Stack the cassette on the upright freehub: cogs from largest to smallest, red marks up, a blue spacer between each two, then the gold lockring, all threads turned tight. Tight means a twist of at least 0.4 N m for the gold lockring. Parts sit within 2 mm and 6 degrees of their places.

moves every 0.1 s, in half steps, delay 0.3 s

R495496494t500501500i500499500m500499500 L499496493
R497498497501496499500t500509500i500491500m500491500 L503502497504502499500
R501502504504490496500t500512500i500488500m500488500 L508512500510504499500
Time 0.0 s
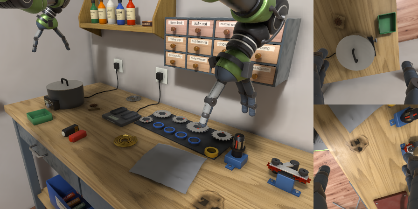C520 R542548376500600500588500547126t500425646i512574647m488574647e497459330 L374530532500600500412500453126t500575645i512426647m488426647e383475454

R505506514509480492500t500511500i500489500m500489500 L521526497521508497500
R509510525513468488500t500510499i500490499m500490499e481548503 L533538489531512496500
R508510527515460487500t500511500i500489500m500489500e480546505 L546544464539516495500
R506512527515456487500t500511500i500489500m500489500e477548504 L554538438541518495500
R500514524513454488500t500512500i500488500m500488500 L560526408543518494500
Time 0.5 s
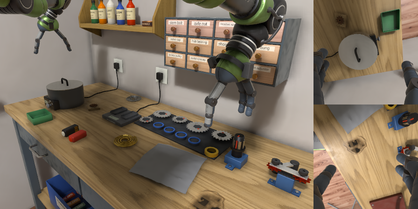C520 R543549379503600503584496555103t500439646i512559647m488559647e496464330 L377534533501600508410505456126t500575645i512426647m488426647e384485449

R495520518512454489500t500511500i500489500m500489500 L561510388540518494500
R488522514510452491500t500511500i500489500m500489500 L559498374537518493500
R482522510509452492500t500511500i500489500m500489500 L555488370534520493500
R481522509509452492500t500505500i500496500m500496500 L551482368530518494500
R481522509507452493500t500517497i500487498m500487498 L546476369527518494500
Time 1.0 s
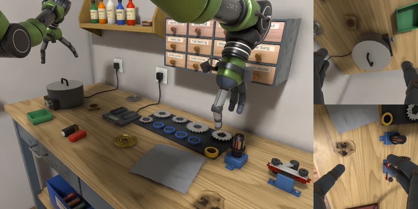C520 R544553385508599514562484577069t500456646i512542647m488542647e491474331 L389539517508593535406519471126t500575645i512426647m488426647e387515423

R481522509507452493500t500504499i500497499m500497499 L542472370524516494500
R480520507506450495500t500516497i500487498m500487498 L539470370523518493500
R478520506505450493500t500495501i500503501m500503501 L537468370520518493500
R478518506505450493500 L535466369519516491500
R477516504505452493500 L531462370517516492500
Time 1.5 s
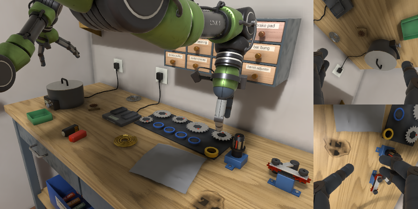C520 R541558388506597522529477593038t500474644i512529645m488529645e485486329 L399535490518584552404527488126t500575645i512426647m488426647e385530396

R477516504503452494500 L528460370516516491500
R477516502502452493500 L522462381515516492500
R477514502502450493500t500499500 L515468400512512492500
R476514500500450494500 L508476431509508495500
R474514501500450494500
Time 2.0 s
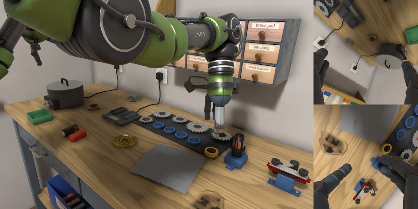C520 R537561390502597525499475597052t500465645i512534647m488534647e479495327 L405528467527576559405532501126t500575645i512426647m488426647e380535373

R476512500499452496500
R476514500497452494500 L500498494
R475510499497452494500
R472510499497450494500
R472508499497450494500
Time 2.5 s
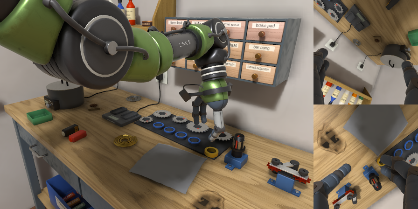C520 R532564390497597525466476591052t500465645i512534647m488534647e474501325 L406525459531573561406534506126t500575645i512426647m488426647e376535366

R473508497497450494500
R473508497495452494500
R473508497495452494500
R472508496495452494500
R472506496493452493500
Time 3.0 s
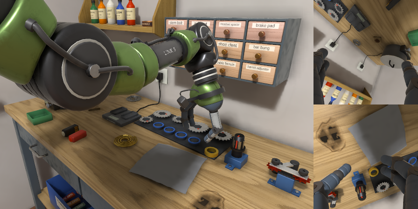C520 R527566391493598521436479574052t500465645i512534647m488534647e468507322 L407525459531573560406534506126t500575645i512426647m488426647e376535366

R472504496493452493500
R470504497493452493500
R470504497493452493500
R470504497493452490500
R470502497493452490500
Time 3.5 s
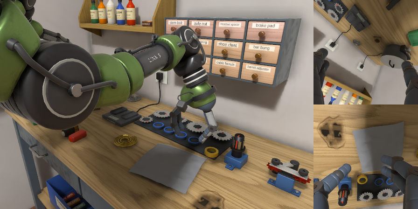C520 R522568390491599513415486550052t500465645i512534647m488534647e463512320 L407525459531574560406534506126t500575645i512426647m488426647e377535366

R469500496493452490500
R469500496491452490500
R469498498491452490500
R472498496491456490500
R478496496493464490500
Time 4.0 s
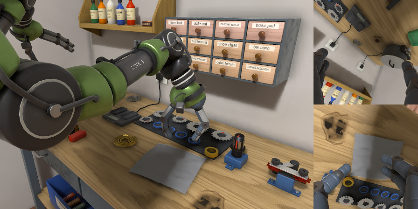C520 R516568390495600506402494520052t500465645i512534647m488534647e457517316 L407525459531574560406534506126t500575645i512426647m488426647e377535366

R483498496496476493500
hold
hold
hold
hold
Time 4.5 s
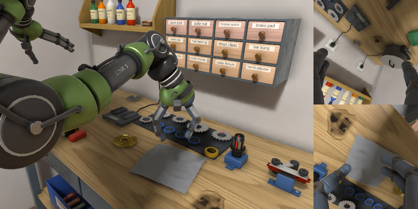C520 R512568390500600500400500497052t500465645i512534647m488534647e453520313 L407525459531574560406534506126t500575645i512426647m488426647e377535366

hold
hold
R497498494 L497496494
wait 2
R499498496
L499498496
hold
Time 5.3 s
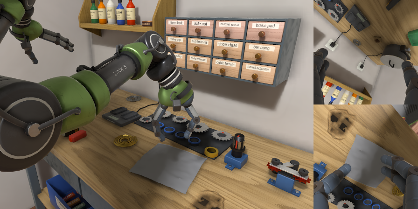C520 R512568390500600500400500496052t500465645i512534647m488534647e453521313 L406525458531574560406534506126t500575645i512426647m488426647e376535366

hold
B503503502
B512509509
B524518517
B536527525
B544534531
B548538535
B549539535
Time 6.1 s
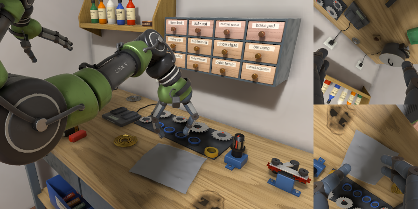C520 R512567399501600501400501493052t500465645i512534647m488534647e457520326 L404524464529573562406535503126t500575645i512426647m488426647e378535375

B546537533
B540532529
B531524523
B520515515
hold
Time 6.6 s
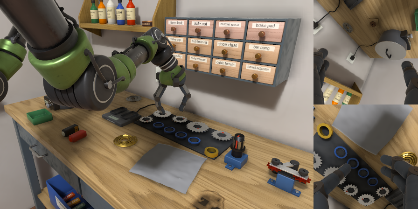C520 R512569445500600500402500481052t500465645i512534647m488534647e465521362 L398526497521574564406534491126t500575645i512426647m488426647e382535402

hold
hold
hold
hold
hold
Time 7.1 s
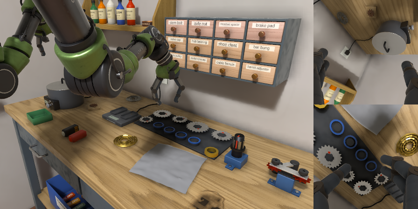C520 R510568456500600500403500478052t500465645i512534647m488534647e466521369 L394525504519573565407534488126t500575645i512426647m488426647e382535407

hold
hold
hold
hold
hold
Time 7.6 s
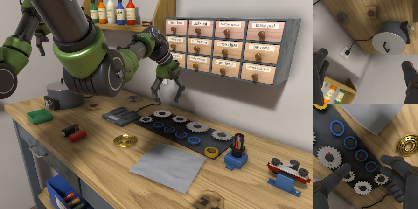C520 R510569457500600500403500478052t500465645i512534647m488534647e467520370 L394525505519574565407534488126t500575645i512426647m488426647e382535408

hold
hold
hold
L500502496
Re501508502 L499508494e500510500
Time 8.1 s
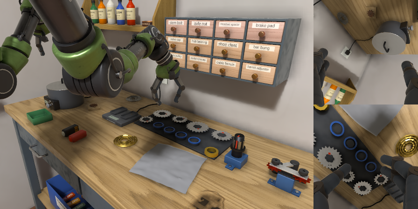C520 R510568456500600500403500478052t500465645i512534647m488534647e467521370 L394525504519573565407534488126t500575645i512426647m488426647e382535408

R499496494e501516502 L499516494e501518502
Re502526503 L500524496e500528504
Re501532506 L501530497e501536506
Re502536508 L499538498e500542504
Re503540510 L499544498e502548503
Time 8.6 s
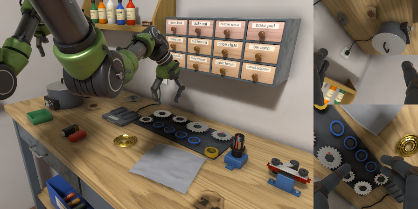C520 R510568456500600500402500478052t500465645i512534647m488534647e467523370 L394527504519574565407534488126t500575645i512426647m488426647e382537407

Re505544511 L499548498e501552502
Re505546511 L500552496e501554502
Re506546513 L500554496e501556502
Re505546516 L500556496e500556500
Re505546516 L501554497e501556502
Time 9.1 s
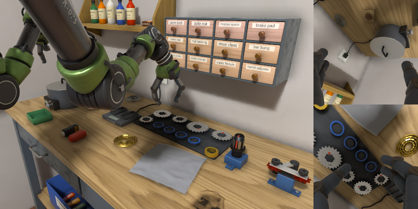C520 R510568456500600500403500478052t500465645i512534647m488534647e467531371 L394535504519573565407534488126t500575645i512426647m488426647e382547408

Re505544516 L501552497e502556503
Re505542516 L501548497e500554504
Re505536516 L500544496e502548503
R501500497e506530513 L498538497e501542502
Re505524511 L498532497e501534502
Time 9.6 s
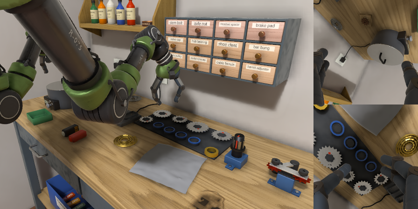C520 R510568456500600500403500478052t500465645i512534647m488534647e468540374 L394547504519573565407534488126t500575645i512426647m488426647e382558408

L498524497e501526502
L501514497
L501506497
hold
hold
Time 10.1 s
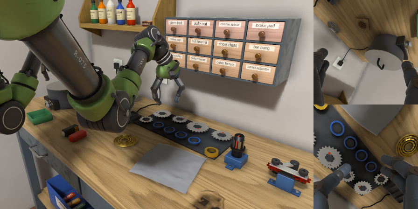C520 R510568456500600500403500478052t500465645i512534647m488534647e469545376 L394554504519574565407534488126t500575645i512426647m488426647e382564408

R501506506500496500500
R505514516500492500500
R510536529500482500500
R516558537500474500500
R516584537500466500500
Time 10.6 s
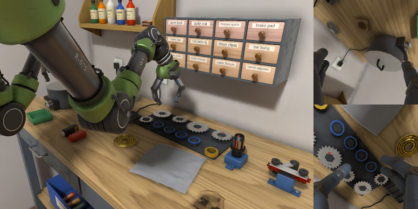C520 R511569457500600500403500476052t500465645i512534647m488534647e469545376 L394554504519573565407534488126t500575645i512426647m488426647e382565408

R514598531501464502500
R510602520503464501500
R503596510503468501500
R501580502502476499500
R500562500502482499500
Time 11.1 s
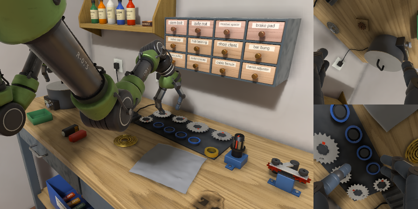C520 R514584464500600499410499457052t500465645i512534647m488534647e470545377 L394554504519574565407534488126t500575645i512426647m488426647e382565408

R499542498
R499526498
hold
hold
hold
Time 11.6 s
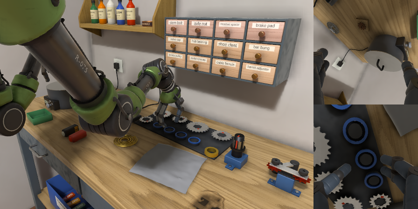C520 R514597465500600500416500446052t500465645i512534647m488534647e470547374 L394554504519574565407534488126t500575645i512426647m488426647e382565408

hold
R501502497
R501506497
R501514497
R499520498
R499526498
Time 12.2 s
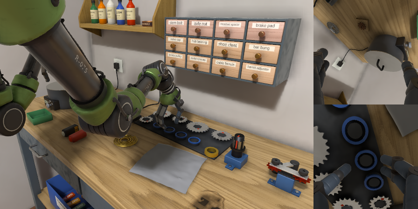C520 R514598465500600500416500446052t500465645i512534647m488534647e470547374 L394554504519574565407534488126t500575645i512426647m488426647e382565408

R499528498
R501526497
R501518497
R501510497
hold
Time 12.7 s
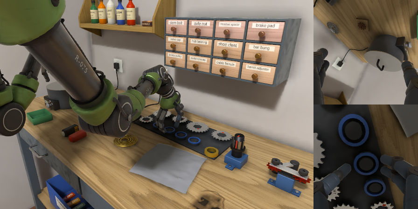C520 R514603465500600500416500446052t500465645i512534647m488534647e470547374 L394554504519574565407534488126t500575645i512426647m488426647e382565408

hold
Rt500504500i500496500m500496500
Rt500505500i500495500m500495500
Ri500495500m500495500
Rt500505500i500495500m500495500
Rt500505500i500495500m500495500
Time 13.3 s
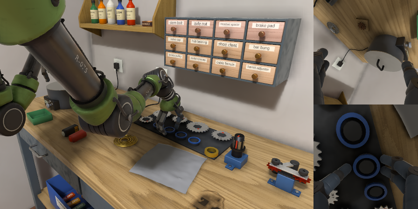C520 R514604465500600500416500446047t500468645i512532647m488532647e470547374 L394554504519574565407534488126t500575645i512426647m488426647e382565408

Rt500499500i500495500m500499500
Rt500503499i500497499m500497499
Rt500509498i500494498m500493498
Rt500515496i500492497m500490497
Ri500491498
Ri500490498m500490498
R497498495m500489498
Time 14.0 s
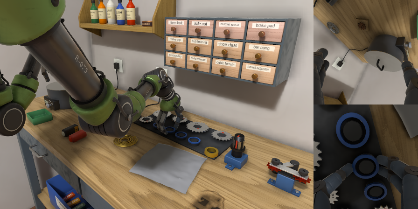C520 R514604465500600500416500446040t500470645i512527646m488528647e470547374 L394554504519574565407534488126t500575645i512426647m488426647e382565408

R492498491
R484500482
R479500473
R471502464
R464504456
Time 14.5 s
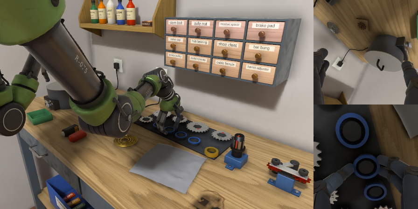C520 R513604465500600500416500446039t500472645i512527647m488528647e469547373 L394554504519574565407534488126t500575645i512426647m488426647e382565408

R459504452
R458508450i500492498m500492498
R460508454
R464508456
R469508465
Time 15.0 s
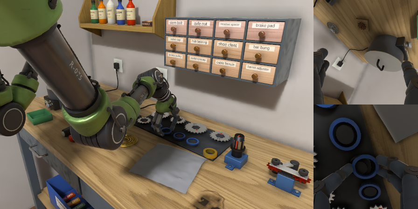C520 R508603459501600501416502446039t500470645i512526646m488526647e465553366 L394554504519573565407534488126t500575645i512426647m488426647e382564408

R477508474t500511498i500494499m500494499
R484508482t500504500i500498500m500498500
Rt500499500i500501500m500501500
Rt500499500i500503500m500502500
R498508492t500499500i500504500m500504500
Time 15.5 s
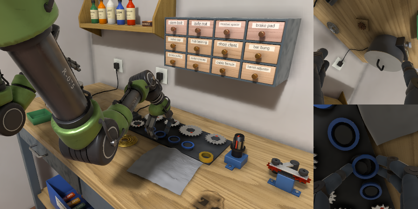C520 R503603453501600501416502446040t500469645i512526647m488526647e463556360 L394554504519573565407534488126t500575645i512426647m488426647e382565408

Rt500498500i500505500m500505500
Rt500497500i500507500m500507500
Rt500496501
Rt500496501
Rt500496501
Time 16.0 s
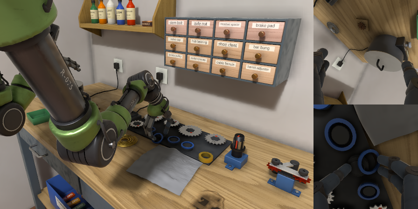C520 R502603452501600501416501446048t500465645i512530647m488531647e462556360 L394554504519573565407534488126t500575645i512426647m488426647e382565408

Rt500495501
hold
Rt500495501
Rt500494501
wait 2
R501500495t500494501
R502492496t500489501i500505500m500505500
R512472500499498503500t500479500i500513500m500513500
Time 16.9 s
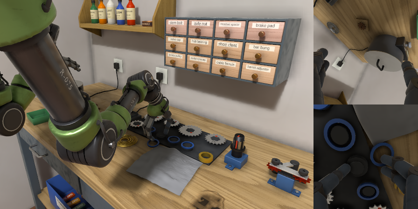C520 R502603452501600501416501446054t500463645i512534647m488535647e462556360 L394554504519573565407534488126t500575645i512426647m488426647e382565408

R524450504499494503500t500472498i500519500m500519500
R549432515498490501500t500487499
R575432523500486500500t500500499
R601446532500484500500t500507501
R620466540500484500500
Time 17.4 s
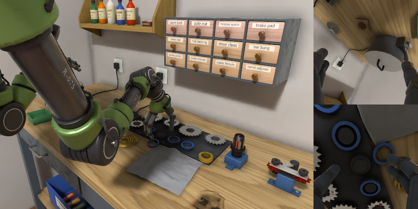C520 R505598453500600500417500444097t500437645i512551647m488551647e464555362 L394554504519574565407534488126t500575645i512426647m488426647e382565408

R623488540500484500500
R616506537500486500500t500501500
R592522528502488499500
R568530520502490499500
R540528508
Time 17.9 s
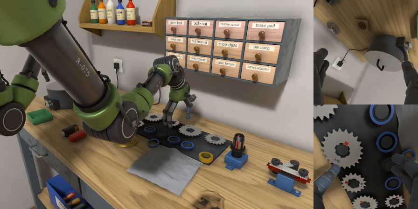C520 R527592461499600499424499435093t500444646i512554647m488554647e476546372 L394554504519574565407534488126t500575645i512426647m488426647e382565408

R519520505
R507512500
hold
hold
hold
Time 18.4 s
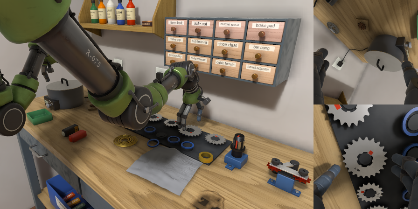C520 R536597464500600500427499432093t500444646i512554647m488554647e481542376 L394554504519573565407534488126t500575645i512426647m488426647e382565408

hold
R498500497
R498502497
R498508497
R498514497
R498522497
R498526497
R499522498
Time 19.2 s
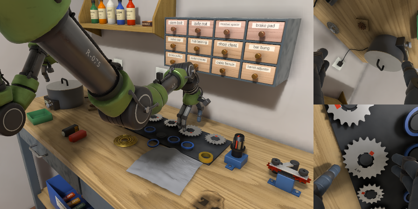C520 R536598464500600500427500432093t500444646i512554647m488554647e481542376 L394554504519573565407534488126t500575645i512426647m488426647e382565408

R499516498
R499508498
hold
hold
Rt500504500i500496500m500496500
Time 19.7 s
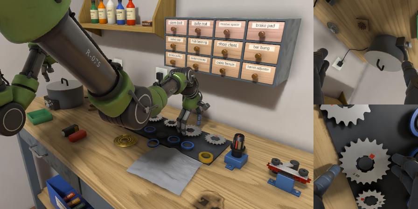C520 R535602464500600500427500432093t500444646i512554647m488554647e481542376 L394554504519574565407534488126t500575645i512426647m488426647e382565408

Rt500505500i500495500
Ri500495500m500496500
Rt500505500i500495500m500495500
Rt500499500i500495500
Ri500495500m500495500
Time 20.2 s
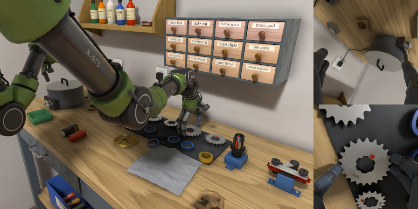C520 R535602464500600500427500432085t500448646i512550647m488551647e481542376 L394554504519574565407534488126t500575645i512426647m488426647e382565408

Rt500498500i500495500m500495500
Ri500495500m500495500
Ri500495500m500495500
Ri500495500m500495500
Ri500499500m500495500
Rm500495500
Rt500504500i500497500m500497500
Rt500509500i500494500m500494500
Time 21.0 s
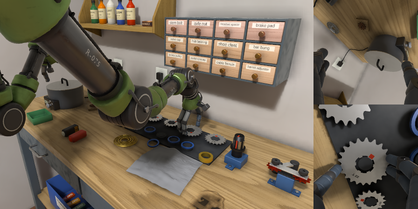C520 R535602464500600500427499432079t500447645i512543646m488544647e481542376 L394554504519573565407534488126t500575645i512426647m488426647e382565408

Rt500513500i500490499m500490499
Rt500511500
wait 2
R495502491t500511499i500489499m500489499
R487502487i500488499
R479502480
R474500476t500512500m500489499
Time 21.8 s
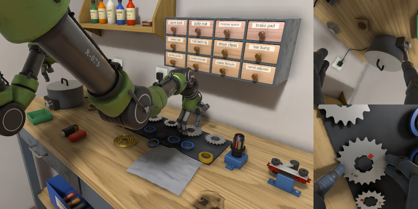C520 R535602464500600500427500432071t500453645i512542646m488542646e481542376 L394554504519573565407534488126t500575645i512426647m488426647e382565408

hold
R487502487t500514500
hold
hold
hold
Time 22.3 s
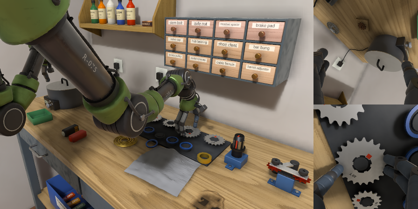C520 R532602461500600500427500432071t500451645i512539646m488539646e478545372 L394554504519574565407534488126t500575645i512426647m488426647e382565408

hold
R493502492
R490502487
R486502485
R487502487
R493502492
R499502498
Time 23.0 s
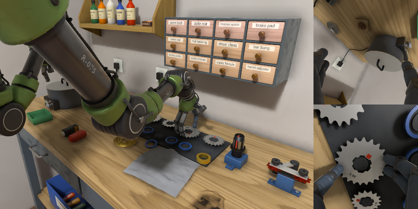C520 R531602460500600500427500432071t500450645i512538646m488539646e478546371 L394554504519574565407534488126t500575645i512426647m488426647e382565408

R503502501
hold
hold
hold
hold
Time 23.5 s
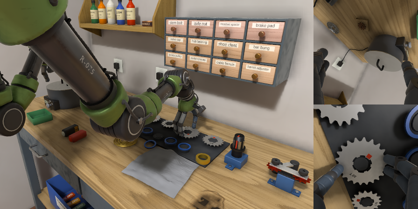C520 R531602460500600500427500432071t500451646i512539646m488540646e478546371 L394554504519573565407534488126t500575645i512426647m488426647e382565408

R499498498
R499492498
R496478493500502500500
R494460487500506500500
R491438473500512500500
R489420455500520500500
R493408434500528500500
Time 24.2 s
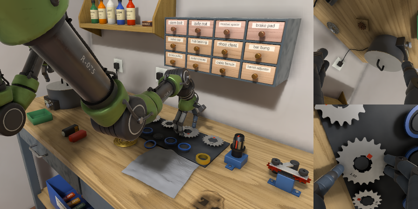C520 R531600459500600500426500432071t500452646i512540646m488540646e477547371 L394554504519574565407534488126t500575645i512426647m488426647e382565408

R503404416500534500500
R519412400500540500500
R538422388500542500500
R557438381500542500500
R568452384498542501500
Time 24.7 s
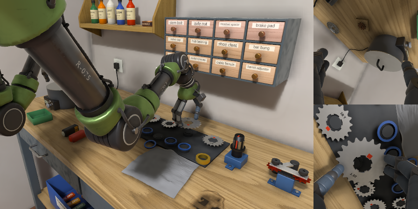C520 R530583447500600500415500447071t500452646i512540646m488540646e475551365 L394554504519574565407534488126t500575645i512426647m488426647e382565408

R570466399498536501500
R560478422498530501500
R540488450
hold
hold
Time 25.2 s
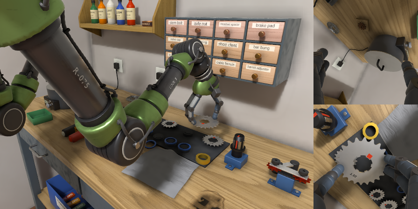C520 R542574427499600500404499471071t500452646i512540646m488540646e478553358 L394554504519573565407534488126t500575645i512426647m488426647e382565408

hold
hold
R510498494500504500500
R526498489500510500500
R553500480500518500500
R576502470500524500500
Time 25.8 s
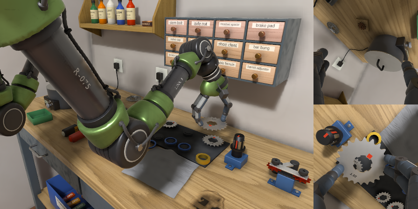C520 R545574424499600500403499475071t500452646i512540646m488540646e479553357 L394554504519573565407534488126t500575645i512426647m488426647e382565408

R591508466500528500500
R593512465501530497500
R577518469501526497500
R556520477501520497500
R531518486500512500500
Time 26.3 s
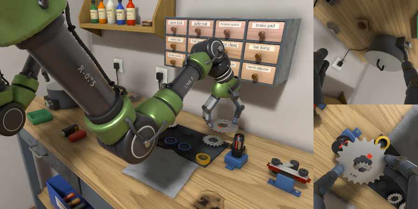C520 R557575420499600500401499488071t500452646i512540646m488540646e486550359 L394554504519573565407534488126t500575645i512426647m488426647e382565408

R516514492
hold
hold
hold
hold
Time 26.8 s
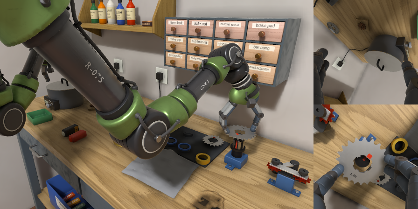C520 R567578416499600500400499500071t500452646i512540646m488540646e490548359 L394554504519573565407534488126t500575645i512426647m488426647e382565408

hold
R496500498
R496506498500502500500
R497514499
R497522499
R497530499
R497536499
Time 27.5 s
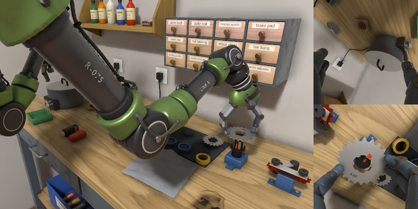C520 R567580416499600500400499500071t500452646i512540646m488540646e489548359 L394554504519573565407534488126t500575645i512426647m488426647e382565408

R499540498
R499538498
R498538497
R498530497
R498522497
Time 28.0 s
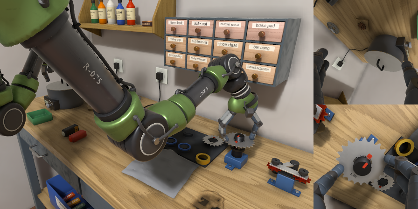C520 R566588416499600500400499501071t500452646i512540646m488540646e488549358 L394554504519573565407534488126t500575645i512426647m488426647e382565408

Rt500509500i500496500m500496500
R499504498t500500501i500506500m500506500
Rt500494500i500513500m500513500
Rt500492500i500515500m500514500
Rt500492499
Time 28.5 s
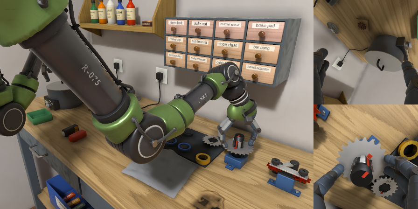C520 R567591416499600500400499501071t500452646i512540647m488541647e488550357 L394554504519573565407534488126t500575645i512426647m488426647e382564408

Rt500494499i500504500m500504500
Rm500501500
hold
hold
R499488498t500502501
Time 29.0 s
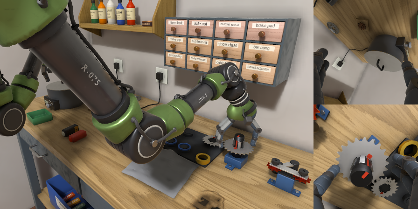C520 R566592416499600500400499501095t500443645i512554647m488554647e488550357 L394554504519574565407534488126t500575645i512426647m488426647e382565408

R499474498
R497450499
R494430501t500504500i500496500m500496500
R478418506500494500500t500511500i500488500m500488500
R455418515500488500500t500511500m500488500
R423436528500480500500t500511500i500488500m500488500
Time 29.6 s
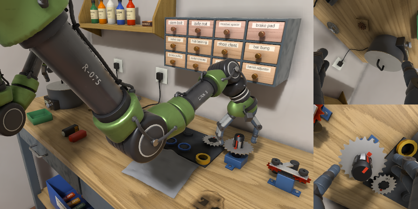C520 R566586416499600500400499501092t500445646i512554647m488554647e488549358 L394554504519573565407534488126t500575645i512426647m488426647e382565408

R395460538500476500500t500511500i500489500m500490500
R375490548500472500500t500502500i500498500m500498500
R367516550500470500500t500508499i500494499m500494499
R370542548500468500500t500501500i500499500m500499500
R380562545500468500500t500507499i500494500m500495500
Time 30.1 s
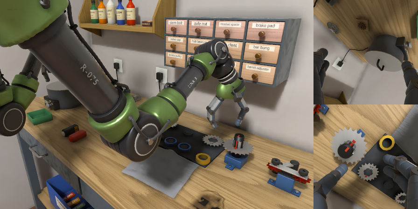C520 R552574422500600500401500488060t500460646i512538647m488538647e482551359 L394554504519573565407534488126t500575645i512426647m488426647e382565408

R402578536500470500500t500501500i500499500m500500501
R423586528501474502500t500506499i500496499m500495499
R449584517501478502500t500499500i500501500m500501500
R470574509501484502500m500501500
R486552504
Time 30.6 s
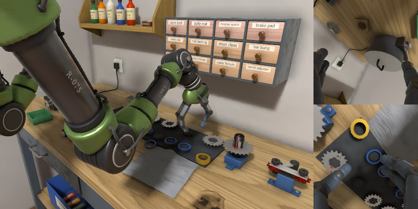C520 R529586431501600499405500468052t500465645i512534646m488535647e471557355 L394554504519574565407534488126t500575645i512426647m488426647e382565408

R493534500
R497516499502498499500
hold
hold
hold
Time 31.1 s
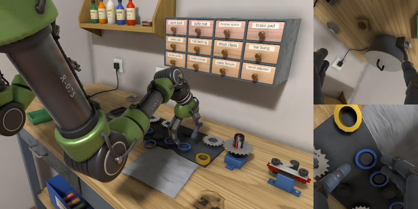C520 R525597433500600499408500461054t500464645i512535647m488535647e468558352 L394554504519573565407534488126t500575645i512426647m488426647e382565408

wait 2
R500502496
R500506496
R500514496
R501522497
R501528497
R501530497
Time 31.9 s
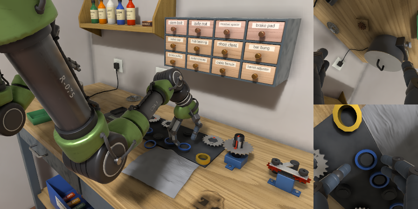C520 R525598433500600500408500461054t500464645i512535647m488535647e468558351 L394554504519574565407534488126t500575645i512426647m488426647e382565408

R499526498
R499518498
R499510498
hold
hold
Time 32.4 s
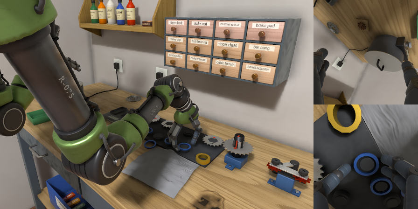C520 R526603433500600500408500461054t500464645i512535647m488535647e467559351 L394554504519574565407534488126t500575645i512426647m488426647e382565408

Rt500504500i500496500m500496500
Rt500505500i500495500m500495500
Ri500495500m500495500
Rt500505500i500495500m500495500
Rt500505500i500495500m500495500
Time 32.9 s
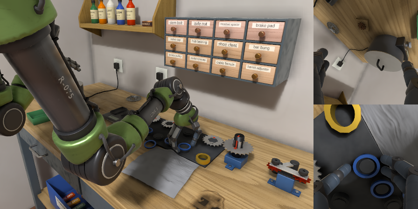C520 R526604433500600500408500461048t500467645i512532647m488533647e467559351 L394554504519573565407534488126t500575645i512426647m488426647e382565408

Rt500501500i500495500m500495500
Rt500501500i500499500m500498500
Rt500506499i500497499m500496499
Rt500510497i500495498m500494498
Rt500511497i500493498m500493498
Ri500492498m500492498
Rm500491498
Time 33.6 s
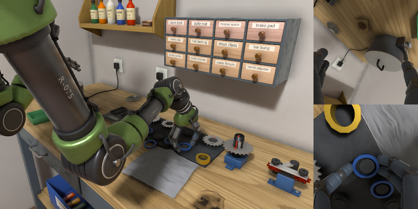C520 R526604433500600500408500461041t500470645i512528647m488529647e467559351 L394554504519573565407534488126t500575645i512426647m488426647e382565408

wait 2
R499492498
R501482497
R502462496
R506440494
R517416490
R533400485
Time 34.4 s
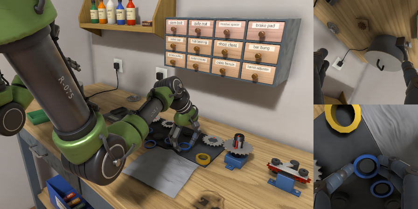C520 R526603433500600500408500461040t500472645i512528646m488529647e467559351 L394554504519573565407534488126t500575645i512426647m488426647e382565408

R554394477
R575400469
R594414462
R609432455
R618450452
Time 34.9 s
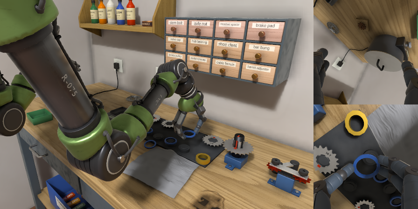C520 R531586430500600500408500461040t500472645i512528646m488529647e472556354 L394554504519573565407534488126t500575645i512426647m488426647e382565408

R622468450
R615486451
R606504455
R585520463
R562530472
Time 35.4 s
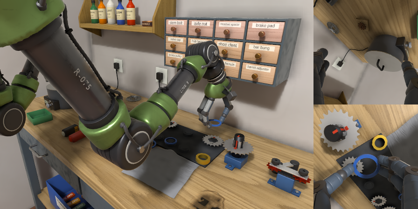C520 R553575422500600500408500461040t500472645i512528646m488529647e484552356 L394554504519573565407534488126t500575645i512426647m488426647e382565408

R536536483
R518538491
R504538495
R501536497
R499526498
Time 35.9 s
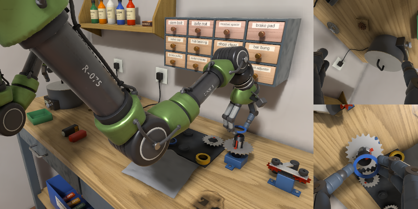C520 R568579416500600500408500461040t500472645i512528646m488529647e490550355 L394554504519573565407534488126t500575645i512426647m488426647e382565408

R499518498
hold
hold
hold
hold
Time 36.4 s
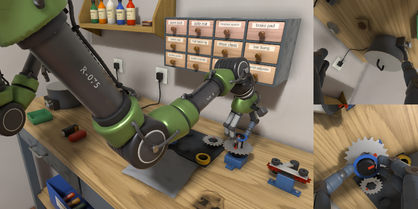C520 R568585416500600500408500461040t500472645i512528646m488529647e489551354 L394554504519573565407534488126t500575645i512426647m488426647e382565408

hold
hold
R498498501
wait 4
R501498497502500503500
R501500497504500507500
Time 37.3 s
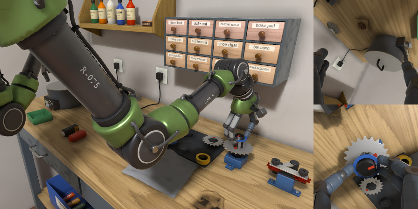C520 R568586416500600500408500461040t500472645i512528646m488529647e488551354 L394554504519573565407534488126t500575645i512426647m488426647e382565408

R500504496
R498510497
R499516498
R499520498
R499522498
R498522497t500507499i500494499m500493499
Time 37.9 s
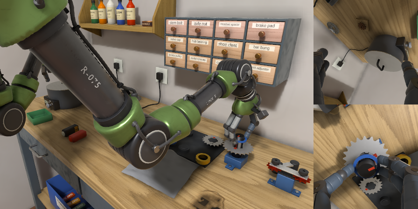C520 R568587416497600502408498461040t500472645i512528646m488529647e489551354 L394554504519573565407534488126t500575645i512426647m488426647e382565408

R499516498t500502500i500498500m500498500
Rt500499500i500501500m500501500
Rt500498500i500502500m500502500
Rt500497500i500503500m500503500
Rt500496500i500504500m500503500
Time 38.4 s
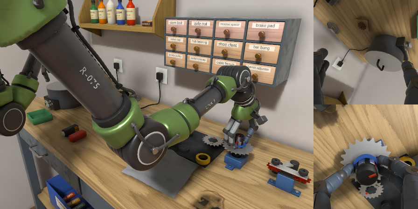C520 R569591416497600502408498461041t500471645i512529647m488530647e489551353 L394554504519573565407534488126t500575645i512426647m488426647e382565408

Ri500503500m500503500
Rt500497500
Rt500497500
hold
hold
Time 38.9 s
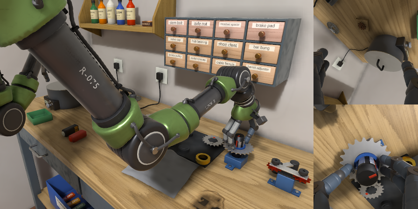C520 R568591416497600502408498461050t500466645i512533647m488534647e489551353 L394554504519573565407534488126t500575645i512426647m488426647e382565408

hold
R499490498
R499478498
R498456497
R493438497t500496501i500505500m500504500
R477426497500496500500t500488501i500513500m500512500
R457426503500490500500t500485501i500516500m500516500
R427438514500484500500t500488500
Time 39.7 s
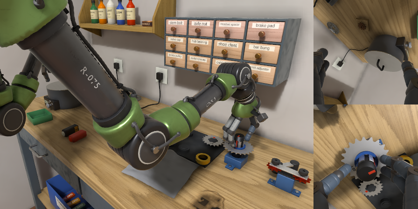C520 R568586416497600502408498461053t500464645i512534647m488535647e489551354 L394554504519573565407534488126t500575645i512426647m488426647e382565408

R401454530500480500500
R385470549500476500500i500503500
R379480566500474500500
R380488580500472500500
R382494588500472500500
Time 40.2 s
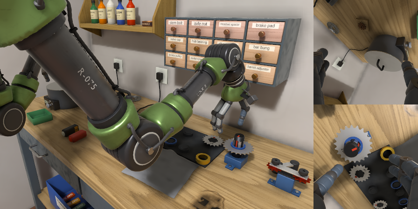C520 R554574420498600502412499452083t500449646i512549647m488550647e484553354 L394554504519573565407534488126t500575645i512426647m488426647e382565408

R387498592500472500500
R390502597500472500500
R394504599500472500500
R396508603500474500500
R397510604502474499500
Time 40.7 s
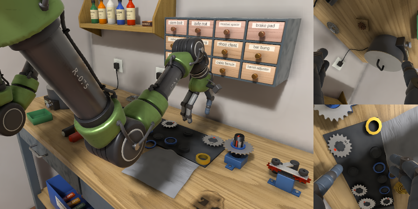C520 R531573437498600501423499436084t500449646i512550647m488550647e476553360 L394554504519574565407534488126t500575645i512426647m488426647e382565408

R401514607502474499500
R405518609502472499500
R409522609500472500500
R413528611500472500500
R420534614502472499500
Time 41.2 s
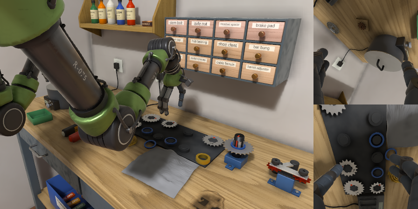C520 R512576459499600500436499423084t500449646i512550647m488550647e471549370 L394554504519573565407534488126t500575645i512426647m488426647e382565408

R430542612502474499500
R443548610502474499500
R460554597502476499500
R477558582502480499500
R492556561503484501500
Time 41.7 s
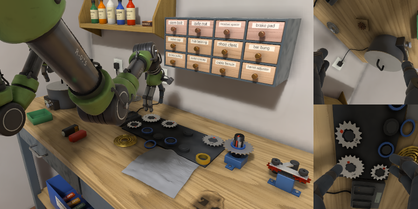C520 R496583482499600499452499412084t500449646i512550647m488550647e467540384 L394554504519574565407534488126t500575645i512426647m488426647e382565408

R502548541504488500500 L500498496
R506536522
R505522509
R501510502
hold
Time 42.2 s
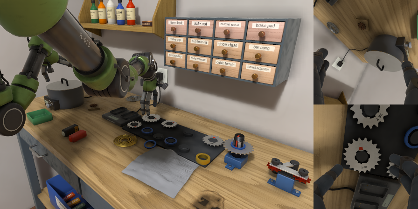C520 R494594495500600499462499407084t500449646i512550647m488550647e468529394 L394554504519574565407534488126t500575645i512426647m488426647e382565408

R501500497500500500500
hold
R501498497
hold
hold
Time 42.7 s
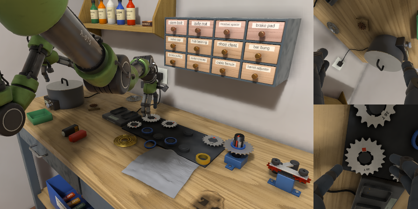C520 R494596495500600500463500407084t500449646i512550647m488550647e468527395 L394554504519574565407534488126t500575645i512426647m488426647e382565408

hold
hold
R500498496
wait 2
R501500495
R501504495
R501512495
R500520496
R500526496
R500528496
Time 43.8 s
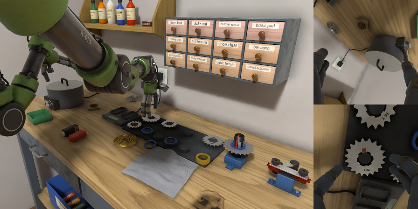C520 R494596495500600500463500407084t500449646i512550647m488550647e468528395 L394554504519574565407534488126t500575645i512426647m488426647e382565408

R501524497
R501516497
R501508497
hold
hold
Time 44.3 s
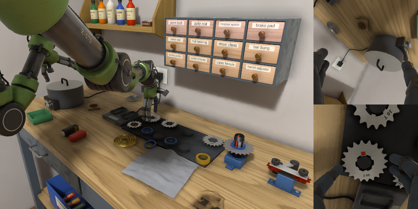C520 R494601495500600500463500407084t500449646i512550647m488550647e469526396 L394554504519574565407534488126t500575645i512426647m488426647e382565408

Rt500504500i500496500m500497500
Rm500496500
R498498497t500505500i500495500m500496500
Rt500505500i500495500m500496500
Rt500505500i500495500m500496500
Rt500505500i500495500m500496500
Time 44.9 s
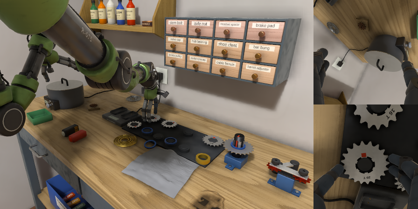C520 R494602495500600500463500407078t500452646i512547647m488548647e469525397 L394554504519574565407534488126t500575645i512426647m488426647e382565408

Rt500505500i500495500m500495500
R500500496t500505500i500495500m500495500
Rt500505500i500495500m500495500
Rt500501500i500499500m500495500
Rm500495500
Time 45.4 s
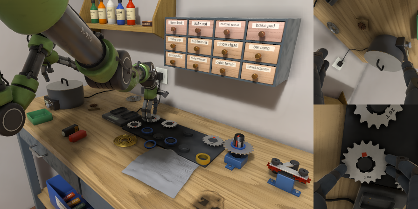C520 R494602495500600500463500407066t500459646i512541647m488542647e469525397 L394554504519573565407534488126t500575645i512426647m488426647e382565408

Rt500502500i500498500m500498500
Rt500508499i500495499m500495499
Rt500513498i500491499m500491499
Rt500514498i500490499m500490499
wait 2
R500492496
R500484496
R503462493500506500500
R507442489500514500500
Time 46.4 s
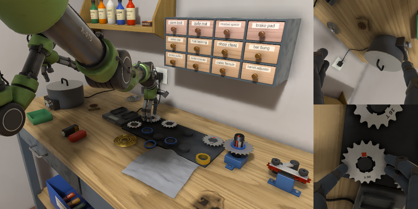C520 R494602495500600500463500407065t500459645i512541647m488541647e469525397 L394554504519574565407534488126t500575645i512426647m488426647e382565408

R517426478500526500500
R528420465500536500500
R541424452500544500500
R551432441500550500500
R558442434500552500500
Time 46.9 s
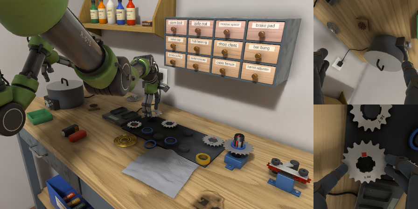C520 R496592493500600500453500412065t500459645i512541647m488541647e468530393 L394554504519574565407534488126t500575645i512426647m488426647e382565408

R564452428500552500500
R568460426500552500500
R568466424500552500500
R570470422499552498500
R570472422499552498500
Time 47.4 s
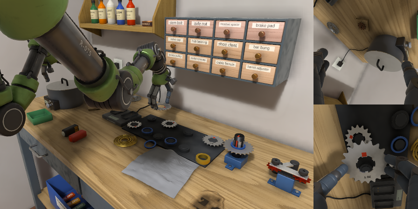C520 R508581481500600501426500433065t500459645i512541647m488541647e470537386 L394554504519574565407534488126t500575645i512426647m488426647e382565408

R571478420499552498500
R571480420498552501500
R571482420498552501500
R571484420498552501500
R571488420500550500500
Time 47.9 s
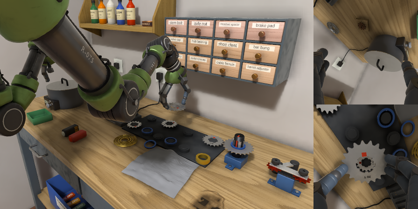C520 R522576465500600501407500464065t500459645i512541647m488541647e474541380 L394554504519574565407534488126t500575645i512426647m488426647e382565408

R572488421500550500500
R572490419499550498500
R572492419499552498500
R572494419499552498500
R572496419500552500500
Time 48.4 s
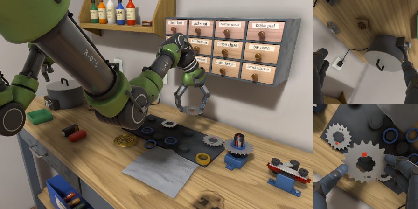C520 R536574450500600501400500498065t500459645i512541647m488541647e480542376 L394554504519574565407534488126t500575645i512426647m488426647e382565408

R571498420500552500500
R571498420500552500500
R571502420498552501500
R572504421498552501500
R570508422500550500500
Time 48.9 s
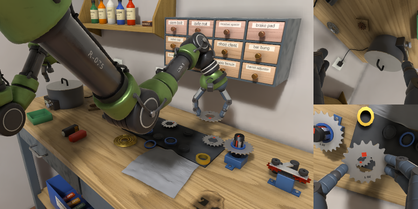C520 R550573435500600501406500534065t500459645i512541647m488541647e486542372 L394554504519573565407534488126t500575645i512426647m488426647e382565408

R568512426499548498500
R557520435499542498500
R543524448499534498500
R527522467500522500500
R514516480500512500500
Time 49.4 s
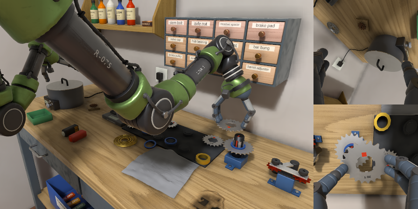C520 R564575420500600500423500563065t500459645i512541647m488541647e494540369 L394554504519573565407534488126t500575645i512426647m488426647e382565408

R505508492
R500504496500502500500
R499500498
hold
hold
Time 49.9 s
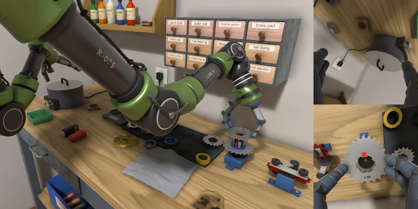C520 R568579416500600500429500571065t500459645i512541647m488541647e496540368 L394554504519573565407534488126t500575645i512426647m488426647e382565408

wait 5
R497500499
hold
R497504499
R499508498
R499516498
R499524498
R499530498
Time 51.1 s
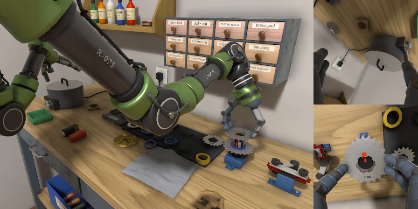C520 R568580416500600500430500571065t500459645i512541647m488541647e496540368 L394554504519573565407534488126t500575645i512426647m488426647e382565408

R499534498
R498532497
R498532497
R499526498
R499518498m500490499
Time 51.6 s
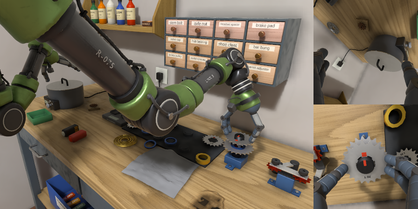C520 R568585416500600500430500571065t500459645i512541647m488541647e495540367 L394554504519573565407534488126t500575645i512426647m488426647e382565408

Rt500508499i500494499m500494499
Rt500499500i500501500m500501500
Rt500493500i500505500m500506500
R499500498t500492500i500506500
hold
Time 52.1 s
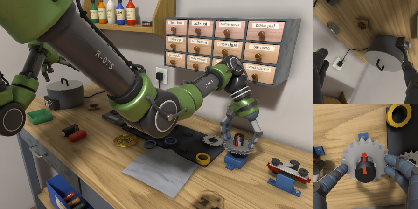C520 R568589416500600500430500571065t500459645i512541647m488541647e495541367 L394554504519573565407534488126t500575645i512426647m488426647e382565408

hold
Rt500499500
hold
hold
R498490497
R498478497
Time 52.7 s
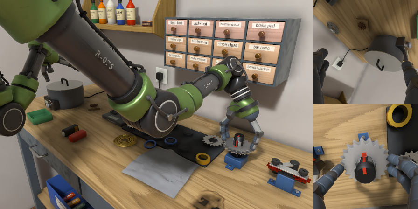C520 R568590416500600500430500571078t500452645i512547647m488547647e495541367 L394554504519573565407534488126t500575645i512426647m488426647e382565408

R497458499
R496442505t500504500i500496500m500496500
R489432521502500499500t500512500i500488500m500488500
R480432540t500508500i500493500m500494500
R458442563503498498500m500497500
R435456577504498495500t500503500i500497500m500497500
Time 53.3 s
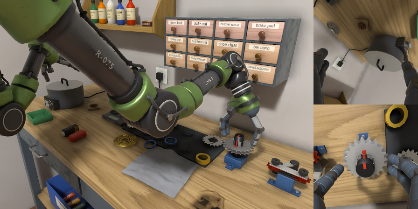C520 R568583417500600500430500571074t500454646i512545647m488545647e496540368 L394554504519573565407534488126t500575645i512426647m488426647e382565408

R409474581506498494500t500503500
R390484576508498493500t500508499i500494499m500494499
R375496568511498491500t500502500i500499500m500499500
R368504559516496488500t500506499i500495499m500495499
R365510551519496486500t500498500i500500501m500500501
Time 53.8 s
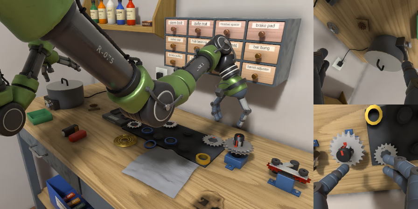C520 R557574430503600503429500570057t500462646i512537647m488537647e490538374 L394554504519574565407534488126t500575645i512426647m488426647e382565408

R363516544521498488500
R363524536520498490500m500501500
R363532529518498491500
R365542521515496493500
R367550513511498495500
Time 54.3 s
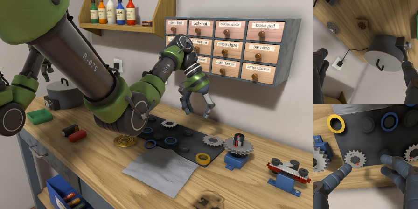C520 R531575442511598514427499569053t500465645i512535647m488535647e474547372 L394554504519574565407534488126t500575645i512426647m488426647e382565408

R377562502508498498500
R390570492506498499500
R409576481
R429574475498498501500
R451566473495498503500
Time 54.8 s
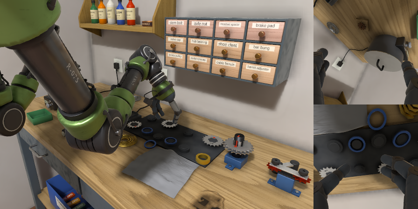C520 R505585446515596523426496568054t500464645i512535647m488534646e461554364 L394554504519574565407534488126t500575645i512426647m488426647e382565408

R470556478490498503500
R483542484487498506500
R492526491487500506500
R497512495490500503500
hold
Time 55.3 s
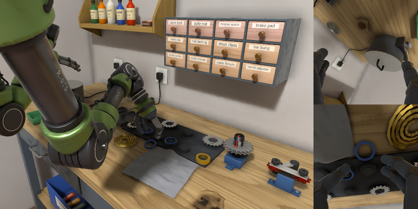C520 R493599442514597521426497567054t500464645i512535647m488534646e457557358 L394554504519573565407534488126t500575645i512426647m488426647e382565408

hold
hold
hold
hold
hold
R501500497
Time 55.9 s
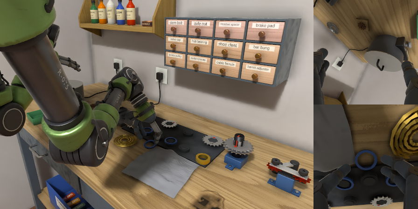C520 R492601441513598515425499567054t500464645i512535647m488534646e458556360 L394554504519574565407534488126t500575645i512426647m488426647e382565408

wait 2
Rt500498501i500502500m500502501
Rt500490503i500511502m500511503
Rt500476503i500521502m500525503
Rt500469501i500532500m500529501
Rt500472497i500529497m500528497
Rt500483497i500519497
hold
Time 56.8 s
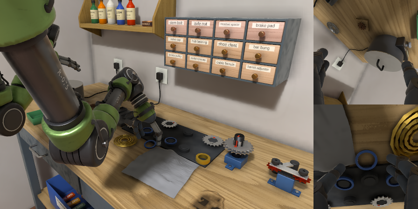C520 R492601441513598515425499567097t500442649i512555650m488557650e458556360 L394554504519574565407534488126t500575645i512426647m488426647e382565408

hold
hold
Rt500508500i500491500m500492500
R501500497t500512500i500488500m500488500
Ri500489500m500489500
R501502497t500510499i500489499m500489499
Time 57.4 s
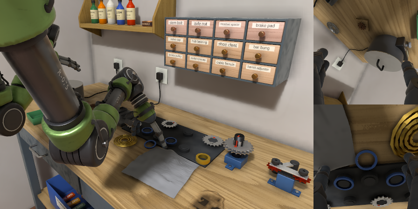C520 R492601441513598515425499567126t500427646i512572647m488571647e458556360 L394554504519574565407534488126t500575645i512426647m488426647e382565408

R499502498t500510500i500489500m500489500
Rt500511500i500489500m500489500
R499502498t500511500i500488500m500488499
Rt500511498i500488496m500488495
Rt500511494i500488492m500488491
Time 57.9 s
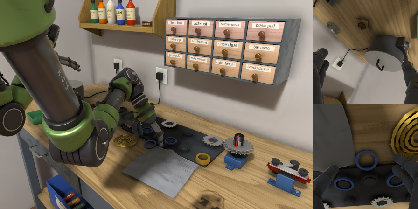C520 R493602441513598515426499567088t500446646i512551647m488551647e458556360 L394554504519574565407534488126t500575645i512426647m488426647e382565408

R502500499t500512488i500487485m500488486
R502502499t500511486i500496493m500496493
Rt500505493i500497493m500496493
R499502498t500503496i500500498m500500499
Rt500502501i500497498m500497498
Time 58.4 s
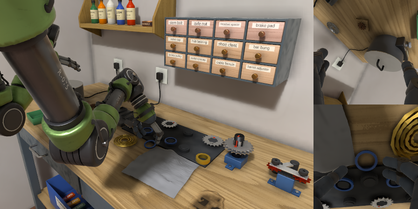C520 R493602442513598515425499567052t500465633i512534635m488534634e458556360 L394554504519574565407534488126t500575645i512426647m488426647e382565408

R499502498t500502497i500498498m500499498
Rt500502499i500498499m500498499
Rt500505498i500496499m500496499
R501502497t500500499i500500499m500500499
hold
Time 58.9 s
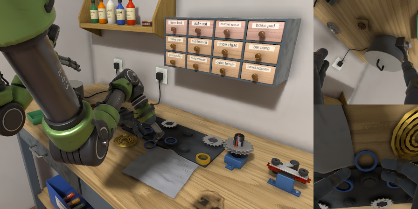C520 R493603442513598515425499567047t500467631i512532631m488531631e458556360 L394554504519574565407534488126t500575645i512426647m488426647e382565408

Rm500502500
R499500498
R499502498t500499500
hold
hold
hold
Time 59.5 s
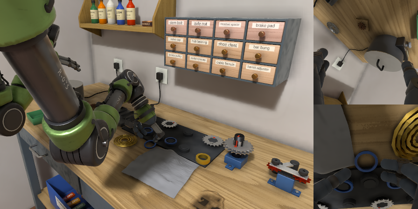C520 R493603442513598515425499567047t500468630i512532631m488531631e458556360 L394554504519574565407534488126t500575645i512426647m488426647e382565408

hold
R501500497
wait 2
R499502498
R500506500498500501500
R501512502
R503518501
R504524502499500498500
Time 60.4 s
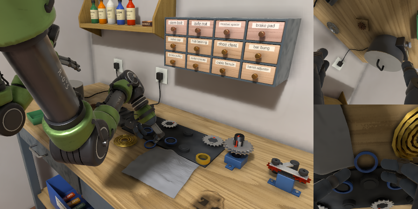C520 R493604442513598515425499567047t500467630i512532631m488531631e458556360 L394554504519574565407534488126t500575645i512426647m488426647e382565408

R504526502
R503524501
R502516499
R502510499
hold
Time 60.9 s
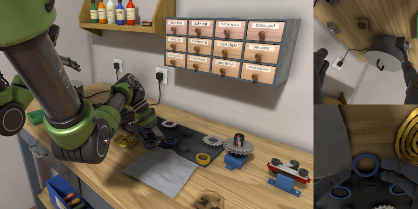C520 R493608443513598514425500567047t500467630i512532631m488531631e458556362 L394554504519574565407534488126t500575645i512426647m488426647e382565408

hold
Rt500504500i500496500m500496500
Rt500505500i500495500m500495500
Rt500505500i500495500m500495500
Rt500505500i500495500m500495500
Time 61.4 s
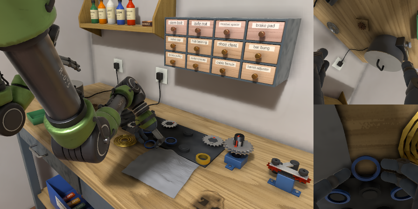C520 R494610443513598514425500567047t500467630i512532631m488531631e458555362 L394554504519574565407534488126t500575645i512426647m488426647e382565408

Rt500501500i500495500m500499500
Rt500502499i500499499m500499499
Rt500504498i500498499m500498499
hold
hold
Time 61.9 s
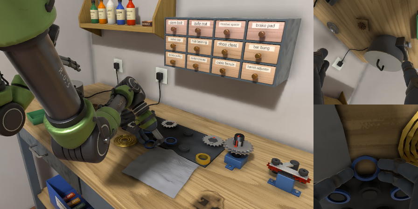C520 R494610443513598514425500567037t500472630i512526631m488527631e458555362 L394554504519573565407534488126t500575645i512426647m488426647e382565408

Ri500497499m500497499
Rt500502500
hold
Rt500503499
Ri500497499m500497499
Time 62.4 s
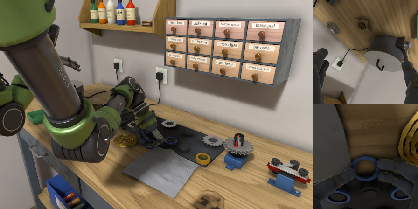C520 R494610443513598514425500567034t500475628i512526630m488526630e458555362 L394554504519574565407534488126t500575645i512426647m488426647e382565408

hold
R501496497
R501490497
R501482497
R499474498
R499472498
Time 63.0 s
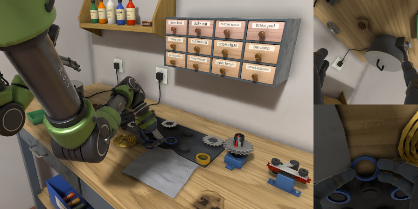C520 R494610443513598514425500567034t500475628i512526630m488526630e458556362 L394554504519574565407534488126t500575645i512426647m488426647e382565408

R498472497
R498478497
hold
R501492497
hold
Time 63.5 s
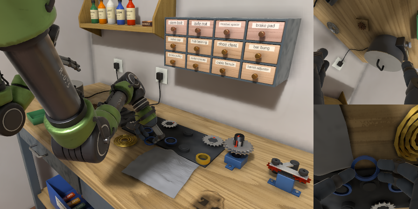C520 R494605443513598514425500567034t500475628i512526630m488526630e458555362 L394554504519573565407534488126t500575645i512426647m488426647e382565408

hold
hold
R501488497504500500500
R504474495506498499500
R517446490506494499500
R535422484502490499500
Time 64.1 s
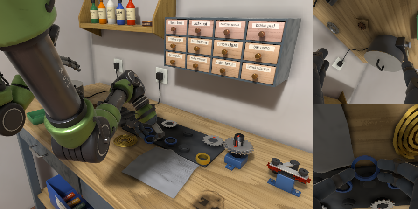C520 R494604443513598514425500567034t500475628i512526630m488526630e458556362 L394554504519574565407534488126t500575645i512426647m488426647e382565408

R563404476498488501500
R585402467494486501500
R607412461490484503500
R622426454486484504500
R631442451483484506500
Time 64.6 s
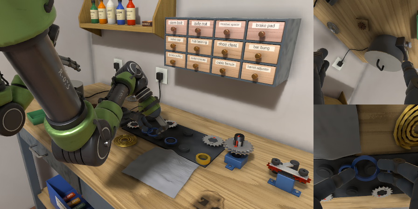C520 R500592441512598517422499563034t500475628i512526630m488526630e461556360 L394554504519573565407534488126t500575645i512426647m488426647e382565408

R639454448481484507500
R641464447483482506500
R643472446486482504500
R644482445488484503500
R644490445489484502500
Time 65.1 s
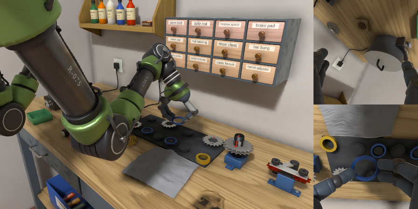C520 R524579432507599508416501554034t500475628i512526630m488526630e472552364 L394554504519573565407534488126t500575645i512426647m488426647e382565408

R638498447491484501500
R630506449491484501500
R610516457493486500500
R589526465495490499500
R558536476497494499500
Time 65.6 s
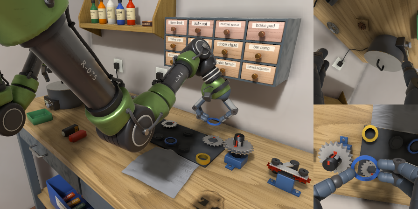C520 R553576422503600500410503543034t500475628i512526630m488526630e486547364 L394554504519573565407534488126t500575645i512426647m488426647e382565408

R534540486497496499500
R515540493
R504538495
R501530497
R499522498
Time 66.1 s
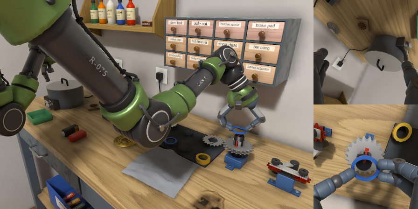C520 R568582416503600496407504537034t500475628i512526630m488526630e491545364 L394554504519573565407534488126t500575645i512426647m488426647e382565408

R499512498
hold
hold
hold
hold
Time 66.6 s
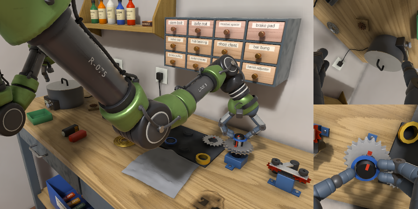C520 R568588416503600496407504537034t500475628i512526630m488526630e491546363 L394554504519573565407534488126t500575645i512426647m488426647e382565408

hold
R497498499
hold
R497500499
R496504498
R496508498
R498510497i500498500m500498500
Rt500501500i500499500m500499500
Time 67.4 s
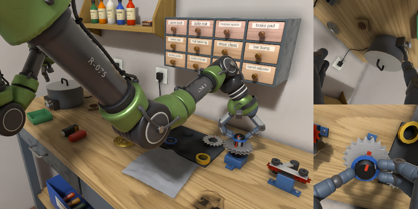C520 R568588416503600496407504537034t500475628i512526630m488526630e490546363 L394554504519573565407534488126t500575645i512426647m488426647e382565408

Rt500499500i500501500m500501500
R499500498t500498500i500503500m500502500
Rt500496500i500504500m500504500
Rt500495500i500504500m500504500
hold
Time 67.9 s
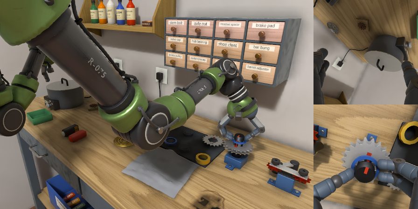C520 R568589416503600496407504537036t500474629i512527631m488527630e490546363 L394554504519573565407534488126t500575645i512426647m488426647e382565408

Rt500497501
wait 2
R499492498
R499484498
R499470498
R499456498
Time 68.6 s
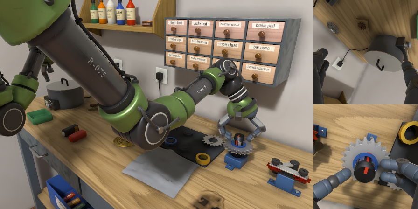C520 R568589416503600496407504537045t500468630i512531631m488530630e490546363 L394554504519573565407534488126t500575645i512426647m488426647e382565408

R499446498
R499444498
R498454497
R499466498
R498480497
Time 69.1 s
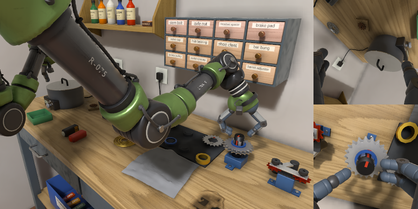C520 R568583416503600496407504537045t500468630i512531631m488530630e491545364 L394554504519573565407534488126t500575645i512426647m488426647e382565408

hold
hold
R499498498
hold
hold
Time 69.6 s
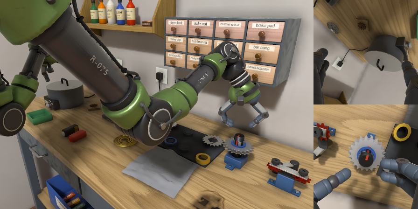C520 R568577416503600496407504537045t500468630i512531631m488530630e492544364 L394554504519573565407534488126t500575645i512426647m488426647e382565408

Rt500498502i500502502m500502502
Rt500488510i500511510m500511510
Rt500473516i500527516m500527516
Rt500465513i500532513m500532514
Rt500471506i500527506m500527507
hold
Rt500493499i500509499m500509499
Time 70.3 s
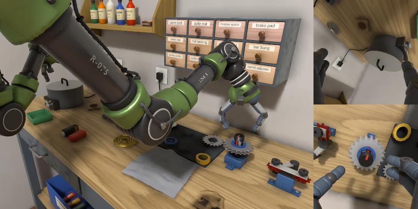C520 R568577416503600496407504537096t500442645i512556646m488556646e492544364 L394554504519573565407534488126t500575645i512426647m488426647e382565408

hold
Ri500503500
R492498498t500509500i500491500m500492500
R479498501t500512500i500487500m500488500
R454500509503500501500t500512500m500489500
R426502521t500511499i500489499m500490499
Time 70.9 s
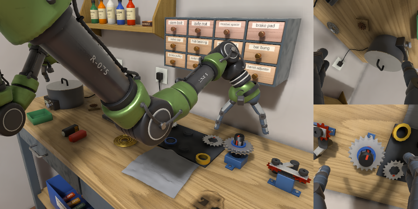C520 R568577416503600496407504537126t500428646i512571647m488571647e492544364 L394554504519573565407534488126t500575645i512426647m488426647e382565408

R408508542504500502500t500511500i500488500m500489500
R406516564t500512500i500488500m500489500
R423528584502500503500t500502500i500499500m500499500
R451544597502500503500t500505500i500497500m500497500
R484556596i500496500m500497500
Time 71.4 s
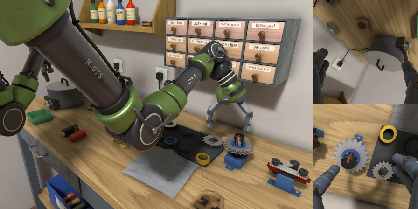C520 R555578422503600498407503537088t500447646i512551647m488552647e485547365 L394554504519573565407534488126t500575645i512426647m488426647e382565408

R512564586504500502500t500505500
R528562565504500502500m500496500
R531554544t500503500i500498500m500498500
R524542525504500502500t500507500i500495500m500495500
R516528511t500499500i500499500m500498500
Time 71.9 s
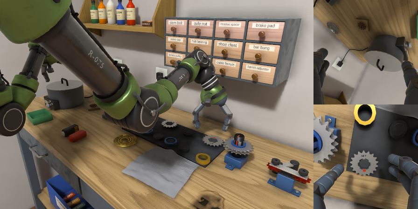C520 R551589440501600499407501537078t500453645i512547647m488548647e486540375 L394554504519574565407534488126t500575645i512426647m488426647e382565408

R508516502t500498500i500501500
hold
hold
hold
R499502498
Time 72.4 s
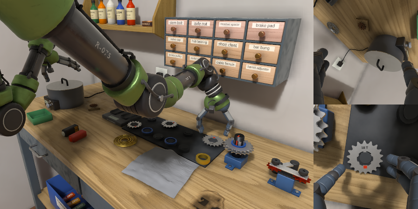C520 R554595444500600500407500537075t500454646i512545647m488545647e490535379 L394554504519573565407534488126t500575645i512426647m488426647e382565408

R499506498
R499514498
R501522497
R501528497
R501530497
R499524498
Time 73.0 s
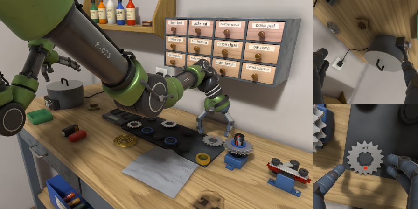C520 R554597444500600500407500537075t500453646i512546646m488545647e490535379 L394554504519574565407534488126t500575645i512426647m488426647e382565408

R499518498
R498510497
hold
hold
Rt500504500i500496500m500496500
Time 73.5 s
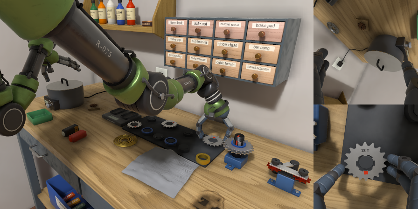C520 R555602444500600500407500537075t500453646i512546646m488545647e490534379 L394554504519573565407534488126t500575645i512426647m488426647e382565408

Rt500505500i500495500m500495500
Rt500505500i500495500
Rt500499500i500495500m500495500
Rt500499500i500495500m500495500
Ri500495500m500500499
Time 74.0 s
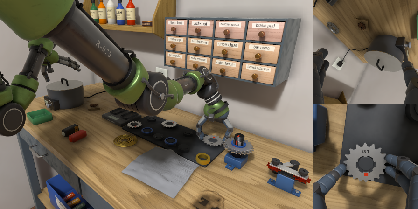C520 R554602444500600500407500537067t500457646i512541646m488541647e490534379 L394554504519573565407534488126t500575645i512426647m488426647e382565408

Ri500495500m500501500
Ri500495500
Ri500495500
Ri500495500
Ri500495500
Rt500503500i500498500m500498500
Rt500508499i500495499m500494499
Rt500512499i500491499m500491499
Rt500511499i500490499m500492499
hold
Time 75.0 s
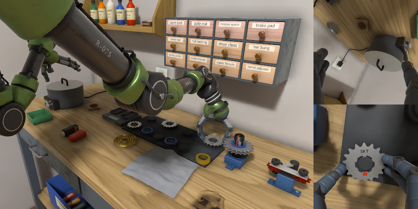C520 R554602444499600500407499537064t500457645i512536647m488540647e490534379 L394554504519573565407534488126t500575645i512426647m488426647e382565408

hold
R501490497
R498480497500502500500
R493468492502510499500
R484462489502518499500
R472464482505528497500
R464468480509536492500
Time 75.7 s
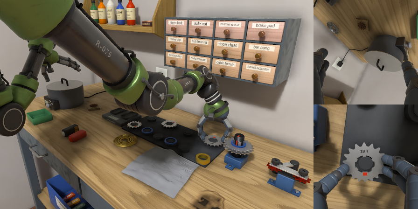C520 R554601444500600500407499538057t500461645i512535647m488536646e490535379 L394554504519574565407534488126t500575645i512426647m488426647e382565408

R460474477518540487500
R462478476526538484500
R464480475530538484500
R463482473532538483500
R460480473530540489500
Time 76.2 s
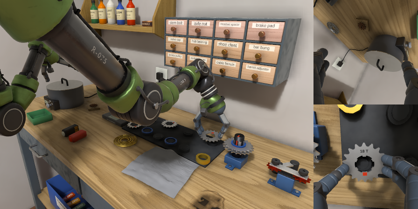C520 R549595441505600506417501556057t500461645i512535647m488536646e484542373 L394554504519574565407534488126t500575645i512426647m488426647e382565408

R459480471530542491500
R459478471528544497500
R458478469528546500500
R457478468527546502500
R457478468528544504500
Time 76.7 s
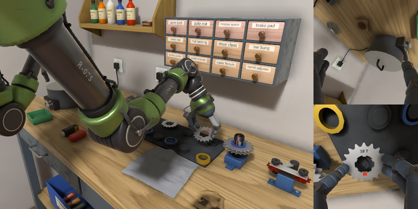C520 R542591437518595524435493576057t500461645i512535647m488536646e475552362 L394554504519573565407534488126t500575645i512426647m488426647e382565408

R459480467532542502500
R461480467534540503500
R464482468538538501500
R466480467538536501500
R466482467539534502500
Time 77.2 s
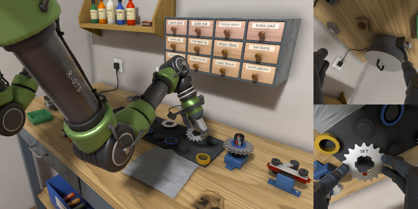C520 R534587431527589536461476589057t500461645i512535647m488536646e469557353 L394554504519574565407534488126t500575645i512426647m488426647e382565408

R466480467538534505500
R468482466537532508500
R468480463537532508500
R469480460537532510500
R471478459536534513500
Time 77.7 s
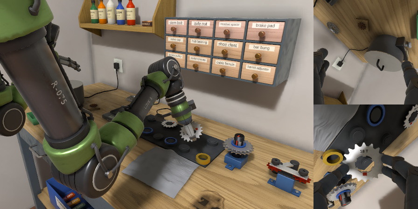C520 R527583425537578550484452586057t500461645i512535647m488536646e463562341 L394554504519573565407534488126t500575645i512426647m488426647e382565408

R471478457534534517500
R473478456533534520500
R478478452531534521500
R487478452531534521500
R498478450530536519500
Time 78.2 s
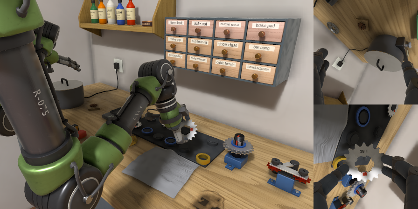C520 R521579418543568559507432573057t500461645i512535647m488536646e456564330 L394554504519573565407534488126t500575645i512426647m488426647e382565408

R508480451529536520500
R521484454525538522500
R535488462523538523500
R546492472522540524500
R554496481522540524500
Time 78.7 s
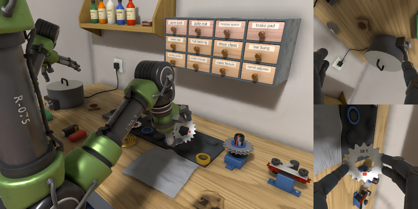C520 R520575409549562561533422552057t500461645i512535647m488536646e451565322 L394554504519573565407534488126t500575645i512426647m488426647e382565408

R556498487521538527500
R557498494519538528500
R556500499518536529500
R556500504516536530500
R554502507514536531500
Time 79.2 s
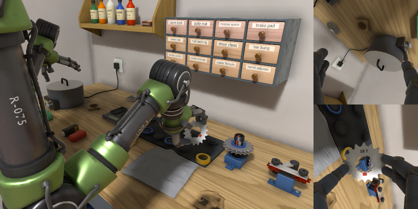C520 R531574404554562556560424526057t500461645i512535647m488536646e455564325 L394554504519573565407534488126t500575645i512426647m488426647e382565408

R555502509514536531500
R553502510512536532500
R551502511512536532500
R549500512511536533500
R548502513508536533500
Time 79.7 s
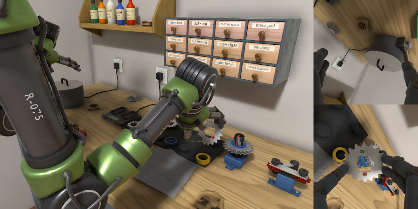C520 R541574405554568550577436504057t500461645i512535647m488536646e464563332 L394554504519573565407534488126t500575645i512426647m488426647e382565408

R547500516505536535500
R547502516503534536500
R545500517501534537500
R544502515498534536500
R541500517494536536500
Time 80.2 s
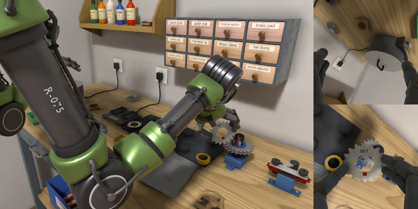C520 R551575408548577541587456479057t500461645i512535647m488536646e476560338 L394554504519573565407534488126t500575645i512426647m488426647e382565408

R541500517492536537500
R538498517489534539500
R538498517486532539500
R535498516483532538500
R533500515481530537500
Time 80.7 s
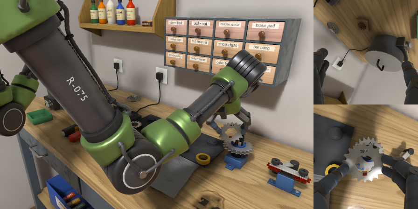C520 R560576412535589528588478459057t500461645i512535647m488536646e489553346 L394554504519573565407534488126t500575645i512426647m488426647e382565408

R530504515478528537500
R528506511475524536500
R520508509478518532500
R512506504482512525500
R505504501489508516500
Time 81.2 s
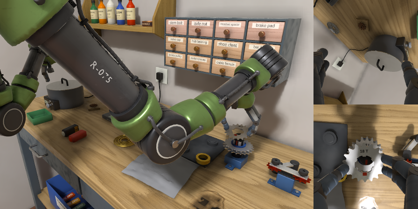C520 R566577415514598511581495442057t500461645i512535647m488536646e503542355 L394554504519573565407534488126t500575645i512426647m488426647e382565408

hold
hold
hold
hold
hold
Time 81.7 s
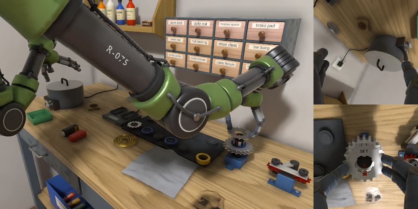C520 R569579416500600500577500436057t500461645i512535647m488536646e509535358 L394554504519573565407534488126t500575645i512426647m488426647e382565408

R497500499
R497502499
R497506499
R497512499
R498522501
R498530501
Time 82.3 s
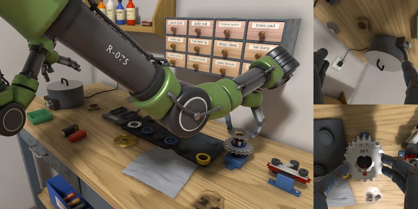C520 R569579416500600500577500436057t500461645i512535647m488536646e509535358 L394554504519573565407534488126t500575645i512426647m488426647e382565408

R499534498
R499536498
R499530498
R499522498i500491498
Rt500505500i500495499m500498500
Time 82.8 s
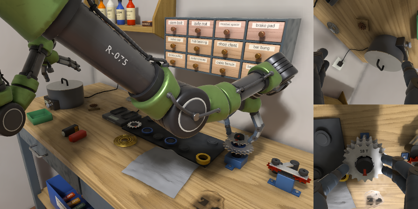C520 R568585416500600500577500436057t500461645i512535647m488536646e509535358 L394554504519573565407534488126t500575645i512426647m488426647e382565408

Rt500499500i500502499m500503500
Rt500495500i500507500m500507500
Rt500494500i500508500
Rt500494500
Ri500503500
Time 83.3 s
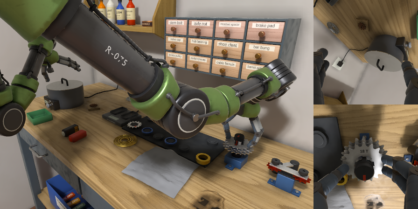C520 R569588416500600500577500436060t500460645i512537646m488538646e509536358 L394554504519573565407534488126t500575645i512426647m488426647e382565408

hold
Rt500500501
Rt500501500
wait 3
R497490499502500496500
R496480498503500493500
R494462494508502490500
R490448487511504487500t500504500i500496500m500495500
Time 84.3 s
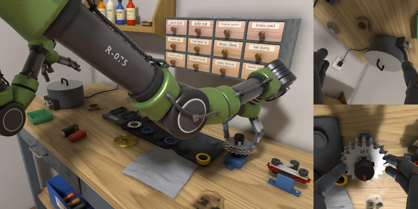C520 R569588416500600500577500436070t500456645i512543647m488542646e509536358 L394554504519573565407534488126t500575645i512426647m488426647e382565408

R478442471512510488500t500505500i500495500
R458444453510516489500t500505500i500495500m500495500
R431454437509526495500t500505500i500495500m500495500
R407464428506534499500t500502500i500498500m500498500
R386474436503540505500t500506500i500495500m500495500
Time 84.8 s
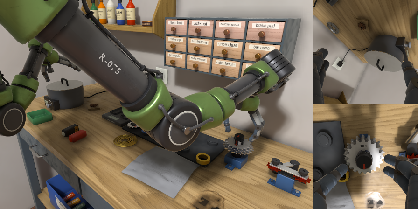C520 R566579413508599507574498433062t500460645i512539647m488538646e503543353 L394554504519573565407534488126t500575645i512426647m488426647e382565408

R372482454502542508500t500502500i500498500m500498500
R364492480497542511500t500507499i500494499m500495500
R360500505497542514500t500499500i500500499m500501500
R364508531490542515500i500501500
R372516552489542516500
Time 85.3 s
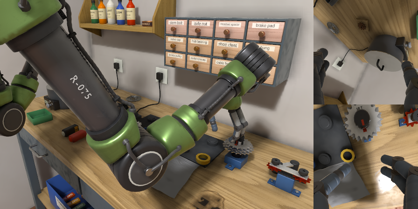C520 R545574402509599507555501416051t500466645i512534646m488534646e484556342 L394554504519573565407534488126t500575645i512426647m488426647e382565408

R384526571491542512500
R397536586495542508500
R415546598499542503500
R434554608501542502500
R457560610503540501500
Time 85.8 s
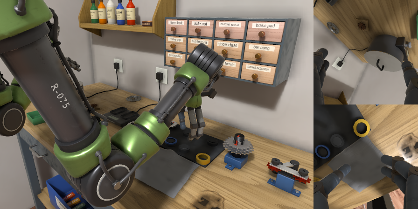C520 R520577412501600500528499404054t500464645i512535646m488535646e470561341 L394554504519573565407534488126t500575645i512426647m488426647e382565408

R477562608503538501500
R495558596502534499500
R506554583502530499500
R512546563502524499500
R514538546502518499500
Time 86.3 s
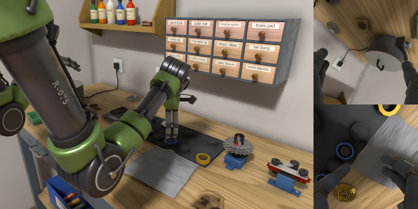C520 R511589433499600499501499400054t500464645i512535646m488535646e467560347 L394554504519573565407534488126t500575645i512426647m488426647e382565408

R509528527
R506518513502506499500
R502510503
R500504500
hold
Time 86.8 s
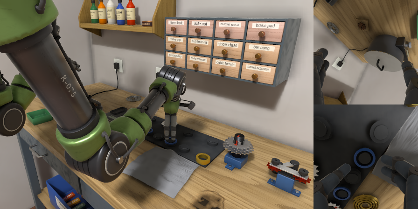C520 R513597443500600499489499401054t500464645i512535646m488535646e469558352 L394554504519574565407534488126t500575645i512426647m488426647e382565408

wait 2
R501502497
R501506497
R501514497
R501522497
R501528497
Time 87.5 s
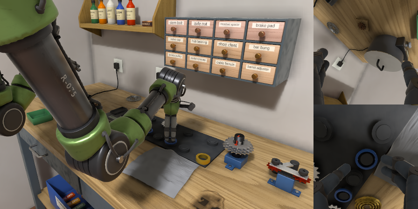C520 R513598443500600500488500401054t500464645i512535646m488535646e469558352 L394554504519574565407534488126t500575645i512426647m488426647e382565408

R501530497
R501524497
R500518496
hold
R499504498
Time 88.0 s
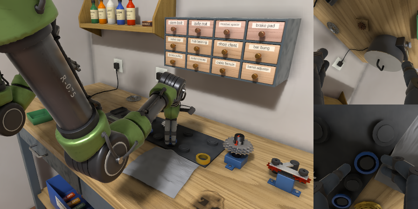C520 R514602443500600500488500401054t500464645i512535646m488535646e469558352 L394554504519573565407534488126t500575645i512426647m488426647e382565408

hold
Rt500504500i500496500m500496500
Rt500505500i500495500m500495500
Rt500505500i500495500
Rt500505500i500495500m500495500
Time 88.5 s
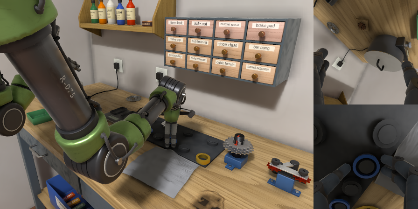C520 R514604443500600500488500401054t500464645i512535646m488535646e468558351 L394554504519573565407534488126t500575645i512426647m488426647e382565408

Rt500505500i500495500m500495500
Rt500505500i500495500
Rt500502500i500499500m500499500
Rt500506498i500496499m500497499
Rt500509497i500493498m500494498
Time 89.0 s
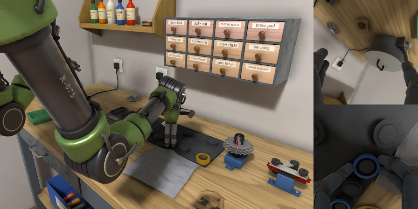C520 R514604443500600500488500401041t500470646i512528647m488529647e468558352 L394554504519573565407534488126t500575645i512426647m488426647e382565408

Rt500510497m500493498
Ri500491498m500492499
hold
hold
R499492498m500492498
R501482497
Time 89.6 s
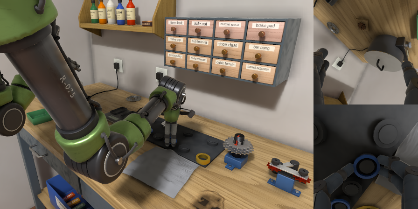C520 R514604443500600500488500401039t500472645i512528647m488529646e468558352 L394554504519574565407534488126t500575645i512426647m488426647e382565408

R502460496
R509438492
R522416487
R540402478
R562400467
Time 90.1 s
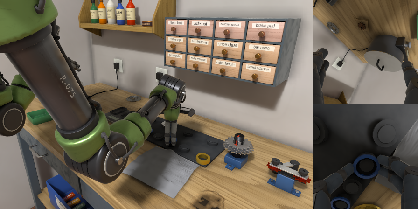C520 R514601443500600500488500401039t500472645i512528647m488528646e469558352 L394554504519574565407534488126t500575645i512426647m488426647e382565408

R579406457
R597420448
R610434443
R620450439
R623462437
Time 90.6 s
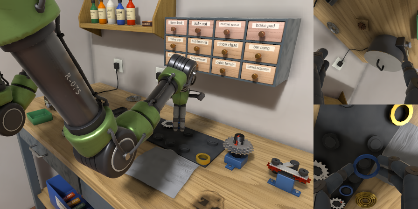C520 R524583438500600500488500401039t500472645i512528647m488528646e475555354 L394554504519573565407534488126t500575645i512426647m488426647e382565408

R624476434
R624486434
R617498438
R607510445
R587520454
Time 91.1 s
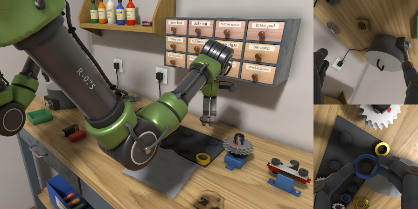C520 R548574427500600500488500401039t500472645i512528647m488528646e488551355 L394554504519573565407534488126t500575645i512426647m488426647e382565408

R564530466
R539536479
R519538489
R508538493
R502536496
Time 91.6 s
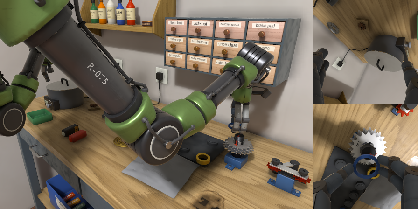C520 R567578417499600500488500401039t500472645i512528647m488528646e497547353 L394554504519573565407534488126t500575645i512426647m488426647e382565408

R499528498
R499518498
R497510499
hold
hold
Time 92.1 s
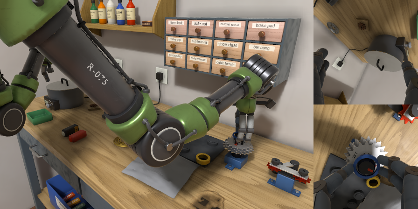C520 R568585416500600500488500401039t500472645i512528647m488528646e496548352 L394554504519573565407534488126t500575645i512426647m488426647e382565408

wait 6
R496498498
hold
R496504498
R497510499
R497512499
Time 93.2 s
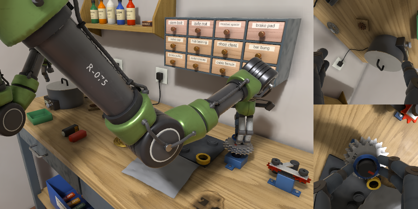C520 R568586416500600500488500401039t500472645i512528647m488528646e496548352 L394554504519573565407534488126t500575645i512426647m488426647e382565408

Rt500506499i500494499m500494499
Rt500502500i500498500m500498500
Rt500499500i500501500m500501500
Rt500498500i500502500m500502500
Rt500497500i500503500m500503500
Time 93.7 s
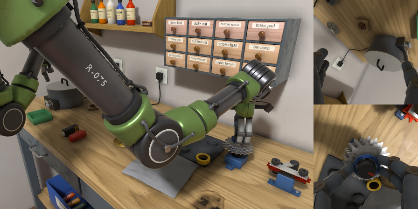C520 R568587416500600500488500401040t500471645i512528647m488528646e495548352 L394554504519573565407534488126t500575645i512426647m488426647e382565408

Rt500497500i500504500m500504500
Rt500497500i500504500
Ri500504500
hold
hold
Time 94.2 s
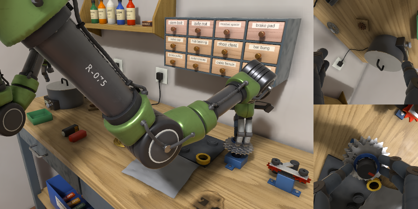C520 R568587417500600500488500401047t500468645i512532647m488532647e495548352 L394554504519573565407534488126t500575645i512426647m488426647e382565408

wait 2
R499490498m500501500
R498478497i500499500
R493458497
R484442496t500495500i500503500m500504500
R459436502500496500500t500491500i500508500m500508500
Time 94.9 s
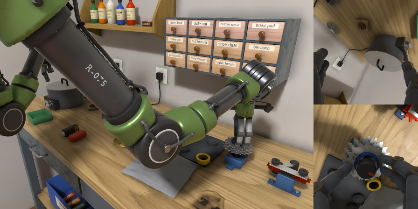C520 R568586416500600500488500401051t500466645i512534647m488534647e496548352 L394554504519573565407534488126t500575645i512426647m488426647e382565408

R431440509500492500500i500507500
R403454529500488500500
R385466549500486500500
R378480572500484500500
R380490587500484500500
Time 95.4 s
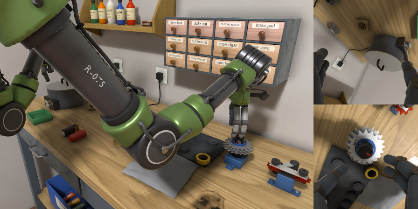C520 R559576418500600500492500400065t500458645i512541647m488541647e492550352 L394554504519573565407534488126t500575645i512426647m488426647e382565408

R384498598501484502500
R389504607501484502500
R395510613501484502500
R403518617500484500500
R409526620500484500500
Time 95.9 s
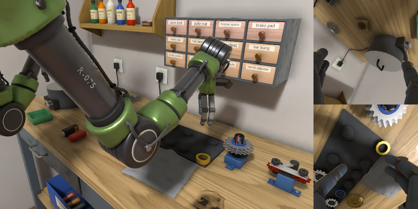C520 R536574435500600500502500400066t500458645i512541647m488541647e483551358 L394554504519573565407534488126t500575645i512426647m488426647e382565408

R418532622502484499500
R428542623503484501500
R440550621503486501500
R460560608503486501500
R480566594503488501500
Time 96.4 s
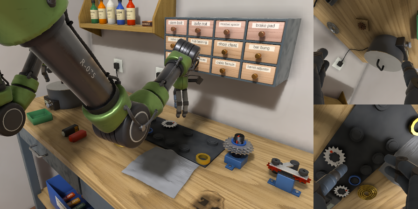C520 R518579459500600499513499401066t500458645i512541647m488541647e479547370 L394554504519573565407534488126t500575645i512426647m488426647e382565408

R496564570503490501500
R505556551502492499500
R508542528
R507528512
R504514502
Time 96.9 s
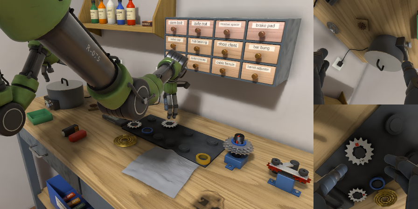C520 R513592478500600499521500402066t500458645i512541647m488541647e480537382 L394554504519574565407534488126t500575645i512426647m488426647e382565408

R502506499
hold
R501500497
hold
hold
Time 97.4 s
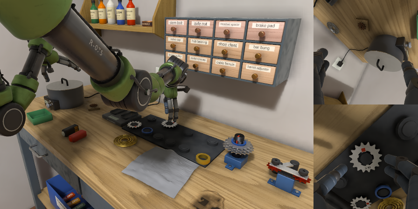C520 R514595480500600500522500403066t500458645i512541647m488541647e481534384 L394554504519574565407534488126t500575645i512426647m488426647e382565408

hold
hold
R500498496
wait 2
R500502496
R500506496
R500514496
R500520496
R500526496
R500528496
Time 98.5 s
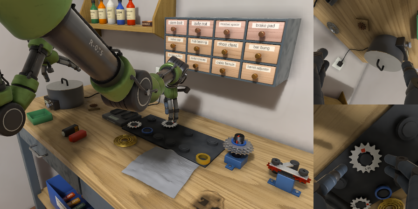C520 R514596480500600500522500403066t500458645i512541647m488541647e481535384 L394554504519574565407534488126t500575645i512426647m488426647e382565408

R500526496
R501518497
hold
hold
hold
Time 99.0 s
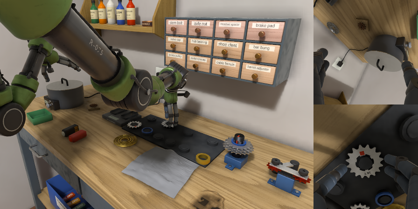C520 R515602479500600500522500403066t500458645i512541647m488541647e481534385 L394554504519574565407534488126t500575645i512426647m488426647e382565408

Rt500504500i500496500m500496500
Rt500505500i500495500m500495500
Rt500505500i500495500m500495500
Rt500505500i500495500m500495500
Rt500505500i500495500m500495500
Rt500505500i500495500m500495500
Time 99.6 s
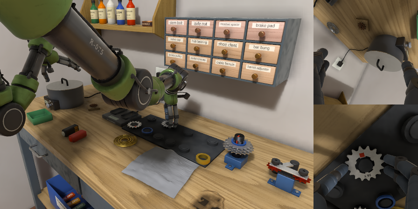C520 R515602480500600500522500403060t500461645i512538647m488538647e481534385 L394554504519574565407534488126t500575645i512426647m488426647e382565408

Rt500505500i500495500m500495500
Rt500505500i500495500m500495500
Rt500500501i500499500m500495500
Rm500499500
Rt500505499i500496499m500497499
Rt500510498i500493499m500493499
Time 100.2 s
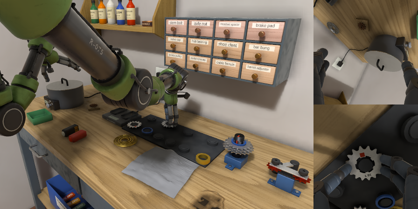C520 R515602480500600500522500403049t500466646i512532647m488532647e481534385 L394554504519574565407534488126t500575645i512426647m488426647e382565408

Rt500514496i500490498m500490498
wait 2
R498490497
R498480497500498500500
R496468493501492502500
R492462486500486500500
R484460477500474500500
R479462473500466500500
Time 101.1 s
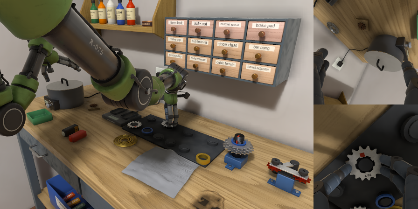C520 R514601480500600500523500403049t500466645i512533647m488532647e481534385 L394554504519574565407534488126t500575645i512426647m488426647e382565408

R484470477501470502500
hold
R495492491
R498496497500498500500
hold
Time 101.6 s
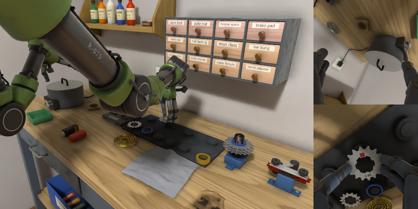C520 R512594476500600500539500408049t500466645i512533647m488533647e481537382 L394554504519573565407534488126t500575645i512426647m488426647e382565408

hold
R491486485500484500500
R482476471500468500500
R480468459500454500500
R479466454500448500500
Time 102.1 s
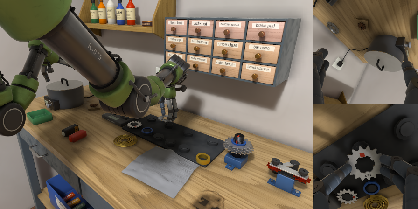C520 R511594476500600500541500409049t500466645i512533647m488533647e480537381 L394554504519574565407534488126t500575645i512426647m488426647e382565408

R482466450502446499500
R486468450503448498500
R489472451510452494500
R493476453520458490500
R495478456528462485500
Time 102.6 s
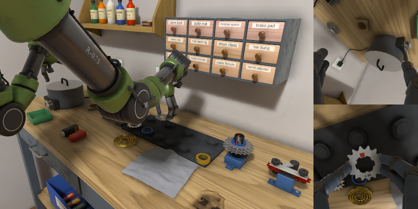C520 R508588468500600501567500426049t500466645i512533647m488533647e480541377 L394554504519574565407534488126t500575645i512426647m488426647e382565408

R496480455532464483500
R499480456531464479500
R501482455530464477500
R504482456529464475500
R505484455528464473500
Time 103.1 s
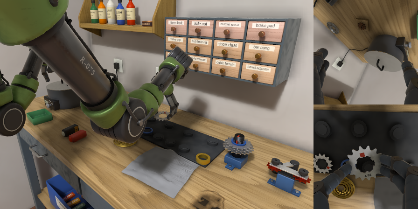C520 R507583460507598517586503448049t500466645i512533647m488533647e476550366 L394554504519574565407534488126t500575645i512426647m488426647e382565408

R507484454525464471500
R509484453524464469500
R509484453520464467500
R510486452519464465500
R513486452515464463500
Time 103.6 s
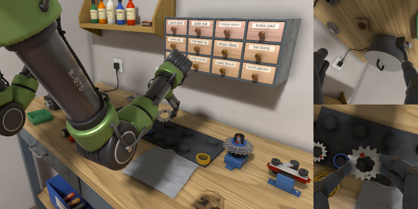C520 R508580452517590539596494471049t500466645i512533647m488533647e471557354 L394554504519574565407534488126t500575645i512426647m488426647e382565408

R516488453512466462500
R519488454508466460500
R520490453506468459500
R522488452502468457500
R524490450499468456500
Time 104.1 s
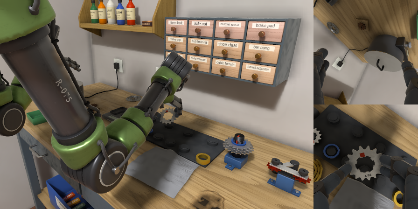C520 R511577443527579555596473493049t500466645i512533647m488533647e467560345 L394554504519573565407534488126t500575645i512426647m488426647e382565408

R526490454496470458500
R527492456493470458500
R528492457490472460500
R528492457487472459500
R531492458485474460500
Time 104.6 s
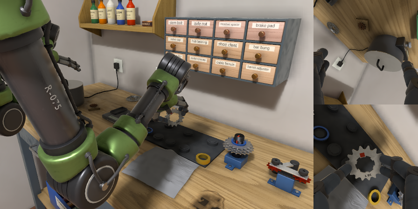C520 R516575434535570562583446513049t500466645i512533647m488532647e464562338 L394554504519573565407534488126t500575645i512426647m488426647e382565408

R532494460485476460500
R533494461482476459500
R534494463481476460500
R534494463479476461500
R537496464475476463500
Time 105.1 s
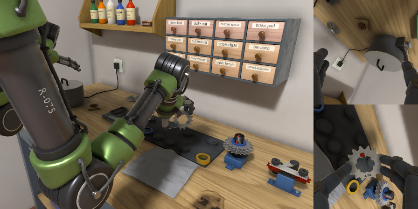C520 R522574427542565564561428533049t500466645i512533647m488532647e461563335 L394554504519573565407534488126t500575645i512426647m488426647e382565408

R538496466474476464500
R540498466469476465500
R540498469469476468500
R541498471467476469500
R543498474466476474500
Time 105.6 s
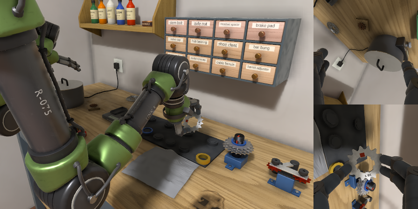C520 R530573420548563561534422553049t500466645i512533647m488532647e461563334 L394554504519573565407534488126t500575645i512426647m488426647e382565408

R544498476464476475500
R543498479463476481500
R541500480462474483500
R542500484461474486500
R543500486462474491500
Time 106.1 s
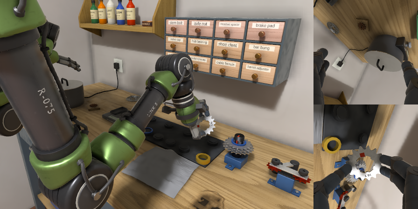C520 R538573414550567555508433574049t500466645i512533647m488532647e463563337 L394554504519573565407534488126t500575645i512426647m488426647e382565408

R544500487461474493500
R543500490460472496500
R542502493461472501500
R542502496461470505500
R541502498460470508500
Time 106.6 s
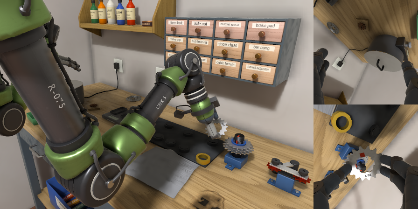C520 R547574412547576545489455589049t500466645i512533647m488532647e469560343 L394554504519573565407534488126t500575645i512426647m488426647e382565408

R540502501461470512500
R540502504463470516500
R539500507463470520500
R536500509464470522500
R535502511465470523500
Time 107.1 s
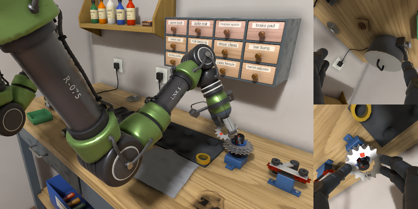C520 R555575411535589531471479593049t500466645i512533647m488532647e479555352 L394554504519573565407534488126t500575645i512426647m488426647e382565408

R534504514468468524500
R536506518471466522500
R536508518476466519500
R533510515480468517500
R525512511484476517500
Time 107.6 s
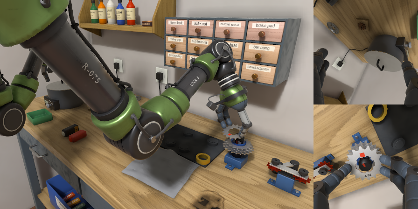C520 R562576413515598513453495588049t500466645i512533647m488533647e490546363 L394554504519573565407534488126t500575645i512426647m488426647e382565408

R516510507486484516500
R507506503490492511500
hold
hold
R499498498
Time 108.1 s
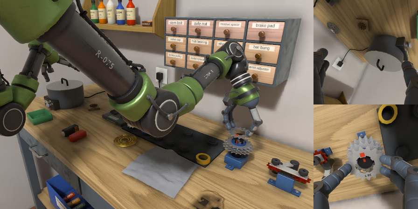C520 R567579416501600501438500579049t500466645i512533647m488533647e497539368 L394554504519573565407534488126t500575645i512426647m488426647e382565408

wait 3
R499500498
R499504498
R499508498500502500500
R499516498
R499522498
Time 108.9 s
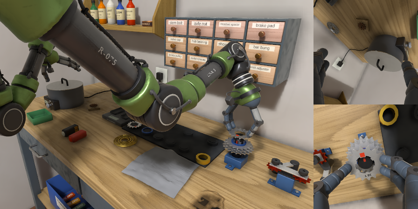C520 R568579416500600500438500578049t500466645i512533647m488533647e497538369 L394554504519573565407534488126t500575645i512426647m488426647e382565408

R499528498
R497528499
R497524499
R497518499t500513497m500490498
R499510498t500509499i500493499m500494499
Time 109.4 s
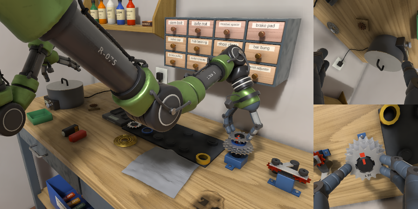C520 R568583416500600500438500579049t500466645i512533647m488533647e497538369 L394554504519573565407534488126t500575645i512426647m488426647e382565408

Rt500501500i500501500m500501500
Rt500495500i500505500m500506500
Rt500494500i500506500m500507500
Rt500494500
hold
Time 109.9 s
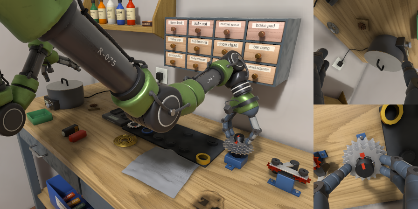C520 R568586416500600500438500579050t500466645i512533647m488533647e497539369 L394554504519573565407534488126t500575645i512426647m488426647e382565408

Rt500499500m500501500
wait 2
R498490497
R498478497
R494460501500498500500
R485446507500494500500t500504500i500497500m500496500
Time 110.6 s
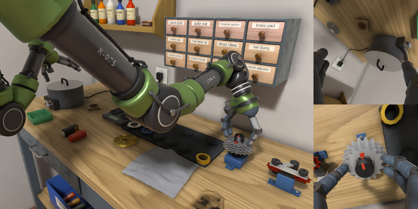C520 R568586416500600500438500579061t500460645i512538647m488539647e497539369 L394554504519573565407534488126t500575645i512426647m488426647e382565408

R465440519500482500500m500497500
R441444534500472500500t500503500m500497500
R415458549500462500500t500504500i500497500m500497500
R398470559500454500500t500501500i500499500m500499500
R388484566500450500500m500499500
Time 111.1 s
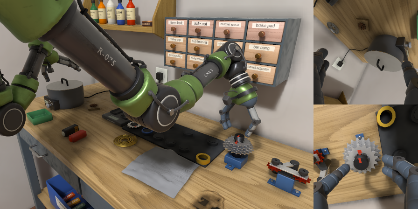C520 R563577419500600500433500574056t500463645i512536647m488536647e495539369 L394554504519573565407534488126t500575645i512426647m488426647e382565408

R384492568500448500500t500499500
R383500569501448502500
R383504569501448502500
R383508569501448502500
R383510569502448499500
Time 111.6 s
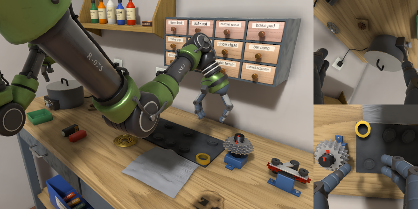C520 R542573432500600500412500548053t500465645i512535647m488535647e483544371 L394554504519574565407534488126t500575645i512426647m488426647e382565408

R383514569502448499500
R383520569500448500500
R384526568501448502500
R387534568501448502500
R391544564501450502500
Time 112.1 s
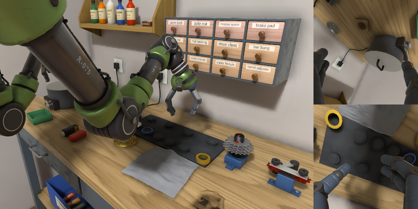C520 R519576446501600500401501514053t500464645i512535647m488535647e471547372 L394554504519574565407534488126t500575645i512426647m488426647e382565408

R396552561503450501500
R410562552503452501500
R425568543503456501500
R448568529500464500500
R466562518500472500500
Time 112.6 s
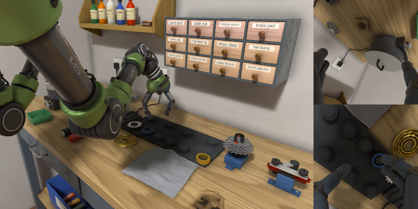C520 R496586461500600500403500476053t500464645i512535647m488535647e462548373 L394554504519574565407534488126t500575645i512426647m488426647e382565408

R482546509500482500500
R489530502503490501500
hold
hold
R501500497
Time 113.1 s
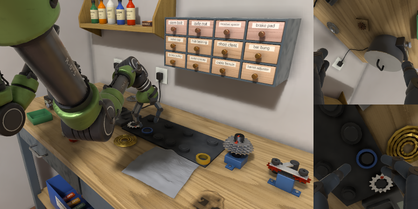C520 R490596464500600500408500461053t500464645i512535647m488535647e460549373 L394554504519574565407534488126t500575645i512426647m488426647e382565408

hold
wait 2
R501502497
R501506497
R501516497
R501522497
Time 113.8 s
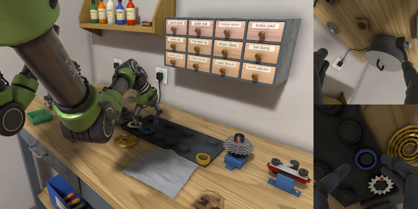C520 R490597464500600500408500461053t500464645i512535647m488535647e460550372 L394554504519574565407534488126t500575645i512426647m488426647e382565408

R501528497
R501530497
R499526498
R499518498
R499510498
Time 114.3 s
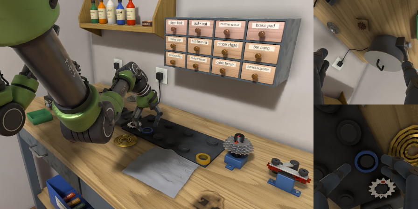C520 R491601464500600500408500461053t500464645i512535647m488535647e460550372 L394554504519574565407534488126t500575645i512426647m488426647e382565408

hold
hold
Rt500504500i500495500m500496500
Rt500505500m500495500
Rt500505500i500494500m500495500
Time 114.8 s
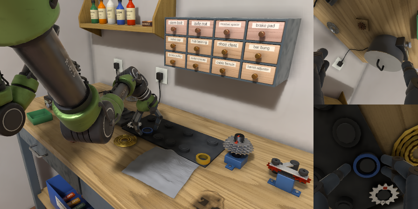C520 R490604464500600500408500461053t500464645i512535647m488535647e460550372 L394554504519574565407534488126t500575645i512426647m488426647e382565408

Rt500505500i500494500m500494500
Rt500505500i500494500m500494500
Rt500499500i500499500m500494500
Rt500502499i500497499m500498499
Rt500506498i500494498m500496498
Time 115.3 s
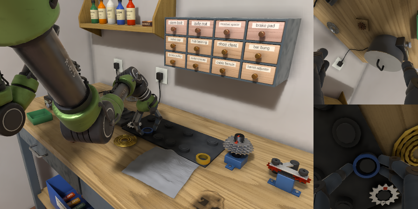C520 R490604464500600500408500461042t500470645i512529647m488529647e460550372 L394554504519574565407534488126t500575645i512426647m488426647e382565408

R501498497t500511498i500491498m500494498
Rt500511498i500491498
Rm500493499
Rt500509498
hold
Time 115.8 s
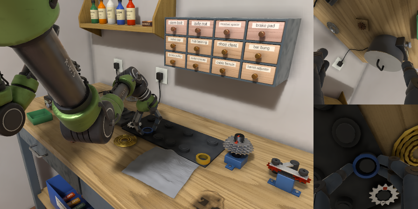C520 R490604464500600500408500461040t500471645i512528647m488528646e460550372 L394554504519574565407534488126t500575645i512426647m488426647e382565408

hold
R501490497
R501480497
R506458494
R513436490
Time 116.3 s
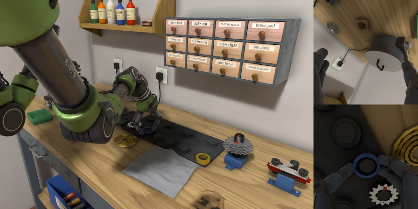C520 R490604464500600500408500461040t500471645i512529647m488528647e460550372 L394554504519574565407534488126t500575645i512426647m488426647e382565408

R530414477
R549404465
R573406451
R592416440
R607430430
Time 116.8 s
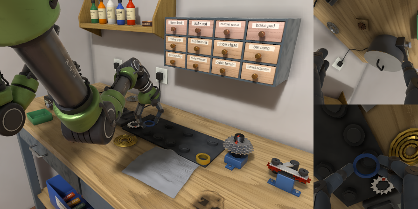C520 R494592462500600501408500461040t500471645i512529647m488528647e461550371 L394554504519574565407534488126t500575645i512426647m488426647e382565408

R616444425
R621456422
R623464421
R623472421
R624478420
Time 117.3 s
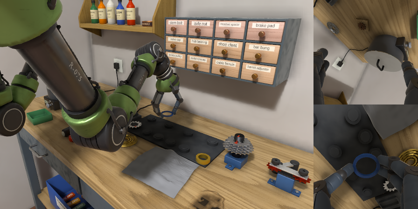C520 R515578449500600501408500461040t500471645i512529647m488528647e469552366 L394554504519574565407534488126t500575645i512426647m488426647e382565408

R624484420
R626488419
R624492420
R624498420
R618506424
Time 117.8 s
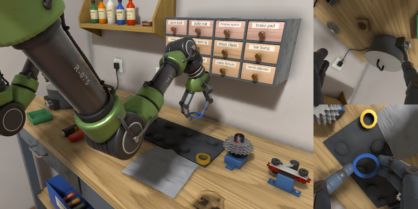C520 R540574434500600501408500461040t500471645i512529647m488528647e478552361 L394554504519573565407534488126t500575645i512426647m488426647e382565408

R607512430
R587522443
R566528455
R541536471
R522538482
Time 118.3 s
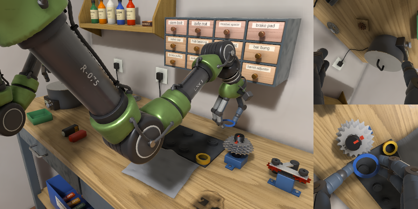C520 R563575420499600500408500461040t500471645i512529647m488527647e488550357 L394554504519573565407534488126t500575645i512426647m488426647e382565408

R508538490
R502536496
R501528497
R499518498
R499510498
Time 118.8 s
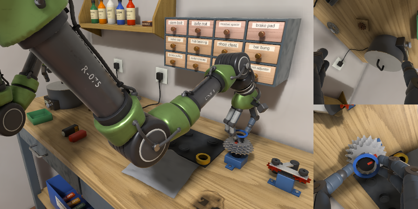C520 R568583416500600500408500461040t500471645i512529647m488528647e489550354 L394554504519573565407534488126t500575645i512426647m488426647e382565408

hold
hold
hold
hold
hold
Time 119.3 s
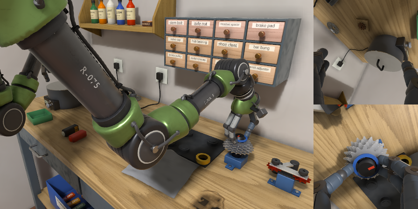C520 R568586416500600500408500461040t500471645i512529647m488528647e489551354 L394554504519573565407534488126t500575645i512426647m488426647e382565408

hold
R497500499
hold
hold
R498500501
hold
R498500501
R497500499
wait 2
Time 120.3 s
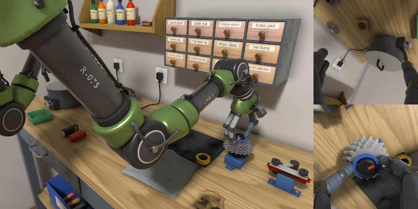C520 R568586417500600500408500461040t500471645i512529647m488527647e489551354 L394554504519573565407534488126t500575645i512426647m488426647e382565408

hold
R498500497
R498504497
R498508497t500507499i500493499m500495499
Rt500502500i500498500m500498500
Rt500499500i500501500m500501500
Rt500498500i500503500m500503500
Rt500497500i500504500m500504500
Rt500496500i500506501m500506501
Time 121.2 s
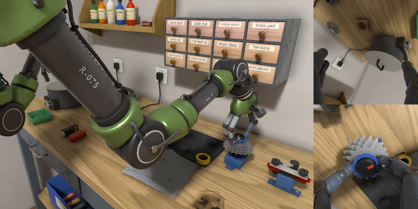C520 R568586417500600501408500461041t500470645i512528647m488527647e488551354 L394554504519573565407534488126t500575645i512426647m488426647e382564408

Ri500506501m500506501
R498506497t500497500i500506501m500506501
Ri500507501m500506501
hold
Ri500506501m500505501
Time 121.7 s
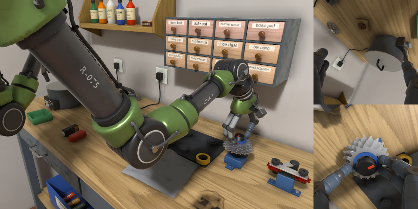C520 R568586417500600500408500461048t500466645i512531646m488531646e489551354 L394554504519573565407534488126t500575645i512426647m488426647e382565408

hold
Rm500504500
Ri500499500
Ri500497500
Rt500503500i500497499m500499500
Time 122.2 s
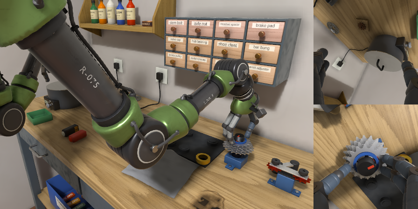C520 R568586417500600501408500461054t500465645i512538647m488533646e489551354 L394554504519573565407534488126t500575645i512426647m488426647e382565408

Rt500507499i500495499m500495500
R498500497t500509499i500494499m500493500
R498492497t500506499m500495500
R497476499t500504499i500497499
R492456502t500502500i500498500m500499501
R476440515500496500500m500501501
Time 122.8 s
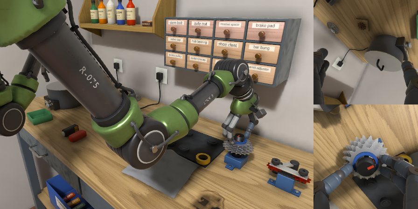C520 R568586416500600501408500461047t500468645i512535647m488530646e488551354 L394554504519573565407534488126t500575645i512426647m488426647e382565408

R452438529500492500500t500498501i500499500m500504501
R428446546500486500500t500493500i500503500m500507500
R402462562500482500500t500492500i500504500m500508500
R387476573500480500500
R377486579500478500500m500503500
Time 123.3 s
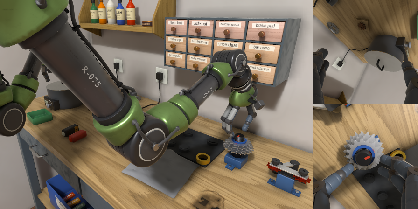C520 R564577419500600501409500458047t500468645i512533647m488531647e487550356 L394554504519573565407534488126t500575645i512426647m488426647e382565408

R374494581500478500500
R373498579500478500500
R373502579500478500500
R376504580500478500500
R374508581501478502500
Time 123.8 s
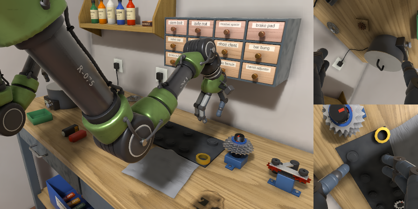C520 R541573434500600500416501446058t500461645i512537647m488537647e478552361 L394554504519574565407534488126t500575645i512426647m488426647e382565408

R376510580501478502500
R376514580501478502500
R376518580500476500500
R376522580500476500500
R376528577500478500500
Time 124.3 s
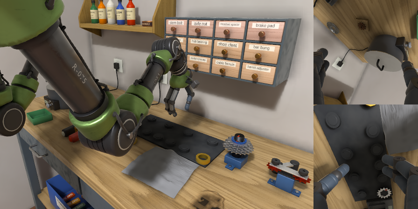C520 R517575451500600500425500434058t500461645i512537647m488537647e470551366 L394554504519574565407534488126t500575645i512426647m488426647e382565408

R380534575501478502500
R383542573501478502500
R393552567501480502500
R409560558501480502500
R430564543501484502500
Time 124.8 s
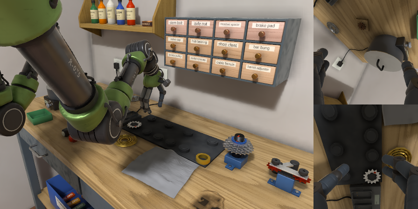C520 R492580467500600499436500423058t500461645i512537647m488537647e462549373 L394554504519574565407534488126t500575645i512426647m488426647e382565408

R452562529502486499500
R470552516
R484538508
R492522502501498502500
hold
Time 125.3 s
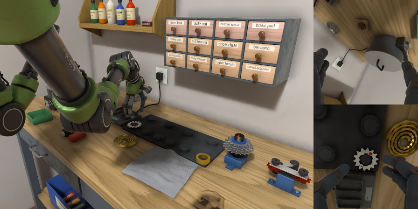C520 R477592478500600499446500416058t500461645i512537647m488537647e457546377 L394554504519574565407534488126t500575645i512426647m488426647e382565408

R501502497
hold
hold
hold
hold
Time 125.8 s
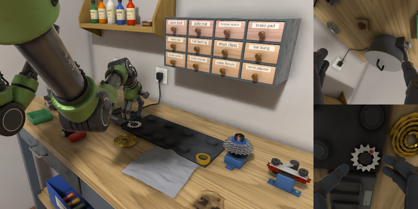C520 R475596478500600500447500415058t500461645i512537647m488537647e457546378 L394554504519574565407534488126t500575645i512426647m488426647e382565408

R500498496
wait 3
R501500497
R501502497
R501508497
R501516497
R501522497
R500526496
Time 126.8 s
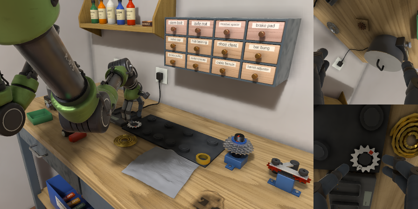C520 R475597478500600500447500415058t500461645i512537647m488537647e457546377 L394554504519574565407534488126t500575645i512426647m488426647e382565408

R499522498
R498518497
hold
hold
R501500497
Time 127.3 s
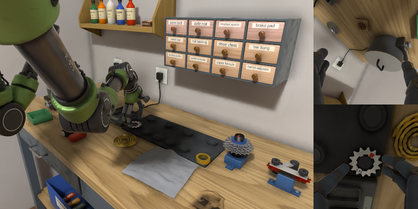C520 R475601478500600499447499415058t500461645i512537647m488537647e457546377 L394554504519574565407534488126t500575645i512426647m488426647e382565408

Rt500504500i500496500m500496500
Rt500505500i500495500m500495500
Ri500495500m500495500
Rt500505500i500495500m500495500
Rt500505500i500495500m500495500
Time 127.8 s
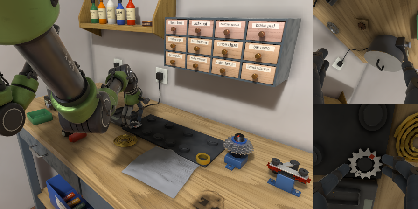C520 R475602478500600500447500415052t500465645i512534647m488534647e457547377 L394554504519574565407534488126t500575645i512426647m488426647e382565408

Ri500495500m500495500
Rt500505500i500495500m500495500
Rt500505500i500495500m500500499
Rt500499500i500499500m500501500
Rt500504499i500496499m500496499
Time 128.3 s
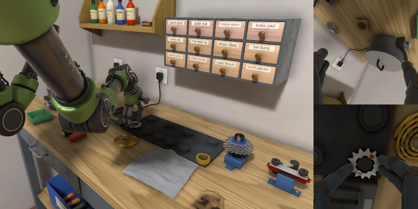C520 R475602478500600500447500415042t500470646i512528647m488529647e457547377 L394554504519573565407534488126t500575645i512426647m488426647e382565408

Rt500509498i500492498m500492499
Rt500513497i500490498m500489498
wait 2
R501494497
R501484497
R506462494502504499500
R513438487502508499500
R531420474500518500500
R552410462500524500500
R574412448500532500500
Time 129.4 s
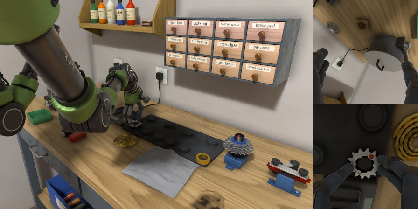C520 R476599478500600500446500416042t500470645i512528647m488529647e457547377 L394554504519574565407534488126t500575645i512426647m488426647e382565408

R592422435500534500500
R603436426500536500500
R611448421500536500500
R615458419499538498500
R616466418497538499500
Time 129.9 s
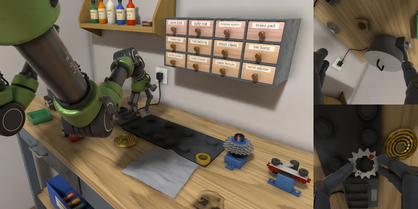C520 R488583470500600500432500427042t500470645i512528647m488529647e462549373 L394554504519574565407534488126t500575645i512426647m488426647e382565408

R618472417497538499500
R620476416500536500500
R620480416500536500500
R620484416500536500500
R620488416500538500500
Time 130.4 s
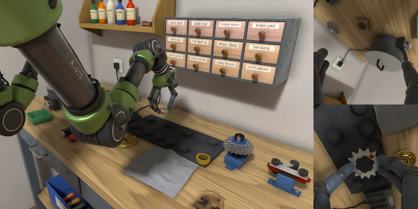C520 R514575452500600500414500449042t500470645i512528647m488529647e469551368 L394554504519574565407534488126t500575645i512426647m488426647e382565408

R620492416499538498500
R620494416499536498500
R620496416499536498500
R618500417500536500500
R616504418500536500500
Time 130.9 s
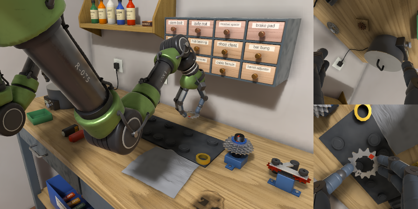C520 R535573438500600500405500470042t500470645i512528647m488529647e478551364 L394554504519573565407534488126t500575645i512426647m488426647e382565408

R608510423500534500500
R594516431499530498500
R575520445499524498500
R553524461499518498500
R532522476
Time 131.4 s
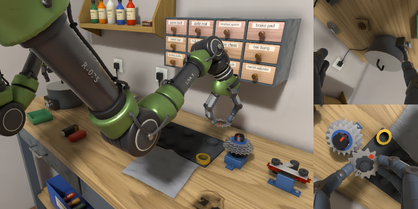C520 R558574422499600500400499494042t500470645i512528647m488529647e487548361 L394554504519573565407534488126t500575645i512426647m488426647e382565408

R515516486
hold
hold
hold
hold
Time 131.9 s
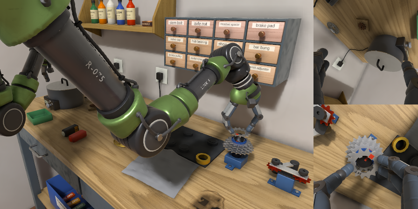C520 R568578416500600500400500503042t500470645i512528647m488529647e490548359 L394554504519573565407534488126t500575645i512426647m488426647e382565408

hold
hold
R497500499
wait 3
R499500498
R499506498500502500500
R499512498
R499522498
R499526498
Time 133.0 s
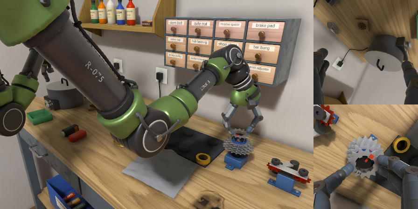C520 R567579416500600500400500503042t500470645i512528647m488529647e490548359 L394554504519573565407534488126t500575645i512426647m488426647e382565408

R499526498
R499520498t500512497
Rt500508498i500494498m500493498
Rt500501499i500501499m500500499
Rt500496500i500506500m500505500
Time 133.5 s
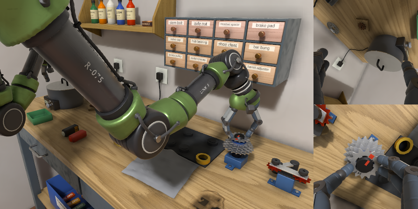C520 R567583416500600500400500504042t500470645i512528647m488529647e489548359 L394554504519573565407534488126t500575645i512426647m488426647e382565408

Rt500495500i500507500m500506500
Rt500494500
Rt500495501i500502500
Rm500501500
Rt500499500
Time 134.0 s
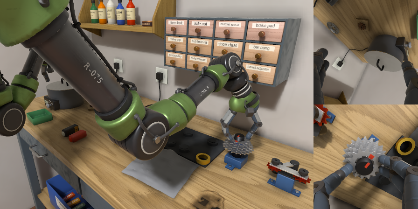C520 R567585416500600500400500504051t500466645i512534647m488534647e489549358 L394554504519573565407534488126t500575645i512426647m488426647e382565408

Rt500501500
Rt500502500
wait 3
R499490498
R497482499t500498500i500502500m500502500
R493464500502496499500
R481450500502490499500
R458446497500480500500
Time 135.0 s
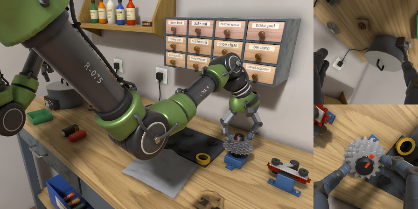C520 R567584416500600500400500504053t500464646i512534647m488534647e489548359 L394554504519573565407534488126t500575645i512426647m488426647e382565408

R435456497500470500500
R412482497500460500500
R399510496500454500500
R397540497500450500500
R407562498500448500500
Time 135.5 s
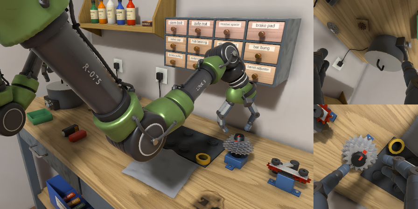C520 R561576416500600500400500493056t500462646i512536647m488536646e485551357 L394554504519573565407534488126t500575645i512426647m488426647e382565408

R426580498501450502500
R447588497501454502500
R466584497501462502500
R480572498500472500500
R490552499500482500500
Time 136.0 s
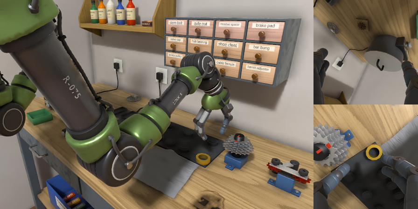C520 R543585416501600500408501460056t500462646i512536647m488536646e472559346 L394554504519573565407534488126t500575645i512426647m488426647e382565408

R495532499
R499516498
hold
hold
hold
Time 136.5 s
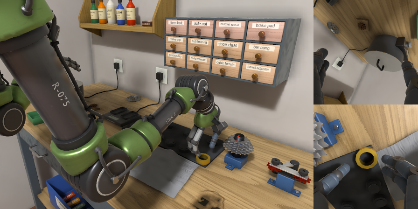C520 R540597416500600500416500446056t500462646i512536647m488536646e469560343 L394554504519573565407534488126t500575645i512426647m488426647e382565408

hold
R498502497
R498506497
R498514497
R498520497
R498526497
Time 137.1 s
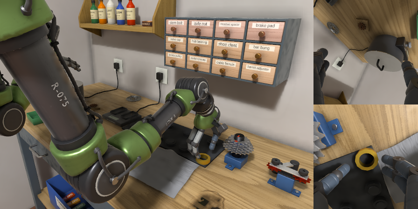C520 R540598416500600500416500446056t500462646i512536647m488536646e469561342 L394554504519573565407534488126t500575645i512426647m488426647e382565408

R499530498
R499526498
R499518498
R501510497
hold
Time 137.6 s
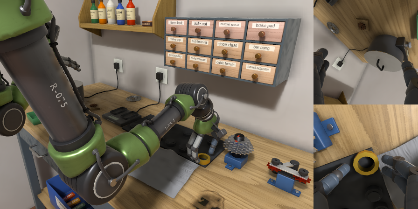C520 R539603416500600500416500446056t500462646i512536647m488536646e468561342 L394554504519573565407534488126t500575645i512426647m488426647e382565408

hold
R499498498t500504500i500496500m500496500
Rt500505500i500495500m500495500
Rt500505500i500495500m500495500
Rt500505500i500495500m500495500
Rt500506500i500495500m500495500
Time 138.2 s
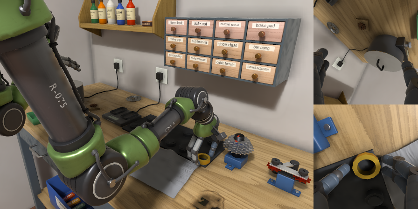C520 R540605416500600500416500446051t500465646i512533647m488534647e468561342 L394554504519573565407534488126t500575645i512426647m488426647e382565408

Rt500506500i500495500m500495500
Rt500501500i500499500m500499500
Rt500506498i500495499m500495499
Rt500513496i500491498m500491498
Rt500517494i500487496m500487496
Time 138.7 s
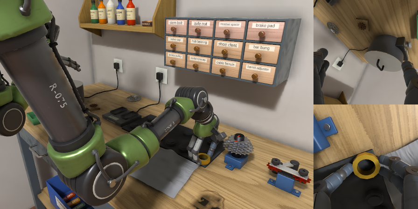C520 R540605416500600500416500446042t500470646i512529647m488529647e468561342 L394554504519573565407534488126t500575645i512426647m488426647e382565408

Rt500516495
Ri500486497m500485497
hold
Rm500486497
hold
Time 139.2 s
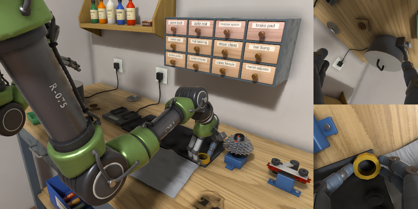C520 R540605416500600500416500446039t500472645i512528646m488529647e468561342 L394554504519573565407534488126t500575645i512426647m488426647e382565408

hold
R499492498
R499484498
R502464499
R503442498500502500500
R513414499500506500500
R522396498500510500500
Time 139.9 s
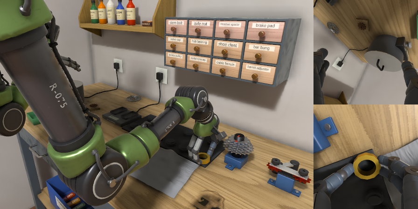C520 R540604416500600500416500446039t500472645i512528647m488529647e469561342 L394554504519573565407534488126t500575645i512426647m488426647e382565408

R541386498500512500500
R560390499500514500500
R582404497500514500500
R598424499500514500500
R604454498500512500500
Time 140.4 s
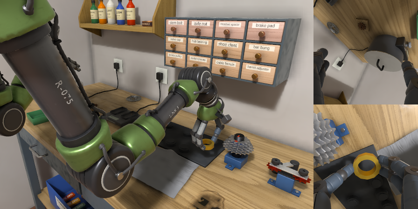C520 R544586416500600500413500450039t500472645i512528647m488529647e475558347 L394554504519573565407534488126t500575645i512426647m488426647e382565408

R599482498500512500500
R580506496500510500500
R556520496
R531522497
R513518499502502499500
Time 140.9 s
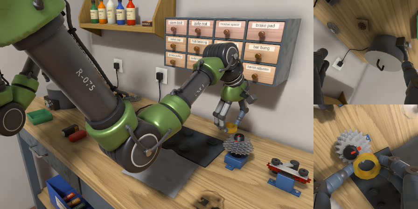C520 R563575416500600500409500458039t500472645i512528647m488529647e488551355 L394554504519573565407534488126t500575645i512426647m488426647e382565408

hold
hold
hold
hold
R499500498
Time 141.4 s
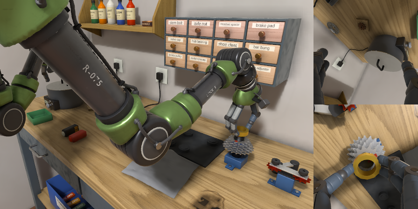C520 R569579416500600500408500460039t500472645i512528647m488529647e490550355 L394554504519573565407534488126t500575645i512426647m488426647e382565408

R499500498498500501500
R501502497t500515496i500486496m500485495
R501504497498500504500
R499510498
R499514498
R499516498499500503500
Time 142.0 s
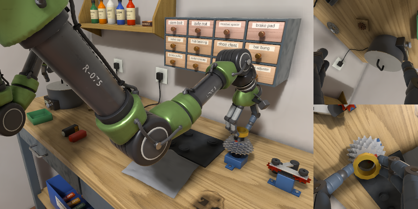C520 R569579416499600500408499460039t500472645i512528646m488528646e490549355 L394554504519573565407534488126t500575645i512426647m488426647e382565408

R499516498
R499512498
R499508498500502500500
R501504497502516499500
R501504497500530500500
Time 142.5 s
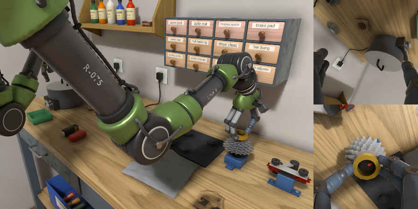C520 R569582416497600499408497460039t500472645i512528646m488529646e491549355 L394554504519573565407534488126t500575645i512426647m488426647e382565408

R501504497500544500500
R501504497500550500500
R500504496500552500500
R500504496500550500500t500511498i500490498m500489498
R501504497500536500500t500504499i500497499m500496499
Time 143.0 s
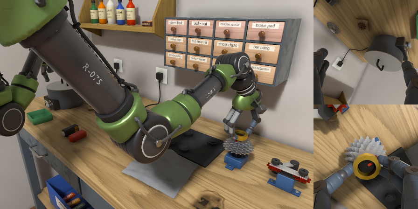C520 R569582416497600500402497478039t500472645i512528646m488529646e490549357 L394554504519573565407534488126t500575645i512426647m488426647e382564408

Rt500499500i500501500m500501500
Rt500498500i500502500m500502500
R499502498t500497500i500503500m500503500
Rt500496500i500503500m500503500
Rt500494500i500505500m500505500
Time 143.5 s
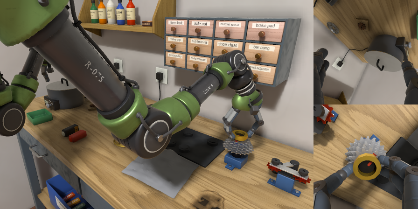C520 R569583416497600500400497501043t500471645i512530646m488531646e491548359 L394554504519573565407534488126t500575645i512426647m488426647e382565408

Rm500503500
hold
Ri500501500
hold
hold
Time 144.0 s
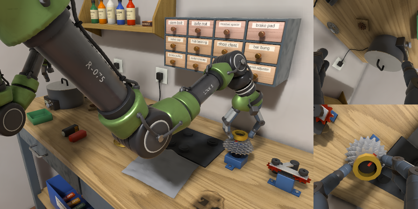C520 R569583416497600501400497501054t500464645i512535646m488535646e491548359 L394554504519573565407534488126t500575645i512426647m488426647e382565408

R490492499500498500500
R481486495500496500500
R471486475500494500500
R464492452500494500500
R447496448500494500500
R430500458500494500500t500503500
R419500490498492501500
R422498522499492503500t500505500
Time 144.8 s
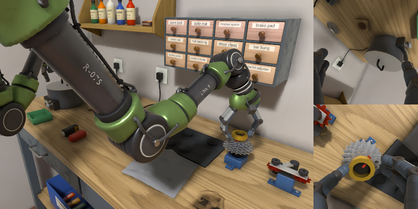C520 R565581412498600501400498498058t500460645i512535646m488535646e487552354 L394554504519574565407534488126t500575645i512426647m488426647e382565408

R442498554499492503500t500506500
R466498575501492502500
R496498582500492500500t500501501
R521496574500492500500t500499500
R555496548t500498500
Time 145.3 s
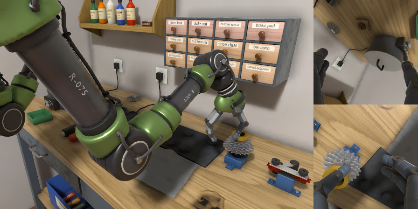C520 R551581414497600500400497493052t500466645i512535646m488535646e480554353 L394554504519573565407534488126t500575645i512426647m488426647e382565408

R580500517502494499500t500498500
R584500473502494499500
R567500433502492499500
R534500414502492499500
R501500408
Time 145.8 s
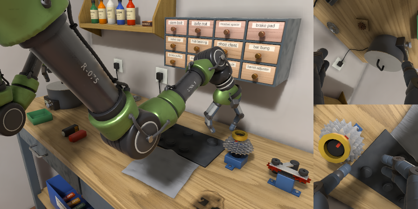C520 R559581424497600500401497489054t500464645i512535646m488535646e488548361 L394554504519574565407534488126t500575645i512426647m488426647e382565408

R462500422500494500500
R435500443500494500500
R421500478500492500500t500505499
R418500512498492501500t500506499
R434498545498492501500t500506499
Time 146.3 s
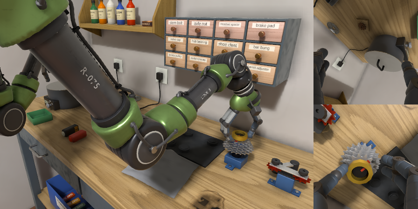C520 R564582409497600500401497484059t500460646i512535646m488535646e485554351 L394554504519573565407534488126t500575645i512426647m488426647e382565408

R454498567498492501500t500504500
R483498580500492500500t500501500
R510496578t500498500
R547498558501494502500
R576498529501494502500t500497500
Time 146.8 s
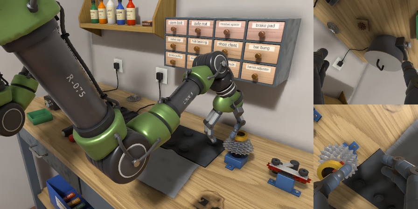C520 R551582414497600499402497480052t500467645i512535646m488535646e480555353 L394554504519573565407534488126t500575645i512426647m488426647e382565408

R586500483503492501500
R573500444502492499500
R544500417502492499500
R512500411
R474500418500494500500t500502500
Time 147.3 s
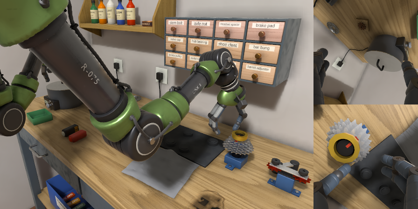C520 R563582420497600499403496475055t500463645i512535646m488535646e488549358 L394554504519574565407534488126t500575645i512426647m488426647e382565408

R444500435500494500500t500504500
R423500469500492500500t500505500
R417500501t500507500
R427498537500492500500
R446498561500492500500t500504500
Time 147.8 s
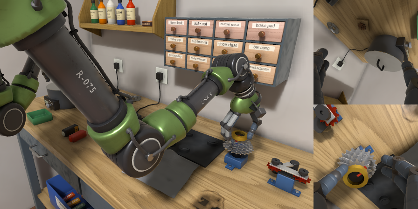C520 R562582406497600500404497471059t500460645i512535646m488535646e483555348 L394554504519573565407534488126t500575645i512426647m488426647e382565408

R472498578498492501500
R498496578498492501500t500498500
R538498563500492500500t500497500
R572500538
R587500494502494499500
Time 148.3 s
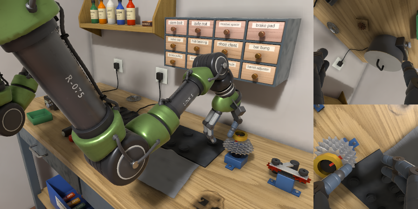C520 R551582415497600499406497466051t500467645i512535646m488535646e480555352 L394554504519574565407534488126t500575645i512426647m488426647e382565408

R581500453502494499500
R553500426502492499500
R523498414
R484498416500494500500t500502500
R452498429500494500500t500504500
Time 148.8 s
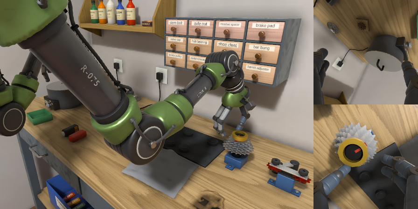C520 R564582418497600499408497462056t500462645i512535646m488535646e489550355 L394554504519574565407534488126t500575645i512426647m488426647e382565408

R427500457500492500500t500505500
R418500491500492500500t500506500
R423500528498492501500
R437498555498492501500t500504499
R462498572498492501500t500501500
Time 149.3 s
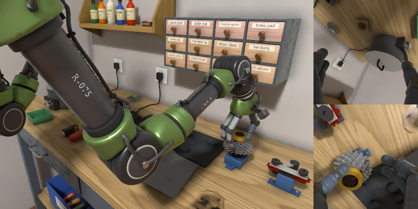C520 R560582404498600500409498458057t500462646i512535646m488535646e481556346 L394554504519573565407534488126t500575645i512426647m488426647e382565408

R488496577500492500500t500499500
R534498568t500497500
R575500550501494502500t500497500
R595504510
R592506475
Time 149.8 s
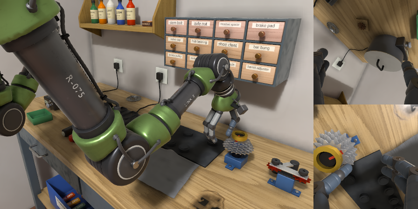C520 R552582416498600498412497453052t500466645i512535646m488535646e481555352 L394554504519574565407534488126t500575645i512426647m488426647e382565408

R563504464502498499500
hold
hold
hold
hold
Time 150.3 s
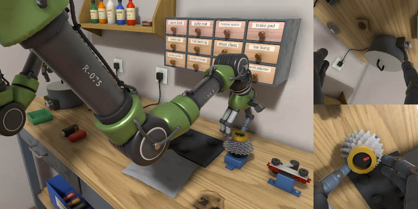C520 R568583417497600499413496451054t500464645i512535646m488535646e490550355 L394554504519574565407534488126t500575645i512426647m488426647e382565408

R499500498
hold
hold
hold
R499500498
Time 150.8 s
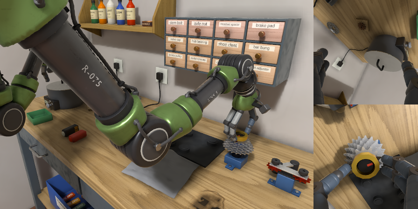C520 R568583416497600499413497451054t500464645i512535646m488535646e490550355 L394554504519573565407534488126t500575645i512426647m488426647e382565408

R499500498
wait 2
R493494497500514500500
R488490488500528500500
R485490467500530500500
R482492443500522500500
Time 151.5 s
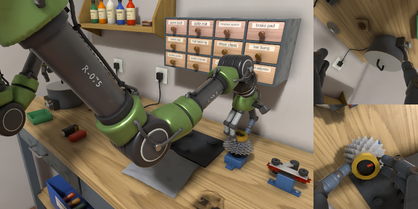C520 R568583416497600499413497451054t500464645i512535646m488535646e490550354 L394554504519573565407534488126t500575645i512426647m488426647e382565408

R467496434
R444500438
R426500467t500505500
R417498501t500506500
R427498537t500506500
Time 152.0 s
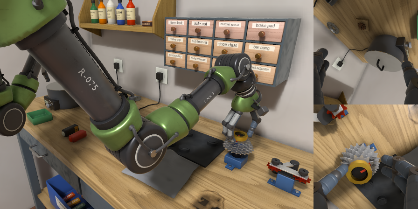C520 R565582408497600500406497465059t500459646i512535646m488535646e485554349 L394554504519574565407534488126t500575645i512426647m488426647e382565408

R443498565t500504499
R472498580t500501500
R499498583t500499500
R540498567t500497500
R573500540
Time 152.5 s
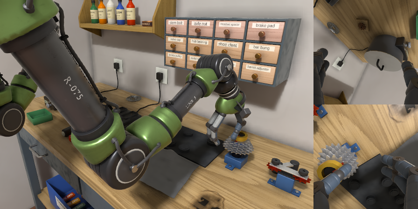C520 R551582411497600499406497465052t500466645i512535646m488535646e479556350 L394554504519573565407534488126t500575645i512426647m488426647e382565408

R587500494
R580500454
R550500425
R518498414
R478498417
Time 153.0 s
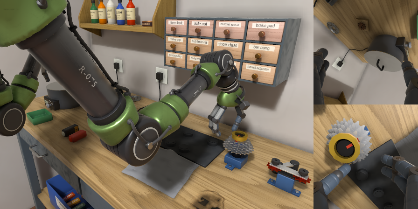C520 R561582421497600499406496465055t500463645i512535646m488535646e488550357 L394554504519574565407534488126t500575645i512426647m488426647e382565408

R447498432t500504500
R425500466t500506500
R416500500t500507500
R424500537t500507500
R442498563
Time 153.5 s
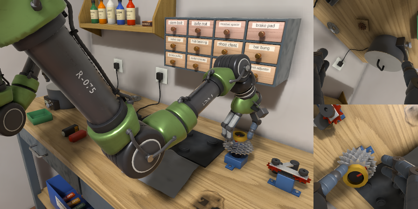C520 R563582406497600500406497465059t500459645i512535646m488535646e483555348 L394554504519573565407534488126t500575645i512426647m488426647e382565407

R469498580
R498496581t500498500
R538498566t500497500
R574500542t500497500
R587500497
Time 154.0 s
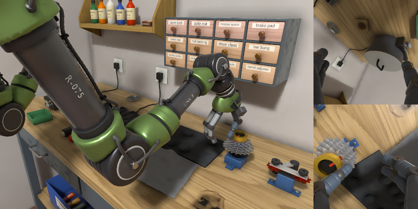C520 R551582415497600499406497465051t500467645i512535646m488535646e480555352 L394554504519574565407534488126t500575645i512426647m488426647e382565408

R580500454
R549500423
R517498412
R478500417
R447500432
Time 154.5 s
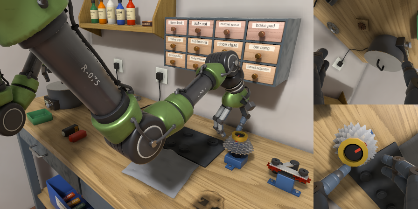C520 R564582419497600499407497465056t500463646i512535646m488535646e489550355 L394554504519574565407534488126t500575645i512426647m488426647e382565408

R425500466t500505499
R416500500t500506499
R425498538t500506499
R442498563t500504500
R469496580
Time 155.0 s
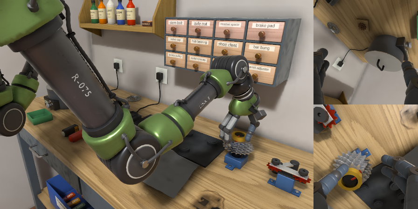C520 R559582405497600500406497465057t500461645i512535646m488535646e481556347 L394554503519573565407534488126t500575645i512426647m488426647e382565408

R496496582t500499501
R538498566t500497500
R573500543t500497500
R586500495t500498500
R580500454
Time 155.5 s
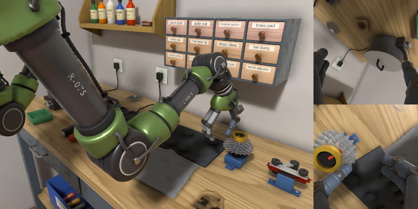C520 R552582418497600499406497465052t500466645i512535646m488535646e482554354 L394554504519574565407534488126t500575645i512426647m488426647e382565408

R552500424
R520498413
R478500417
R445500433t500504500
R424500464t500505500
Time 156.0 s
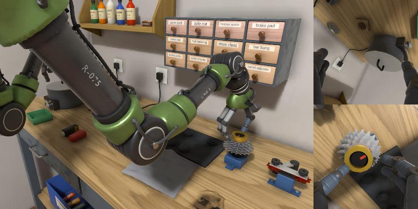C520 R566582414497600499407497465058t500460645i512535646m488535646e488551354 L394554504519574565407534488126t500575645i512426647m488426647e382565408

R416500500t500506500
R424498537t500506500
R442498563t500504500
R469498580
R498498581t500498500
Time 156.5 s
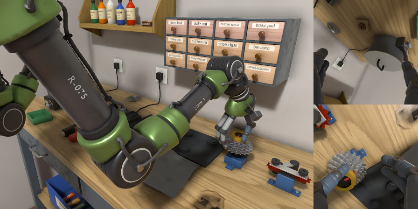C520 R556582406497600499406497465054t500464646i512535646m488535646e479557347 L394554503519573565407534488126t500575645i512426647m488426647e382565408

R544498565t500497500
R582500539
R597502498
R586504464
R556504457
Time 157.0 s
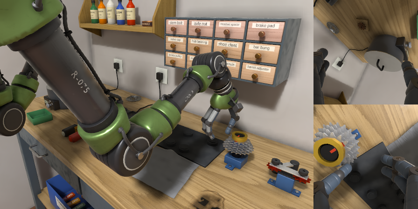C520 R554582420497600499406497465053t500465646i512535646m488535646e484552356 L394554504519574565407534488126t500575645i512426647m488426647e382565408

R528502469
hold
hold
hold
hold
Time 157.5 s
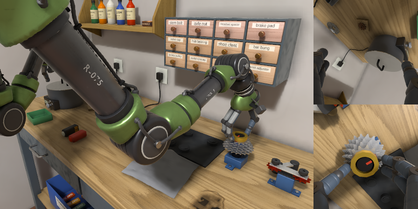C520 R568583416497600499407497465054t500464646i512535646m488535646e490549356 L394554504519573565407534488126t500575645i512426647m488426647e382565408

R499500498500504500500t500505500i500495500m500496500
R498498497500512500500
R498498497500544500500t500505500i500495500m500496500
R499498498500580500500t500504500i500496500m500496500
R499498498500608500500t500501500i500500501m500499500
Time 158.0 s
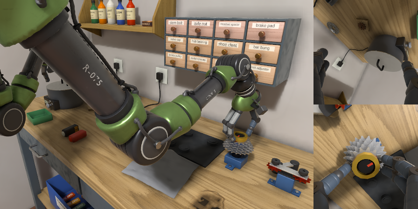C520 R568583416497600499406497466051t500466646i512533646m488534646e490549356 L394554504519574565407534488126t500575645i512426647m488426647e382565408

R500498500500622500500t500507498i500496499m500496499
R497498499499626498500t500515496i500490498m500491498
R499498498499628498500t500522493i500485496m500485497
R496496498499628498500t500518495i500488497m500490498
R496496498499622498500t500513497i500491498m500493499
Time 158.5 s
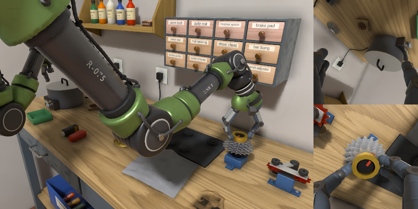C520 R568584416496600502403496523043t500469645i512529646m488529646e493545362 L394554504519573565407534488126t500575645i512426647m488426647e382565408

R496496498499586498500t500504499i500497499m500498499
R497496499498538501500t500499500i500501500m500501500
R497496499498472501500t500498500i500502500m500503500
R497496499500416500500t500497500i500504500m500504500
R496498498500380500500
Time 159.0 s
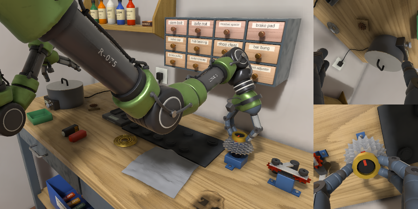C520 R568584416499600503447497585041t500470645i512528646m488528646e498537369 L394554504519573565407534488126t500575645i512426647m488426647e382565408

R498500497500364500500t500498500
R500498496499360498500
R501498497501360497500
R501498497501358497500
R501498497502366499500t500504500i500497500m500497501
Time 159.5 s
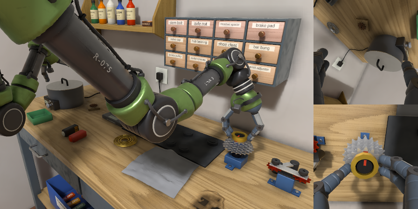C520 R568583416496600502408496539049t500465645i512532646m488532646e492545362 L394554504519573565407534488126t500575645i512426647m488426647e382565408

R502498496501406497500t500505500i500496500
R501498497501458497500m500497501
R499500498502526499500t500507499i500496500m500496500
R496498498500582500500t500516495i500489497m500489497
R497498499500620500500t500522493i500485496m500484496
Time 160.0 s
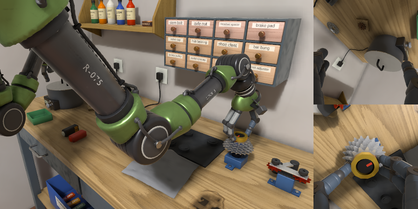C520 R568583416497600499410497456045t500468645i512530646m488530646e490550355 L394554504519573565407534488126t500575645i512426647m488426647e382565408

R497498499500636500500t500519494i500488497m500487496
R497496499501642497500i500488497m500486497
R497496499499644498500t500516496i500489498m500488497
R497496499499644498500t500515497i500490498m500489498
R498496501499636498500t500511498i500493499m500492498
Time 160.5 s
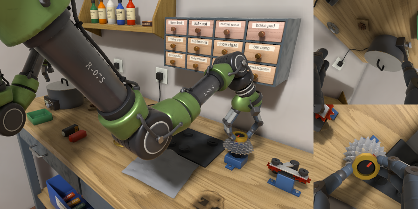C520 R568584416496600501401496514039t500471644i512526646m488527646e492546361 L394554504519573565407534488126t500575645i512426647m488426647e382565408

R500496500499598498500t500504499i500498499m500497499
R500496500497546499500t500500499i500501500m500501500
R500496500497476499500t500499500i500502500m500502500
R500496500500420500500t500498500i500503500m500503500
R499498498500382500500t500498500i500503500m500504500
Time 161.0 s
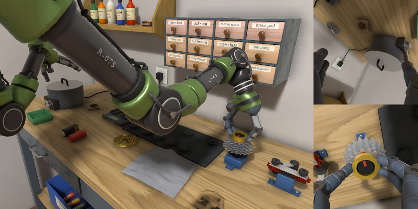C520 R568584416499600504446496584041t500469645i512527646m488528646e498538368 L394554504519573565407534488126t500575645i512426647m488426647e382565408

R498498497500366500500
R500498496499360498500
R500498496501358497500i500503500m500502500
R500498496501358497500m500502500
R501498497501366497500t500499501i500497501m500496501
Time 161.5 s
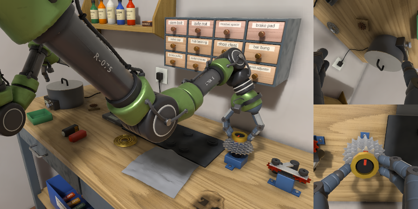C520 R568583416496600501405496530048t500466645i512530646m488532646e492545362 L394554504519573565407534488126t500575645i512426647m488426647e382565408

R501498497501406497500t500504500i500497500m500497500
R502498499501458497500t500515497i500489498m500489498
R499500498502526499500t500502500i500500501m500497500
R499498498501582502500t500503500i500497500m500497500
R498498497500620500500t500512498i500489498m500489498
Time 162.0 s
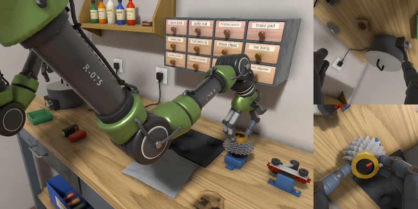C520 R568583416497600498410497456045t500467645i512530646m488530647e490550355 L394554504519573565407534488126t500575645i512426647m488426647e382565408

R499498498500636500500t500522493i500482495m500483495
R499498498499640498500t500520494i500485496m500485496
R499498498499642498500t500518495i500486497m500487497
R498496497499642498500t500515497i500489498m500490498
R498496497499636498500t500510498i500492498m500493499
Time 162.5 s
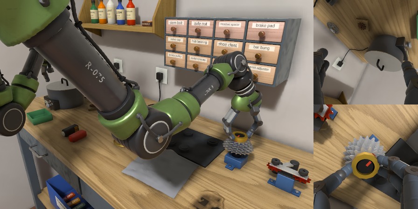C520 R568584416496600501401496514039t500470645i512527646m488526646e492546361 L394554504519574565407534488126t500575645i512426647m488426647e382565408

R498496497499596498500t500504499i500497499m500497499
R498498497497544499500t500500499i500501500m500501500
R498498497498474501500t500498500i500502500m500502500
R498498497500418500500t500497500i500503500m500503500
R498498497500380500500t500497500i500504500m500503500
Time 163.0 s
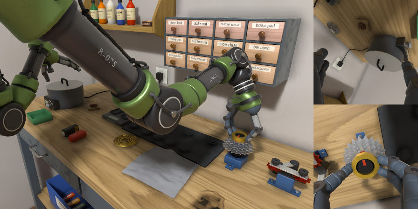C520 R568584416499600503446497584041t500469645i512528646m488527646e498537369 L394554504519573565407534488126t500575645i512426647m488426647e382565408

R500498496500364500500i500503500
R501498497501360497500t500498500
R502498499501358497500
R499498498501358497500t500501500i500502500m500502500
R501498497501366497500t500501500m500503500
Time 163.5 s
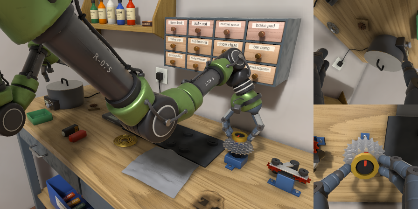C520 R568583416496600501408496539049t500465645i512532647m488531646e492545362 L394554504519573565407534488126t500575645i512426647m488426647e382565408

R501498497501402497500t500500501
hold
R501498497502478499500
hold
hold
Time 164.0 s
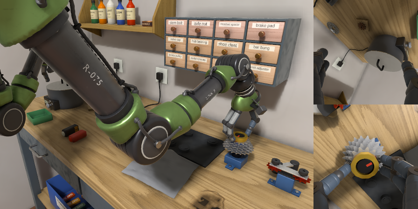C520 R568583416497600498411497455051t500465645i512534646m488533646e490550355 L394554504519573565407534488126t500575645i512426647m488426647e382565408

hold
R499498498500504500500t500505500i500495500m500495500
R499498498500514500500
R499498498500550500500t500505500i500495500
R496498498500588500500t500504499m500497500
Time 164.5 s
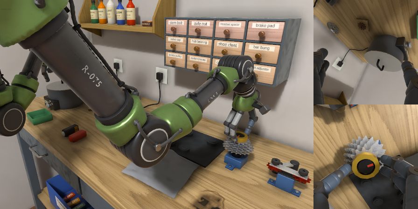C520 R568583416497600499413497451050t500466646i512533647m488533646e490550354 L394554504519573565407534488126t500575645i512426647m488426647e382565408

R496498498500620500500t500511497i500493498m500493498
R498500497500636500500t500517495i500489497m500489497
R498498497500642500500
R498498497499642498500i500490498m500491498
R496496498497642499500
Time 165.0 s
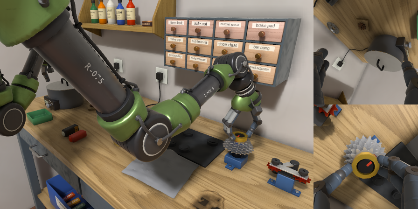C520 R568584416496600501400496504040t500469645i512527646m488527646e491547359 L394554504519574565407534488126t500575645i512426647m488426647e382565408

R496496498497636499500t500514496i500491498
R496496498497600499500t500514497m500492499
R496496498497558499500i500492498
Rt500513497
Rm500493498
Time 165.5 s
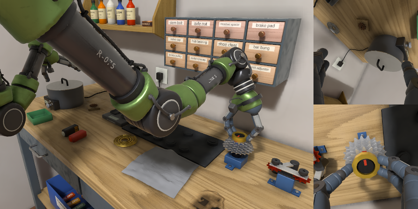C520 R568584416499600503443496582040t500470645i512527646m488527646e498538368 L394554504519573565407534488126t500575645i512426647m488426647e382565407

Rt500512497
Ri500493499
Rt500506499i500496500m500497500
R497498499500496500500t500501500i500499500m500500501
R497498499500472500500t500499500i500501500m500501500
R497498499500430500500t500497500i500503500m500502500
R497498499500392500500t500497500i500504500m500504500
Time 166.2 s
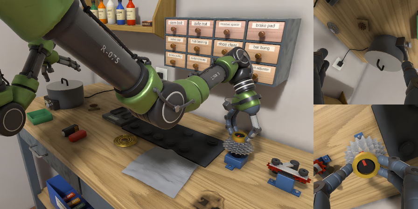C520 R568583416499600503452497587041t500469645i512528646m488527646e499537369 L394554504519573565407534488126t500575645i512426647m488426647e382565408

R499498498500370500500
R500498496500362500500
R500498496502360499500
R500498496502358499500
R501498497501358497500i500501500m500502500
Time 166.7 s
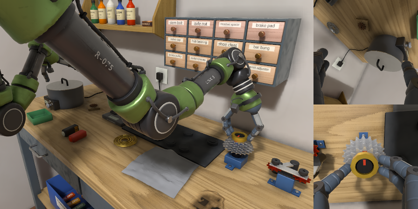C520 R568583417497600502412496548049t500465645i512532646m488531647e493544363 L394554504519573565407534488126t500575645i512426647m488426647e382565408

R502498496501382497500
R502498499502424496500i500502500m500502500
hold
R499498498502488499500m500501500
Rt500505500i500495500m500495500
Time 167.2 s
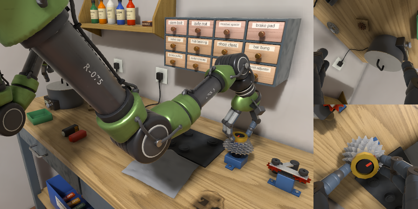C520 R568583416497600499409496459050t500465645i512533646m488533647e490550355 L394554504519573565407534488126t500575645i512426647m488426647e382565408

Ri500495500
Rt500505500m500495500
Rt500499500i500495500m500495500
Rt500499500i500495500m500495500
Rt500501500i500501500m500499500
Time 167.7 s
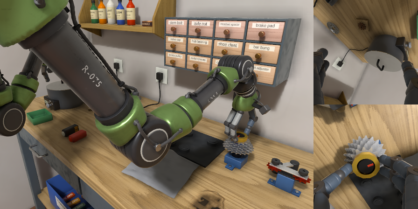C520 R568583416497600499413497451044t500468646i512530646m488530647e490550354 L394554504519573565407534488126t500575645i512426647m488426647e382565408

Rt500516496i500492498m500491498
Rt500529490i500482494m500482494
Rt500536484i500474490m500474490
Rt500534485i500474491
R497498495500522500500i500473491m500473491
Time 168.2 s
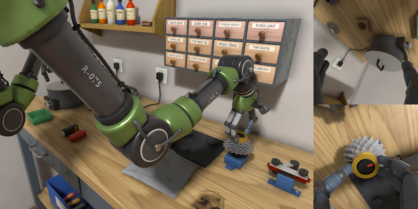C520 R568583416497600499413497451040t500470645i512527646m488527647e490550354 L394554504519574565407534488126t500575645i512426647m488426647e382565408

R497498495500560500500
R497498495500598500500
R498498497500620500500
R498498497499630498500
R496498498499634498500
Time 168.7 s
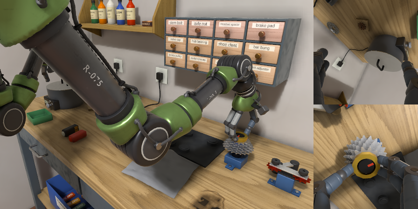C520 R568584416496600500404497472038t500471644i512527646m488526646e490549356 L394554504519574565407534488126t500575645i512426647m488426647e382565408

R496498498499636498500
R496498498499636498500
R496496498499622498500
R496496498497596499500
R500496500499566498500m500472489
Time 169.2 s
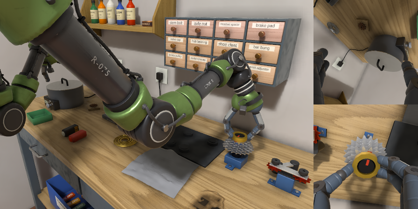C520 R568584416497600503417496556039t500471644i512527646m488526646e494543364 L394554504519573565407534488126t500575645i512426647m488426647e382565407

Rt500532487i500478492m500470489
hold
hold
hold
hold
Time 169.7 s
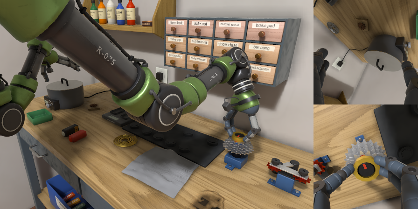C520 R567584415498600502448497585036t500472644i512522646m488528647e498538368 L394554504519573565407534488126t500575645i512426647m488426647e382565408

Rt500517495i500490497m500484496
Rt500501500i500499500m500499500
Rt500499500i500501500m500501500
Rt500498500i500502500m500502500
Rt500497500i500502500m500503500
Rt500493501i500509500m500508500
Rt500490501i500511500
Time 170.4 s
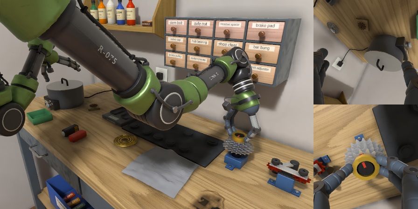C520 R568584416499600503449497586043t500469644i512527647m488530647e499537369 L394554504519574565407534488126t500575645i512426647m488426647e382565408

Rt500493501
Rt500498501i500505500
Rt500501500i500501500
hold
hold
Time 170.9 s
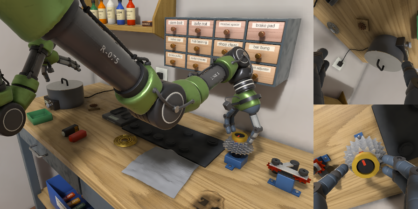C520 R568583416499600503450497587061t500460646i512538647m488538647e499537369 L394554504519573565407534488126t500575645i512426647m488426647e382565408

R499490498
R497480499
R494464501502498499500
R484450505502492499500m500499499
R466446514501482497500t500505499i500496499m500496499
R445450524501472497500t500502500i500498500m500498500
R421462536499462498500t500506500i500495500m500495500
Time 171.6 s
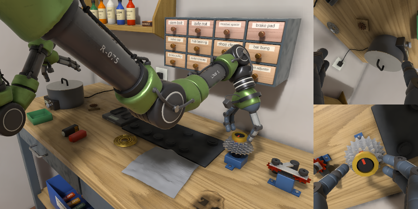C520 R568580416499600503450497586060t500461645i512538647m488538647e498537369 L394554504519573565407534488126t500575645i512426647m488426647e382565408

R406476545498454501500t500499500i500500501m500501500
R396492549497450502500m500501500
R395502550497450502500i500501500
R395512550497450499500
R396518549499450498500
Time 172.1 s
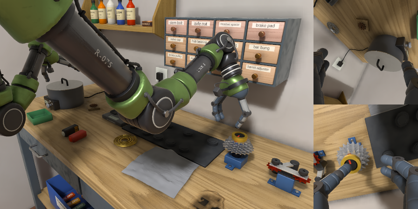C520 R555572423499600503432498573053t500465645i512535647m488534647e489542370 L394554504519573565407534488126t500575645i512426647m488426647e382565408

R396528549499450498500t500500501
R398534548500448500500
R403546545500448500500
R408556542500450500500
R420568537500450500500
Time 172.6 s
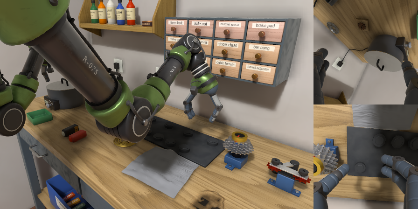C520 R534575433500600501411499546056t500463645i512535647m488535647e477548369 L394554504519574565407534488126t500575645i512426647m488426647e382565408

R430578531500452500500
R447582525502456499500
R463582516502460499500
R477574509502470499500
R486564504500478500500
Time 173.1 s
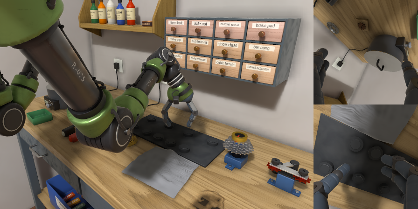C520 R518588441500600500401500513055t500463646i512536647m488535647e468552365 L394554504519574565407534488126t500575645i512426647m488426647e382565408

R493552500
R496542498
R498530497
R501518497
R501508497
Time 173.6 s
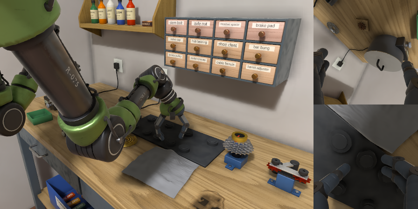C520 R514602443500600499400500495055t500463646i512536647m488535647e466554362 L394554504519574565407534488126t500575645i512426647m488426647e382565408

hold
hold
hold
hold
hold
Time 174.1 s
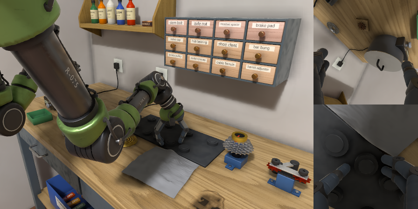C520 R514605443500600500400500495055t500463646i512535647m488535647e466555362 L394554504519574565407534488126t500575645i512426647m488426647e382565408

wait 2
Rt500505500i500495500m500495500
hold
Rt500505500i500495500m500495500
Rt500506500i500495500m500495500
Rt500506500i500495500m500495500
Rt500506500i500495500m500495500
Rt500506500i500495500m500495500
Rt500501500i500499500m500495500
Rt500507498i500495499m500496499
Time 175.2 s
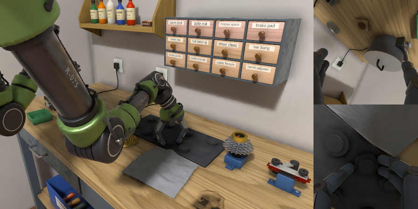C520 R514605443500600500400500495039t500472646i512528647m488528647e466555362 L394554504519574565407534488126t500575645i512426647m488426647e382565408

Rt500519493i500486496m500488496
R501498497t500529488i500478493m500480493
Rt500530486i500476492m500478492
R502496499i500475491m500477492
R504496502
R510496508
R517496516
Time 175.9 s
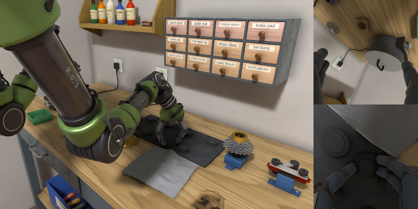C520 R514605443500600499400500495033t500476645i512526647m488525646e466555362 L394554504519574565407534488126t500575645i512426647m488426647e382565408

R525496522
R534496529502500499500
R536496532
R535496530
R529496525
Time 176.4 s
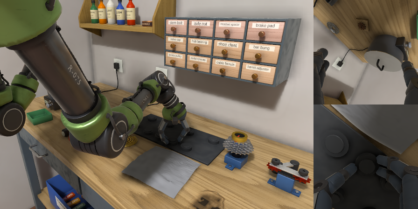C520 R517605447500600499400499494033t500476645i512526647m488525646e468552365 L394554504519573565407534488126t500575645i512426647m488426647e382565408

R520496518
R512496509t500515495i500487496m500488496
Rt500501500i500499500m500499500
Rt500499500i500501500m500501500
Rt500498500i500502500m500502500
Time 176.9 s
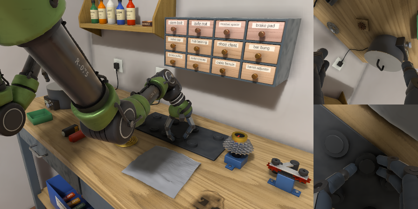C520 R523605452499600500400499494033t500476645i512527647m488525646e472548371 L394554504519574565407534488126t500575645i512426647m488426647e382565408

Rt500497500i500503500m500503500
Rt500492500i500507500m500508500
Rt500490500i500508500m500508500
Rt500493500i500505500
hold
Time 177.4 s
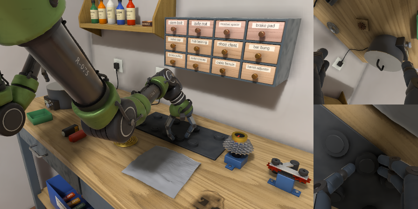C520 R523605452500600500400500495043t500471645i512531647m488530647e472548371 L394554504519574565407534488126t500575645i512426647m488426647e382564408

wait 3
R499492498
R499484498
R497470495
R495456489t500495501i500504500m500504500
R487438475t500490501i500509500m500510500
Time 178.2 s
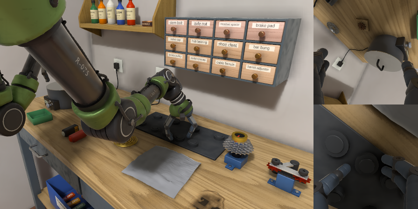C520 R523604452500600500400500495055t500464645i512536647m488536647e472548371 L394554504519574565407534488126t500575645i512426647m488426647e382565408

R481424460
R470414443t500494500
R462412430
R461416428
R464424433
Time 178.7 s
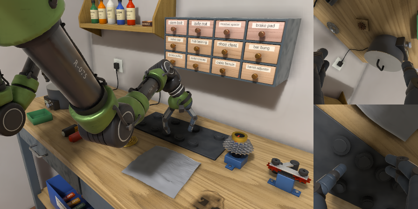C520 R521592447500600500400500495073t500455646i512544647m488545647e470551367 L394554504519574565407534488126t500575645i512426647m488426647e382565408

R471442448
R480460463i500501500
R489478478
hold
hold
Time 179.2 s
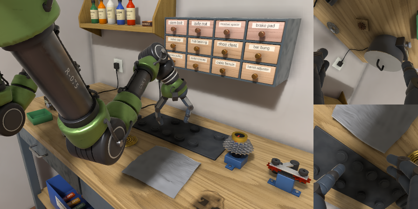C520 R514579436500600501400500495074t500454646i512545647m488545647e466555360 L394554504519573565407534488126t500575645i512426647m488426647e382565408

hold
hold
hold
hold
hold
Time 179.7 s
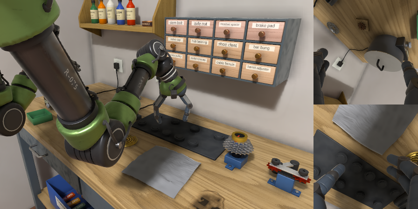C520 R513577435500600500400500495074t500454646i512545647m488545647e466555360 L394554504519574565407534488126t500575645i512426647m488426647e382565408

hold
hold
hold
hold
hold
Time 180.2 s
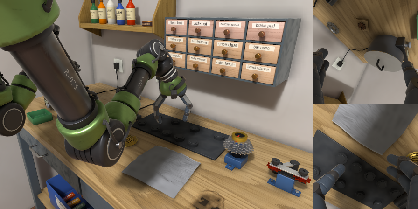C520 R513578435500600500400500495074t500454646i512545647m488545647e466555360 L394554504519574565407534488126t500575645i512426647m488426647e382565408

done
